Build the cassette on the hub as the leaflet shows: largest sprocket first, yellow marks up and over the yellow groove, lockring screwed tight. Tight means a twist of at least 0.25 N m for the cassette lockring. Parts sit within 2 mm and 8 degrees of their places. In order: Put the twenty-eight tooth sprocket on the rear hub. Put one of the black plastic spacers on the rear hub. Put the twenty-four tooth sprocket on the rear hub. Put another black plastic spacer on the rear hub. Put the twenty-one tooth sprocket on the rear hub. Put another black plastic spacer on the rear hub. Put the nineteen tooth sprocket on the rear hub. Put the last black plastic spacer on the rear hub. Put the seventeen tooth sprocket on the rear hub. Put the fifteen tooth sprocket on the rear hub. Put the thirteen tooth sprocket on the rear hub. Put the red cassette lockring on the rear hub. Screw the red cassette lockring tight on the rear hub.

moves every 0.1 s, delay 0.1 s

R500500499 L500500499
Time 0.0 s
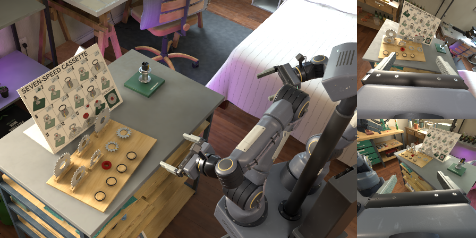C545 R600740543409535478473490596110e695693495 L513738456436540565558470575110e600696474

B501500503
B503499510
B507498521
B511498532
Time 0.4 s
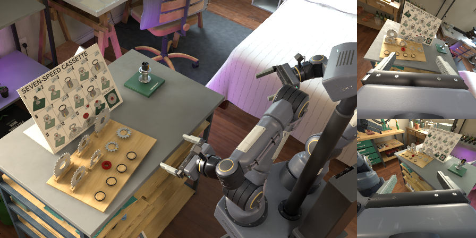C545 R598740543409535477471490595110e695693497 L513738455435540564557470577110e600696474

R499500501 B515498541
B518497551
B521496560
B523496568
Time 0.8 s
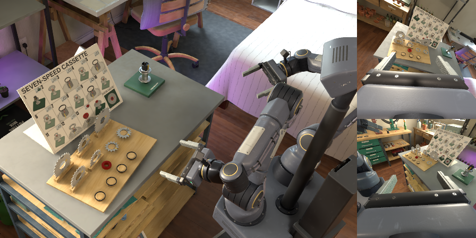C545 R585740545413535465460490591110e688693509 L511738446427540556547470583110e596696477

B525496573
B527496579
B528496582
B529496584
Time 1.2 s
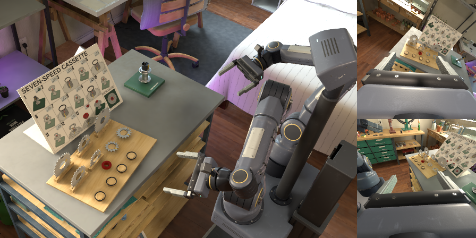C545 R563740544422535447441490580110e671693530 L512738432417540539528470591110e588696480

B529496584
B529495583
B528495583
B527496580
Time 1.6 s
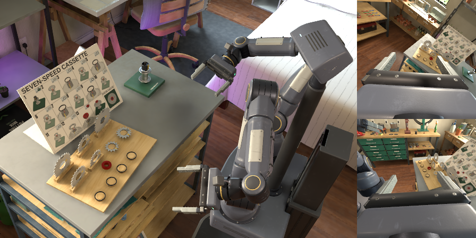C545 R538740538437535431424490564110e647693550 L515738417410540518506470595110e579696481

B525497574
B523496566
B521496560
B518497551
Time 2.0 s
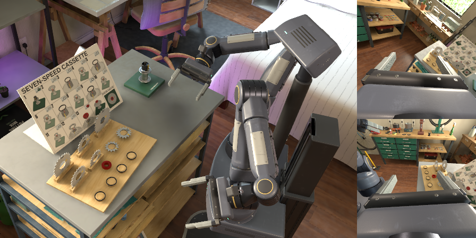C545 R519740527453535419412490547110e623693562 L522738404409540499486470594110e570696480

B514498543
B510498532
B507498521
B504499510
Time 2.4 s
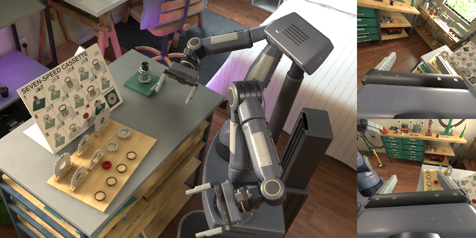C545 R510740520462535414408490537110e607693567 L526738398409540489475470592110e565696479

hold
hold
R490508506502501499460 L497497513499505500500
R477518514503501498460 L491493528497511500500
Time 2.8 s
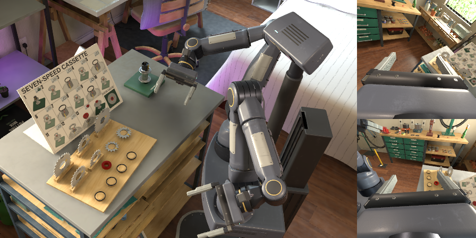C545 R509740519463535414407490536110e605693567 L527738398409540488475470592110e565696479

R465527521504502496460 L485490542496516500500e510513524
R462530523505502496500 L484490546496517500500e511515525
R460533524505503496500 L484489549496518500500e514516525
R460533524505503496460 L485489549496519500500e516516523
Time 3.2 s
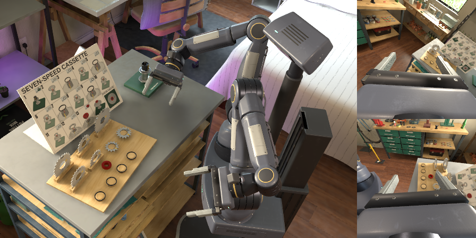C545 R495751528463542417408492537093e589691568 L521735415409540506495475597110e569700487

R459532525506503496460 L486489549496519500500e527514519
R460531524506502496460 L486489548496519500500e536513514
R460532525506503496473 L486488549495520500500e525512513
R460532524505503496500 L486489548495519500500e511512511
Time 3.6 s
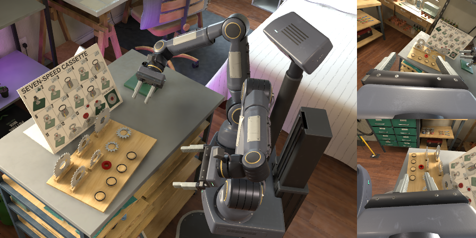C545 R479765539464550422408496540036e567693570 L515730436413542528522481596110e579707495

R459533525506503496500 L486489549496519500500e501511512
R459533525506503496500 L487489549496519500500e502510510
R460531524506503496500 L487489548496519500500e502508507
R462530523505503496500 L488489547496519501500e500506506
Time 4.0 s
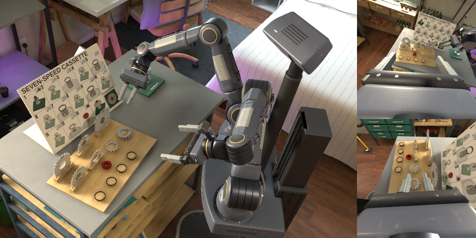C545 R462779550464559427410498543030e548700572 L509726456424545546546487588110e582712500

R469525519504502497500 L488489547496519501500e500504504
R477518514503502498500 L487489546496519500500e501501501
R488509508503501499500 L488489547496519500500e502499498
L488488547496519500500e499497497
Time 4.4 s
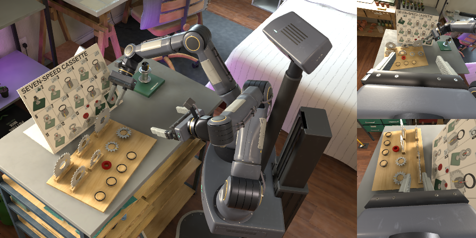C545 R450789558466564431411500545030e533710573 L504722477439549562568492573110e583714502

R500498499 L488488545496519500500e496495496
L488488545496519500500e493494495
L487489546497519501500e490493495
L488489545497519501500e491489491
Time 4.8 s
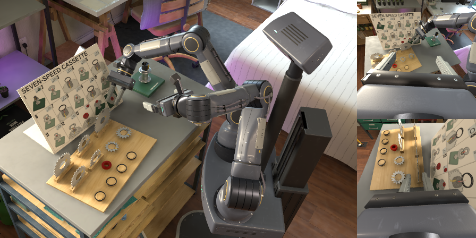C545 R449789558466565432411500545030e532711573 L499718496457554573585496553110e581712501

L488488545496519500500e491484485
L488488543496518500500e489481479
L487489542496518500500e487478474
L488489540497517501500e482477471
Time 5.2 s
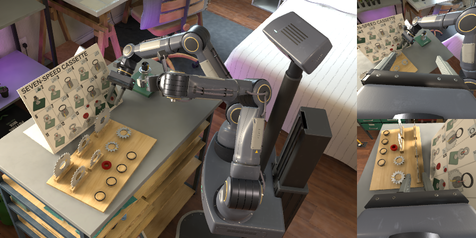C545 R449789558466565432411500545030e532711573 L495714516478558578596498528110e578707496

L490489535498515501500e480481475
L493491525498511501500e480489483
L496494513e486494490
hold
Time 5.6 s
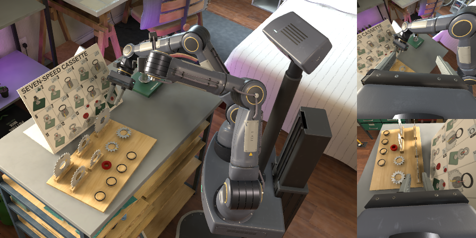C545 R449789558466565432411500545030e532711573 L491710530494562578600500508110e570700487

L500498498501500500500
hold
hold
L501499498
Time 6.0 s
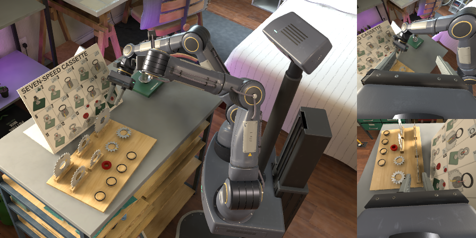C545 R449789558466565432411500545030e532711573 L491710530494562579600499508110e569699485

hold
R502499498 L502499497
R502498497 L502498497
L502498497
hold
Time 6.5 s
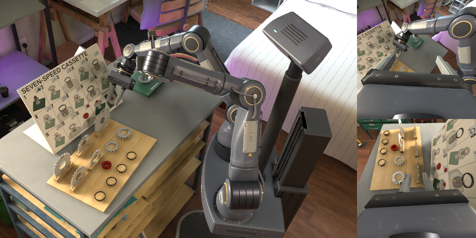C545 R449789558466565432411500545030e533711573 L491710530494561579600499508110e569699485

hold
R497505495
R494510490
R492513487
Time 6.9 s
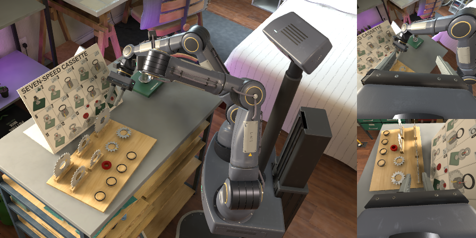C545 R449790557466565432411500545030e532711573 L491710529494561579600499508110e569699485

R492512487499501500500
R493511488
R494510489500500500470
R496506492
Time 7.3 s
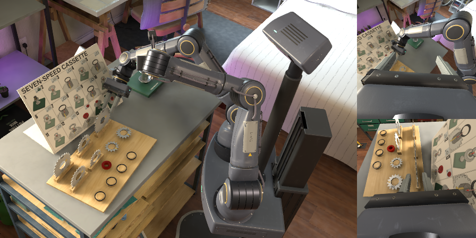C545 R445795552465564431411501545030e528714572 L491710529494561579600499508110e569699485

R498503496
hold
R501499499
hold
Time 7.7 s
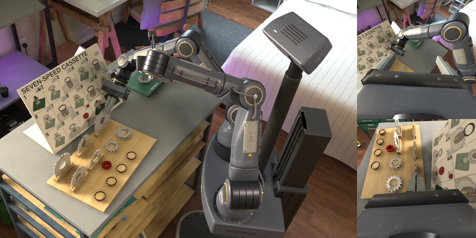C545 R444797551466564431411501545002e527716571 L491710529494561579600499508110e569699485

hold
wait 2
R501486499
R501473500500501501500
R502463501499502501500
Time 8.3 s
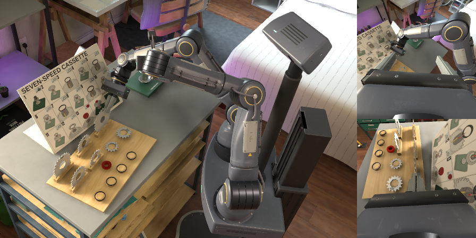C545 R444794551466564431411501545002e527715571 L491710530494562579600499508110e569699485

R504463504497503500500
R509472510492506498500
R513482517487510497500
R516489522485512497500
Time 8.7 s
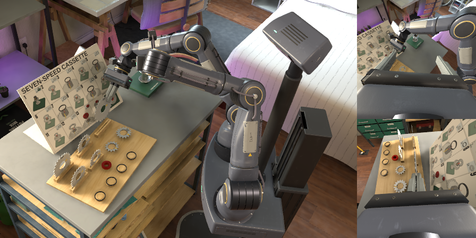C545 R446781554462560429414505551002e533709571 L491710529494561579600499508110e569699485

R516492523485512497500
R516494523484512497500
R516494523484512497500
R516494522485512497500
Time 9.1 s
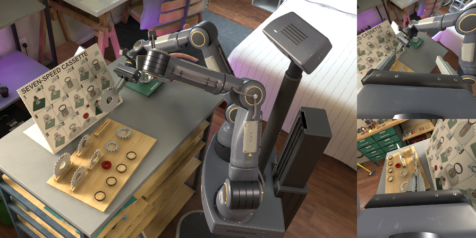C545 R453779564451545425425521562002e540708578 L491710530494561579600499508110e569699485

R516493523485512497500
R517494523485512497500
R516494524485512497500
R516494524484512497500
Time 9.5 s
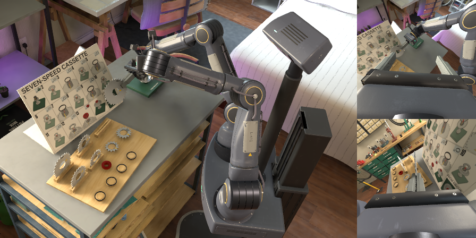C545 R459776574440531427437538568002e545708583 L491710530494561579600499508110e569699485

R516494524484512497500
R516494524485512497500
R516494524485512496500
R516494525484512496500
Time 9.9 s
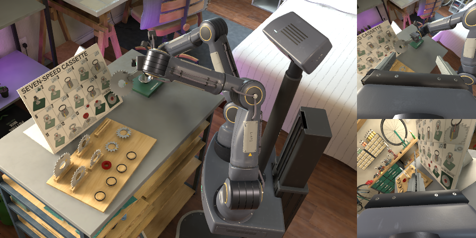C545 R466774584429519433451555567002e550708587 L491710530494561579600499508110e569699485

R516495525485512497500
R516495525485512497500
R516494525485513497500
R516494525485512497500
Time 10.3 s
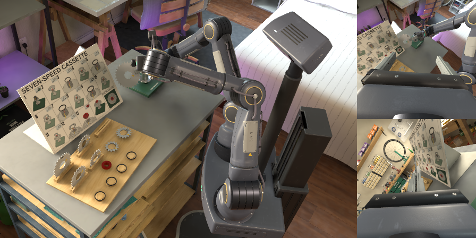C545 R472773595418508443466572560002e554708590 L491710530494561579600499508110e569699485

R516495525485512497500
R516496526485512497500
R516496525485512497500
R517495525485512497500
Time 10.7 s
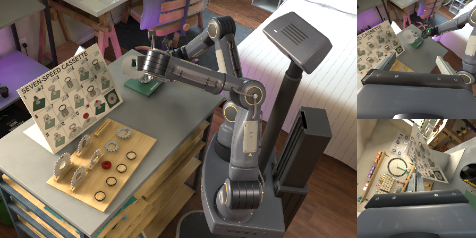C545 R479771606410501457479585548002e558708591 L491710530494561579600499508110e569699485

R517495526485513497500
R517496526485513497500
R516498525484512497500
R514503522485512497500
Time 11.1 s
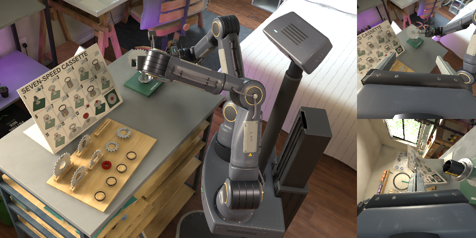C545 R485770617403498475490594531002e562707592 L491710529494561579600499508110e569699485

R512509519485512497500
R510516515485513497500e496504504
R507521511485512497500
R504521506488510498500
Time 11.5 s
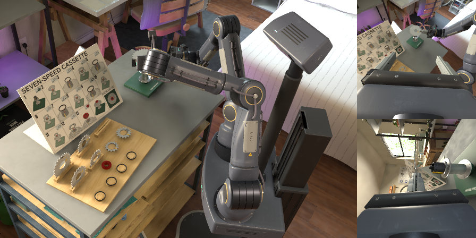C545 R490775624400498492497599511002e563707593 L491710529494561579600499508110e569699485

R503519504491507498500
R502511501495504499500
hold
hold
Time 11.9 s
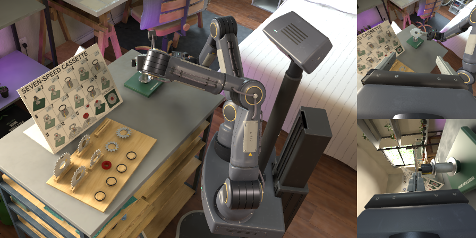C545 R491782626400500501500600500002e561710595 L491710530494562579600499508110e569699485

hold
hold
hold
R500498499
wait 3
R500500499500500497500
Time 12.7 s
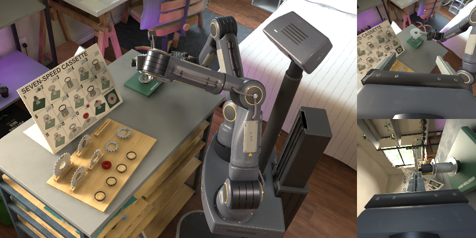C545 R491782626400500501500600500002e561710595 L491710529494561579600499508110e569699485

R499501500500500493500
R498502500500500491500
R498502501501501491500
R500504501
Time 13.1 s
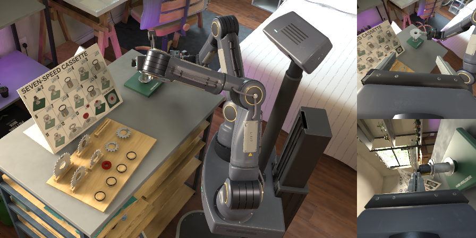C545 R490783626401510501510599499002e562708593 L491710529494561579600499508110e569699485

R501504499
R503504499500500500500
R504501499500500501500
R504501499500500505500
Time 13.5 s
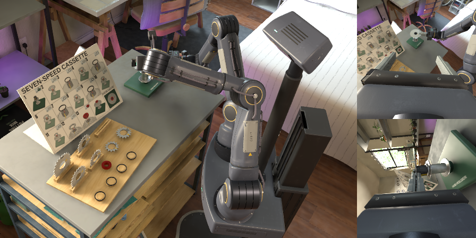C545 R490785627401513502513599500002e562707592 L491710530494561579600499508110e569699485

R504503499500500509500
R503504499500500510500
R501503499500501507500
R500502498500502505500
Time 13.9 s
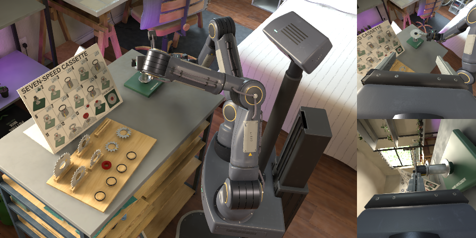C545 R490786627400502502502600500002e560712597 L491710530494562579600499508110e569699485

R500501498500502502500
R500503498
R501504498500501500500
R501503499
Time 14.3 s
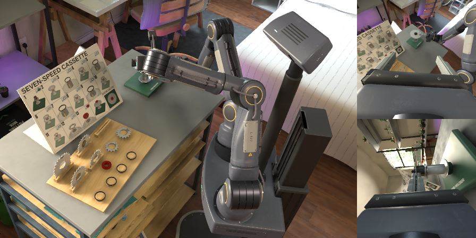C545 R490788626400500504500600500002e559714598 L491710529494561579600499508110e569699485

hold
hold
hold
R501503499500499501500
R501507499500498501500
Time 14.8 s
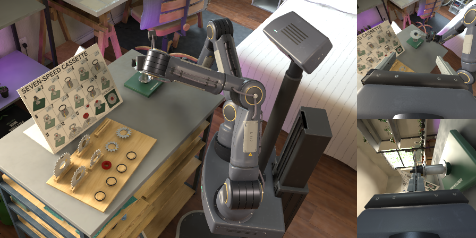C545 R490789626400500505500600500002e558715599 L491710529494561579600499508110e569699485

R500510499500498500500
R501509499501498500500
R501505499
hold
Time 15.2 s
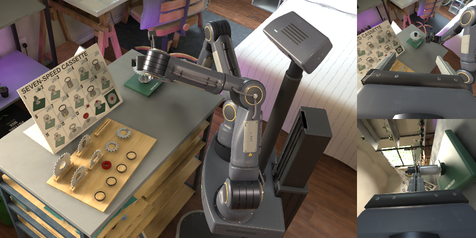C545 R490793627400500502500600500002e557718601 L491710530494561579600499508110e569699485

hold
R501499499500500500513
hold
hold
hold
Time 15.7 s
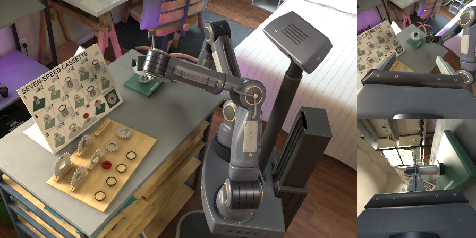C545 R490793627400500502500600500005e556719602 L491710529494561579600499508110e569699485

hold
hold
R513498499
R526499498500500500540
R534499495502499501540
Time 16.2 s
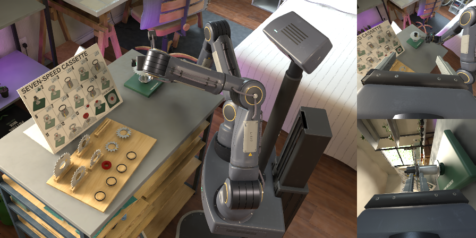C545 R491793626400500502500600500015e557719602 L491710529494561579600499508110e569699485

R531499488505496501540
R517500477509492502540
R503500468513489503540e493504500
R494501463515488504532
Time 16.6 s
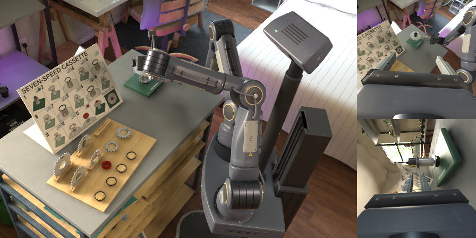C545 R503793622400499497499600507026e561718603 L491710529494561579600499508110e569699485

R492501462515487504500
R493501463515487503500
R493500464515488503500
R493501463516488504500
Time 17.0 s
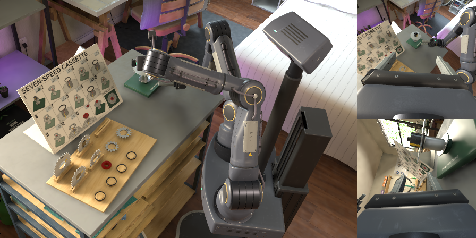C545 R499794607402497479491596527058e557719602 L491710530494561579600499508110e569699485

R493501463515487504500
R494502463515487503500
R494502463515488503500
R494502463516488503500
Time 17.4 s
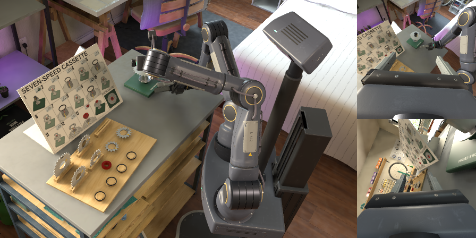C545 R496795593408499462481588544058e553719600 L491710530494561579600499508110e569699485

R494502464515488503500
R494502465515488503500
R494502464515487503500
R494502464515487503500
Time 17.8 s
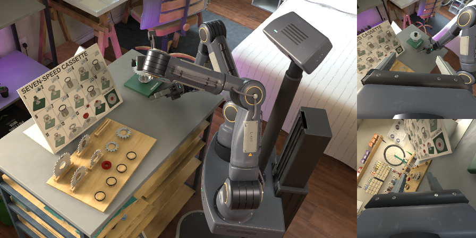C545 R493796578415506447469575558058e550716596 L491710529494561579600499508110e569699485

R495503464515488503500e491492485
R495503465515488503500
R494503466515488503500
R494503465516488504500
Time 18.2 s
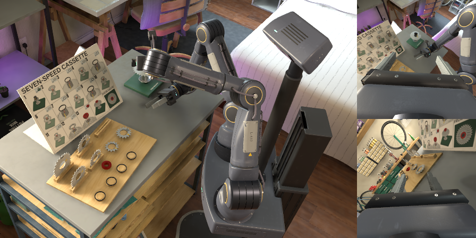C545 R490798564425515435455560566058e547712590 L491710529494562579600499508110e569699485

R495503465516487504500
R495503465516487503500
R494503466515488503500
R495504466515488503500
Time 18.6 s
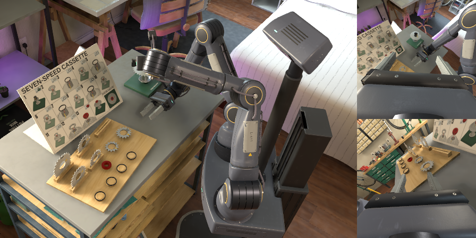C545 R486799550437528427440543568058e546708584 L491710529494562579600499508110e569699485

R495504466515488503500
R494503466515488503500
R494503467515488503500
R495504467516488503500
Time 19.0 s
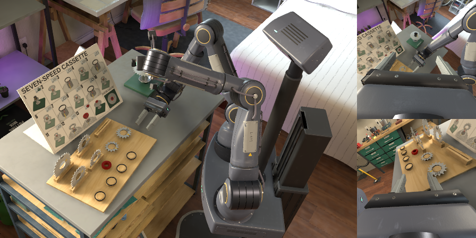C545 R484801537448541425428526564058e544705577 L491710529494562579600499508110e569699485

R495504467516488504500
R494503468515488504500
R494503469514488503500
R496503474512490502500
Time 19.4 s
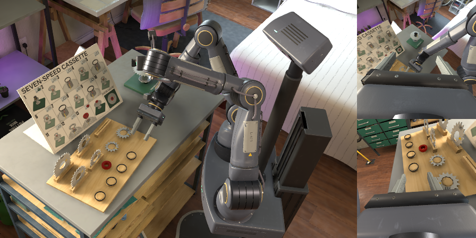C545 R481803523459555427416509554058e543702570 L491710529494562579600499508110e569699485

R497502480510493502500
R499501489
R500500495502499501500
hold
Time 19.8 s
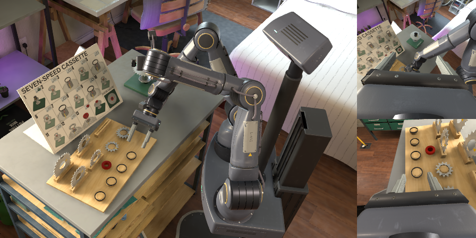C545 R479804515465564432411500545058e541701564 L491710529494561579600499508110e569699485

R501499500
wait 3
R502500500
hold
hold
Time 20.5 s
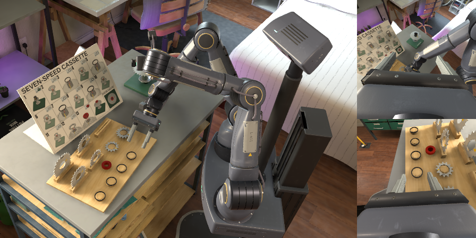C545 R479804515465564432411500545058e541701564 L491710529494561579600499508110e569699485

hold
R498505494
R495510488
R494513485500499499500
R494512485
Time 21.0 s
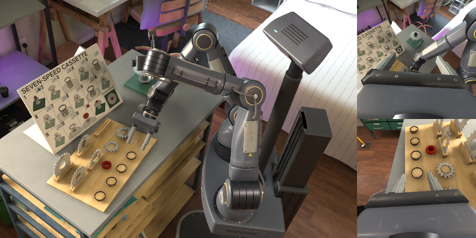C545 R478806513465564432411500545058e538702564 L491710529494561579600499508110e569699485

R494512486
R495510487500500501470
R497506492
R499503496
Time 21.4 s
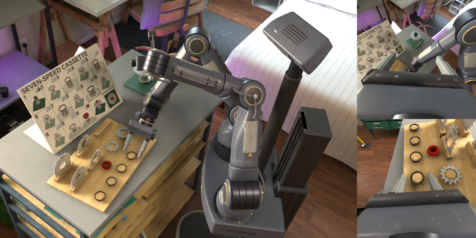C545 R475812508466564431410501545058e532706562 L491710529494561579600499508110e569699485

R500500499
hold
hold
hold
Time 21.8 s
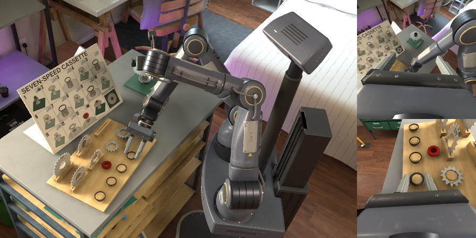C545 R474812507466564431411500545040e531707562 L491710529494561579600499508110e569699485

hold
R501486501e510490494
R501473505500501500500
R502468518500504500500
R502473534500508499500
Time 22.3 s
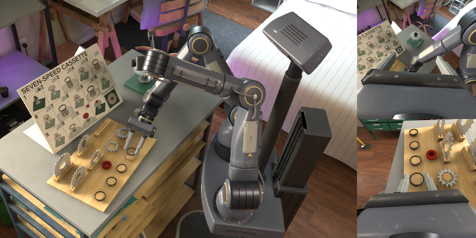C545 R474806509465564432411500546039e535703560 L491710529494561579600499508110e569699485

R502479547500510500500
R502484553500511500500
R503486557500512500500
R503486557500512500500
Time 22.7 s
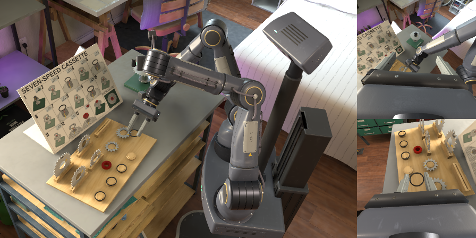C545 R475797529456564437419500558040e547698565 L491710529494561579600499508110e569699485

R503486556501512500500
R502487556501512500500
R502486557500512500500
R502486557500512500500
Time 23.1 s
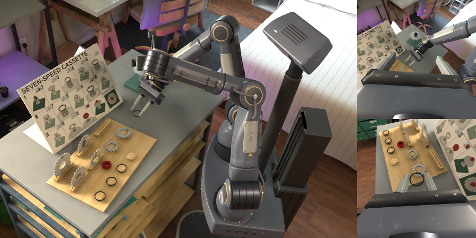C545 R477792552446564446430500571040e557695569 L491710529494561579600499508110e569699485

R503486557500512500500
R503486557501512500500
R503486557501512500500
R503486556500511500500
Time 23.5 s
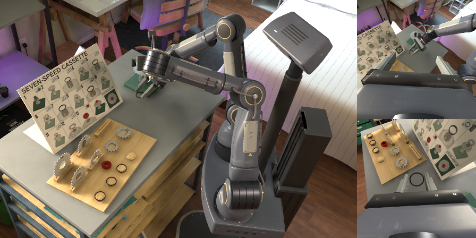C545 R478787576437564456443500582040e563694572 L491710530494561579600499508110e569699485

R503486556500512500500
R503487556500512500500
R504486557500512500500
R504486557500512500500
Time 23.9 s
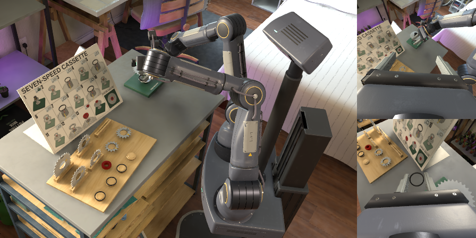C545 R480781600431564467457501590040e564695574 L491710529494561579600499508110e569699485

R503486557501512500500
R503489552501511500500
R503500540501509501500e486509508
R502510525500507501500
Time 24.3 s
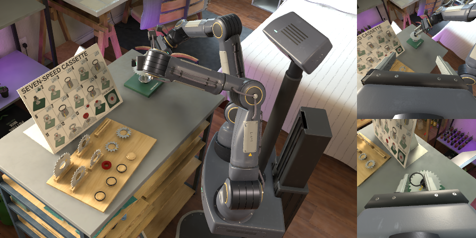C545 R481777622427565478472501596040e561698577 L491710530494561579600499508110e569699485

R501510511
hold
hold
R501499498
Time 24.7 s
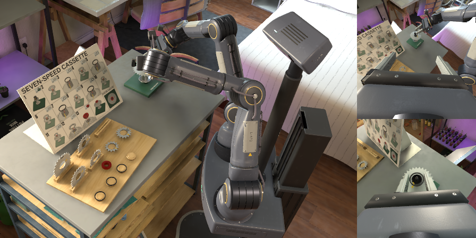C545 R482780627426564481476501597039e557700580 L491710529494561579600499508110e569699485

hold
hold
R501499498
R500499498
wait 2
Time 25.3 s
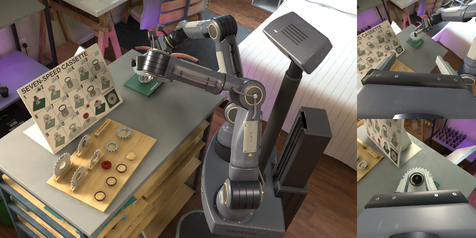C545 R482780627426564481476500597040e557700579 L491710529494561579600499508110e569699485

hold
R500501498499500504500
R500503498499500507500
R500505499498500509500
R500505499498500509500
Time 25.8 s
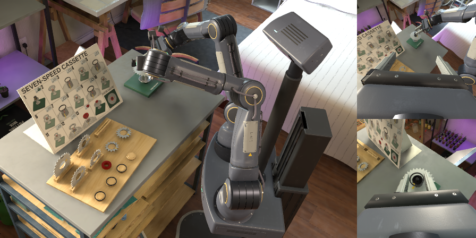C545 R481781627423561481476500597040e557701581 L491710529494561579600499508110e569699485

R500505499499500506500
R501504499
R499503498
R498501498
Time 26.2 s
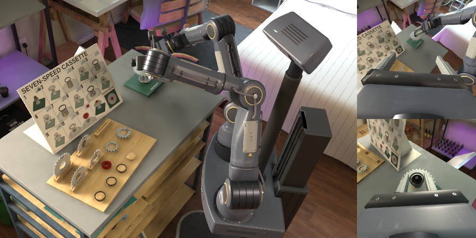C545 R481783627418554480476500597039e556703583 L491710530494562579600499508110e569699485

R498500498501500495500
R499500498503500491500
R499500498503500491500
R500501498502500493500
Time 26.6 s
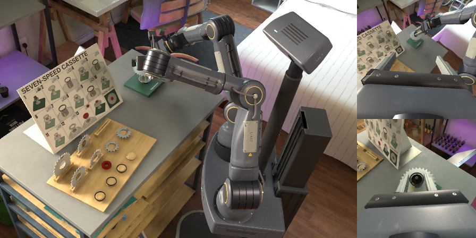C545 R480785627422560481476500597040e555702582 L491710530494561579600499508110e569699485

R501503499
R501506499
R501508499
R501509499
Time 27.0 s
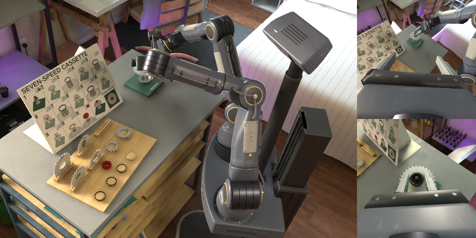C545 R480786627426565482476500597040e554702581 L491710529494561579600499508110e569699485

R501509498
R501507499
R501504499
R501501499
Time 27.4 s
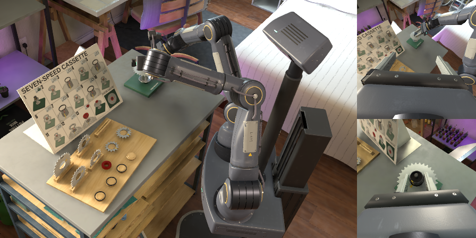C545 R480790627426565482476500597040e553704582 L491710530494561579600499508110e569699485

hold
hold
R501499499500500500513
hold
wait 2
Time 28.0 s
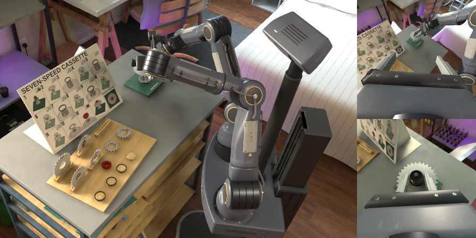C545 R480791627426565482476500597040e553704583 L491710529494561579600499508110e569699485

hold
hold
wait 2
R506487500 L501501483500496501500
R511474501500500500540 L500502466500492501500
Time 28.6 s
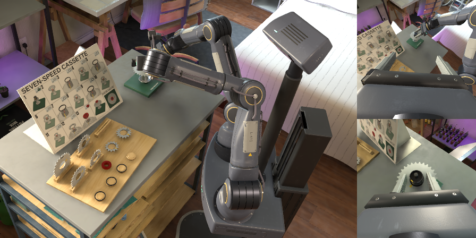C545 R480791627426565482476500597053e553704583 L491710529494562579600499509110e569699485

R513462501501500500540 L501502450501488501500e516495493
R510462498502499500540 L501503445501486500500e515496494
R500474484506495500540 L500505443501485500500e514496494
R490489468511490500540 L499505442500485500500e511496493
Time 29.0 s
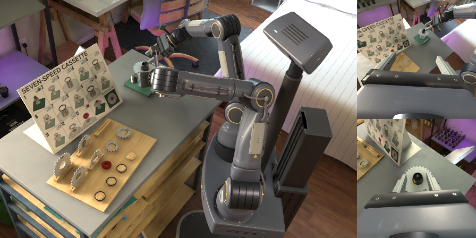C545 R484777627426565483475498597056e560699579 L490711509479560577597500526110e575697482

R484500459514487500540 L499505440500485501500e507496494
R483504457515486500532 L500504439500485501500e504497494
R485505458515486500500 L500504441501485500500e501497494
R485505458515486500500 L500505441501485500500e498497493
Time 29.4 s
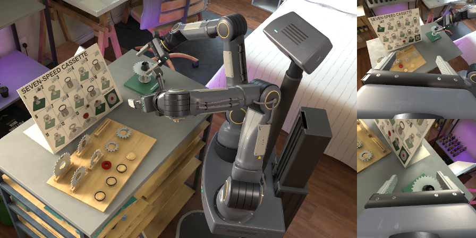C545 R477777611430569483458480589110e564695573 L489713485463559571589501546110e579695479

R485505458515487500500 L500505440500485500500e495496492
R485505458515487500500 L501504440500486500500e493496492
R484505458515486500500 L501504440500485501500e490495490
R484506457515486500500 L500505439501485501500e489494489
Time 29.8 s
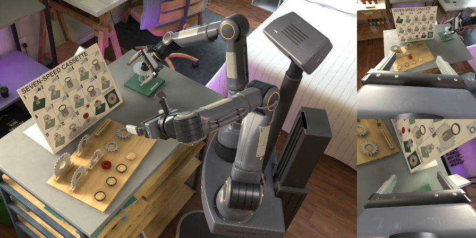C545 R470780594433573485443463573110e566693570 L488715462449558563578500563110e577694476

R484506458515486500500 L500505440501485500500e487494487
R485505458515487500500 L501504442500486500500e487494485
R485505459515487500500 L501503452500488500500e490496487
R485505458515487500500 L501502463500490500500e492496489
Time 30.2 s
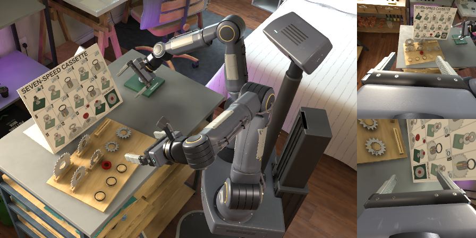C545 R463782577436576488430450551110e562692566 L488717438437557552563500578110e572691471

R484506459515486500500 L501501479e495498494
R484505459514486500500 L501500492
R484505460514487500500
R484505460515487500500
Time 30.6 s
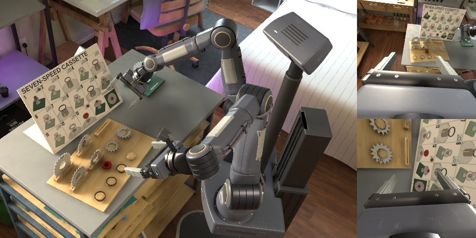C545 R456785561439579492422442525110e555692557 L488718430434558548558499582110e570690467

R484505459515487500500
R484505459515487500500
R484505459515486500500
R484505459515486500500
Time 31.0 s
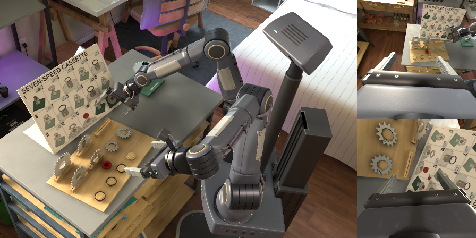C545 R448787544440580498420440497110e547693542 L488718431434558548558500581110e570690468

R484505460515487500500
R484505459515487500500
R484505461514487500500
R484505460514486500500
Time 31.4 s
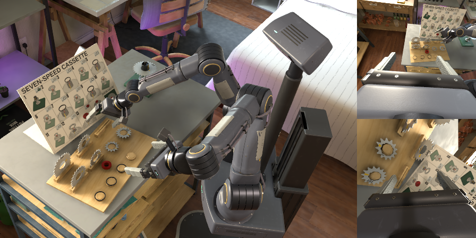C545 R441790527441581504422445469110e541698525 L487718430434558548558500581110e570690468

R483505460515486501500
R484505460515487501500
R484505460515487500500
R484505460515486500500
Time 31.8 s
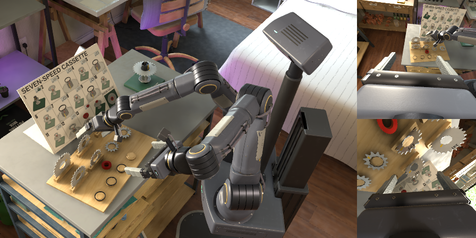C545 R433792511440580509431454444110e537706510 L487718430434558548558500581110e570690468

R483505459515486500500
R483505460514486500500
R483504460514487500500
R484504462514487500500
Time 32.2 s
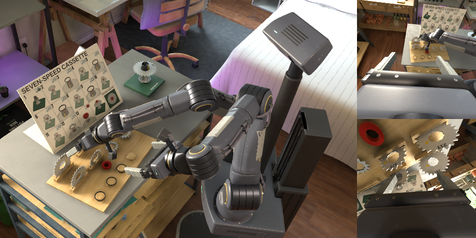C545 R426794495439578514443469424110e533716498 L487718430434558548558500581110e570690468

R487503467512489501500
R490502475509491501500
R495501486505495500500
hold
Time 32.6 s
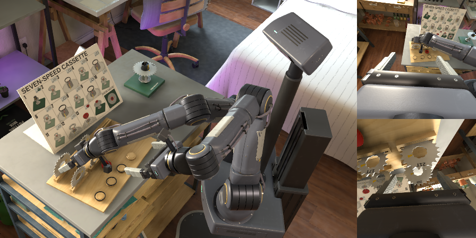C545 R420796482437575517455482412110e530726491 L487718430434558548558500581110e570690468

hold
hold
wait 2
R501499502 L502499502
R501498503 L502499504
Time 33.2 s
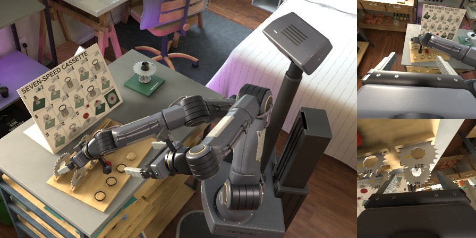C545 R420796481437576517455483412110e529727491 L487718430434558548558499581110e570690468

hold
hold
hold
R496506502
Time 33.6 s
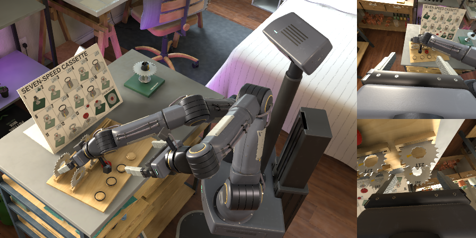C545 R420796482437576517455483412110e529727491 L488718431434558548558500581110e570691468

R491512503
R488516504
R488515504499499500500
R489514504499499499500
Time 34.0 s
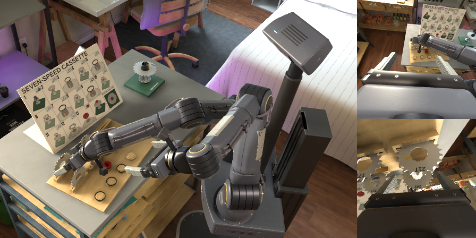C545 R416801483437576517455483412110e526731492 L488718431434558548558499581110e570691468

R490512503499500499477
R493508502
R497503501
hold
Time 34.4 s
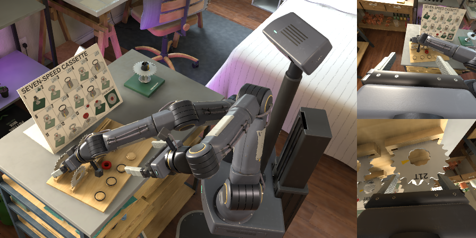C545 R412805484438577516455483412100e521736494 L488718431434558548558499581110e570691468

hold
L501500501
hold
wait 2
R501487501
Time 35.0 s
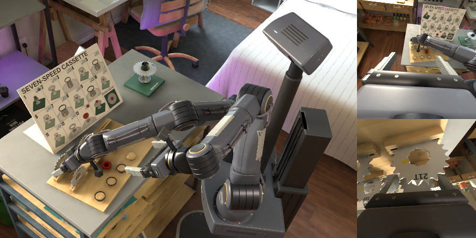C545 R412805484438576517455483412099e521736494 L488718431434558548558499581110e570691468

R501474501
R501464501
R503464504499501500500
R506462509497502500500
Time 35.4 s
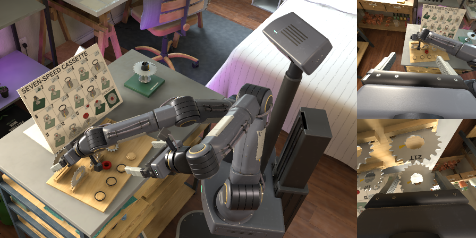C545 R412796484438577516455483412099e522733495 L488718431434558548558499581110e570691468

R509462517495504499500
R514469528491507498500
R518480537488510497500
R522489544485512497500
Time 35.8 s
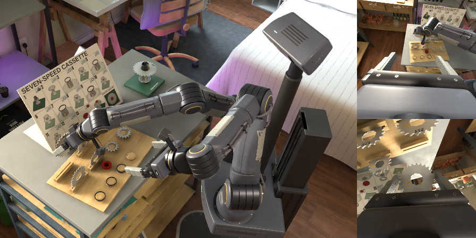C545 R416783492440579513449475418099e526722501 L488718431434557548558499581110e570691468

R523495546485513497500
R523498546485513497500
R522498545485513496500
R522498546485513496500
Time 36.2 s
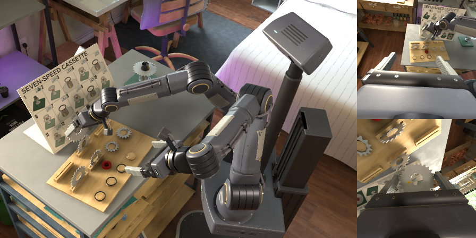C545 R426781510445583506434461435099e531709513 L488718431434558548558499581110e570691468

R522498544485512496500
R523498546485513497500
R523497546485513497500
R522498544485512496500
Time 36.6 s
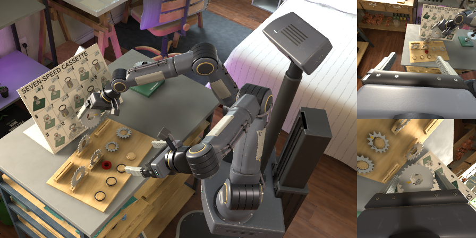C545 R435780529449586497423453458099e537700529 L488718431434558548558499581110e570691468

R522498544485512496500
R522498545485512497500
R522497544485512497500
R522497545485513496500
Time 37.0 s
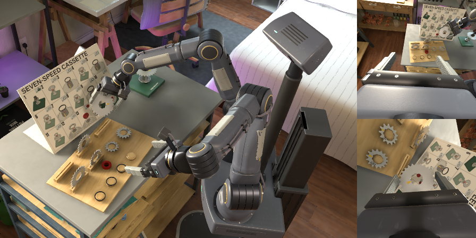C545 R444780547451586487415450483099e542696544 L488718431434558548558500581110e570691468

R522497545485513496500e511498526
R521497544485512497500
R521497544485512497500
R521497544485512497500
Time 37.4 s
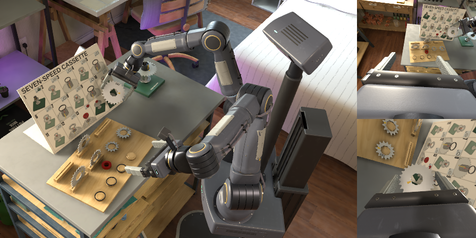C545 R453779565452585477412453509099e548695556 L488718431434558548558500581110e570691468

R522497544485513496500
R521497544485513496500
R521496545485513497500
R521496545485512497500
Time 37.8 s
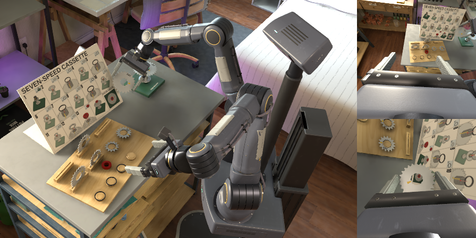C545 R461778583451581468414462535099e551696565 L488718431434558548558500581110e570691468

R521497543486512497500
R521497545485513496500
R521496545485513497500
R521496545485512497500
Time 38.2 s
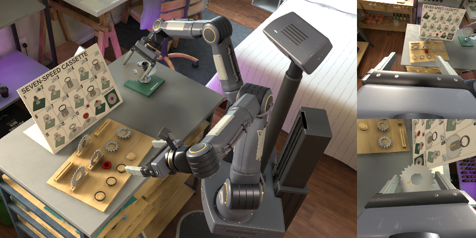C545 R470777602448575460421475556099e551699573 L488718431434558548558500581110e570691468

R520496544485512497500
R520497544485513497500
R519499541486512497500
R515507530490509498500
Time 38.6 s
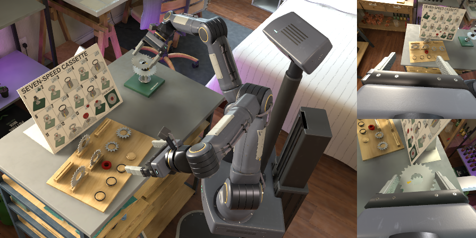C545 R479776620443568454432492573099e549706583 L488718432434558548558500581110e570691468

R509515518494505499500
R504512508497503499500
R502504502
hold
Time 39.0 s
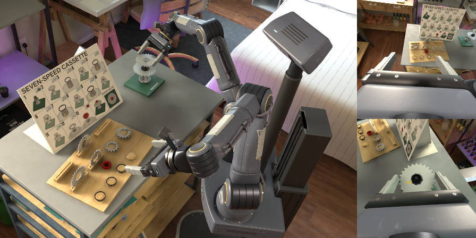C545 R482780627441565452437500578099e547712589 L488718432434558548558500581110e570691468

hold
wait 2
R500498498
R500498497
hold
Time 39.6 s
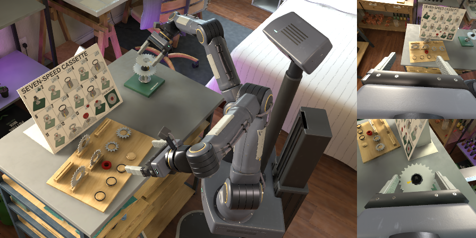C545 R482780627441565453438500578099e547712589 L488718432434558548558500581110e570691468

R501499498
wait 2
R501501499498500504500
R500503498495500507500
R500505498493500508500
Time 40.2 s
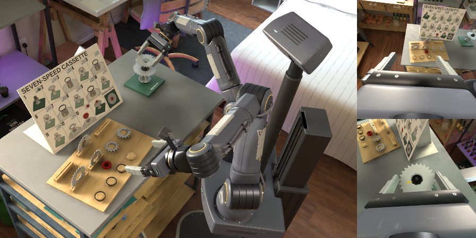C545 R482781627440564452437500578099e547712589 L488718432434558548558500581110e570691468

R500505498494500508500
R501506498496500505500
R501505498
R499502497
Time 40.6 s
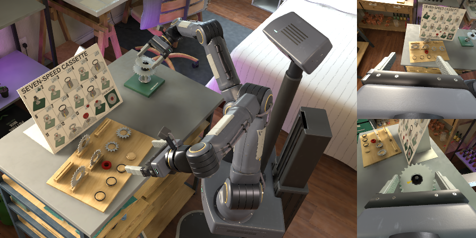C545 R481783626434554447438500578099e547715593 L488718432434558548558500581110e570691468

R498501497501500500500
R498500497504500497500
R499501497506500493500
R499501497506500492500e493495489
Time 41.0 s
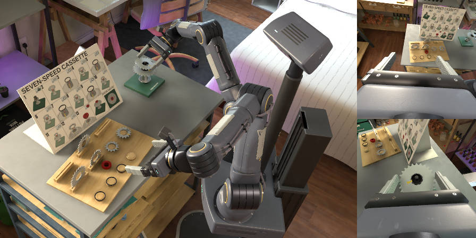C545 R481784626435555449438499578099e547715593 L488718432434558548558500581110e570690468

R500502498504500494500
R501503499503501497500
R501501499501502499500
R501502499500502500500
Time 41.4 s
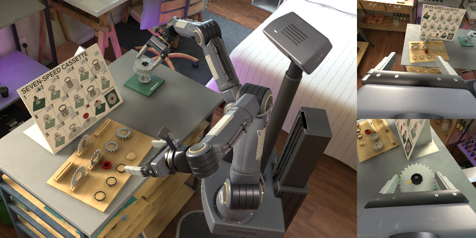C545 R481786626440564453438500578099e545713589 L488718432434558548558500581110e570691468

R501505499
R501507499
R501506499500498500500
R501506499
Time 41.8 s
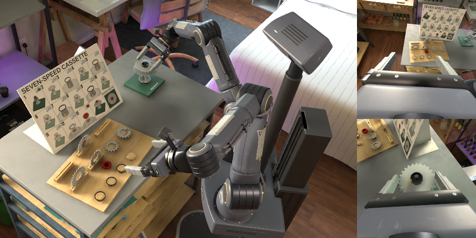C545 R481788626439564454439500579099e545714590 L488718432434558548558500581110e570691468

R501506499501498500500
hold
hold
R501499499
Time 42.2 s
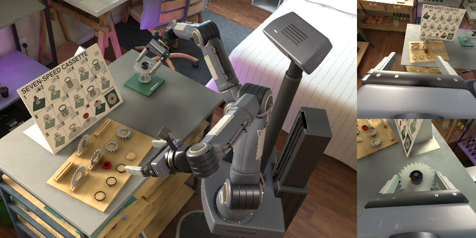C545 R481791626440565452437499578099e543715591 L488718432434558548558500581110e570691468

hold
R501499499500500500511
hold
hold
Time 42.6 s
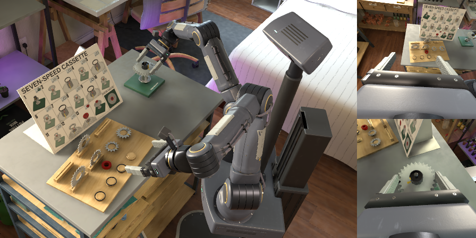C545 R481791626440565452437499578099e543715591 L488718432434558548558500581110e570691468

hold
hold
hold
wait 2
R505487502
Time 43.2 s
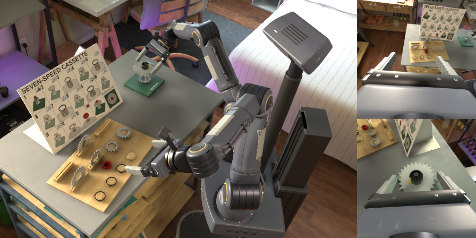C545 R481791626440565452437499578110e543715591 L488718432434558548558500581110e570691468

R509475505500500500460
R511464507500500500460
R509463501500500500460
R504475481
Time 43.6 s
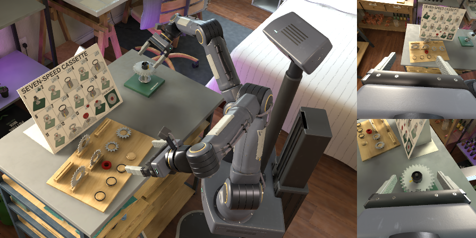C545 R484781628441565452437500578103e546713590 L488718432434558548558500581110e570691468

R499492459500499500462
R497504446
R497509444500499500500
R498511442
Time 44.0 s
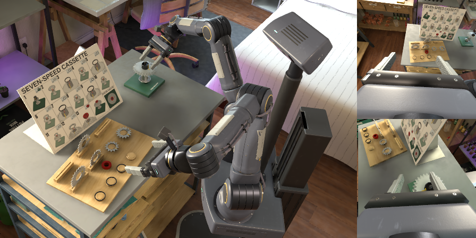C545 R483778612441565452437500577070e552704582 L488718431434558548558500581110e570691468

R498512443500499500500
R497512444500498500500
R497512443
R497511444
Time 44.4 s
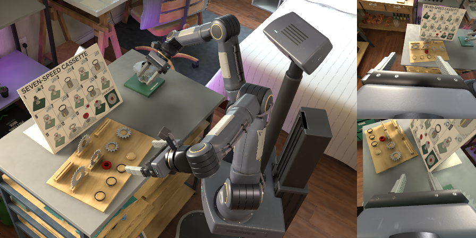C545 R481783589441565451435500576058e558697575 L488718431434558548558500581110e570691468

R498511443500499500500e505493488
R498511444
R497512443500499500500
R497512444
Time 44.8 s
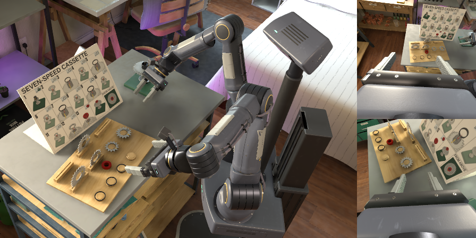C545 R479788566442565450435500576058e561694570 L488718431434558548558500581110e570690468

R497512443500499500500
R498512443
R498511445500499501500
R498512443
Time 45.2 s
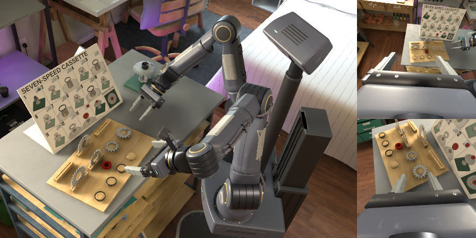C545 R476794543443565450434500575058e559694567 L488718431434558548558500581110e570690468

R497512443499499500500
R497512443499498500500
R497512444e474505477
R498511445
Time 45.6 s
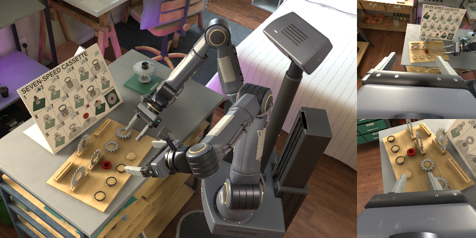C545 R474799520443564448432500574058e550696563 L488718431434558548558500581110e570691468

R498511447
R498509455500499500500
R498506467
R499503482
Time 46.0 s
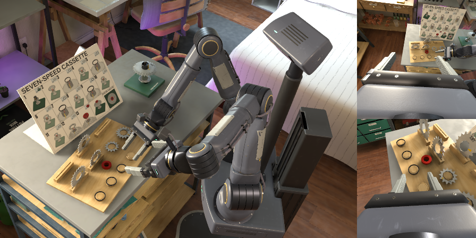C545 R473804500444565448431500573058e541698550 L488718431434558548558500581110e570691468

hold
R501499500
hold
R500500499
R496504496
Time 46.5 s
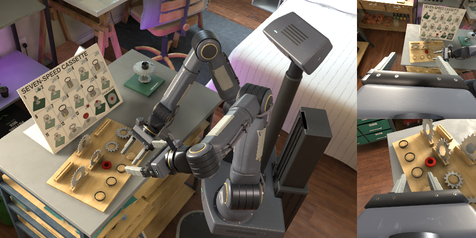C545 R472804497444564448431500573058e539698546 L488718431434558548558500581110e570691468

R492509493
R490512490
R490513490
R490511491499501501500
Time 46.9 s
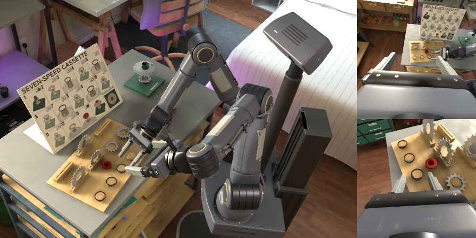C545 R469808494444564448431500573058e535701542 L488718431434558548558500581110e570691468

R492510492499501501470
R495506494
R498502498
R500500500500500500500
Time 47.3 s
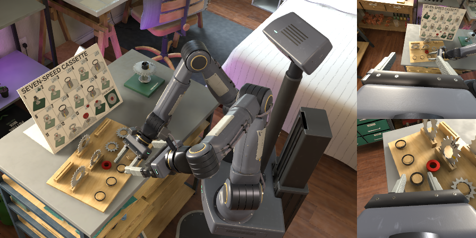C545 R466812491443564447432500573050e530704537 L488718431434558548558500581110e570691468

hold
hold
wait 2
R501486502
R501472507500501500500
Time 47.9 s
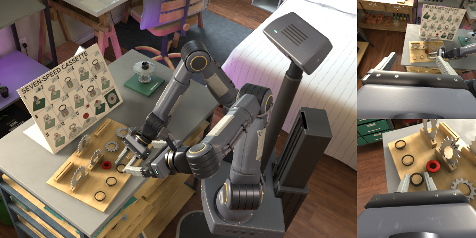C545 R465812491443564447432500573039e530705537 L488718431434558548558500581110e570691468

R503467522500504500500
R504472538500507500500
R505480551500509500500
R505485557500510500500
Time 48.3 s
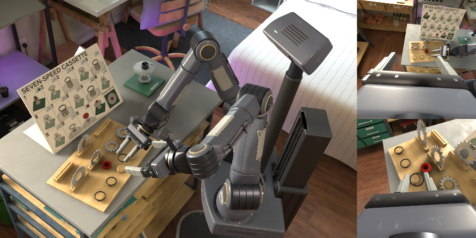C545 R466801499441564450436500577039e539698547 L488718431434558548558500581110e570690468

R506488558500511500500
R506488560500511500500
R506487560500511500500
R506487560500511500500
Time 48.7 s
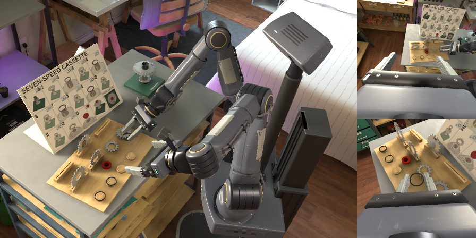C545 R469796522434564460448500585039e551694560 L488718431434558548558500581110e570690468

R506488558500511500500
R506488559501511500500
R506487560501511500500
R506487559500511500500
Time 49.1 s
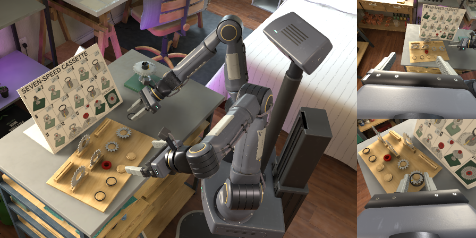C545 R472791547429564470462500592039e563693568 L488718431434558548558500581110e570690468

R506487559500511500500
R507487559500511500500
R507487559500511500500
R507487560500512500500
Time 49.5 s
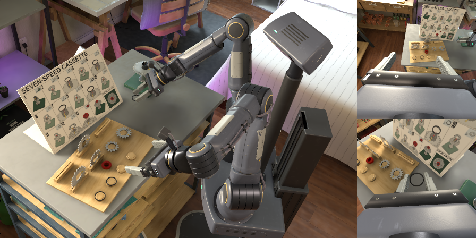C545 R474786571425564481476500597039e571692570 L488718431434558548558500581110e570690468

R507487559501511500500
R507487560501511500500
R507487560500511500500
R507487559500511500500
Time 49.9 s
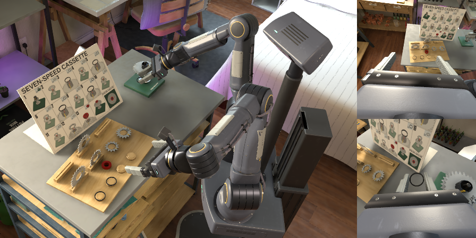C545 R478781596423564494492500600039e574692571 L488718431434558548558500581110e570690468

R507487559500511500500
R507490555501511500500
R505500542501509501500
R504510526500506501500
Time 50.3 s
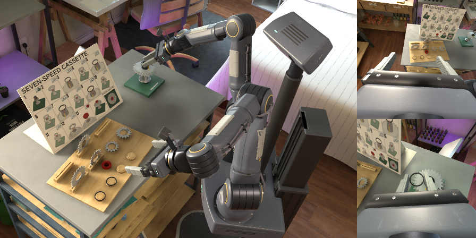C545 R481776620423564505507500600039e571693572 L488718431434558548558500581110e570690468

R502511512
hold
R501499499501500500500
hold
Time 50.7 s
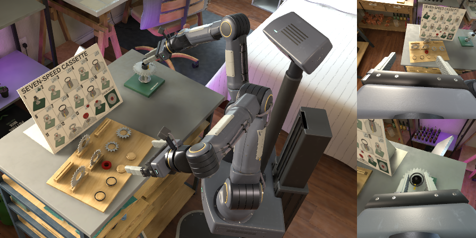C545 R481780628423563509513500599039e567695575 L488718432434558548558500581110e570690468

hold
R500502498500500504500
R500504498501500507500
R500506498501500509500
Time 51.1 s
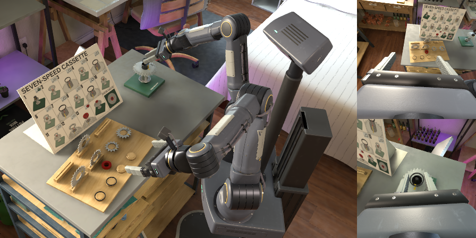C545 R481780627422562510512500599039e567695575 L488718431434558548558500581110e570690468

R500505498501500509500
R500505499501500506500
R501505500
R499504500
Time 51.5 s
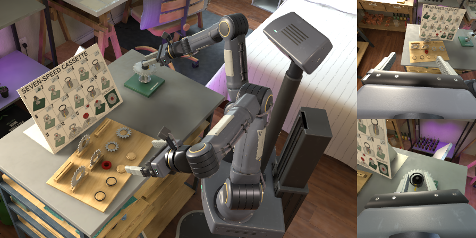C545 R481783627416553511513500599039e566696577 L488718432434558548558500581110e570691468

R498502499500500499500
R498500499499500495500
R499499498499500491500
R499500498499500491500
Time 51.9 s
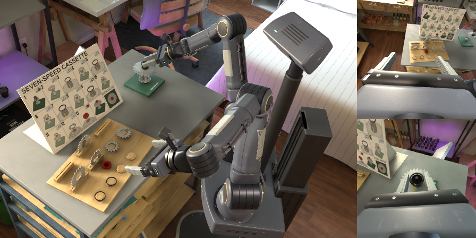C545 R480784627417555511513500599039e565697578 L488718432434558548558500581110e570690468

R500501499499500493500
R501503499
R501505499500500498500
R501506499
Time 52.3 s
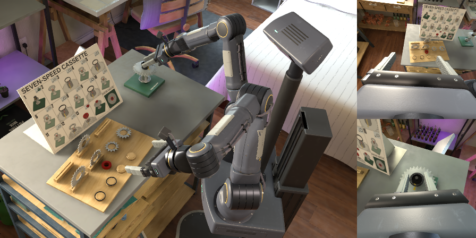C545 R480785627424564510513500599039e564696576 L488718432434558548558500581110e570691468

R501507499
R501507498
R501506499
R501503499
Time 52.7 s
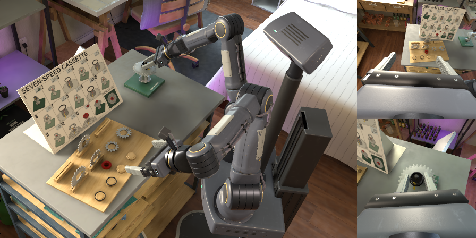C545 R480788627424564510513500599039e562697577 L488718432434558548558500581110e570691468

R501501499
hold
hold
R501499499500500500513
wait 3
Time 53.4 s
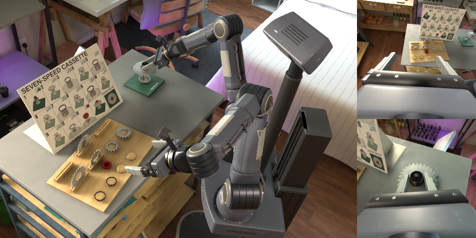C545 R480790627424564510513500599039e562698578 L488718432434558548558500581110e570691468

hold
hold
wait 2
R507487498
R512475498500500501540
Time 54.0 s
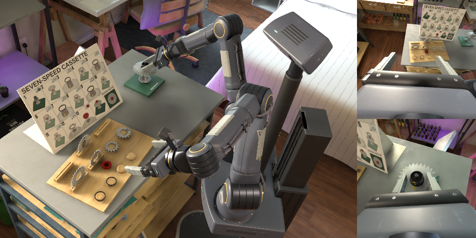C545 R480790627424564510513500599052e562698578 L488718432434558548558500581110e570691468

R514464498500500501540
R510463495501499500540
R501473483505494499540
R493486469509489498539
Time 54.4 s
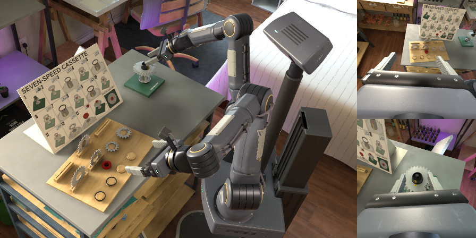C545 R484777626424564510513499599066e571693573 L488718432434558548558500581110e570691468

R489498461512486498500
R489503460513485498500
R490505460513485498500
R489505459513485497500
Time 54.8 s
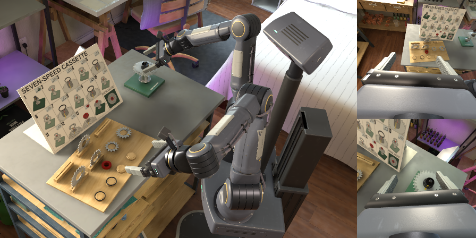C545 R480775613424565506495484599105e576692571 L488718431434558548558500581110e570691468

R489505459513485497500
R489505459512485498500
R490505460512485498500
R490505459513484498500
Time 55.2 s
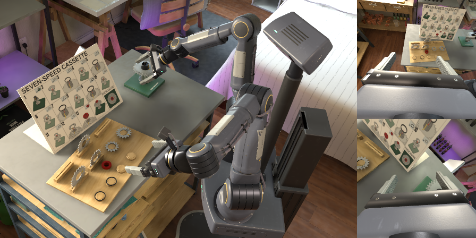C545 R475777596426567503474467591105e576691570 L488718431434558548558500581110e570691468

R490504461513485498500
R490505460513485498500
R489505460512485498500
R489505460512485497500
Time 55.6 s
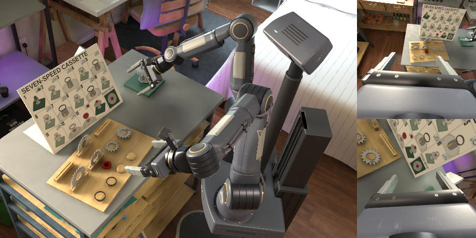C545 R470780580428570500454453575105e573691568 L488718431434558548558500581110e570691468

R490505461513485497500
R490504460513485498500
R490505461512485498500
R490505461512485498500
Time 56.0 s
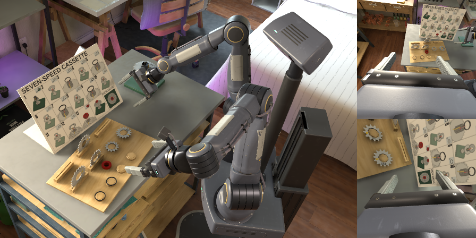C545 R465782564432573497437443554105e566690561 L488718431434558548558500581110e570691468

R490505461513485498500
R490504460513485498500
R490505461512486498500
R490505462512486498500
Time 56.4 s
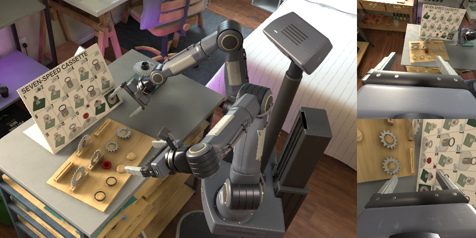C545 R460785548435576496426438528105e558690549 L488718431434558548558500581110e570691468

R490506461513485498500
R489505461513485498500
R489505461513485498500
R490505462512485498500
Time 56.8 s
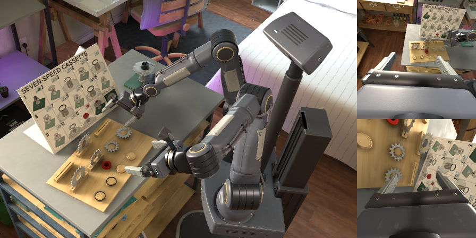C545 R455787532439579497421439501105e552691535 L488718431434558548558500581110e570691468

R490505461512485498500
R490505462513485498500
R490505461513485498500
R490505461513485498500
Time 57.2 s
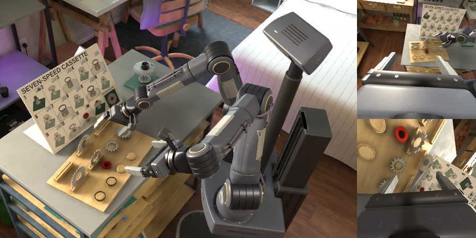C545 R450789516442581499422444473105e547695523 L488718431434558548558500581110e570691468

R490505462512485498500
R489504462512485498500
R489504463512485498500
R490505462513485498500
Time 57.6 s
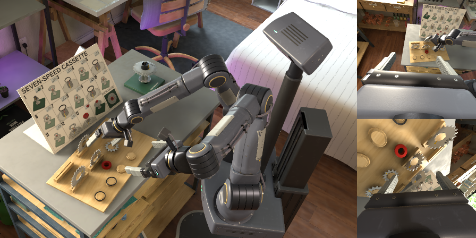C545 R445792501445583502428454448105e543701512 L488718431434558548558500581110e570691468

R490505462513485498500
R489505462512485498500
R489504463512485498500
R490504465512486498500
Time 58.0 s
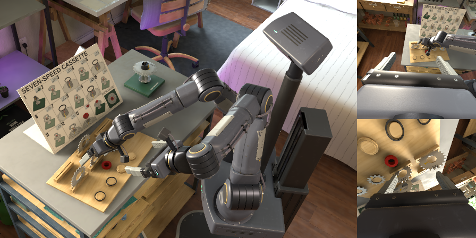C545 R440794485447585506441468426105e538709502 L488718431434558548558500581110e570691468

R492503470510488498500
R494503477508490499500
R497501489
R500500496501498500500
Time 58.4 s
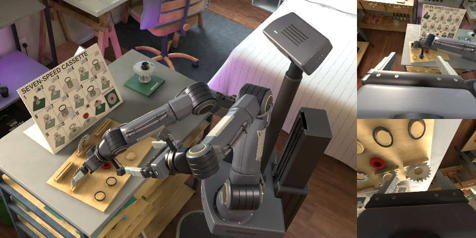C545 R436796472449585509454482413105e533718496 L488718431434558548558500581110e570691468

hold
hold
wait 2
R501499502
hold
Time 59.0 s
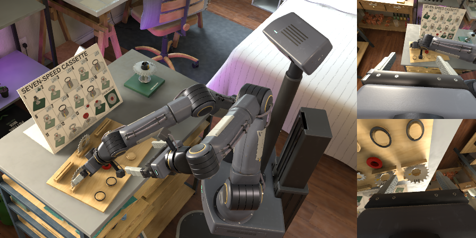C545 R435796471449585509455483412105e533719496 L488718431434558548558499581110e570691468

R501499502
hold
hold
R497505502
R493512503
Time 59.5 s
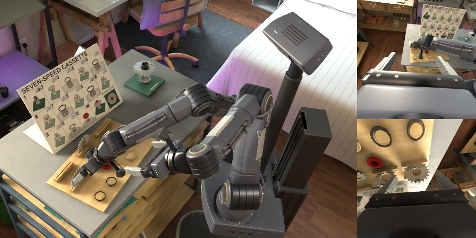C545 R435796471449585509455483412105e533718496 L488718431434558548558499581110e570691468

R491517503
R491517503
R492516503
R492514503500500500470
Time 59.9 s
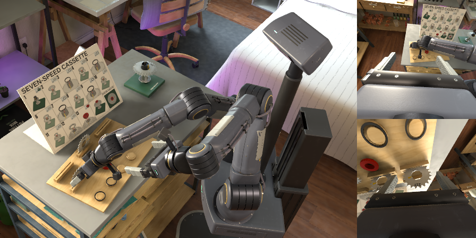C545 R432802472449585509455483412105e529723495 L488718431434558548558499581110e570691468

R495509502
hold
R501500501
hold
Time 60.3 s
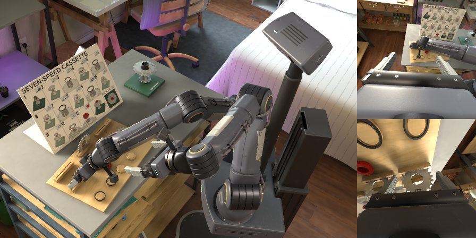C545 R429807473449586509455483412105e526726495 L488718431434558548558499581110e570691468

hold
hold
hold
hold
R501486501
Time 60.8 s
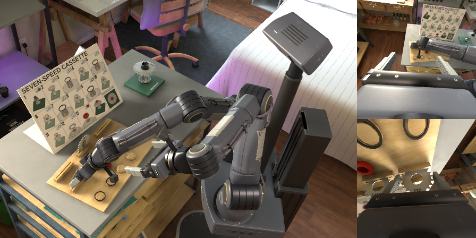C545 R429807473449586509455483412087e526726495 L488718431434558548558499581110e570691468

R501473501
R501464501
R502464504499500500500
R504463510497502500500
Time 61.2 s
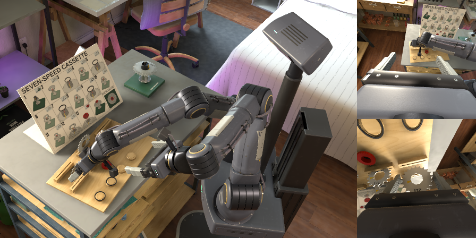C545 R429796473449586509455483412087e528723497 L488718431434558548558499581110e570691468

R506463517495504499500
R511469528491507498500
R515478539488510497500
R517488546486512497500
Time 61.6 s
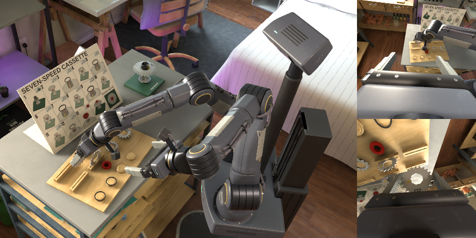C545 R433783481451587504449475418087e531713504 L488718431434557548558499581110e570691468

R517495548485512497500
R517498548485512497500
R518498548485513496500
R518498548484513496500
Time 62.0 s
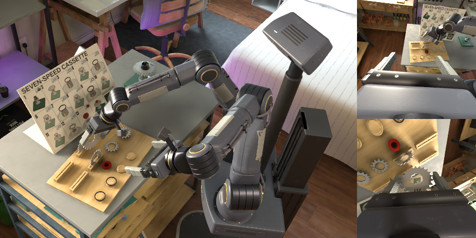C545 R439781500454589494435462435087e537702520 L488718431434558548558499581110e570690468

R518498549484513496500
R517497549485512496500
R517497548485512496500
R517497549484512497500
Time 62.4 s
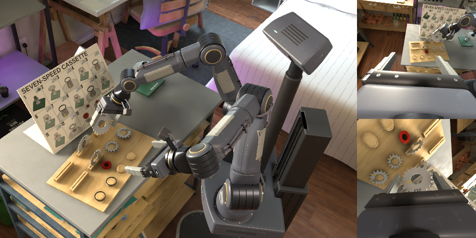C545 R447780520457588482423453457087e542696538 L488718431434558548558499581110e570690468

R517498548484513497500
R517497547485512496500
R517497547485512496500
R517497548485512497500
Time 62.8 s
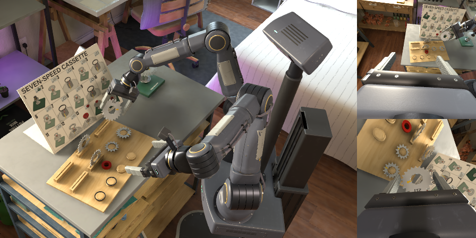C545 R454780540456585470415450483087e549694554 L488718431434558548558500581110e570690468

R517497548485513497500
R517497549485513496500
R516496548485512496500
R516496549484512497500
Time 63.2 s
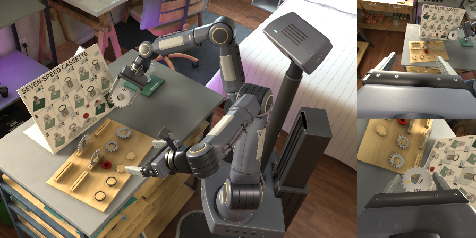C545 R461779560454579461412453509087e555695565 L488718431434558548558500581110e570690468

R516497548484512497500
R515497547485512497500
R515496548485513496500
R516496549485513496500
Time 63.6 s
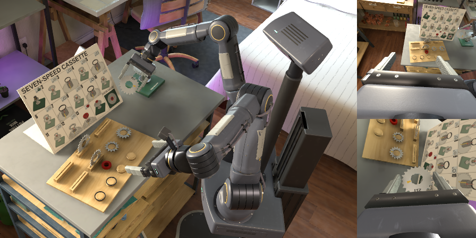C545 R467778579449571452414461534087e556697572 L488718431434558548558500581110e570690468

R516497548485512496500
R516497549485512497500
R516497548485513497500
R516496548485513497500
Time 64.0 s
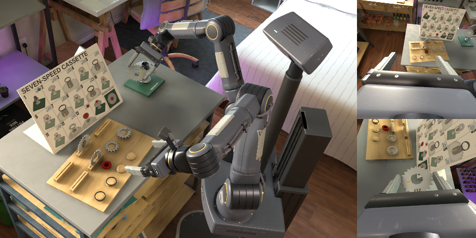C545 R474776600443563447421475556087e555701580 L488718432434558548558500581110e570690468

R515496548484512497500
R515496548485512497500
R514499546486512497500
R512507535489510498500
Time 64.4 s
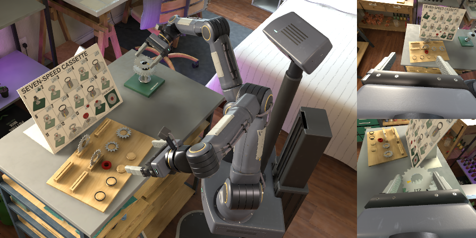C545 R480775620436554445431493572087e552708589 L488718432434558548558500581110e570690468

R508515521493506499500
R503511508
hold
R501499498500500500500
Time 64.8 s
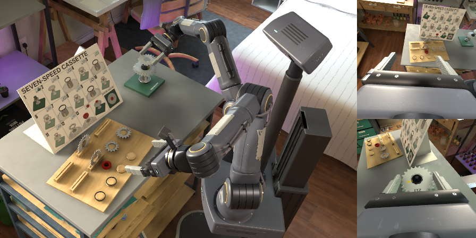C545 R483780628433550445437500578087e551715596 L488718432434558548558500581110e570690468

hold
R501499499
hold
R500500498499500502500
R499503497497500504500e496506503
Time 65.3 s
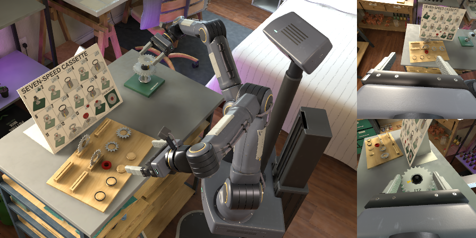C545 R483780628433550445437501578087e551716596 L488718432434558548558500581110e570691468

R498506496495500506500
R497506496494500507500
R498505497495501506500
R500505498
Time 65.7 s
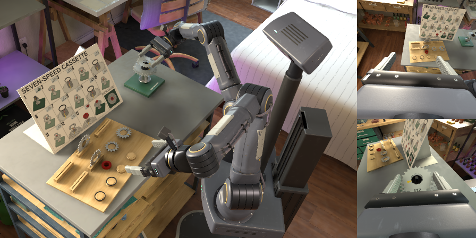C545 R482783627429540442437501578087e549719598 L488718432434558548558500581110e570691468

R500504498
R499502497
R498500497502500498500
R498500497505500495500
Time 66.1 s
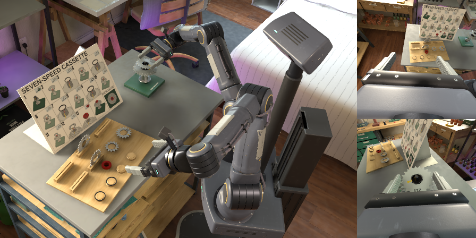C545 R481784627428538442438501578087e549720599 L488718432434558548558500581110e570691468

R499501497506500493500
R499502498506500493500
R501502499504501495500
R501500500502502498500
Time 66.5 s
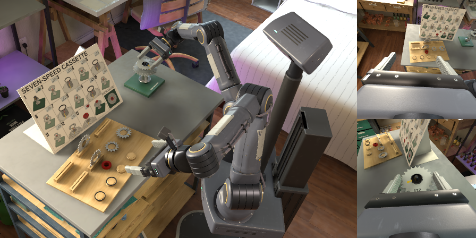C545 R481785626433549445437501578087e548718596 L488718432434558548558500581110e570691468

R501502500501503500500
R501504499
R501506499500500500500
R501508499500498499500
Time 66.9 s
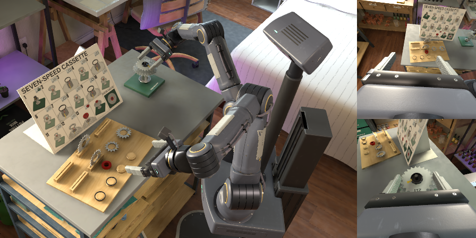C545 R481787626431550448439500580087e549717595 L488718432434558548558500581110e570691468

R501506499500498500500
R501502499
hold
hold
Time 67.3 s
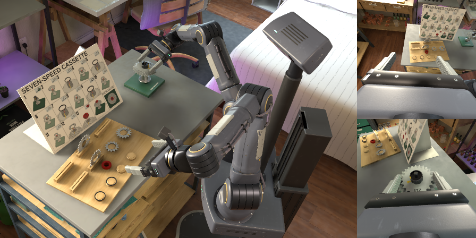C545 R481789626433550446438501578087e547719597 L488718432434558548558500581110e570691468

hold
hold
R500498498
hold
hold
R500499498500499500512
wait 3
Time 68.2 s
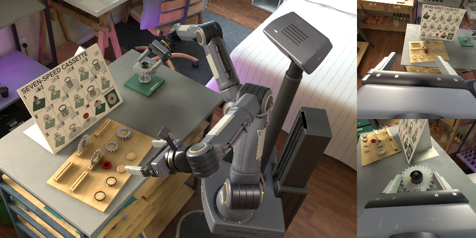C545 R481789626433551446437501578087e547719597 L488718432434558548558500581110e570691468

hold
hold
hold
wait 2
R506488503
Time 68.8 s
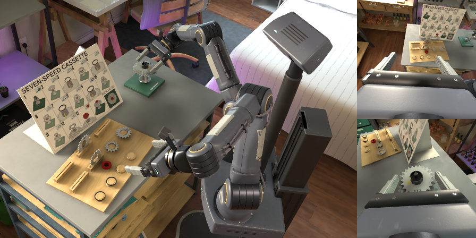C545 R480789626433551445437501578099e547719597 L488718432434558548558500581110e570691468

R511475507500500500460
R513463508500501500460
R510462502500500500460
R502476480501498500500
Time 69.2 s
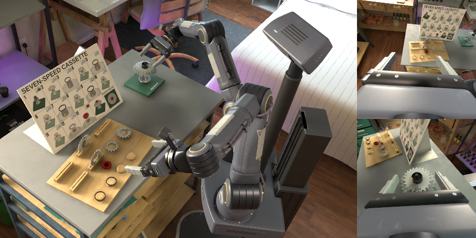C545 R484781628433551446438501578099e550716596 L488718432434558548558500581110e570691468

R496494456502496500500
R493506442502495499470
R493509441501495499500
R493511441501495499500
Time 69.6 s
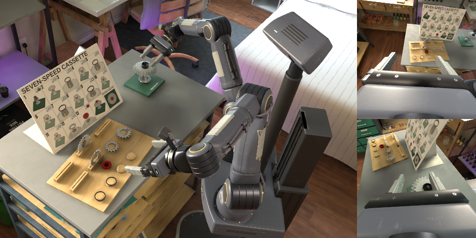C545 R483776615435552444434500575059e554707588 L488718431434558548558500581110e570691468

R493511442502495499500
R494511441502495498500e503487482
R494511440502495498500e501490483
R493511441502495499500
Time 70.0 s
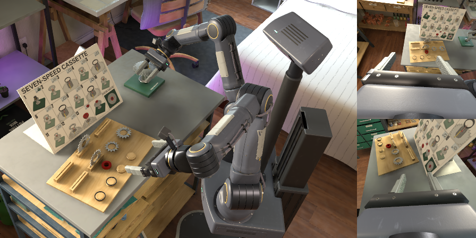C545 R479781591440554441429500571058e556701581 L488718432434558548558500581110e570691468

R493511442501495499500
R494511443501495499500
R493511442502495499500
R493511442502495499500
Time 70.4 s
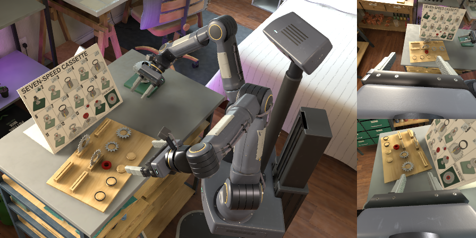C545 R475786567446556438425500566058e556698575 L488718431434558548558500581110e570691468

R493511442502496499500
R494511443501496499500
R494511441501495499500
R494511443502495499500
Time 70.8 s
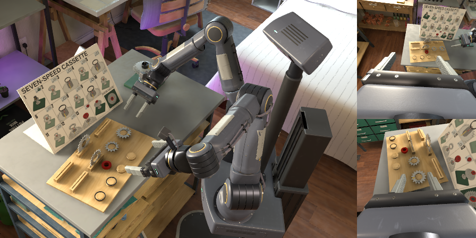C545 R471791543450559436421499561058e552698571 L488718431434558548558500581110e570691468

R493511442502495499500
R493511443501496499500
R493511443501496499500
R493511442502495499500
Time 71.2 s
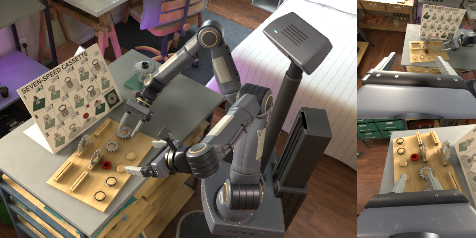C545 R468796520456561434417500555058e543700566 L488718431434558548558500581110e570691468

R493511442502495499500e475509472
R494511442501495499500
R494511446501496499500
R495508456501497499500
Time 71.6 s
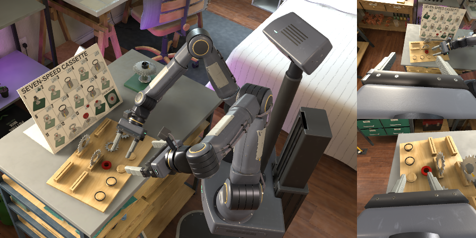C545 R464801496462563432413500549058e533704555 L488718431434558548558500581110e570691468

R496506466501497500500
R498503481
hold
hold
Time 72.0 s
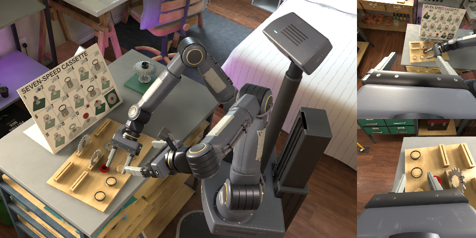C545 R462805481466565432411500545058e527708547 L488718431434558548558500581110e570691468

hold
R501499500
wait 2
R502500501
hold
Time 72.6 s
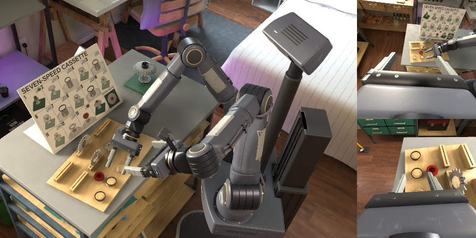C545 R462804481465564432411500545058e527708547 L488718431434558548558500581110e570691468

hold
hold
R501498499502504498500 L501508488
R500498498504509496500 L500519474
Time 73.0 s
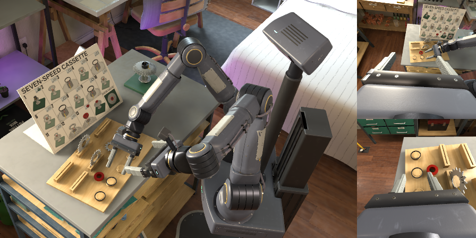C545 R462805482465564432411500545058e527708548 L488718431434558548558500581110e570691468

R501498496505512495500 L499527461e489491468
R501499496506514494500 L498531456e488491461
R501498496507515494500 L498533455e491492454
R501498496507516494500 L499532457e496495452
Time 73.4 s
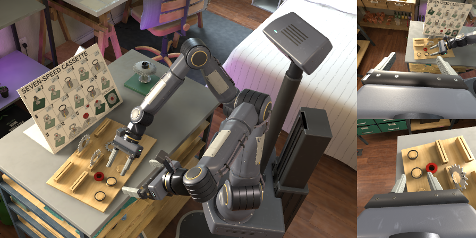C545 R462804481460571442419503559058e531704540 L486728417434557548558499581110e566687456

R502498497507516494500 L499526464e499497457
R501498497507516494500 L499520472e501499465
R501497497507516494500 L500510485
R501497498507516494500
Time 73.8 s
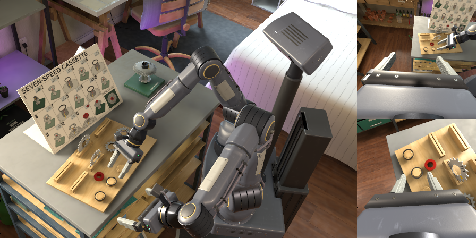C545 R462803479456580458434503575058e539700520 L485740402434557548558499581110e565686438

R502497498506516494500
R502497498506515494500
R502498498505513495500
R502498499504510496500
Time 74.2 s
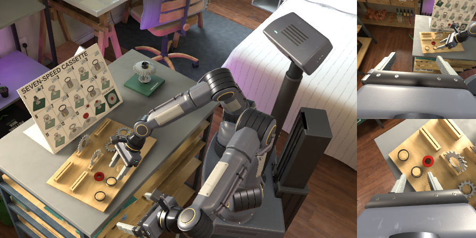C545 R462802477456586475452501588058e550705498 L485741401434558548558499581110e565686436

hold
hold
hold
hold
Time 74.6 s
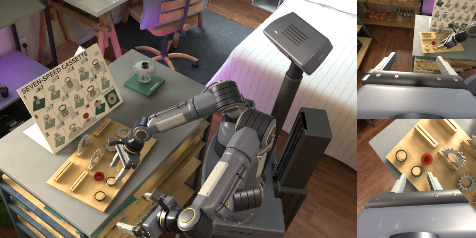C545 R462802477458589482460499592058e553708491 L485741401434558548558499581110e565686436

hold
R502499501
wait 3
R497507500
R494514498501500501500
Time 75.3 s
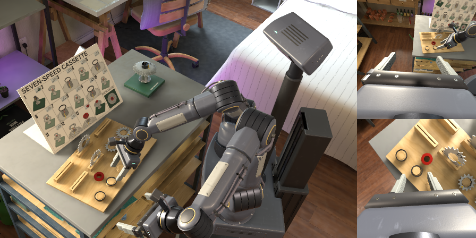C545 R462802477458589482460499592058e554708491 L485741401434558548558499581110e565686436

R492518497
R492517497
R492516498
R493514498500501500470
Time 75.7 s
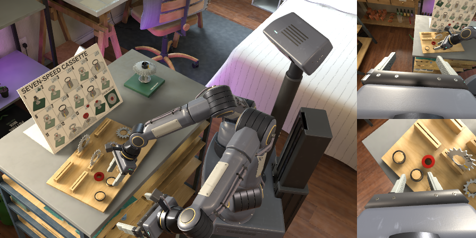C545 R459809476457589483460498592058e549712489 L485741401434558548558499581110e565686436

R496509498
hold
hold
hold
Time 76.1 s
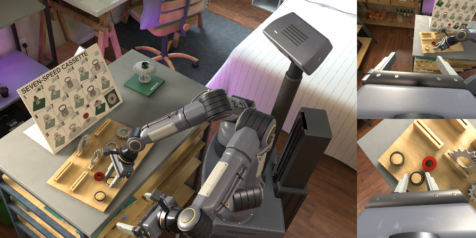C545 R457813475457589484461498592040e546715487 L485741401434558548558499581110e565686436

hold
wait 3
R501486503
R501473508
R504468521500503500500
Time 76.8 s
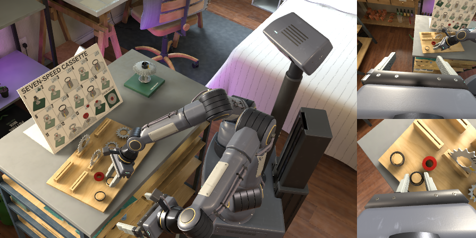C545 R457811475457589484461498592039e546714488 L485741401434558548558499581110e565686436

R506475536500506500500
R507481548500508500500
R507486554500509500500
R508489557500509500500
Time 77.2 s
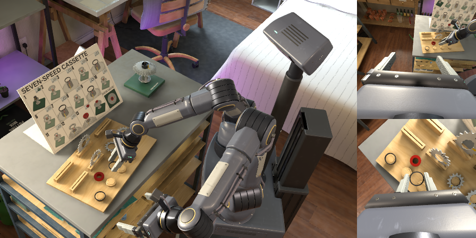C545 R459801488456589486467498595039e551707494 L485741401434558548558499581110e565686436

R508490558500510500500
R508489559500510500500
R508489557500509500500
R508490557500509500500
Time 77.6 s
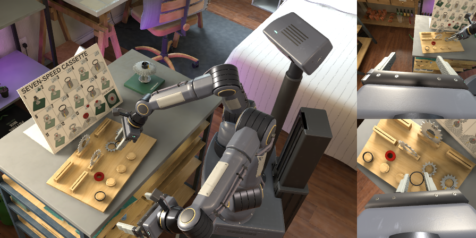C545 R462796511454588492481499598039e553700504 L485741401434558548558499581110e565686436

R508490558500510500500
R509489558500510500500e501493518
R509489557500509500500
R508489557500509500500
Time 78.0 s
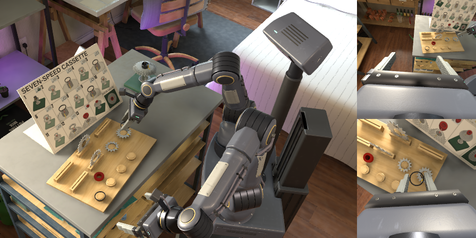C545 R466792535453588498494499600039e553696513 L485741401434558548558499581110e565686436

R508489558500510500500
R508489558500510500500
R508490557501509500500
R508490556500509500500
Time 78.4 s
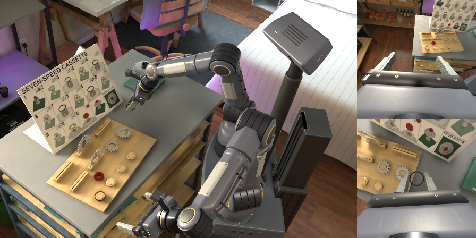C545 R469788558454588504507499600039e553693522 L485741401434558548558499581110e565686436

R509489557500510500500
R509489558500510500500
R508489557500509500500
R509489557500509500500
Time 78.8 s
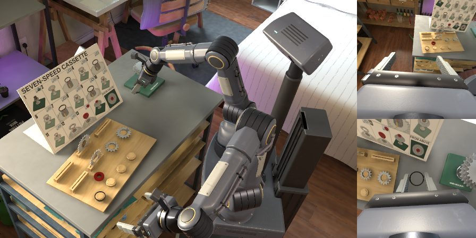C545 R473784581455589510521499598039e550693530 L485741401434558548558500581110e565686436

R509489557500510501500
R509489558500510501500
R508490556500509500500
R509490555500509500500
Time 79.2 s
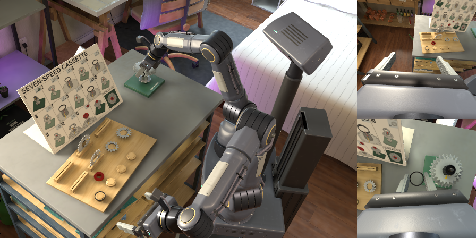C545 R477779605456588516533500594039e546694540 L485741401434558548558500581110e565686436

R509492553501509500500
R507502540501507501500
R504512525500504500500
R502511511500502500500
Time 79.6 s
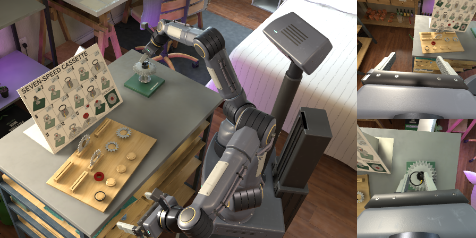C545 R480777625458589521544500590039e541697550 L485741401434558548558500581110e565686436

hold
hold
hold
hold
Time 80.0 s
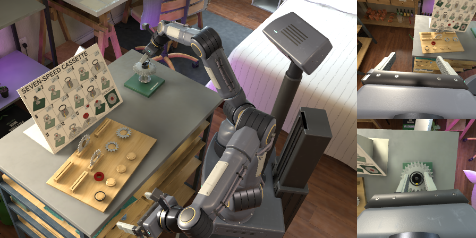C545 R480780628459589521546500589039e539699552 L485741401434558548558500581110e565686436

hold
hold
R500499499
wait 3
R501502500502500504500
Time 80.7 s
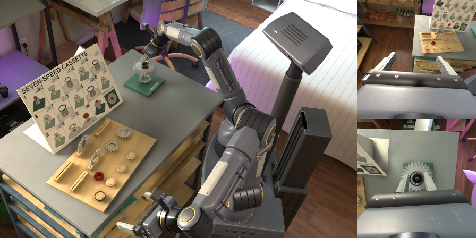C545 R480780628459589521546500589039e539699551 L485741401434558548558500581110e565686436

R502505500504500507500
R503506499506500508500
R503506499506500507500
R503506499
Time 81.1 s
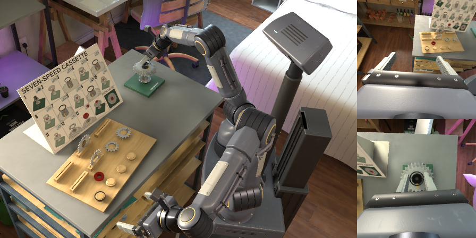C545 R480782628452584526546499589039e543697552 L485741401434558548558500581110e565686436

R502506501501501502500
R499504501
R498502501500500499500
R498500501498500495500
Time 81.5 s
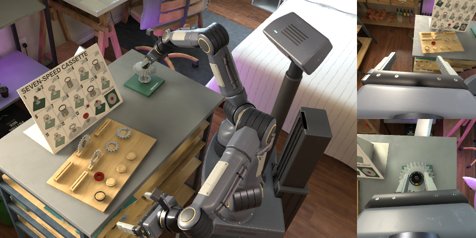C545 R481785628449581529546498589039e545696554 L485741401434558548558500581110e565686436

R499500501496500492500
R500501501496500492500
R500502500497500494500
R501504500498500497500
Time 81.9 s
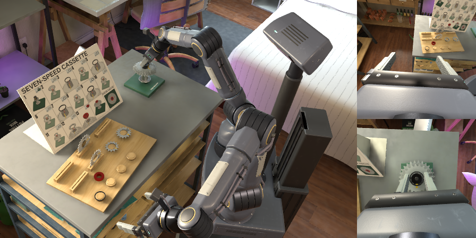C545 R480785628458587525546497589039e539699552 L485741401434558548558500581110e565686436

R501505500
R501507500
R501507500
R501505500
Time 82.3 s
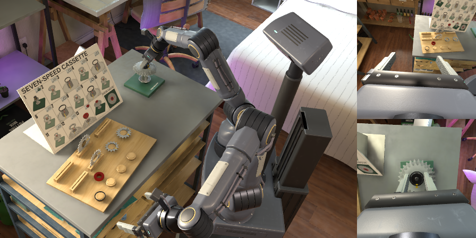C545 R480788628460589523546498589039e537701552 L485741401434558548558500581110e565686436

hold
hold
R501499500500500500513
hold
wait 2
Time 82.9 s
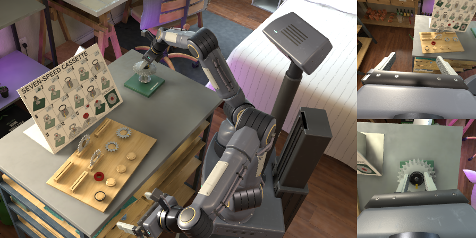C545 R480789628460589523546498589039e536701553 L485741401434558548558500581110e565686436

hold
hold
hold
hold
R504487498
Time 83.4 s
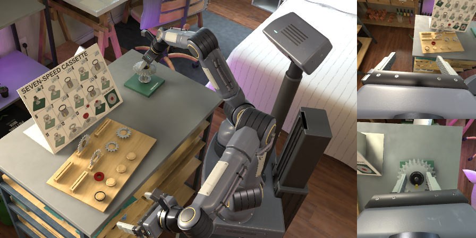C545 R480789628460589523546498589052e536701553 L485741401434558548558500581110e565686436

R506474495501499500540
R505469489503495499540
R501475483505491498540
R496487478507487497540
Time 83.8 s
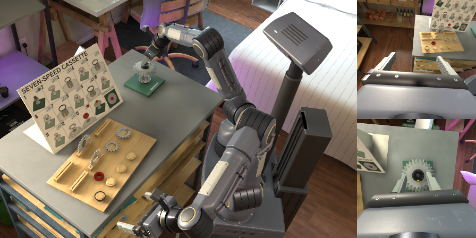C545 R482780625460588523542495591053e541698549 L485741401434558548558500581110e565686436

R492498476509484497538
R490504475510483497500
R490505474510483497500
R491504474510483497500
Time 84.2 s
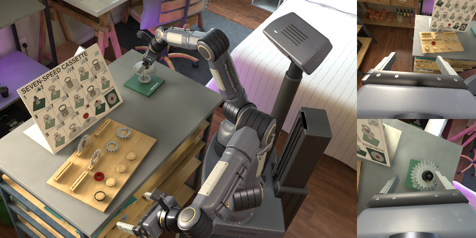C545 R478779615458587526520481596097e545695544 L485741401434558548558500581110e565686436

R491504474510482496500
R490504474510483496500
R490504474510483497500
R491504474509483497500
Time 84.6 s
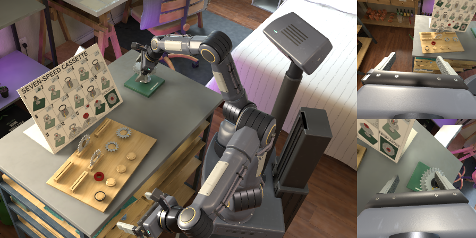C545 R473781604457586528495467594097e546694539 L485741401434558548558500581110e565686436

R491504474509483497500
R490504474509483497500
R490504474510483497500
R491504475510483497500
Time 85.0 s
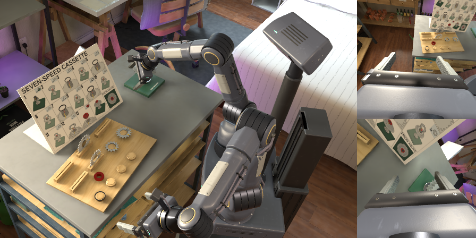C545 R469783594454584528471456585097e548693535 L485741401434558548558500581110e565686436

R491504474510483497500
R490504474509483497500
R490504474509483496500
R491504474510483496500
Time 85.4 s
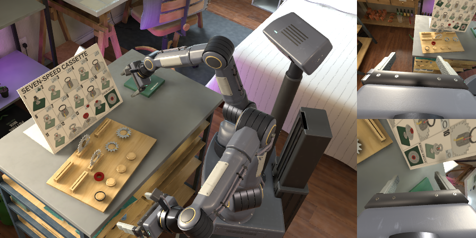C545 R464785583451583528450447569097e548694531 L485741401434558548558500581110e565686436

R490503474510482497500
R490504474509483497500
R491504475509483497500
R491504473510483497500
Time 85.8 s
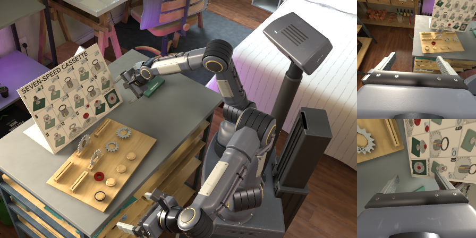C545 R459786572449582527433442546097e547695527 L485741401434558548558500581110e565686436

R491504474510483497500
R490504474509483497500
R490504474509483497500
R491504475510483497500
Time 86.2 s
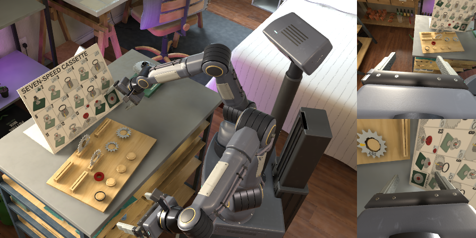C545 R455788561446580525422441520097e546696523 L485741401434558548558500581110e565686436

R491504474510483497500
R491504474509483497500
R490504473509482497500
R490504474510482497500
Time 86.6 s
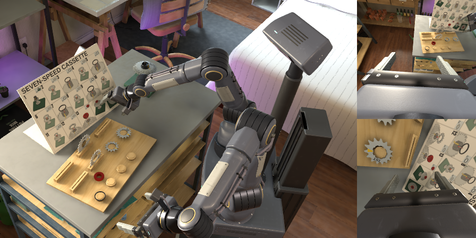C545 R450790551444580523417444492097e545698519 L485741401434558548558500581110e565686436

R491504474510483497500
R491504473510483497500
R491504474510483496500
R491504475509483496500
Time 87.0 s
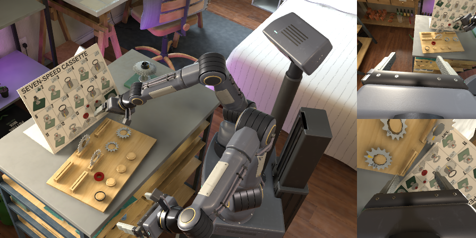C545 R446792540443579521420452464097e543700515 L485741401434558548558500581110e565686436

R491504475509483497500
R491504475509483497500
R491504473510482497500
R490505473510482497500
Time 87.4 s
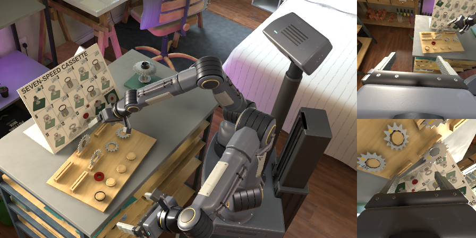C545 R441794529442580517429462440097e540703513 L485741401434558548558500581110e565686436

R490504474510483497500
R491504475509483497500
R492504476509484497500
R493504479508486498500
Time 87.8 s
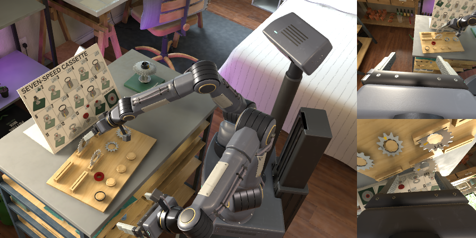C545 R437796518442580514446475420097e537706511 L485741401434558548558499581110e565686436

R495503484506490498500
R498500492503494499500
R500499498
hold
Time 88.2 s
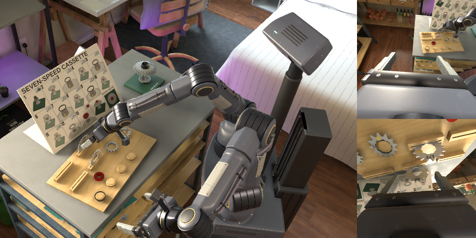C545 R435797512443581513456483412097e535708509 L485741401434558548558499581110e565686436

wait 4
R502499502
hold
hold
hold
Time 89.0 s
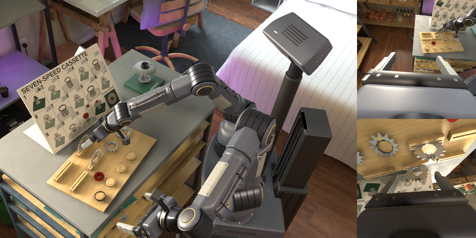C545 R435797513443581513456483412097e535708510 L485741401434558548558499581110e565686436

R496506501
R491513502
R488517503
R488515503
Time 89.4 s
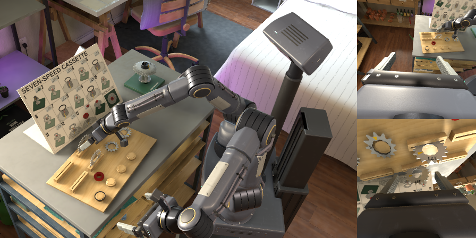C545 R432801513443581513456483412097e532710509 L485741401434558548558499581110e565686436

R490514503
R491513503499500501470
R495508502
R498503501
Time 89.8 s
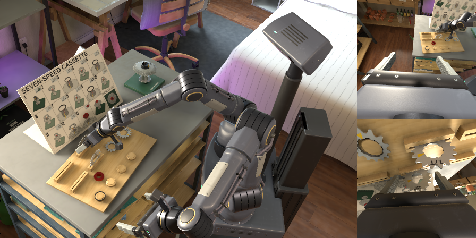C545 R428807514442581513455482412097e527715509 L485741401434558548558499581110e565686436

R500500501
hold
hold
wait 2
R501487501
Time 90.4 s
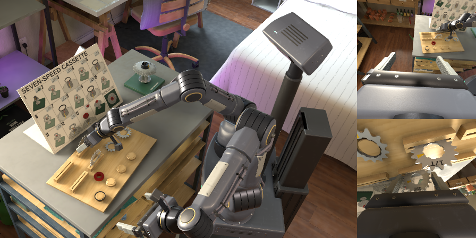C545 R427807514442581513456482412079e526716510 L485741401434558548558499581110e565686436

R501474502
R502463503499501500500
R505464508497502499500
R510471519492506498500
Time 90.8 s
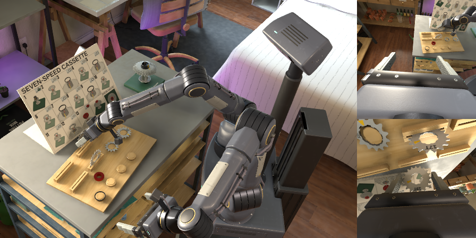C545 R428797515443581513455481413079e529712512 L485741401434558548558499581110e565686436

R515482530488510498500
R518490537485512497500
R519494537484513497500
R518496536484513496500
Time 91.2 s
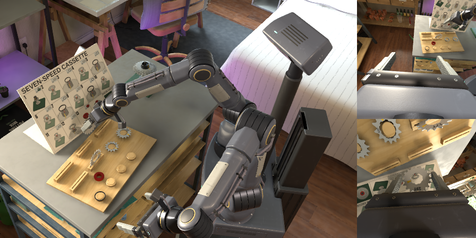C545 R434790527446584506443469424079e534704524 L485741401434558548558499581110e565686436

R518495536485512496500
R518494537484512497500
R518495536484512497500
R519495537485513497500
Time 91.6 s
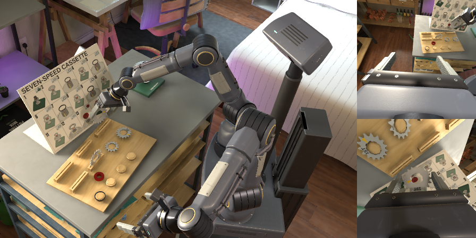C545 R441789541450587496429456444079e538699540 L485741401434558548558499581110e565686436

R519494536485513496500
R518494534485512497500
R517495535484512497500
R517495536484512497500
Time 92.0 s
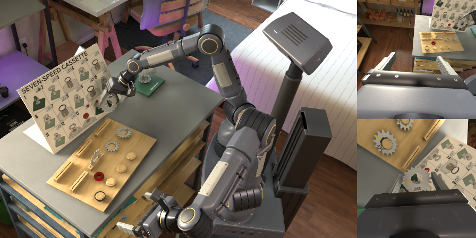C545 R449787555452587486419450468079e543697553 L485741401434558548558499581110e565686436

R517494537484513496500
R517493536485512496500
R517493535485512497500
R518494535485512497500
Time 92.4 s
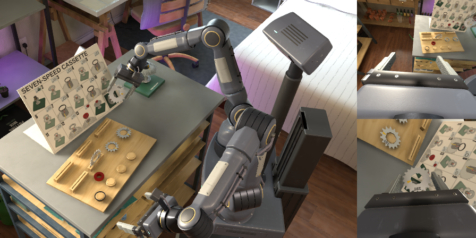C545 R455784570453584475414450494079e548697564 L485741401434558548558500581110e565686436

R518494536485513497500
R517494537484513497500
R517493537484513497500
R517494535485512497500
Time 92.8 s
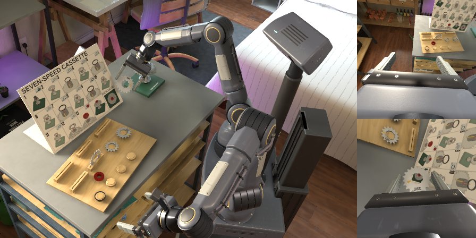C545 R463782585450579465413455521079e552698571 L485741401434558548558500581110e565686436

R517493535485512497500
R517494536484512496500
R516493536484512496500
R516494536485512497500
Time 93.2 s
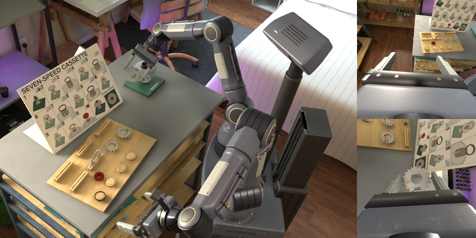C545 R470780600447573457417467545079e553701577 L485741401434558548558500581110e565686436

R516493536485513497500
R517493536485513497500
R517493536485512497500
R517494536485512497500
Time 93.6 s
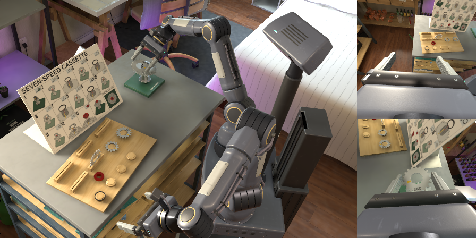C545 R476777614442565452426482565079e552705584 L485741401434558548558500581110e565686436

R515496533486512497500
R511505525488510498500
R507513516492507499500
R503512507496503499500
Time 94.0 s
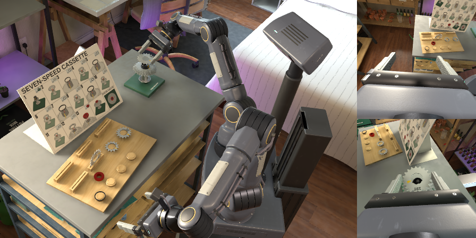C545 R482778627436558449437498577079e551711591 L485741401434558548558500581110e565686436

hold
R501499498500500500500
hold
hold
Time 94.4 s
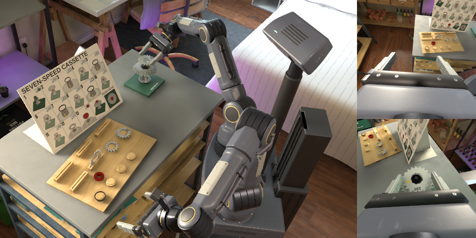C545 R482780628436557449438500578079e550713593 L485741401434558548558500581110e565686436

hold
hold
hold
R500499498
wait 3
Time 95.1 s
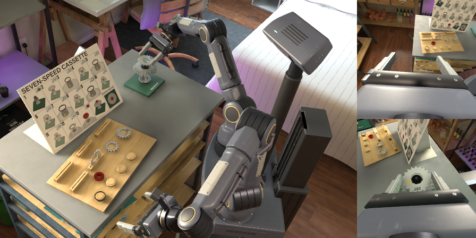C545 R482780627436557449438500578079e550713593 L485741401434558548558500581110e565686436

R501501499498500503500
R501504498495500506500
R501506498494500507500
R501505498494500506500
R501506498496500504500
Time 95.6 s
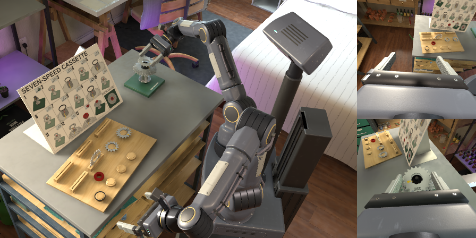C545 R482782627432550446438500578079e550715595 L485741401434558548558500581110e565686436

R500506499
R499503498
R498501497501500500500
R499500497504500496500
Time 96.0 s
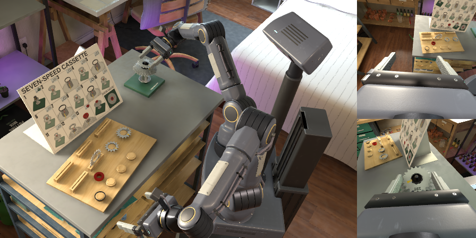C545 R481784627431546445438501578079e550718597 L485741401434558548558500581110e565686436

R499500498506500493500
R500500499506500492500
R501501499505501495500
R501501499503502497500
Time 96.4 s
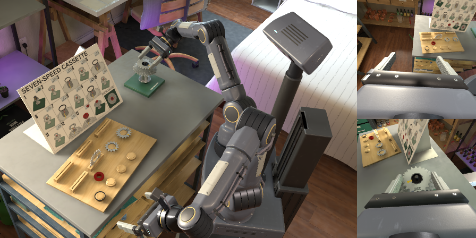C545 R481785626435555448438501578079e549715595 L485741401434558548558500581110e565686436

R501502499
R501503500500502500500
R501505499500501500500
R501504499500499500500
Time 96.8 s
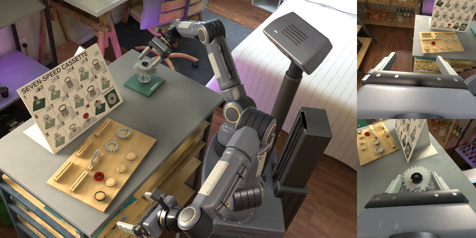C545 R481786626435558451440500580079e549714593 L485741401434558548558500581110e565686436

R501504499500497500500
hold
hold
hold
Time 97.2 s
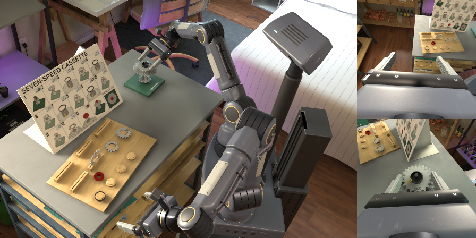C545 R481788626436558449438500578079e548716594 L485741401434558548558500581110e565686436

hold
hold
R501499500500500500512
hold
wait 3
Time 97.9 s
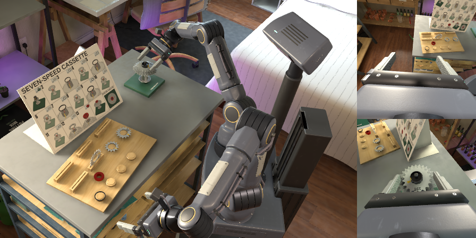C545 R481788626436558449438500578091e548716594 L485741401434558548558500581110e565686436

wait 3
R506488502
R509477503500500500467e505491494
R508476490501499500500
R503484470501497500500
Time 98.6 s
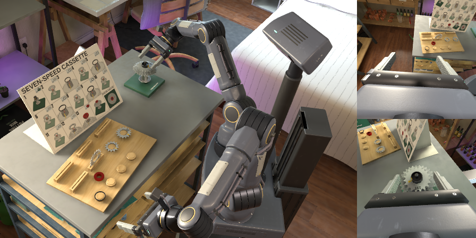C545 R483784627436558449438500578091e550714594 L485741401434558548558500581110e565686436

R497495454501496500500
R493503446500495499500
R492507443500495499500
R492508444501496499500
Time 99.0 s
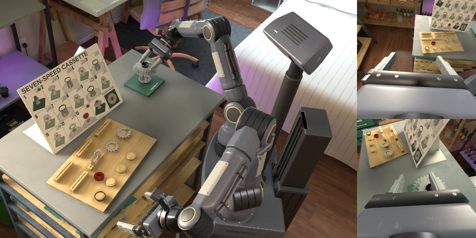C545 R481781611439559447434500575058e553706586 L485741401434558548558500581110e565686436

R492508444501496500500
R492508444501495500500
R491508443500495499500
R491508443500496499500
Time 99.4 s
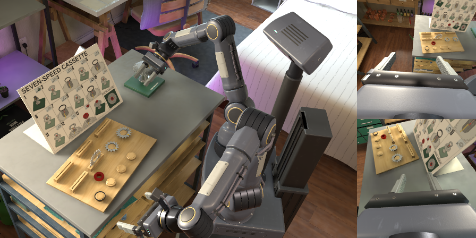C545 R477785589442559444430499571058e555701579 L485741401434558548558500581110e565686436

R492508443501496500500
R492508443501496500500
R492508444501496499500
R491508444500496499500
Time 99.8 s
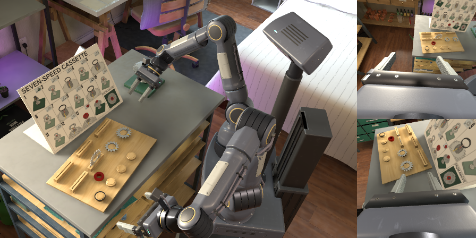C545 R473788565446560441426499567058e555698575 L485741401434558548558500581110e565686436

R491508444500495500500
R492508444501495500500
R492508444501496500500e483502484
R492508445501496500500
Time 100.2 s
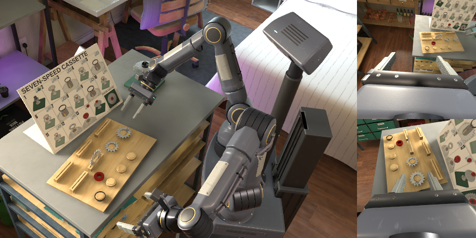C545 R468792542451561438421499562058e550699570 L485741401434558548558500581110e565686436

R492508444500496500500
R491508445500496500500
R492508445501496499500
R492508444501496499500
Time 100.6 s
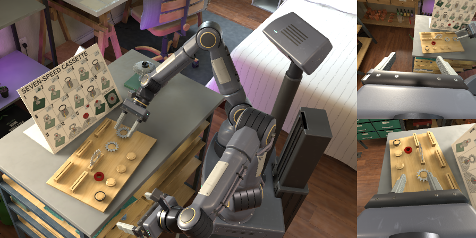C545 R464796519455562436418499557058e542700564 L485741401434558548558500581110e565686436

R492507445500496500500
R491508444500496500500
R491508444501496500500
R492508445501496500500
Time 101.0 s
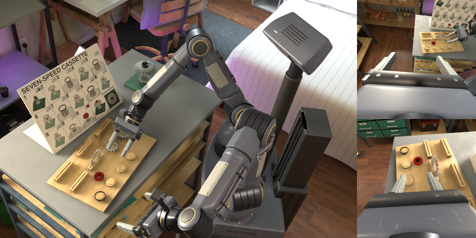C545 R459799496460563434415500552058e532704555 L485741401434558548558500581110e565686436

R492508445500496500500 L502499500500500501500
R492507448500496500500
R493506457500497500500 L501499501
R496504468500498500500
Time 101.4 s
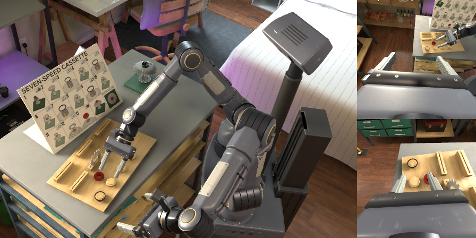C545 R455803474464564432412500547058e524710542 L485741401433557548558500582110e565686436

R498502482
hold
hold
hold
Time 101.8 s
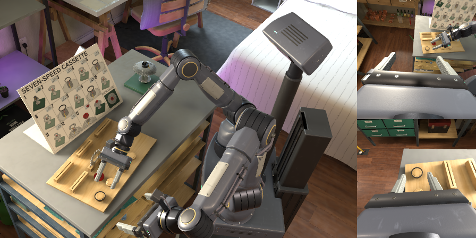C545 R453804465465564432411500545058e522712535 L485741401433557548558500581110e565686436

hold
hold
R502499502
hold
hold
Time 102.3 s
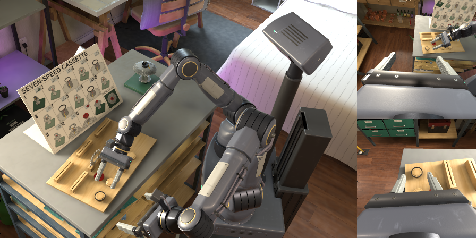C545 R454804465465564432411500545058e522712536 L485741401433557548558500581110e565686436

hold
R498504495
R496510490500499500500
R495513486
R494512487
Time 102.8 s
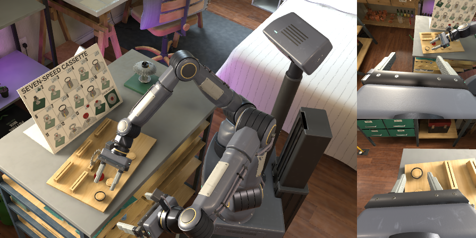C545 R453807463466564432411500545058e520714534 L485741401433557548558500581110e565686436

R494511488
R495510490500500501470
R497506493e496507491
R499503497
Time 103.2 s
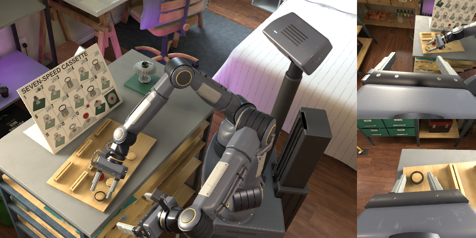C545 R450811458466564431410500544058e516719530 L485741401433557548558500581110e565686436

hold
hold
hold
hold
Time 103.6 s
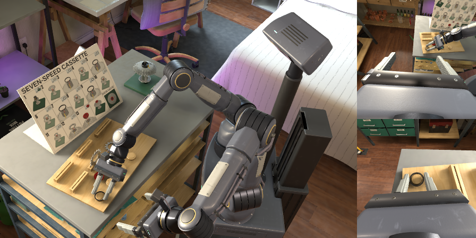C545 R449813457466564432410500545040e516720529 L485741401433557548558500581110e565686436

hold
hold
R501485503
R502471508500501500500
R505468522500503500500
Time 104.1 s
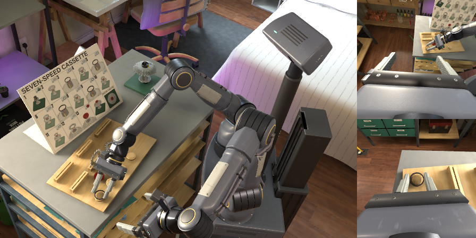C545 R449809457465564431411499545040e517719529 L485741401433557548558500581110e565686436

R508475538500506500500
R508483552500508500500
R510487558500508499500
R510490558500508499500
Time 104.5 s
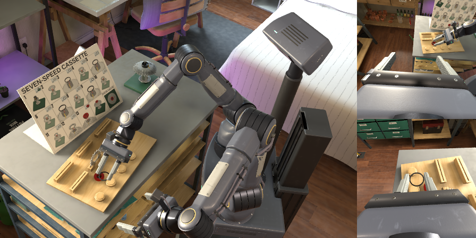C545 R452800473460564435415499552040e525709537 L485741401433557548558500581110e565686436

R511490560500508500500
R511491559500508500500
R511491559500508500500
R510491559500509500500
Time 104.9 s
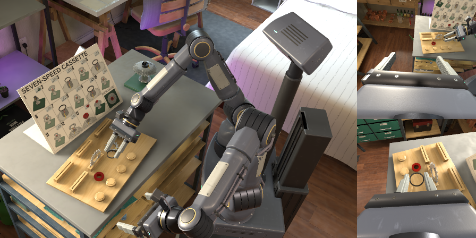C545 R457796497453564440421500562040e534702552 L485741401433557548558500581110e565686436

R510490559500509500500
R510490557500508500500
R510490559501508500500e526490513
R510491558501508500500
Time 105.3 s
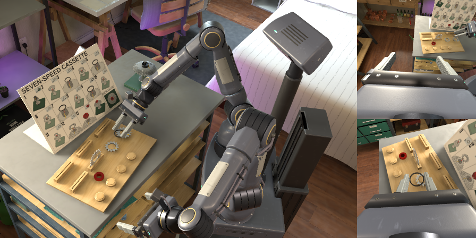C545 R461792521445564446430500571040e545698562 L485741401433557548558500581110e565686436

R511491559500509500500
R511491560500509500500
R510490559500509499500
R510490558501509499500
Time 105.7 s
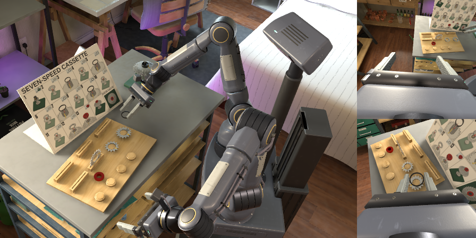C545 R466788546439564454439499579040e555695567 L485741401433557548558500581110e565686436

R510490557500508500500
R511490559500508500500
R511490560500509500500
R511490559501509500500
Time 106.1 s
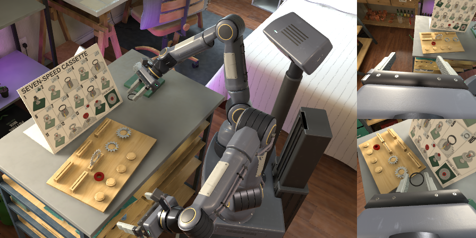C545 R470784569434565461449500586040e562694570 L485741401433557548558500581110e565686436

R511490559501509500500
R510491558500508500500
R510490559500508500500
R511490558500508500500
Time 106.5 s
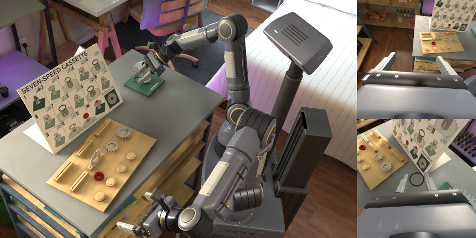C545 R475780594430565469460500592040e565694572 L485741401433557548558500581110e565686436

R511490557500509500500
R512490559500509501500
R511492556501509501500
R509503543501507500500
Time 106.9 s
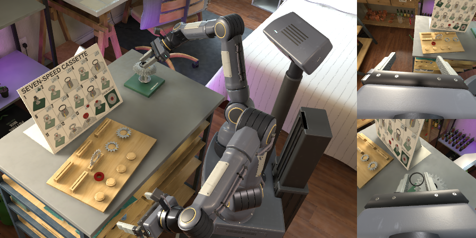C545 R480777618427565478471500596040e562697576 L485741401433557548558500581110e565686436

R505512525
R502511510
R501504503500501500500
hold
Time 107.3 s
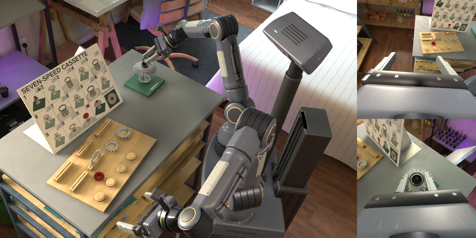C545 R481780627426565482475499597040e558700580 L485741401433557548558500581110e565686436

hold
hold
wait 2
R500499498
hold
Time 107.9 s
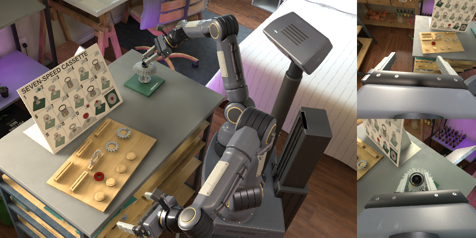C545 R481780627426565482476499597040e558700580 L485741401433557548558500581110e565686436

hold
hold
R501502500499500504500
R501504500499500508500
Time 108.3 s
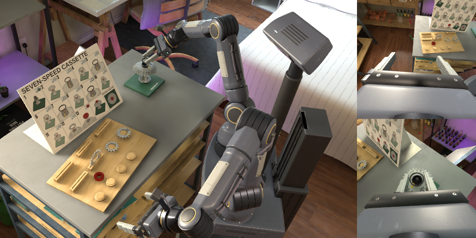C545 R481780627426565482476499597040e558700580 L485741401433557548558500581110e565686436

R501506500498500510500
R501506500498500510500
R500506499e494506505
R500506499499500503500e494504502
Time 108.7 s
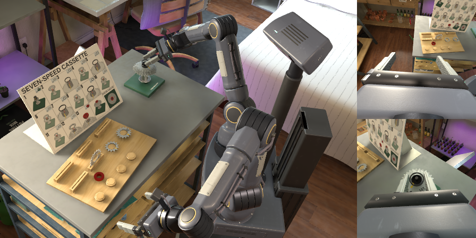C545 R481783627418554481476499597040e558702583 L485741401433557548558500581110e565686436

R499503498
R498501498500500499500
R498500498502500495500
R499501499503500491500
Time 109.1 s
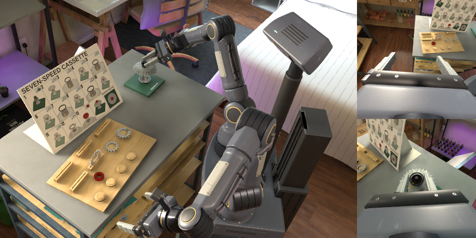C545 R480784627418554481476499597040e556703584 L485740401433557548558500581110e565686436

R500501499503500491500
R501501499502500493500
R501503500
R502504500
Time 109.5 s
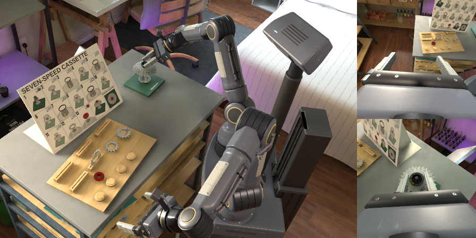C545 R480785627425564483476498597040e555702581 L485741401433557548558500581110e565686436

R502504500
hold
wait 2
R501500499500500499513
hold
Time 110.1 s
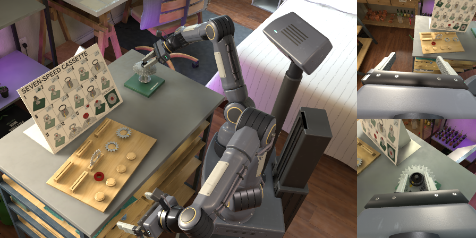C545 R480787627425564483476498597040e555702582 L485741401433557548558500581110e565686436

R501499500500500500500
R501499500
hold
hold
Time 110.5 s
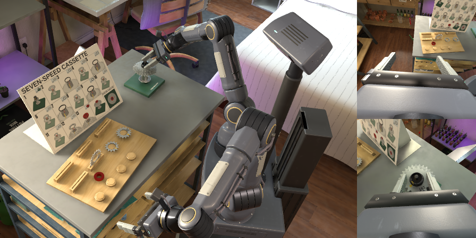C545 R480787627426565483476499597053e555702582 L485741401433557548558500581110e565686436

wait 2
R506487501
R511476500501499500537
R510474490505495500500
R505482478509491500500
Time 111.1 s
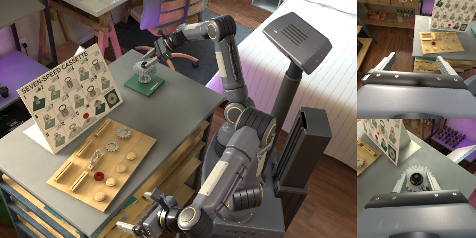C545 R482783627426565483476498597053e557701580 L485741401433557548558500581110e565686436

R498492468512488500500
R494501464513487500500
R492505461514486500500
R492506461514485500500
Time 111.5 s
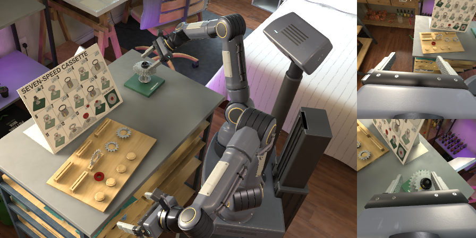C545 R482779616429568482461484591084e564696575 L485741401433557548558500581110e565686436

R493505462514485500500
R493506462514486500500
R492505461515486500500
R492505462514486500500
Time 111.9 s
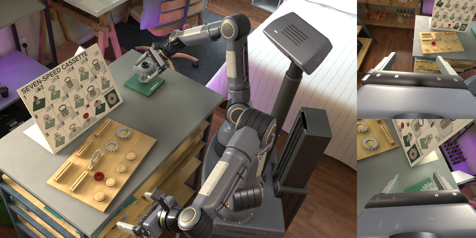C545 R478781600433572482444467576090e567693572 L485741401433557548558500581110e565686436

R492505462514486500500
R493506463514486500500
R492506463514486500500
R492506463514486500500
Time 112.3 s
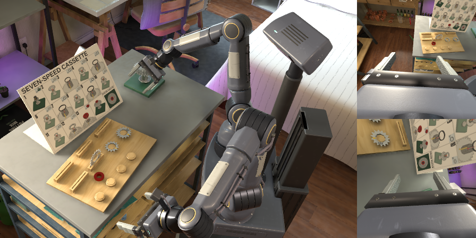C545 R474784585437576484430454555090e568692569 L485741401433557548558500581110e565686436

R492505462514485500500
R493505462514486500500
R492505462514486500500
R492505463514486500500
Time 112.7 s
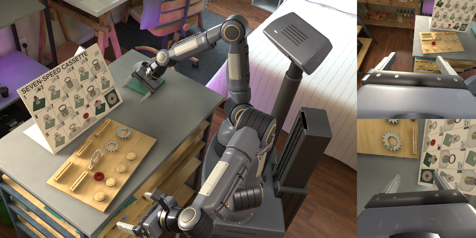C545 R470787569440579487421445529090e565692565 L485741401433557548558500581110e565686436

R492506464514486500500
R492506463514486500500
R492505463514486500500
R492505464514486500500
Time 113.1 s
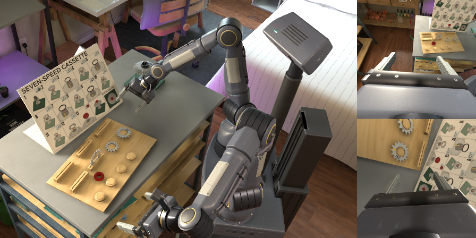C545 R465789554443582491418443501090e559691556 L485741401433557548558500581110e565686436

R492505463514485500500
R491505464514486500500
R491505463515486500500
R492505464514486500500
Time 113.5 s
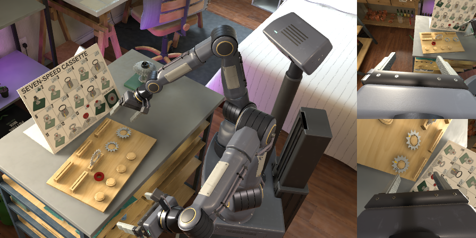C545 R461792539445583496420446473090e553691542 L485741401433557548558500581110e565686436

R492505463514486501500
R491506464514486500500
R491505463514485500500
R491505464514485500500
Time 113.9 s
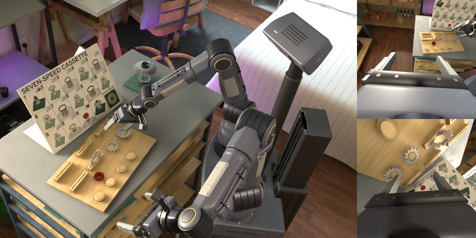C545 R457794524445584503428454448090e549694525 L485741401433557548558500581110e565686436

R492505464514486501500
R491505464514486500500
R491504464514486500500
R491504466513487500500
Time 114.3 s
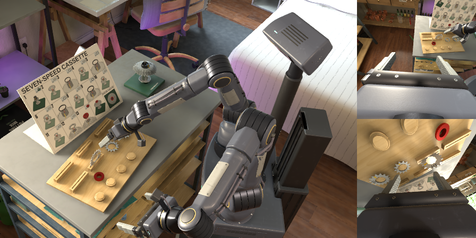C545 R453796508444583508441468426090e547700510 L485741401433557548558500581110e565686436

R493504471511488501500
R495503478509491500500
R498501488505495500500
hold
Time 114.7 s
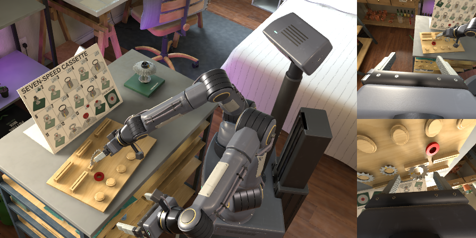C545 R449798496443581513454482413090e546706500 L485741401433557548558500581110e565686436

hold
hold
hold
hold
R502499503
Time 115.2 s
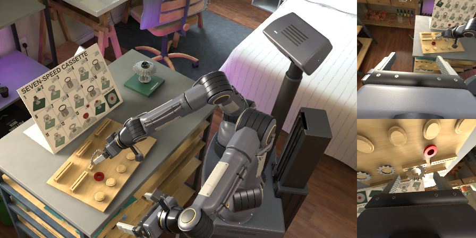C545 R449798495443581513456483412090e546706499 L485741401433557548558500581110e565686436

hold
hold
hold
R496506502
R491512503
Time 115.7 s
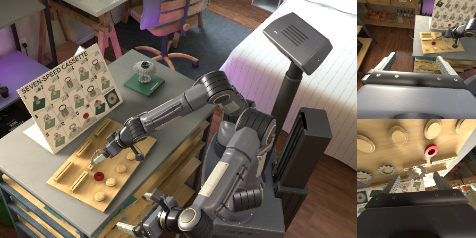C545 R449798495443581513456483412090e546706499 L485741401433557548558500581110e565686436

R489516504
R489515504499500501500
R490515504
R491513503500500501470
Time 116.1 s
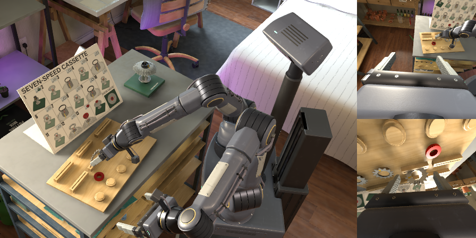C545 R444804497443581513456483412090e541710498 L485741401433557548558500581110e565686436

R494508502
R498503502500500500500
hold
hold
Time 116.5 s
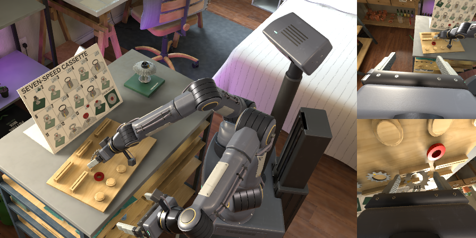C545 R441808497442581513456483412087e537713497 L485741401433557548558500581110e565686436

hold
hold
hold
R501486500500500500490
R501473501
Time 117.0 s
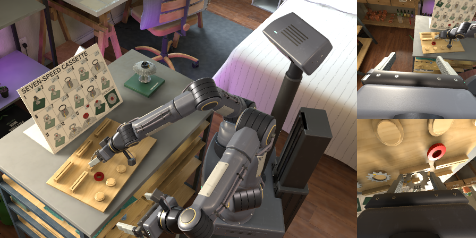C545 R441808497442581513456483412071e537713498 L485741401433557548558500581110e565686436

R502464504498501500500
R504465510496503499500
R508472521492506498500
R511483533488510498500
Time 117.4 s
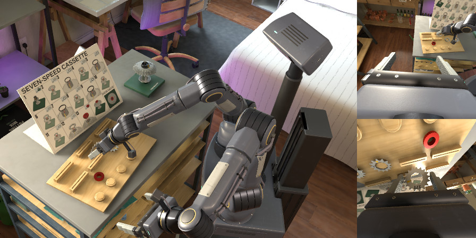C545 R442796499443581512454480413071e541706503 L485741401433557548558500581110e565686436

R513491541485512497500
R514494542485512497500
R514495543485513496500
R514494542484513497500
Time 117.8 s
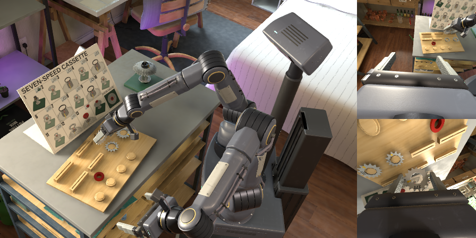C545 R447791513447585505441467426071e543698519 L485741401433557548558500581110e565686436

R514494541484512497500
R514494541485512497500
R514495542485513496500
R514495542484513496500
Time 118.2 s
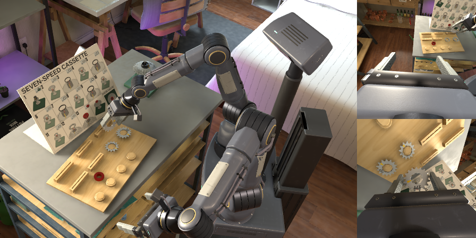C545 R453789530451587495428456447071e546694538 L485741401433557548558500581110e565686436

R514494541484512496500
R513493541485512497500
R513494541485513497500
R513494541484513497500
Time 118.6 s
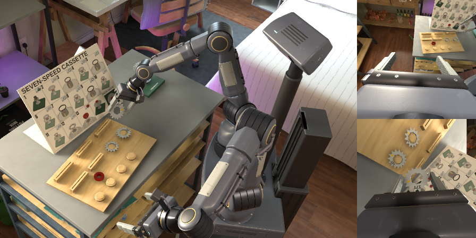C545 R458787547453587484418450471071e551693554 L485741401433557548558500581110e565686436

R513494541484512497500
R513493541485512497500
R513493542485513496500
R513494541484513496500
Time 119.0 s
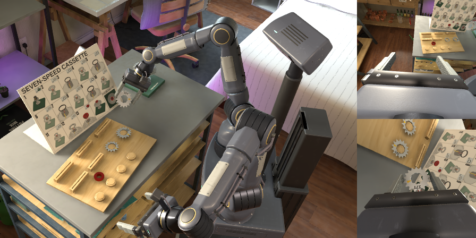C545 R463785563452584473414450497071e556694564 L485741401433557548558500581110e565686436

R512494541485512497500
R513494542485512497500
R512493541485512497500
R512493541484513497500
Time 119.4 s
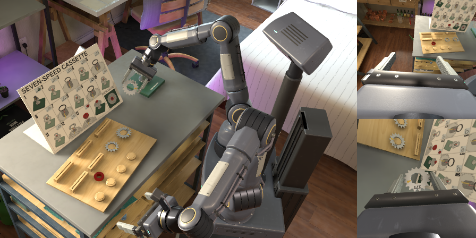C545 R469782580450579464413456524071e558696570 L485741401433557548558500581110e565686436

R512493541484513497500
R512494541485512497500
R512494540485512497500
R512493542485513496500
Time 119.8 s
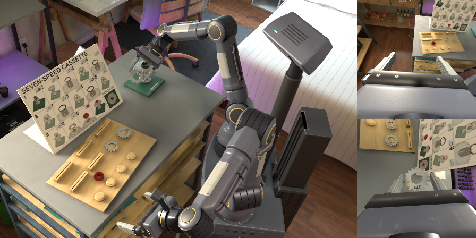C545 R474780597446572456418468547071e555699576 L485741401433557548558500581110e565686436

R513493542485513496500e488515517
R512493541485512497500
R512493540485512497500
R511495539485512497500
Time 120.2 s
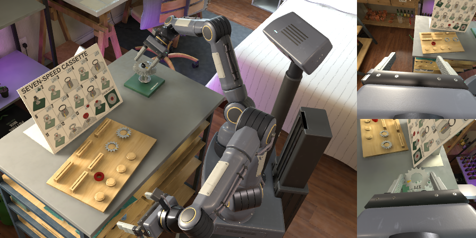C545 R479777614442565451427484567071e551705584 L485741401433557548558500581110e565686436

R509504530488510498500
R505513518492507499500
R502512507
hold
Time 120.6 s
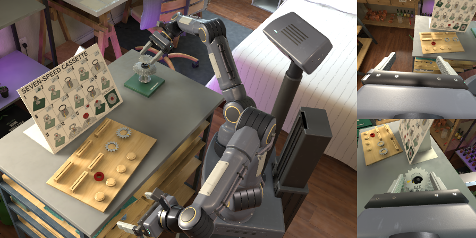C545 R482779627436558449437499578071e549713592 L485740401433557548558500581110e565686436

R501499499
hold
R501499499500500501500
R500502498497500503500
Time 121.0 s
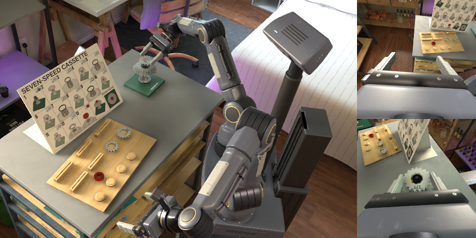C545 R482780628436558449438500578071e549713592 L485741401433557548558500581110e565686436

R500504498495500505500
R500506498493500507500
R500505498494500507500
R500506499496500505500
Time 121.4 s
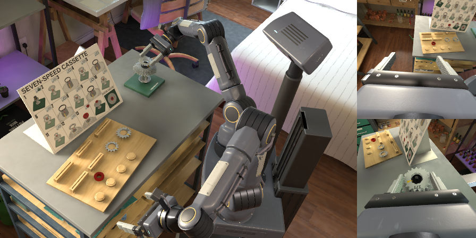C545 R482782627433550446437500578071e549716595 L485741401433557548558500581110e565686436

R500505499
R499504497
R498501496501500499500
R499500497503500496500
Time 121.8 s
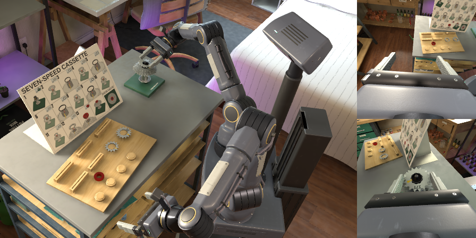C545 R482784627431545444437500578071e548718597 L485740401433557548558500581110e565686436

R500500498506500493500
R500500499507500493500
R501501499505501494500
R501501500502502497500
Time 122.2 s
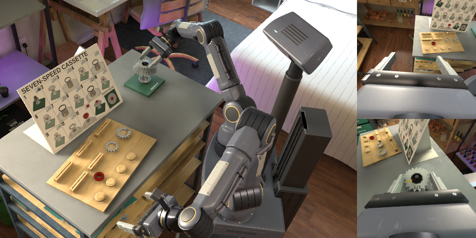C545 R481785626435554448437500578071e548716594 L485741401433557548558500581110e565686436

R502502500501502499500
R502503500
R501503499500501500500
hold
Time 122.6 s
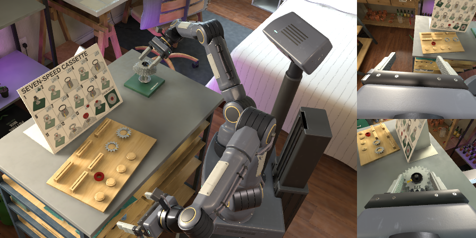C545 R481786626435557450439500579071e548715593 L485741401433557548558500581110e565686436

hold
hold
hold
R501499499500500500513
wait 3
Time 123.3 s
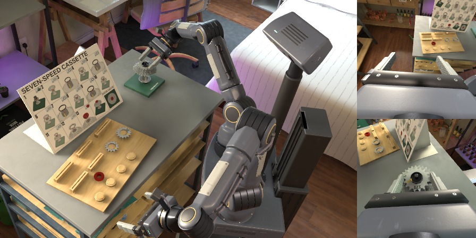C545 R481787626435557450439500580075e547715593 L485741401433557548558500581110e565686436

R501499500
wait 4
R501499499
R501499498
hold
hold
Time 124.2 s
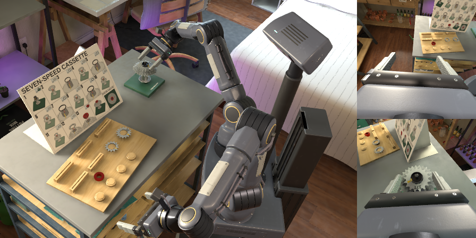C545 R481787626435557450440500580084e548715593 L485741401433557548558500581110e565686436

hold
R505487503
R510475506500500500497
R512463507
R509462501
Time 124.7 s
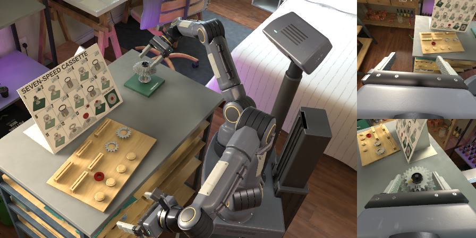C545 R483782627435557450440500580084e549713592 L485741401433557548558500581110e565686436

R502480480501499499500
R496501458
R492516445501498499500e506480476
R492519444501498499500
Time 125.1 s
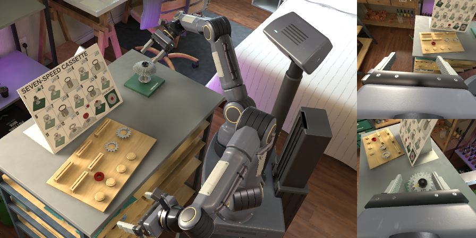C545 R484774620436558450439500579081e554706587 L485741401433557548558500581110e565686436

R493521444501498499500
R494520445501498499500
R493520444501498499500
R492520444501498498500
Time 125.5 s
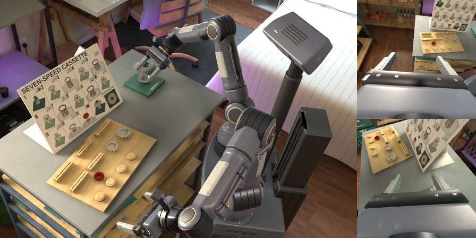C545 R480783598438560450437500578081e556700579 L485741401433557548558500581110e565686436

R492521445501498498500
R493521446502498499500
R493521445502498499500
R493520446501498499500
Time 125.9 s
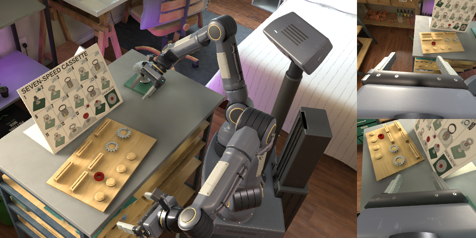C545 R475792575440562449435500576081e555698575 L485741401433557548558500581110e565686436

R493521446501498499500
R493520448501498499500
R495516457501498499500
R496512466e485504491
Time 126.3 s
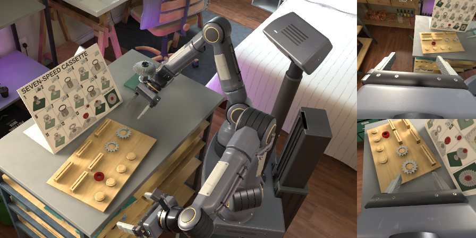C545 R472801553443564448433500574081e550699572 L485741401433557548558500581110e565686436

R498506481
hold
R501499500
hold
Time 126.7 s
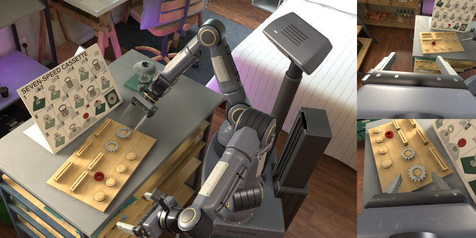C545 R470804544444564448432500573081e546700570 L485741401433557548558500581110e565686436

R501500500
R497505496
R492510493500499500500
R490512491
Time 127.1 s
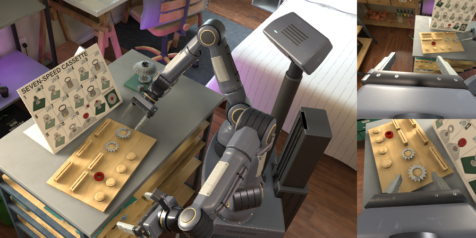C545 R470805543444564448432500573081e545701570 L485741401433557548558500581110e565686436

R489512491
R491512490
R491511491499500500470
R495506494
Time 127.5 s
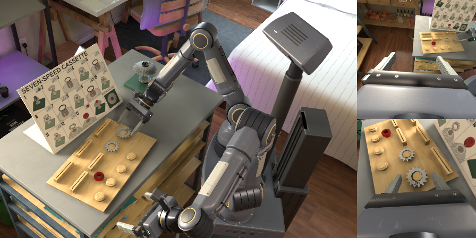C545 R465810540444564448431500573081e538705569 L485741401433557548558500581110e565686436

R498503498
hold
hold
hold
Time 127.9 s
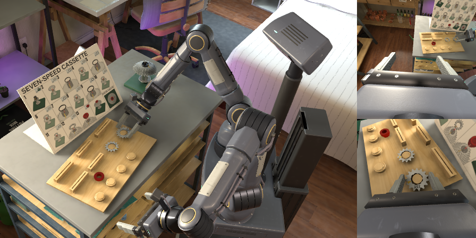C545 R463812538444564447431501573064e535707569 L485741401433557548558500581110e565686436

hold
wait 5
R502486502
R502473506
R505466518
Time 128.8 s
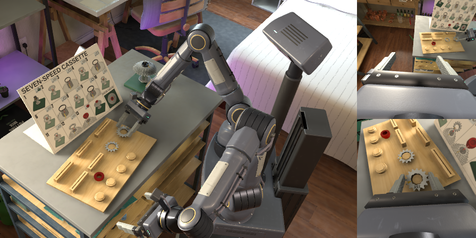C545 R463809539444564447431501573063e536706569 L485741401433557548558500581110e565686436

R507470532
R509475545500501500500
R510480552
R511483554500502500500
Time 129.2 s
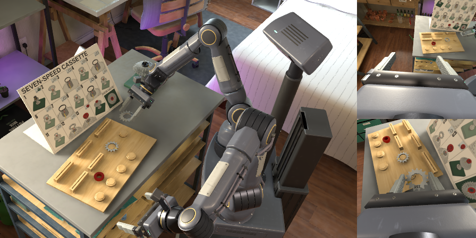C545 R466797553444564447432501573063e547700570 L485741401433557548558500581110e565686436

R511484554
R511483554
R511483553500501500500
R511483553500502500500
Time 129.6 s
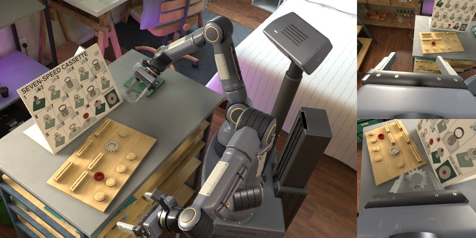C545 R471791575443564448433501574063e552699574 L485741401433557548558500581110e565686436

R511483553
R510483552500501500500
R511484554500502500500
R510484553
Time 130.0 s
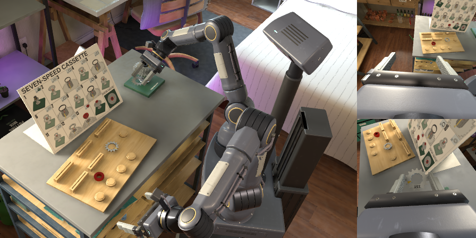C545 R476784597442564450435501576063e553701578 L485741401433557548558500581110e565686436

R511483553e491513514
R511483553500501501500
R510486549500502501500
R507498536
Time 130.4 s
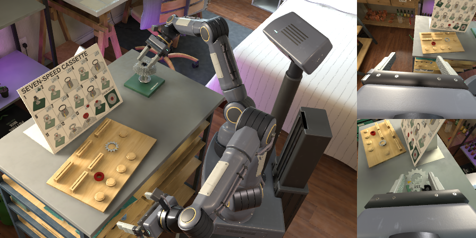C545 R480778619441564450436501577063e550706585 L485741401433557548558500581110e565686436

R505509524
R502510510
hold
hold
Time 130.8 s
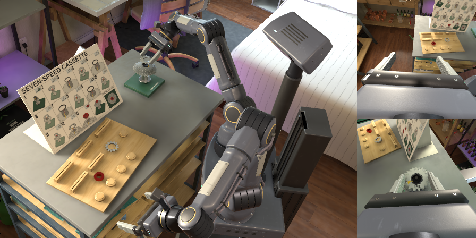C545 R482780628440564451437501578063e548712591 L485741401433557548558500581110e565686436

hold
hold
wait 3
R500501498498500503500
R499504497495501505500
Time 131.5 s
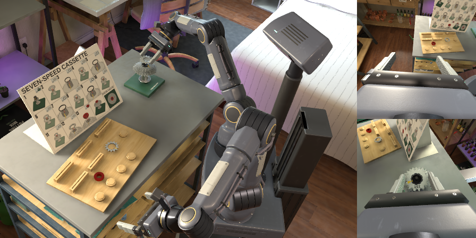C545 R482780627440564451437500578063e548712591 L485741401433557548558500581110e565686436

R499506497493501507500
R500505497493500507500
R500505498
R500505499
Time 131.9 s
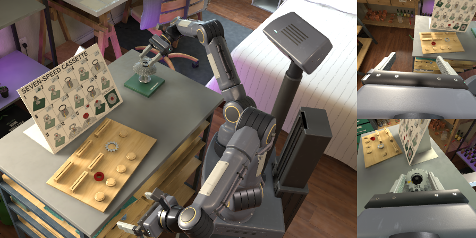C545 R481782626435553446437502578063e548715594 L485741401433557548558500581110e565686436

R499503498
R499501497
R499500497503500497500
R499500497506500493500
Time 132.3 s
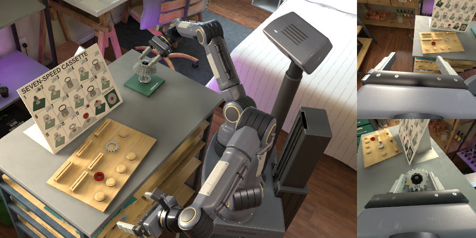C545 R481784626435553446437502578063e548716594 L485740401433557548558500581110e565686436

R499500498507501492500
R500500498505501494500
R500501499502502497500
R501502499501502499500
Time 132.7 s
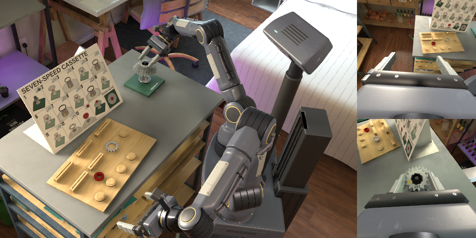C545 R481784626440564452438502579063e547713591 L485741401433557548558500581110e565686436

R501502499500502500500
R501501499
hold
hold
R500500499500501500512
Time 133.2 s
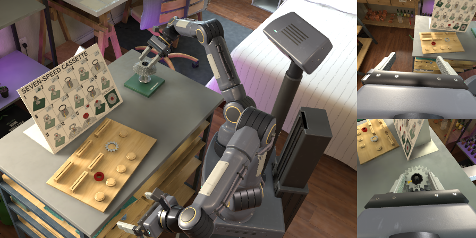C545 R481785626439564453440502580063e547713591 L485741401433557548558500581110e565686436

hold
hold
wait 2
R501499499
hold
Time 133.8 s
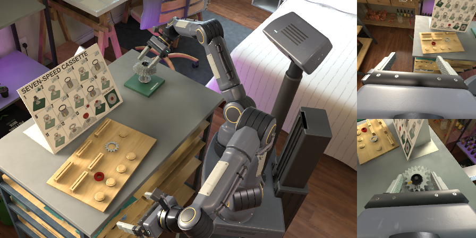C545 R480786626439564453440502580075e547713590 L485741401433557548558500581110e565686436

hold
hold
R506487503
R509477503500500500497
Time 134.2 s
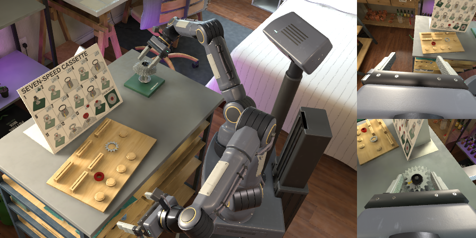C545 R480785626439564453440502580075e547713590 L485741401433557548558500581110e565686436

R507478489501499500500
R501488469
R494500453500498500500
R491509446500498500500
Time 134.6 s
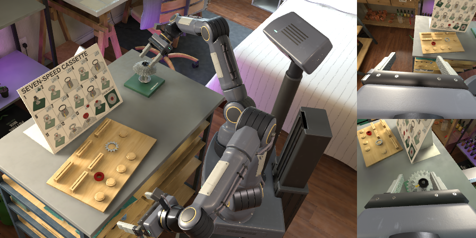C545 R482778619439564453440501580072e551707586 L485741401433557548558500581110e565686436

R489514445500498500500
R489514444500498500500
R489513444
R489513445500498500500e500492485
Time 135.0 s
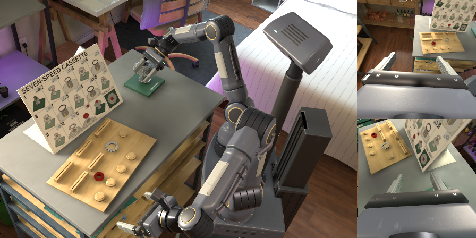C545 R476784596441564451437501578072e554701579 L485741401433557548558500581110e565686436

R489513445e497494486
R489514445500498500500
R490514446
R489515444501498500500
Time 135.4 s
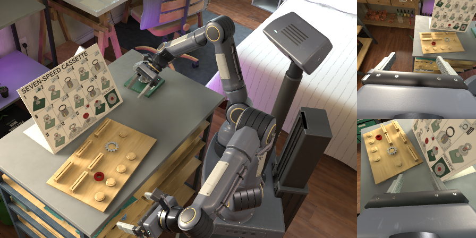C545 R471790574442564450436501577072e553698574 L485741401433557548558500581110e565686436

R489514445
R489514443500498501500
R490514445500498501500
R489514445500498500500
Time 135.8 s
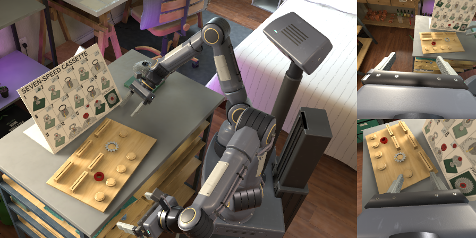C545 R466796551443564449434500575072e549698570 L485741401433557548558500581110e565686436

R489513446500498500500
R490513447
R492511455
R494508466500499500500
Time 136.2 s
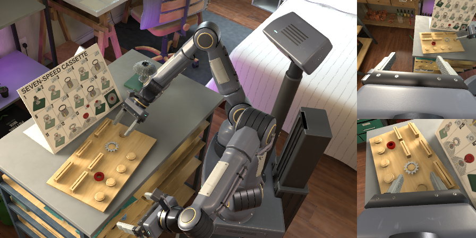C545 R460802530444565448432500573072e541701566 L485741401433557548558500581110e565686436

R497504482
hold
hold
hold
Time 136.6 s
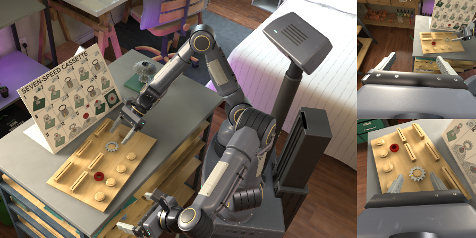C545 R459804523445565448432500573072e537703563 L485741401433557548558500581110e565686436

hold
hold
hold
R501499501
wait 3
R495508495e490506494
R489516489
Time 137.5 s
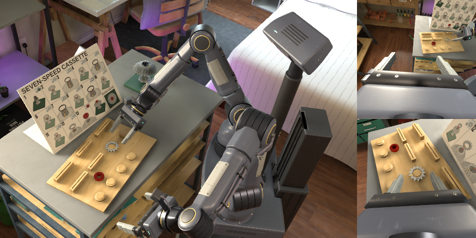C545 R459804523445565448431500573072e537703563 L485741401433557548558500581110e565686436

R486520486
R487517488500500501471
R493510492
R498504497
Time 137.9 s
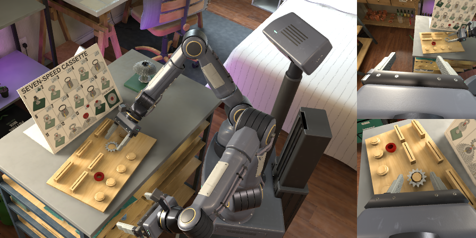C545 R453811519445565447431500573072e529708561 L485741401433557548558500581110e565686436

hold
hold
hold
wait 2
R501486502
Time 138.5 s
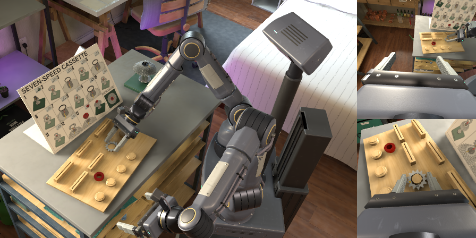C545 R453812518444564447431500573055e528709560 L485741401433557548558500581110e565686436

R502474506
R506468518
R509472531
R511477544500501500500
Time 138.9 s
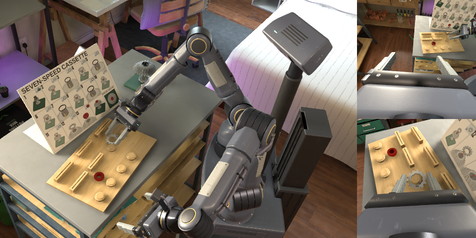C545 R454802522444564448431500573055e534705561 L485741401433557548558500581110e565686436

R513483550
R514486553500501500500
R514487553500501500500
R513487553
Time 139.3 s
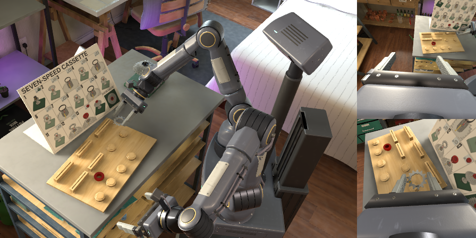C545 R459796543443564448433500574055e544700566 L485741401433557548558500581110e565686436

R513486554500501500500
R513486552500501500500
R514486554500502500500
R514486554
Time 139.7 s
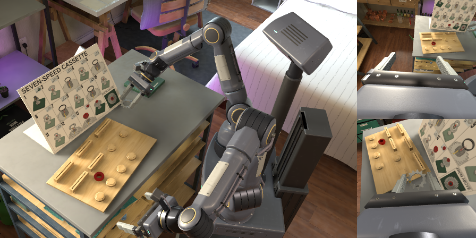C545 R465790564442564449434500575055e550699571 L485741401433557548558500581110e565686436

R514486553500501500500
R513486553
R513486553500501501500e498505509
R514487553500501501500
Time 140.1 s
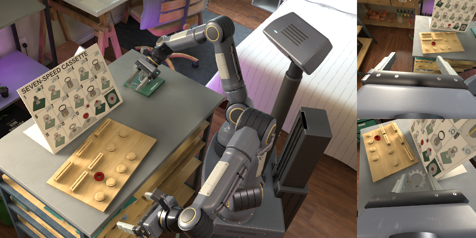C545 R471785586442564450435500576055e553699575 L485741401433557548558500581110e565686436

R514486553500502500500
R514487552
R513486552
R513487551500501501500
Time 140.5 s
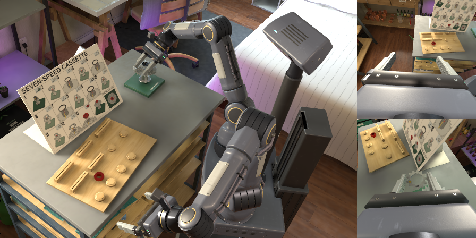C545 R477779608441564451436500577055e552703580 L485741401433557548558500581110e565686436

R512490548
R510500536
R506510522500501500500
R503510509
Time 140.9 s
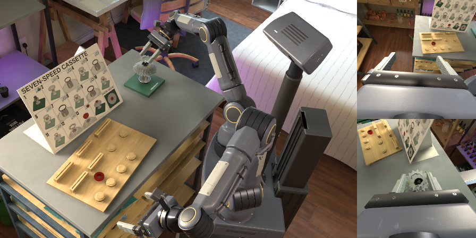C545 R482778626440564452437500577055e549710588 L485740401433557548558500581110e565686436

R501504502
hold
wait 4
R501498499
hold
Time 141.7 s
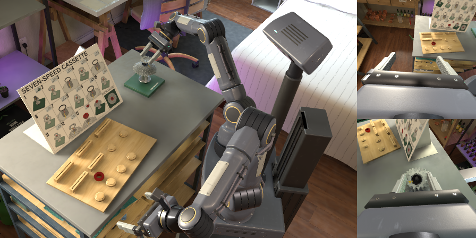C545 R482780627440564452437500578055e548712590 L485741401433557548558500581110e565686436

hold
R501499499
hold
R500501499499500501500
R500503498497500504500
R500505498496500505500
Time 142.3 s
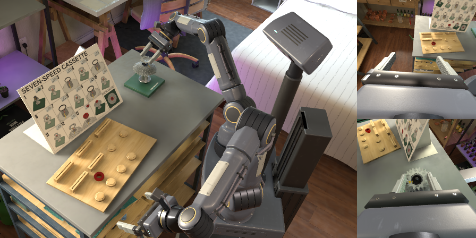C545 R482780627440563452437500578055e548712590 L485741401433557548558500581110e565686436

R500505498495500506500
R500505498496500504500
R501506499
R500505498
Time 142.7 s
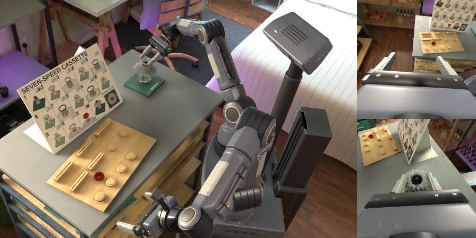C545 R481782626435556448438500578055e548714593 L485741401433557548558500581110e565686436

R498503497
R498500496501500499500
R498500497503500496500
R499501498505500494500
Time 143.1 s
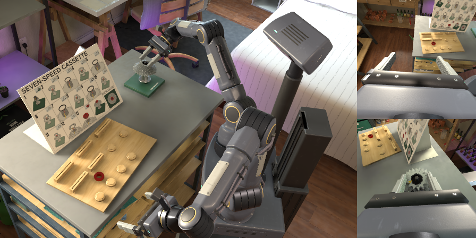C545 R481784626435556448438500578055e548715593 L485740401433557548558500581110e565686436

R500501498505500494500
R501500499
R501499499501500499500
hold
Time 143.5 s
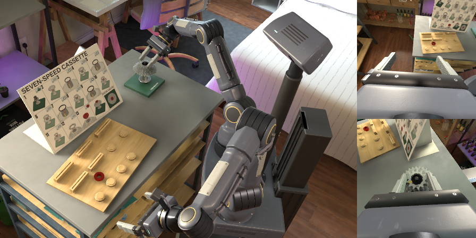C545 R480785626440564452438500578055e547713591 L485741401433557548558500581110e565686436

hold
R501499499500500500513
hold
hold
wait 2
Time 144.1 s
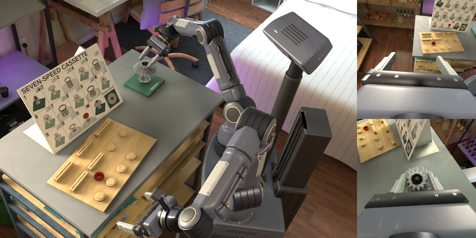C545 R480784626440564452437500578068e547713591 L485741401433557548558500581110e565686436

hold
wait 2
R506487503
R509476503501499500486
R507475490504494500500
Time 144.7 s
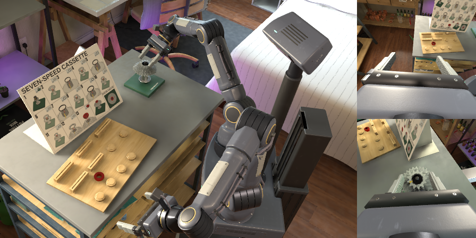C545 R482782627440564452437500578068e547713591 L485741401433557548558500581110e565686436

R501485472507488501500
R494496457509484501500
R491503450509483501500
R490508448509483501500e498487479
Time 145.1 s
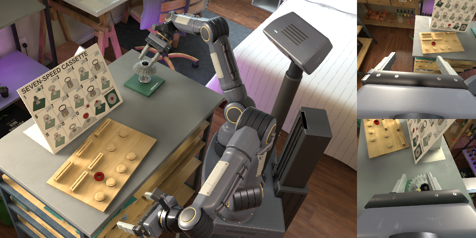C545 R481777614448569449425493566054e550707585 L485741401433557548558500581110e565686436

R490509447510482501500
R490509447510482501500
R491508449510482501500
R491508448510482501500
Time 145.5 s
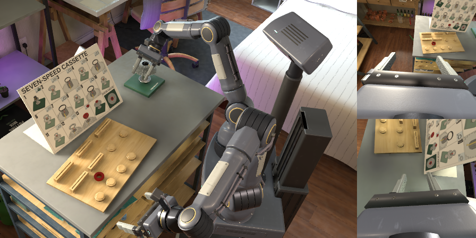C545 R476781593460575447412484544054e550702577 L485741401433557548558500581110e565686436

R490509447510482501500
R489509448510482501500
R490509449510482501500
R490509448510482501500
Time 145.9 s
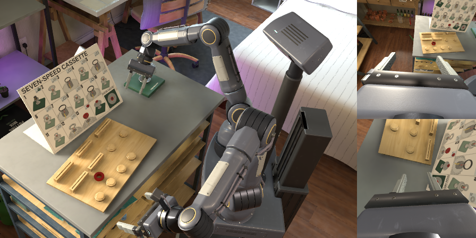C545 R471785572473582450404479517054e548699570 L485741401433557548558500581110e565686436

R490508449509482501500
R489509449509482501500
R489509449510482502500
R489508449510483502500
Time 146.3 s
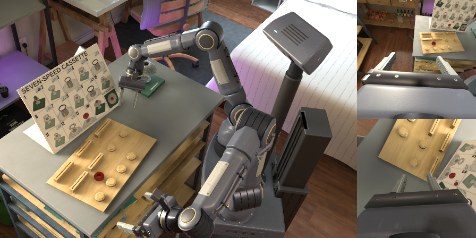C545 R466789551484589456403477489054e543699562 L485741401433557548558500581110e565686436

R489508451510483502500
R489508451510482501500
R489509450510482501500
R489508450509482501500
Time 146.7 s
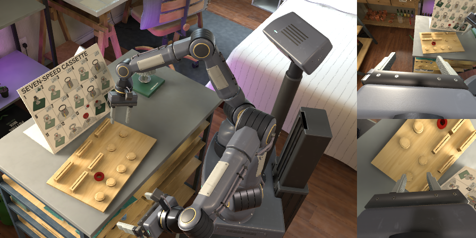C545 R460792531492594467410479462054e536701552 L485741401433557548558500581110e565686436

R489508450509482502500e482513461
R489508452510483502500
R488508451510483502500
R488508451510483501500
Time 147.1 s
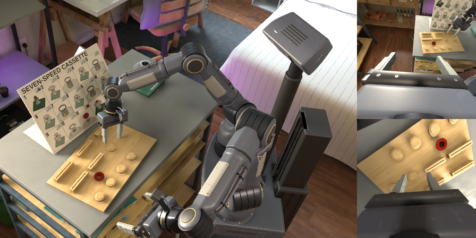C545 R455796510498598479423485438054e528706536 L485741401433557548558500581110e565686436

R488509451509482501500
R488509451509482501500
R489508455509483502500
R490506461508486502500
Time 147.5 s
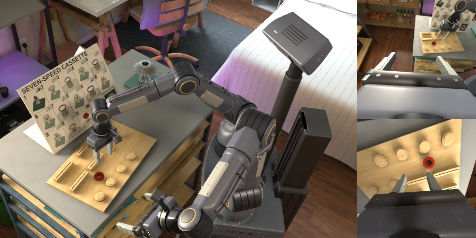C545 R449800490501600492441494419054e521717520 L485741401433557548558500581110e565686436

R493504471506489501500
R496502483503494501500
hold
hold
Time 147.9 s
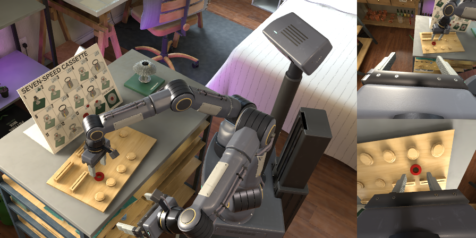C545 R446802480500600500452500412054e517727510 L485741401433557548558500581110e565686436

R501499502500500500500
R501499501
hold
hold
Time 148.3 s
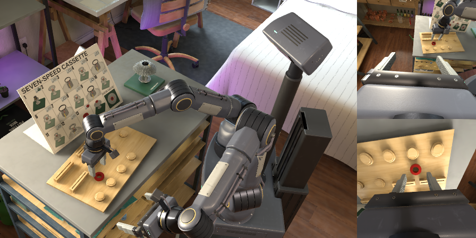C545 R446802480500600500452500412054e517727510 L485741401433557548558500581110e565686436

hold
R502499502
hold
R501499502
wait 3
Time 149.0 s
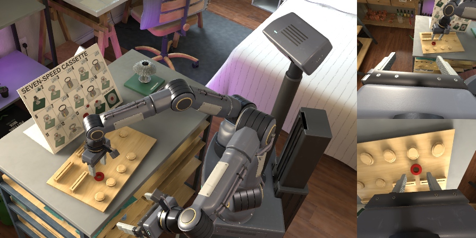C545 R446802480500600500452500412054e517727510 L485741401433557548558500581110e565686436

R502507501
R502516501
R502521502
R501520502
R501518501
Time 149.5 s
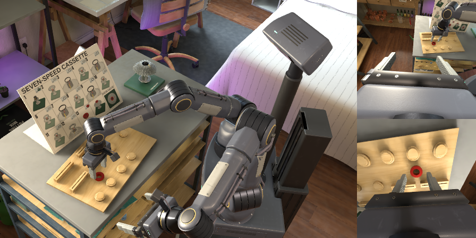C545 R446807480500600500452500412054e516728509 L485741401433557548558500581110e565686436

R501516501499500500472
R502510501
R501505502
hold
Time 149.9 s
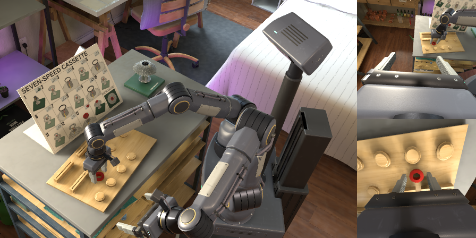C545 R446814480500600499452500412054e515730509 L485741401433557548558500581110e565686436

hold
hold
hold
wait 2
R502485502500499500500
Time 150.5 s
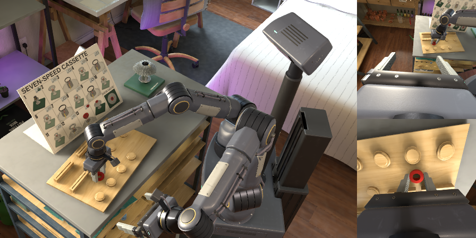C545 R446814481500600499452500412038e515730509 L485741401433557548558500581110e565686436

R503472507500497500500
R506467520500492500500
R509474535500486500500
R511480546500482500500
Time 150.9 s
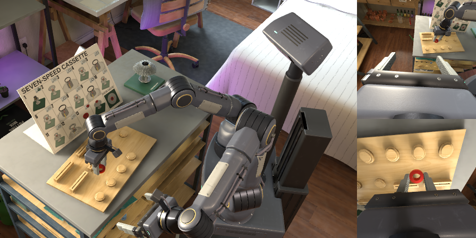C545 R448805485500600500459500409038e517725512 L485741401433557548558500581110e565686436

R512486549500480500500
R513489550500479500500
R512489551500479500500
R512489550501480499500
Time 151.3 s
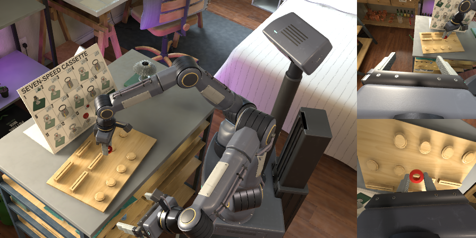C545 R452799505500600499487499401038e522713525 L485741401433557548558500581110e565686436

R512489549501480499500
R513489550500480500500
R513489550500480500500
R512489551500479500500
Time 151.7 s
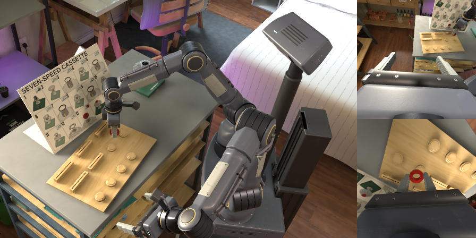C545 R458795525500600500516500401038e527706539 L485741401433557548558500581110e565686436

R512489549500479500500
R512489550500480500500
R512490549500480500500
R512490549500480499500
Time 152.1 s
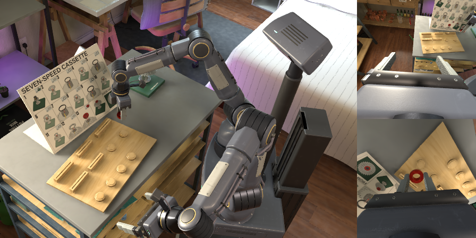C545 R462791545500600499543499410038e534702552 L485741401433557548558500581110e565686436

R512489550500479499500
R512489550500480500500
R512489550501480500500
R513489550501479500500
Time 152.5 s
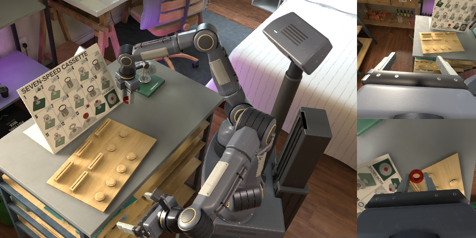C545 R467787566501600499567499426038e540701562 L485741401433557548558500581110e565686436

R512489549500479500500
R512489549500479500500
R512489550500479500500
R512489550500480500500
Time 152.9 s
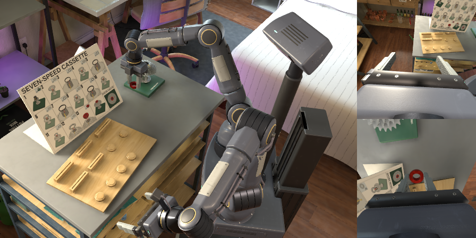C545 R472782586501600500586499449038e545701570 L485741401433557548558500581110e565686436

R512490549500480500500
R513490550500479500500
R512489549500479500500
R512489548500480500500
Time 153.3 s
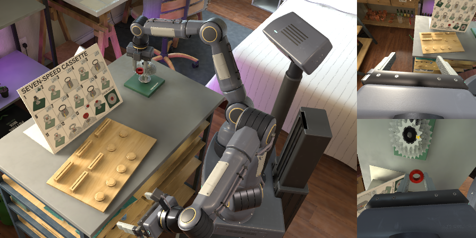C545 R478778606501600500597499476038e548703577 L485741401433557548558500581110e565686436

R512492546501481500500
R509502535501485501500
R506511522500489501500
R503511509500495500500
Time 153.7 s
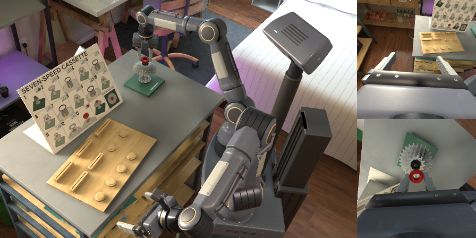C545 R482777623501600500600499500038e548706583 L485741401433557548558500581110e565686436

hold
hold
hold
hold
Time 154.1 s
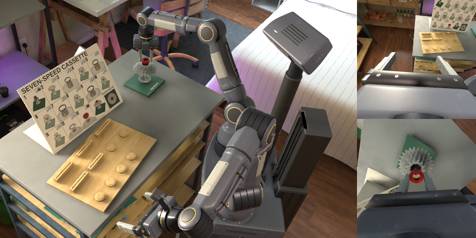C545 R482779624501600500600499503038e548707584 L485741401433557548558500581110e565686436

hold
R500499498
hold
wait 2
R501503504
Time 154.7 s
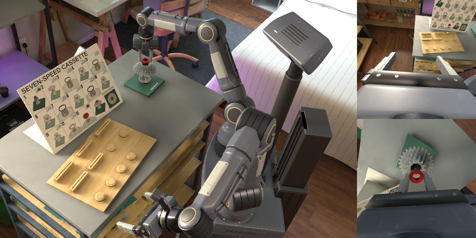C545 R482779624501600500600499503038e548707584 L485741401433557548558500581110e565686436

R500506508500499501500
R500508508
R501507505500500501500
R501506502
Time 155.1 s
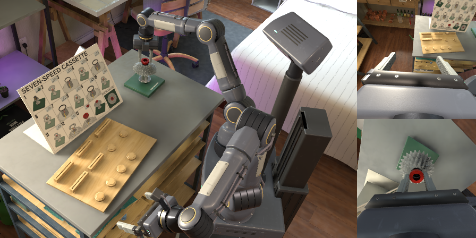C545 R482782627500600500600500503038e547709585 L485741401433557548558500581110e565686436

R501505500
R501503499
hold
hold
R500500499499522501500e496499495
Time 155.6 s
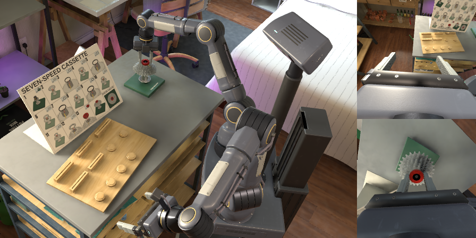C545 R482784627500600501600500503038e547709586 L485741401433557548558500581110e565686436

R500500499500543501500
R500500499500555500500
R500500499500554500500
R501500499500556501500
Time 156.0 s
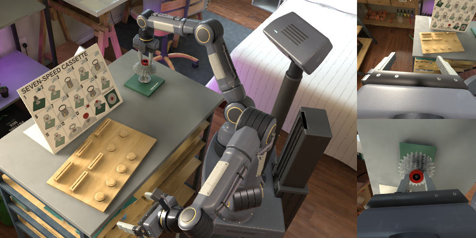C545 R482784627500600500591500458038e545709584 L485741401433557548558500581110e565686436

R501500499500556501500
R501500499500555500500
R501500499500556500500
R500500499500555500500
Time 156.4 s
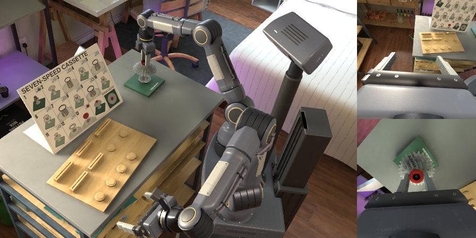C545 R482784627500600500534500406038e543708581 L485741401433557548558500581110e565686436

R500500499500555500500
R501500499500555500500
R501500499500556500500
R501500499500556500500
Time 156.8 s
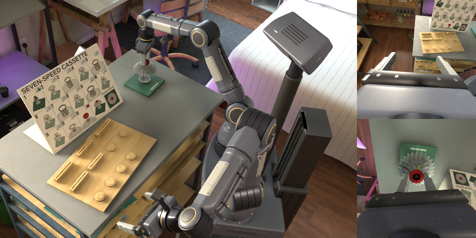C545 R482784627500600500458500409038e541708578 L485741401433557548558500581110e565686436

R501501499500555500500
R501501499500555500500
R501501499500555500500
R501501499500554500500e489503489
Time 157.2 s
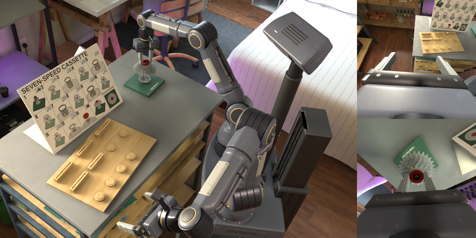C545 R482784627500600500406500466038e538708575 L485741401433557548558500581110e565686436

R501501499500555500500
R500501499500555500500
R500501499500555500500
R500501499500554500500
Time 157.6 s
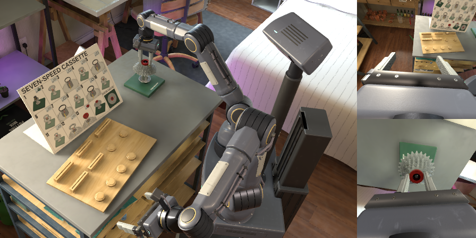C545 R482784627500600500409500541038e534709571 L485741401433557548558500581110e565686436

R501501499500554500500
R501501499500555500500
R501501499500555500500
R500501499500555500500
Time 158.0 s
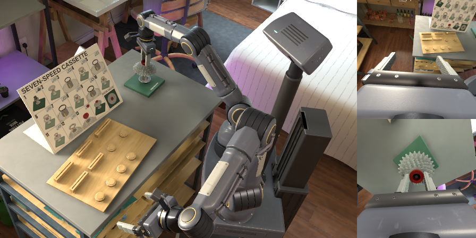C545 R482784627500600500463500593038e531710568 L485741401433557548558500581110e565686436

R500501499500555500500
R500501499500556500500
R500501499500552500500
R500501499500533500500
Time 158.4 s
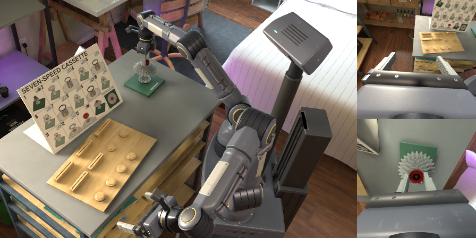C545 R482784627500600500540500592038e527712564 L485741401433557548558500581110e565686436

hold
R500501499500502500500
hold
R500501499500500500511
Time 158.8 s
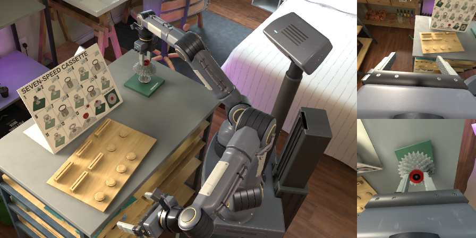C545 R482784627500600500565500576038e526713563 L485741401433557548558500581110e565686436

hold
hold
hold
hold
R502499500
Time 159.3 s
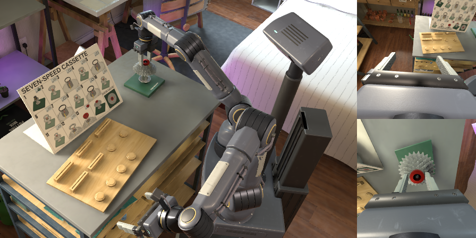C545 R481785627500600500565500576049e525713563 L485741401433557548558500581110e565686436

R503498500500496500500
R502499500500477500500
R501499500500456500500e505496505
R501499500500444501500
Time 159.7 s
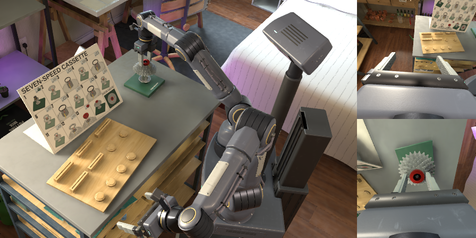C545 R482784627500600500556500583049e526712564 L485741401433557548558500581110e565686436

R501499500500442501500
R501499500500442500500
R501499500500441500500
R501499500500442500500
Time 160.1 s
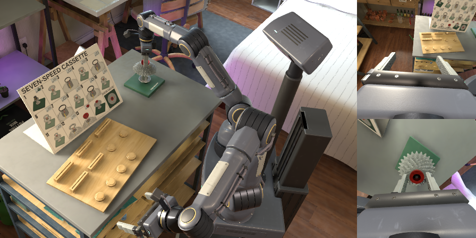C545 R482784627500600500479500598049e530710567 L485741401433557548558500581110e565686436

R501500500500443500500
R501499499500442500500
R501499499500442500500
R501499499500442500500
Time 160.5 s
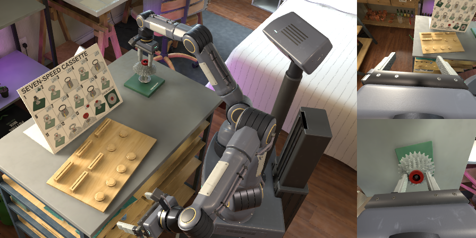C545 R482785627500600500414500551049e534709571 L485741401433557548558500581110e565686436

R501500500500443500500
R501499500500442500500
R501499500500442500500e505501507
R501499500500443500500
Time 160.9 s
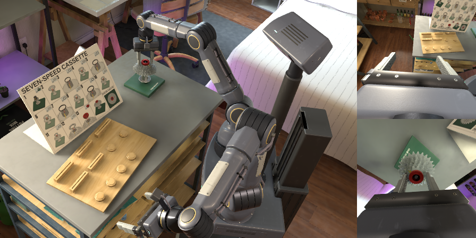C545 R482785627500600500404500471049e538708575 L485741401433557548558500581110e565686436

R501499499500443500500
R501499500500442500500
R501499500500442500500
R501499500500442500500
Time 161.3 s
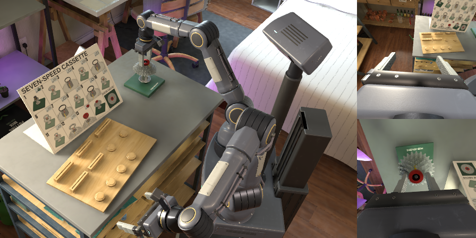C545 R482784627500600500456500410049e540708578 L485741401433557548558500581110e565686436

R501499499500441500500
R501500499500442500500
R501500499500442500500
R502499500500443500500
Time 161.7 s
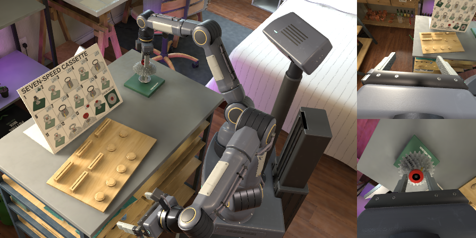C545 R482785627500600500536500407049e543708581 L485741401433557548558500581110e565686436

R502499500500442500500
R501499500500442500500
R500499500500442500500
R500499500500441501500
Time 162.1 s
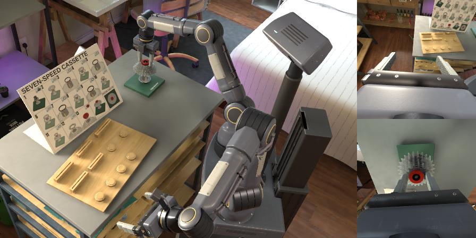C545 R482785627500600500593500462049e546709584 L485741401433557548558500581110e565686436

R501499499500447501500
R502499499500466500500
R501499499500486500500
hold
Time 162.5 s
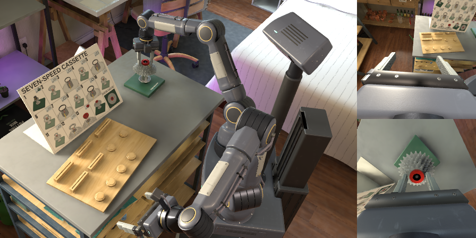C545 R482784627500600500595500531049e548710587 L485741401433557548558500581110e565686436

R501499500500500500478
hold
hold
hold
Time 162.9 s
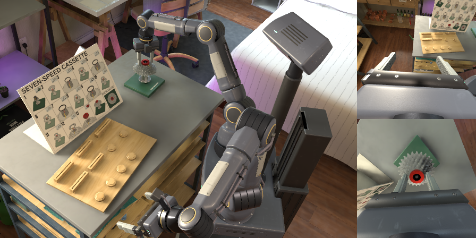C545 R482784627500600500594500534045e547710587 L485741401433557548558500581110e565686436

hold
hold
R500499499500504500500
R500499499500523500500
R500499499500544501500
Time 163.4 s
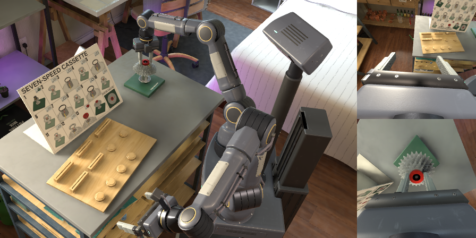C545 R482784627500600500595500532038e547710587 L485741401433557548558500581110e565686436

R501499499500555500500
R501499499500559500500e492496490
R501499499500559500500
R500500499500559500500
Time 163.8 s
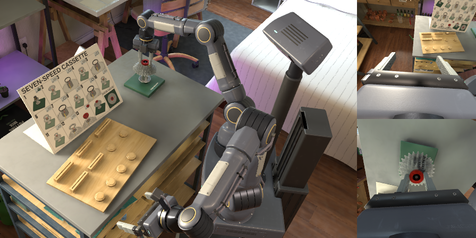C545 R482784627500600500593500465038e546709584 L485740401433557548558500581110e565686436

R500500499500558500500
R500500499500557500500
R501500499500557500500
R501500499500558500500
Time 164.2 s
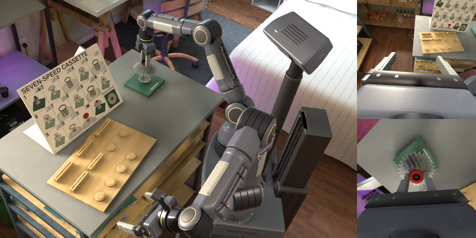C545 R482785627500600500537500407038e543708581 L485741401433557548558500581110e565686436

R501500499500559500500
R500500499500558500500
R500500499500557499500
R500500499500559499500
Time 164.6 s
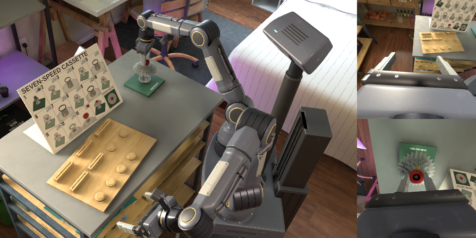C545 R482785627500600500458500409038e541708578 L485741401433557548558500581110e565686436

R501500499500558500500
R501500499501558500500
R501500499500559500500
R501500499500558500500
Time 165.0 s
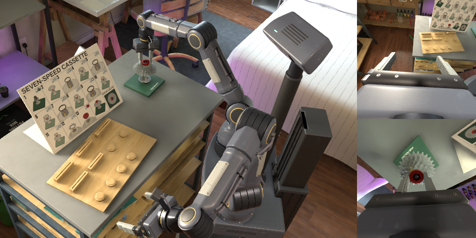C545 R482785627500600500405500470038e538708575 L485741401433557548558500581110e565686436

R500500499500559500500e488504489
R500500499500558500500
R500500499500558500500
R501500499500558500500
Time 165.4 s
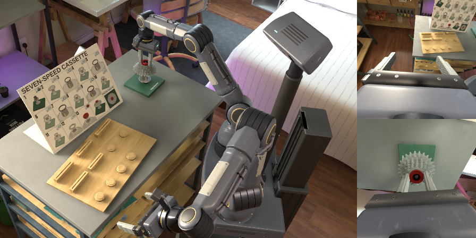C545 R482785627500600500413500550037e534709571 L485741401433557548558500581110e565686436

R501500499500559500500
R501500499500558500500
R500500499500559500500
R500500499500557500500
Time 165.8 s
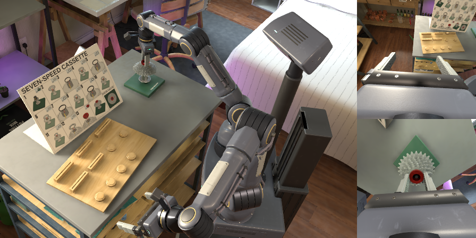C545 R482785627500600500478500598037e530710567 L485741401433557548558500581110e565686436

R500500499500558500500
R500500499500555500500
R500500499500535500500
R500500499500514500500
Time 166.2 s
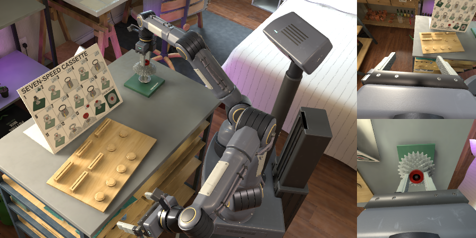C545 R482785627500600500555500584037e526712564 L485741401433557548558500581110e565686436

hold
hold
R501500499500500500512
hold
hold
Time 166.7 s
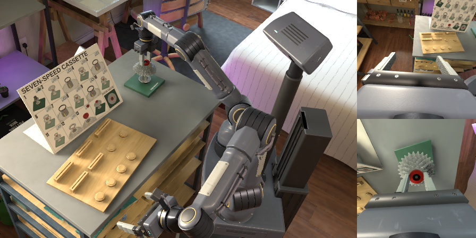C545 R482785627500600500565500576038e526713563 L485741401433557548558500581110e565686436

hold
hold
hold
R501499500500496500500
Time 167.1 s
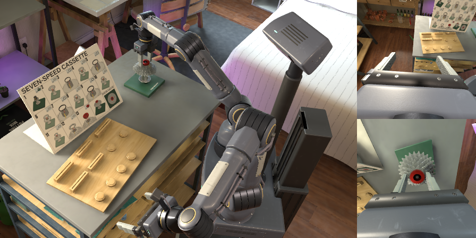C545 R482785627500600500565500576050e525713563 L485741401433557548558500581110e565686436

R501499500500477500500e501500502
R501499500500456500500
R501499500500445500500
R501499500500442500500
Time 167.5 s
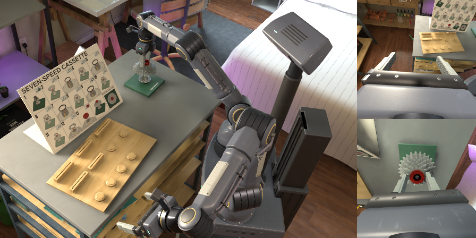C545 R482785627500600500530500595050e526712564 L485741401433557548558500581110e565686436

R501499500500441501500
R501499500500442501500
R501499499500442500500
R501499500500442500500
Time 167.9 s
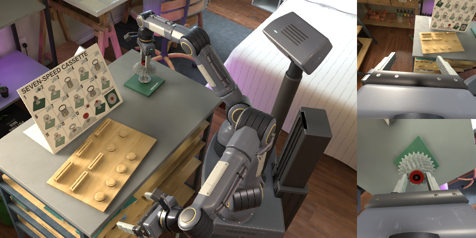C545 R482785627500600500449500586050e531710568 L485741401433557548558500581110e565686436

R501499500500443500500
R502499500500443500500
R501499499500442500500
R501499500500442500500
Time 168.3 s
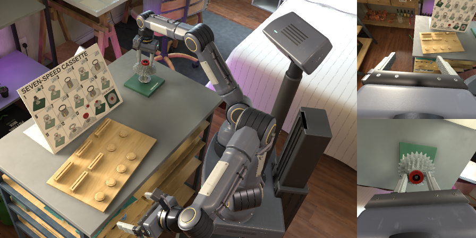C545 R482785627500600500402500522050e535708572 L485741401433557548558500581110e565686436

R501499500500442500500
R501499500500443500500
R501499500500442500500
R501499499500443500500e504501506
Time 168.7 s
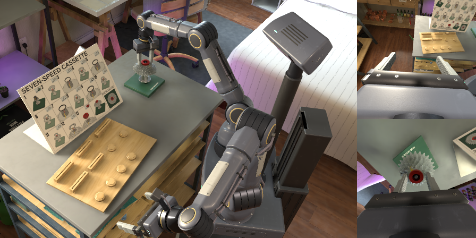C545 R482785627500600500417500444050e539708576 L485741401433557548558500581110e565686436

R501499499500442500500
R501499499500442500500
R502499500500442500500
R501499500500443500500
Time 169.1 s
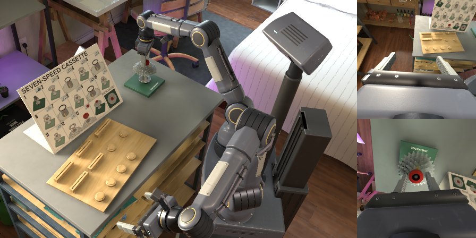C545 R482785627500600500485500401050e541708578 L485741401433557548558500581110e565686436

R501499499500442500500
R501499500500442500500
R501499500500442500500
R501499500500443500500
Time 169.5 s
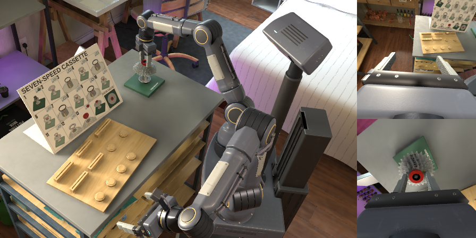C545 R482785627500600500563500422050e544708582 L485741401433557548558500581110e565686436

R501499499500442500500
R501499499500441500500
R501499499500442501500
R501499500500447501500
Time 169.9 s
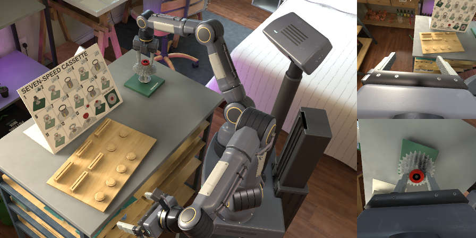C545 R482785627500600500600500494050e546709585 L485741401433557548558500581110e565686436

R501499500500466500500
R501499500500486500500
hold
R501499499500500500478
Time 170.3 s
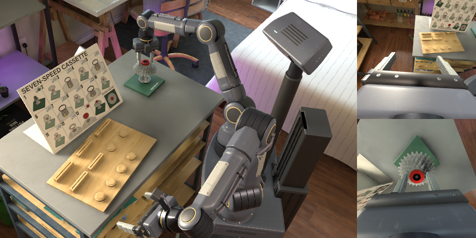C545 R482785627500600500594500534050e547710587 L485741401433557548558500581110e565686436

hold
hold
hold
hold
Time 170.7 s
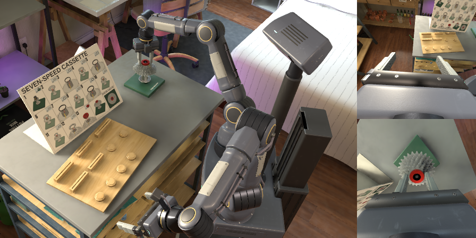C545 R482785627500600500594500534039e547710587 L485741401433557548558500581110e565686436

hold
R500499499500504501500
R500499499500523501500
R500499499500544500500
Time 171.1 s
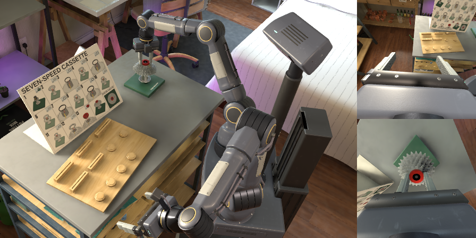C545 R482785627500600500596500529037e547710587 L485741401433557548558500581110e565686436

R500499499500555500500
R500499499500559500500
R501499499500558500500
R501499499501558500500e492497490
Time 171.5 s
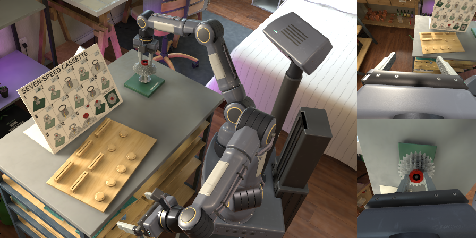C545 R482785627500600500589500454037e546709585 L485741401433557548558500581110e565686436

R501499499501557500500
R501499499500558500500
R501499499500559500500
R501499499500558500500
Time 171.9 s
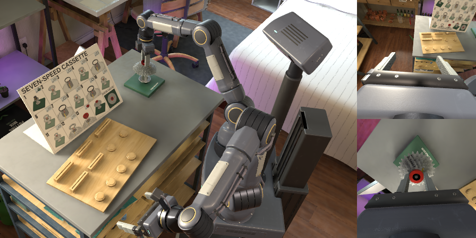C545 R482785627500600500527500404037e543708581 L485741401433557548558500581110e565686436

R501499499500558500500
R501499499500558500500
R501499499500558500500
R501499499500559500500
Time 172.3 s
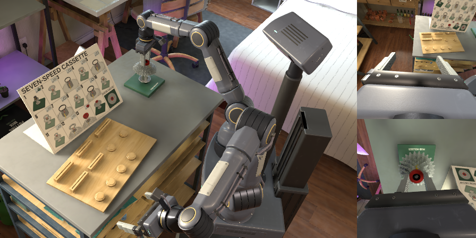C545 R482785627500600500448500415037e540708578 L485741401433557548558500581110e565686436

R501499499500558500500
R501499499500557500500
R501499498500558500500
R501499498500558499500e488502488
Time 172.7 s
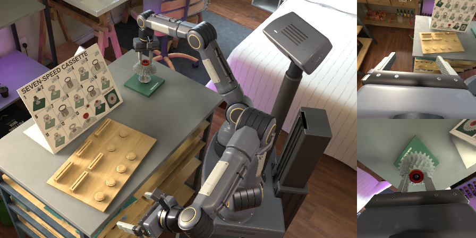C545 R482785627500600500402500479037e538708575 L485741401433557548558500581110e565686436

R501500498500559499500
R501500498500558499500
R500500498500557499500
R500500498500559500500
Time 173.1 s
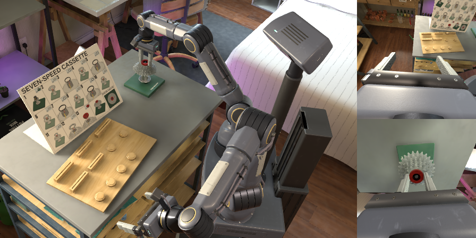C545 R482785627500600500418500558037e534709571 L485741401433557548558500581110e565686436

R500500498500559500500
R500500499500558500500
R500500499500559500500
R500500499500558500500
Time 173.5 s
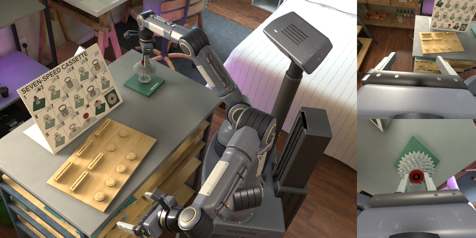C545 R482785627500600500488500599037e530710567 L485741401433557548558500581110e565686436

R500500499500557500500
R500500499500554500500
R500500499500536500500
R500500499500515500500
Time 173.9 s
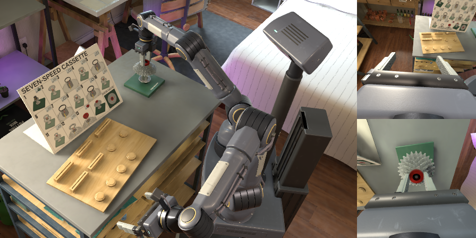C545 R482785627500600500561500580037e526712564 L485741401433557548558500581110e565686436

hold
hold
R500500499500499500512
hold
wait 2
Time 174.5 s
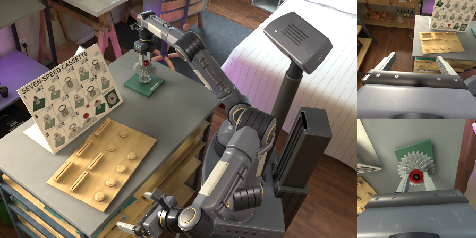C545 R482785627500600500565500576037e526713563 L485741401433557548558500581110e565686436

hold
hold
R502499500500496500500
R502499500500477500500
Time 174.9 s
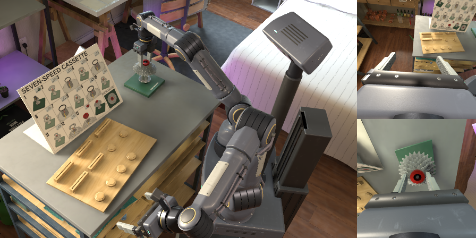C545 R482785627500600500565500576049e525713563 L485741401433557548558500581110e565686436

R501499500500456500500e505497505
R501499500500445501500
R501499500500443501500
R502499500500442500500
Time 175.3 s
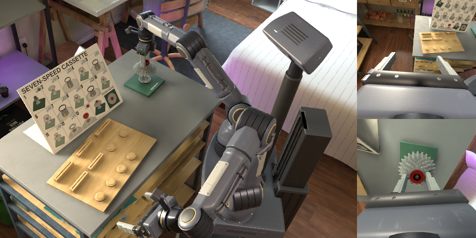C545 R482785627500600500520500598049e528711565 L485741401433557548558500581110e565686436

R501499500500442500500
R500499500500442500500
R501499500500442500500
R501499500500443500500
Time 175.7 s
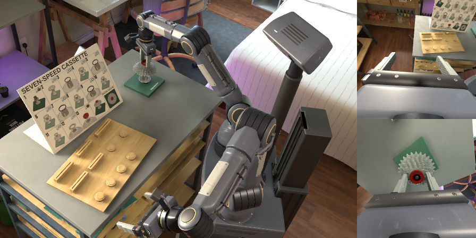C545 R482785627500600500441500581049e532709569 L485741401433557548558500581110e565686436

R502499500500443500500
R501499499500443500500
R501499499499442500500
R501499500499441500500
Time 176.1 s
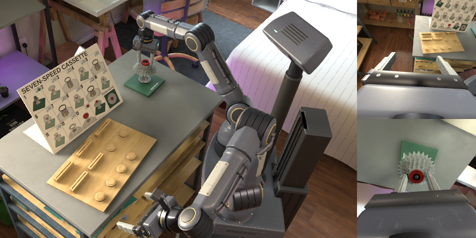C545 R482785627500600500401500513049e536708573 L485741401433557548558500581110e565686436

R501499500500441500500
R501499500500443500500
R501499499500442500500e505501505
R501499500500441500500
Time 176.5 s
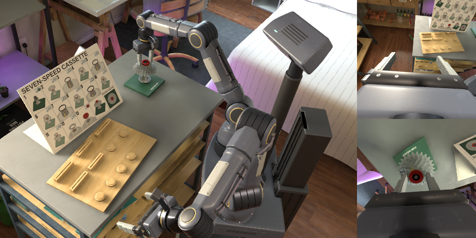C545 R482785627500600500423500436049e539708577 L485741401433557548558500581110e565686436

R501499499500442500500
R501498500500442500500
R501499500500443500500
R501499500500441500500
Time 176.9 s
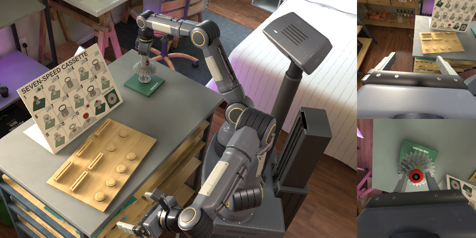C545 R482785627500600500495500400049e542708579 L485741401433557548558500581110e565686436

R501499499500443500500
R501499499500442500500
R501499499500441500500
R502499500500441500500
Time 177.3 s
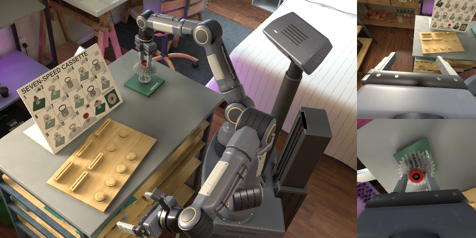C545 R482785627500600500570500428049e544708583 L485741401433557548558500581110e565686436

R501499500499442500500
R501499500499443500500
R501499500500445501500
R501499499500464501500
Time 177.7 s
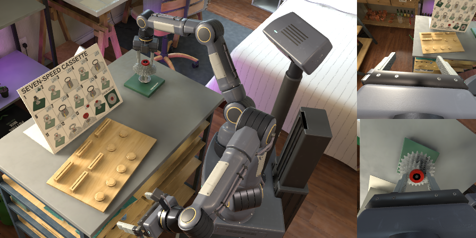C545 R482784627500600500600500502049e546710586 L485741401433557548558500581110e565686436

R501499499
hold
R501499500500500500478
hold
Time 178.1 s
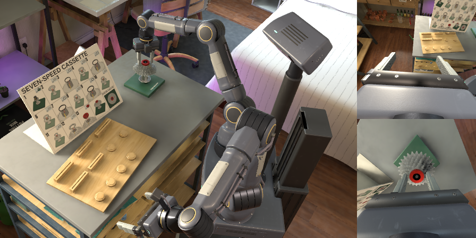C545 R482784627500600500594500534049e548710587 L485741401433557548558500581110e565686436

hold
hold
hold
hold
R500500499500504500500
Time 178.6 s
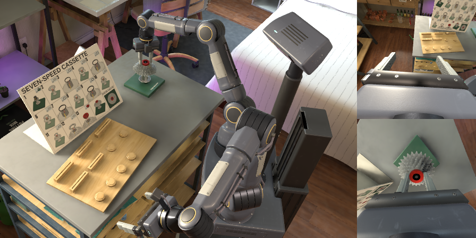C545 R482784627500600500594500534037e547710587 L485741401433557548558500581110e565686436

R500500499500523500500
R500500499500544500500
R501500499500556500500
R501500499500558500500
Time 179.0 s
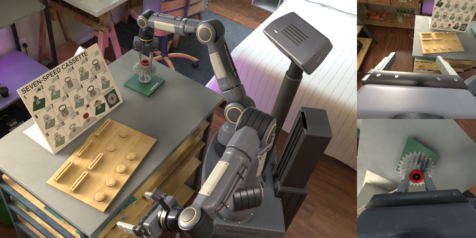C545 R482784627500600500600500494037e547709586 L485741401433557548558500581110e565686436

R501500499500559500500
R501500499500557500500
R500500499500559500500e491498489
R500500499500558500500
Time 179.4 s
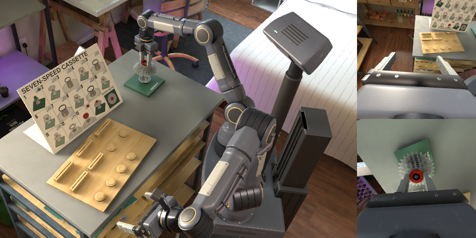C545 R482784627500600500563500422037e545708583 L485741401433557548558500581110e565686436

R500500499500557499500
R501500499500559499500
R501500499500557500500
R501500499500558500500
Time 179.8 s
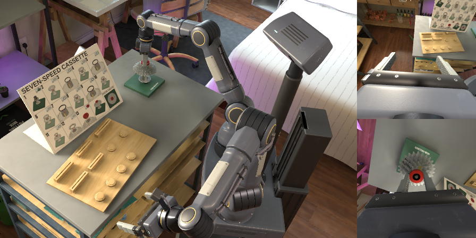C545 R482784627500600500486500401037e541708579 L485741401433557548558500581110e565686436

R501500499500558500500
R501500499500559500500
R501500499500558500500
R501500499500557500500
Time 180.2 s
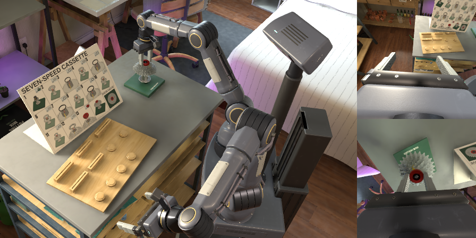C545 R482785627500600500418500442037e539708576 L485741401433557548558500581110e565686436

R501500499500559500500
R500500499500558500500
R500500499500557500500
R500500499500558499500
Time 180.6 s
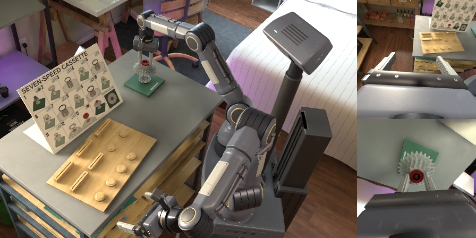C545 R482785627500600500402500522037e536708573 L485741401433557548558500581110e565686436

R501500499500557499500
R501500499500559500500
R501500499500559500500e488505488
R500500499500559500500
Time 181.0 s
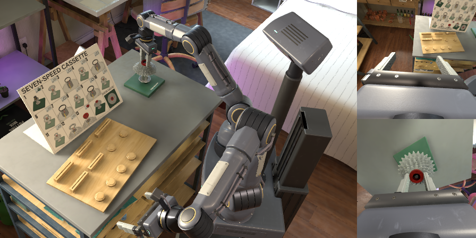C545 R482785627500600500448500586037e533709570 L485741401433557548558500581110e565686436

R500500499500559500500
R500500499500558500500
R500500499500558500500
R500500499500553500500
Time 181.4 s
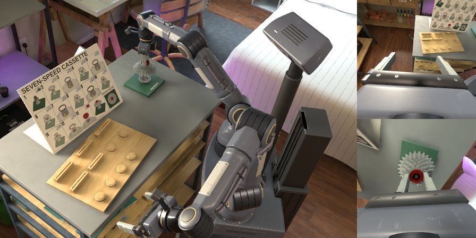C545 R482785627500600500529500596037e528711565 L485741401433557548558500581110e565686436

R500500499500534500500
R500500499500515500500
hold
hold
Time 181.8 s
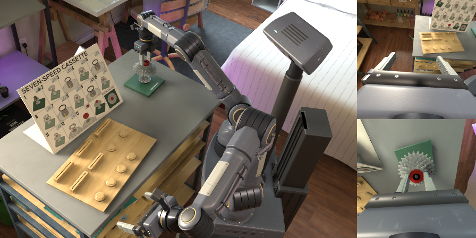C545 R482785627500600500565500576037e526713563 L485741401433557548558500581110e565686436

R500500499500499500512
hold
hold
hold
R502499500500496500500
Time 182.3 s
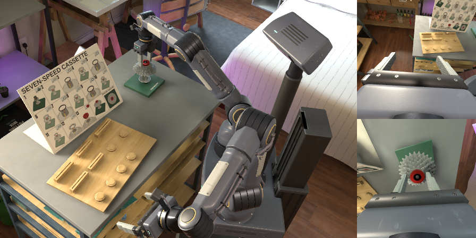C545 R481785627500600500565500576049e525713563 L485741401433557548558500581110e565686436

R502499500500478500500
R502499500500457500500
R501499500500445500500
R501499500500443500500
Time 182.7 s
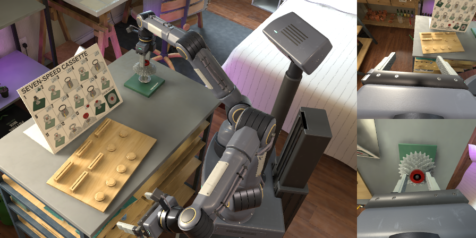C545 R482785627500600500530500595049e527712565 L485741401433557548558500581110e565686436

R501499500500444500500
R501499500500444501500
R501499500500443501500
R502499500500443500500
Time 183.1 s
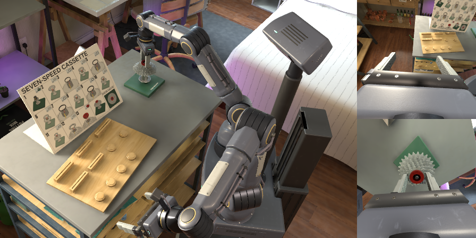C545 R482785627500600500452500588049e531710568 L485741401433557548558500581110e565686436

R501499500500443500500e505499507
R501499500500442500500
R501499499500442500500
R502499499500442500500
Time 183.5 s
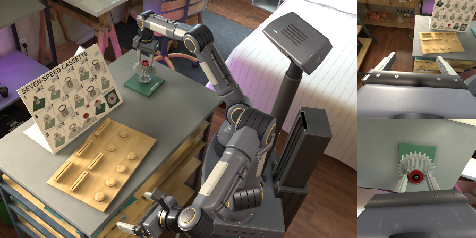C545 R482785627500600500403500526049e534709571 L485741401433557548558500581110e565686436

R501500500500444500500
R501500500500445500500
R501499500500443500500
R501499500500443500500
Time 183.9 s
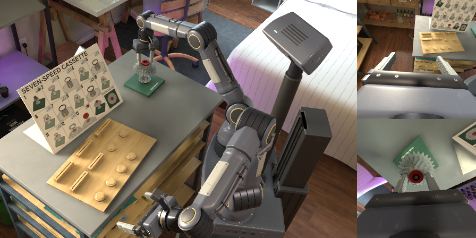C545 R482785627500600500414500449049e538708575 L485741401433557548558500581110e565686436

R501499500500443500500
R501499499500443500500
R501499499500444500500
R501499500500443500500
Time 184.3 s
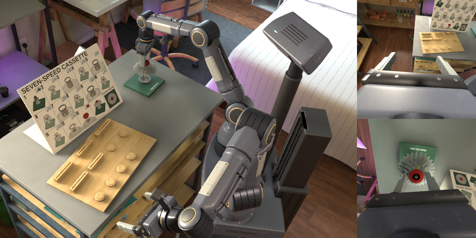C545 R482785627500600500477500403049e541708579 L485741401433557548558500581110e565686436

R501499500500442500500
R501499500500444500500
R501499499500443500500
R501499499500443500500
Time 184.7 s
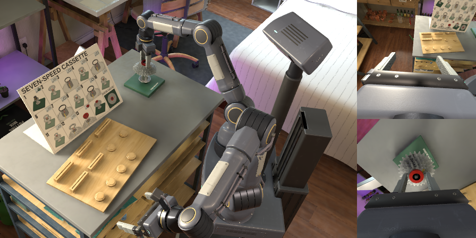C545 R482785627500600500555500417049e544708582 L485741401433557548558500581110e565686436

R501499499500444500500
R501499500500447500500
R501499500500466500500
R501499500500486500500
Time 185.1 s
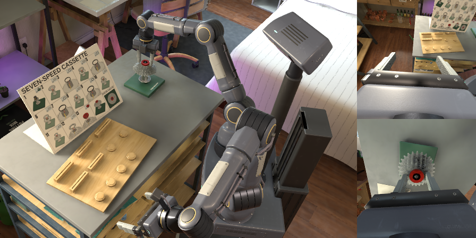C545 R482785627500600500597500477049e546709585 L485741401433557548558500581110e565686436

hold
R501500499500500501460
R501500499500500501460
R501499500500501500460
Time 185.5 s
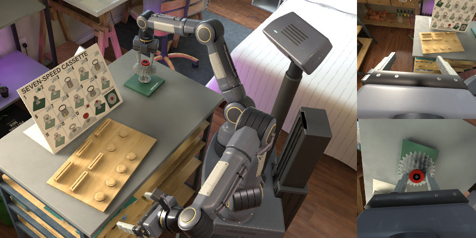C545 R482785627500600500598500483049e546709585 L485741401433557548558500581110e565686436

R501499500500501500460
R501499500500500500490
R501499500500500500490
R501499500500504500490
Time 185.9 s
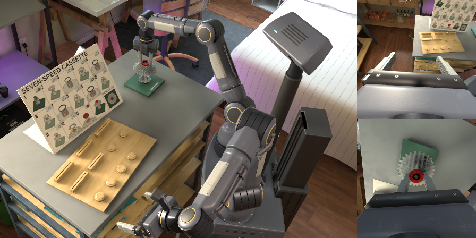C545 R482785627500600500598500482037e546709585 L485741401433557548558500581110e565686436

R501499500500522500500
R501499500500541500500
R501499500500553500500
R501499500500555500500e492498490
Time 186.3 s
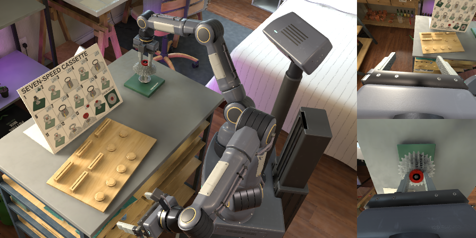C545 R482785627500600500585500447037e546709584 L485741401433557548558500581110e565686436

R501499500500555500500
R501499499500555500500
R501499499500555500500
R501499499500555500500
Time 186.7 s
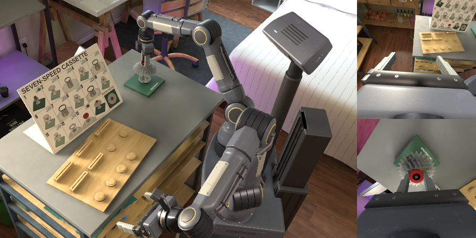C545 R482785627500600500523500403037e543708581 L485741401433557548558500581110e565686436

R501499499500554500500
R501499499500555500500
R501499499500554500500
R501499499500556500500
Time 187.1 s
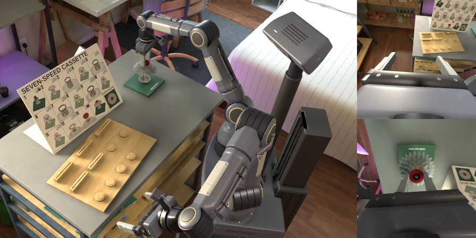C545 R482785627500600500449500414037e541708578 L485741401433557548558500581110e565686436

R501499498500556500500
R501499498500556500500
R501499498500555500500
R501499498500553500500
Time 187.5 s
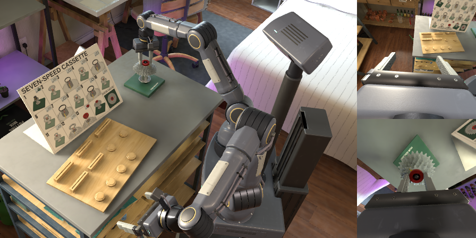C545 R482785627500600500403500475037e538708575 L485741401433557548558500581110e565686436

R501499498499534500500
hold
R500499499500504500500
hold
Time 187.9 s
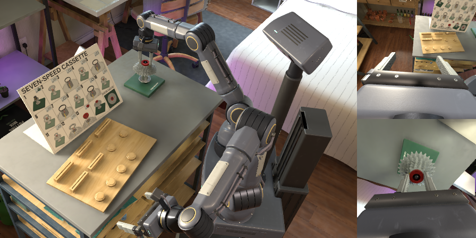C545 R482785627500600500401500512038e536708573 L485741401433557548558500581110e565686436

hold
R501499499500502500522
hold
hold
hold
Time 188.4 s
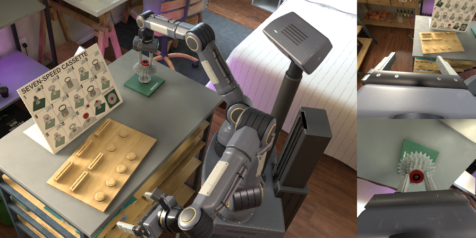C545 R482785627500600500401500513041e536708573 L485741401433557548558500581110e565686436

hold
hold
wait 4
R501500500
hold
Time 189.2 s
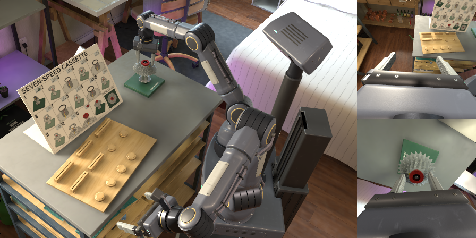C545 R482785627500600500401500514060e536708573 L485741401433557548558500581110e565686436

hold
R501499500
hold
R501497500
R501486500
R502474499500500501520
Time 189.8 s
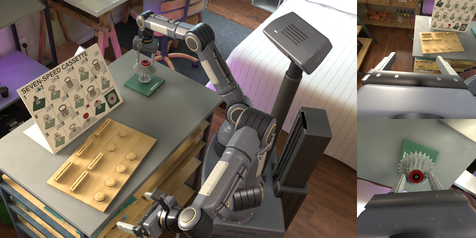C545 R482785627501600500401501514060e536708573 L485741401433557548558500581110e565686436

R508465494502500504500
R515464488505500507500
R524469481509500510500
R531477475512500513500
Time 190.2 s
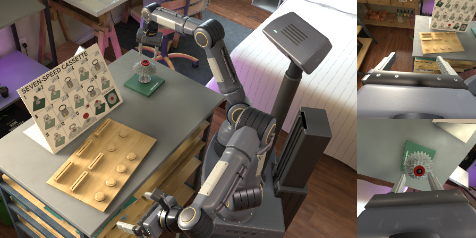C545 R486771624494600505401493514065e544701570 L485741401433557548558500581110e565686436

R534482473513500515500
R534483473512500515500
R528487477509500512500
R521490483507500509500
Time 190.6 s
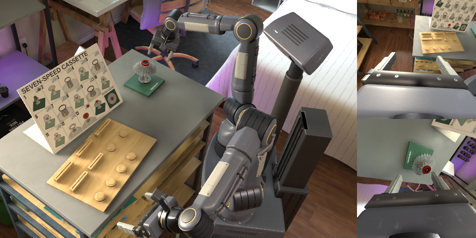C545 R498764613474594523405471511080e578690566 L485741401433557548558500581110e565686436

R511494491505500505500
hold
R501499499
hold
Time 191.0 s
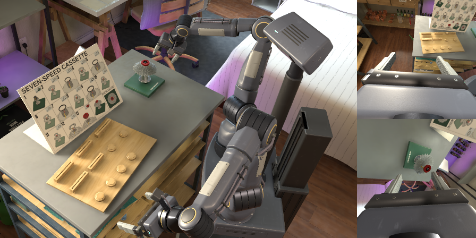C545 R502762609468591528407464509080e595693572 L485741401433557548558500581110e565686436

hold
hold
hold
hold
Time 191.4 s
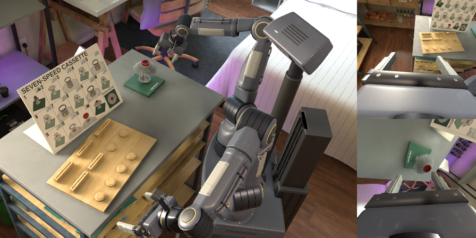C545 R502762609468591528407465509080e595693572 L485741401433557548558500581110e565686436

hold
hold
hold
hold
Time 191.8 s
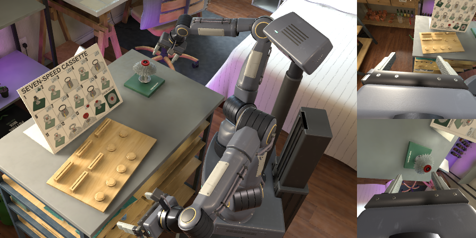C545 R502762609468591528407465509080e595693572 L485741401433557548558500581110e565686436

done
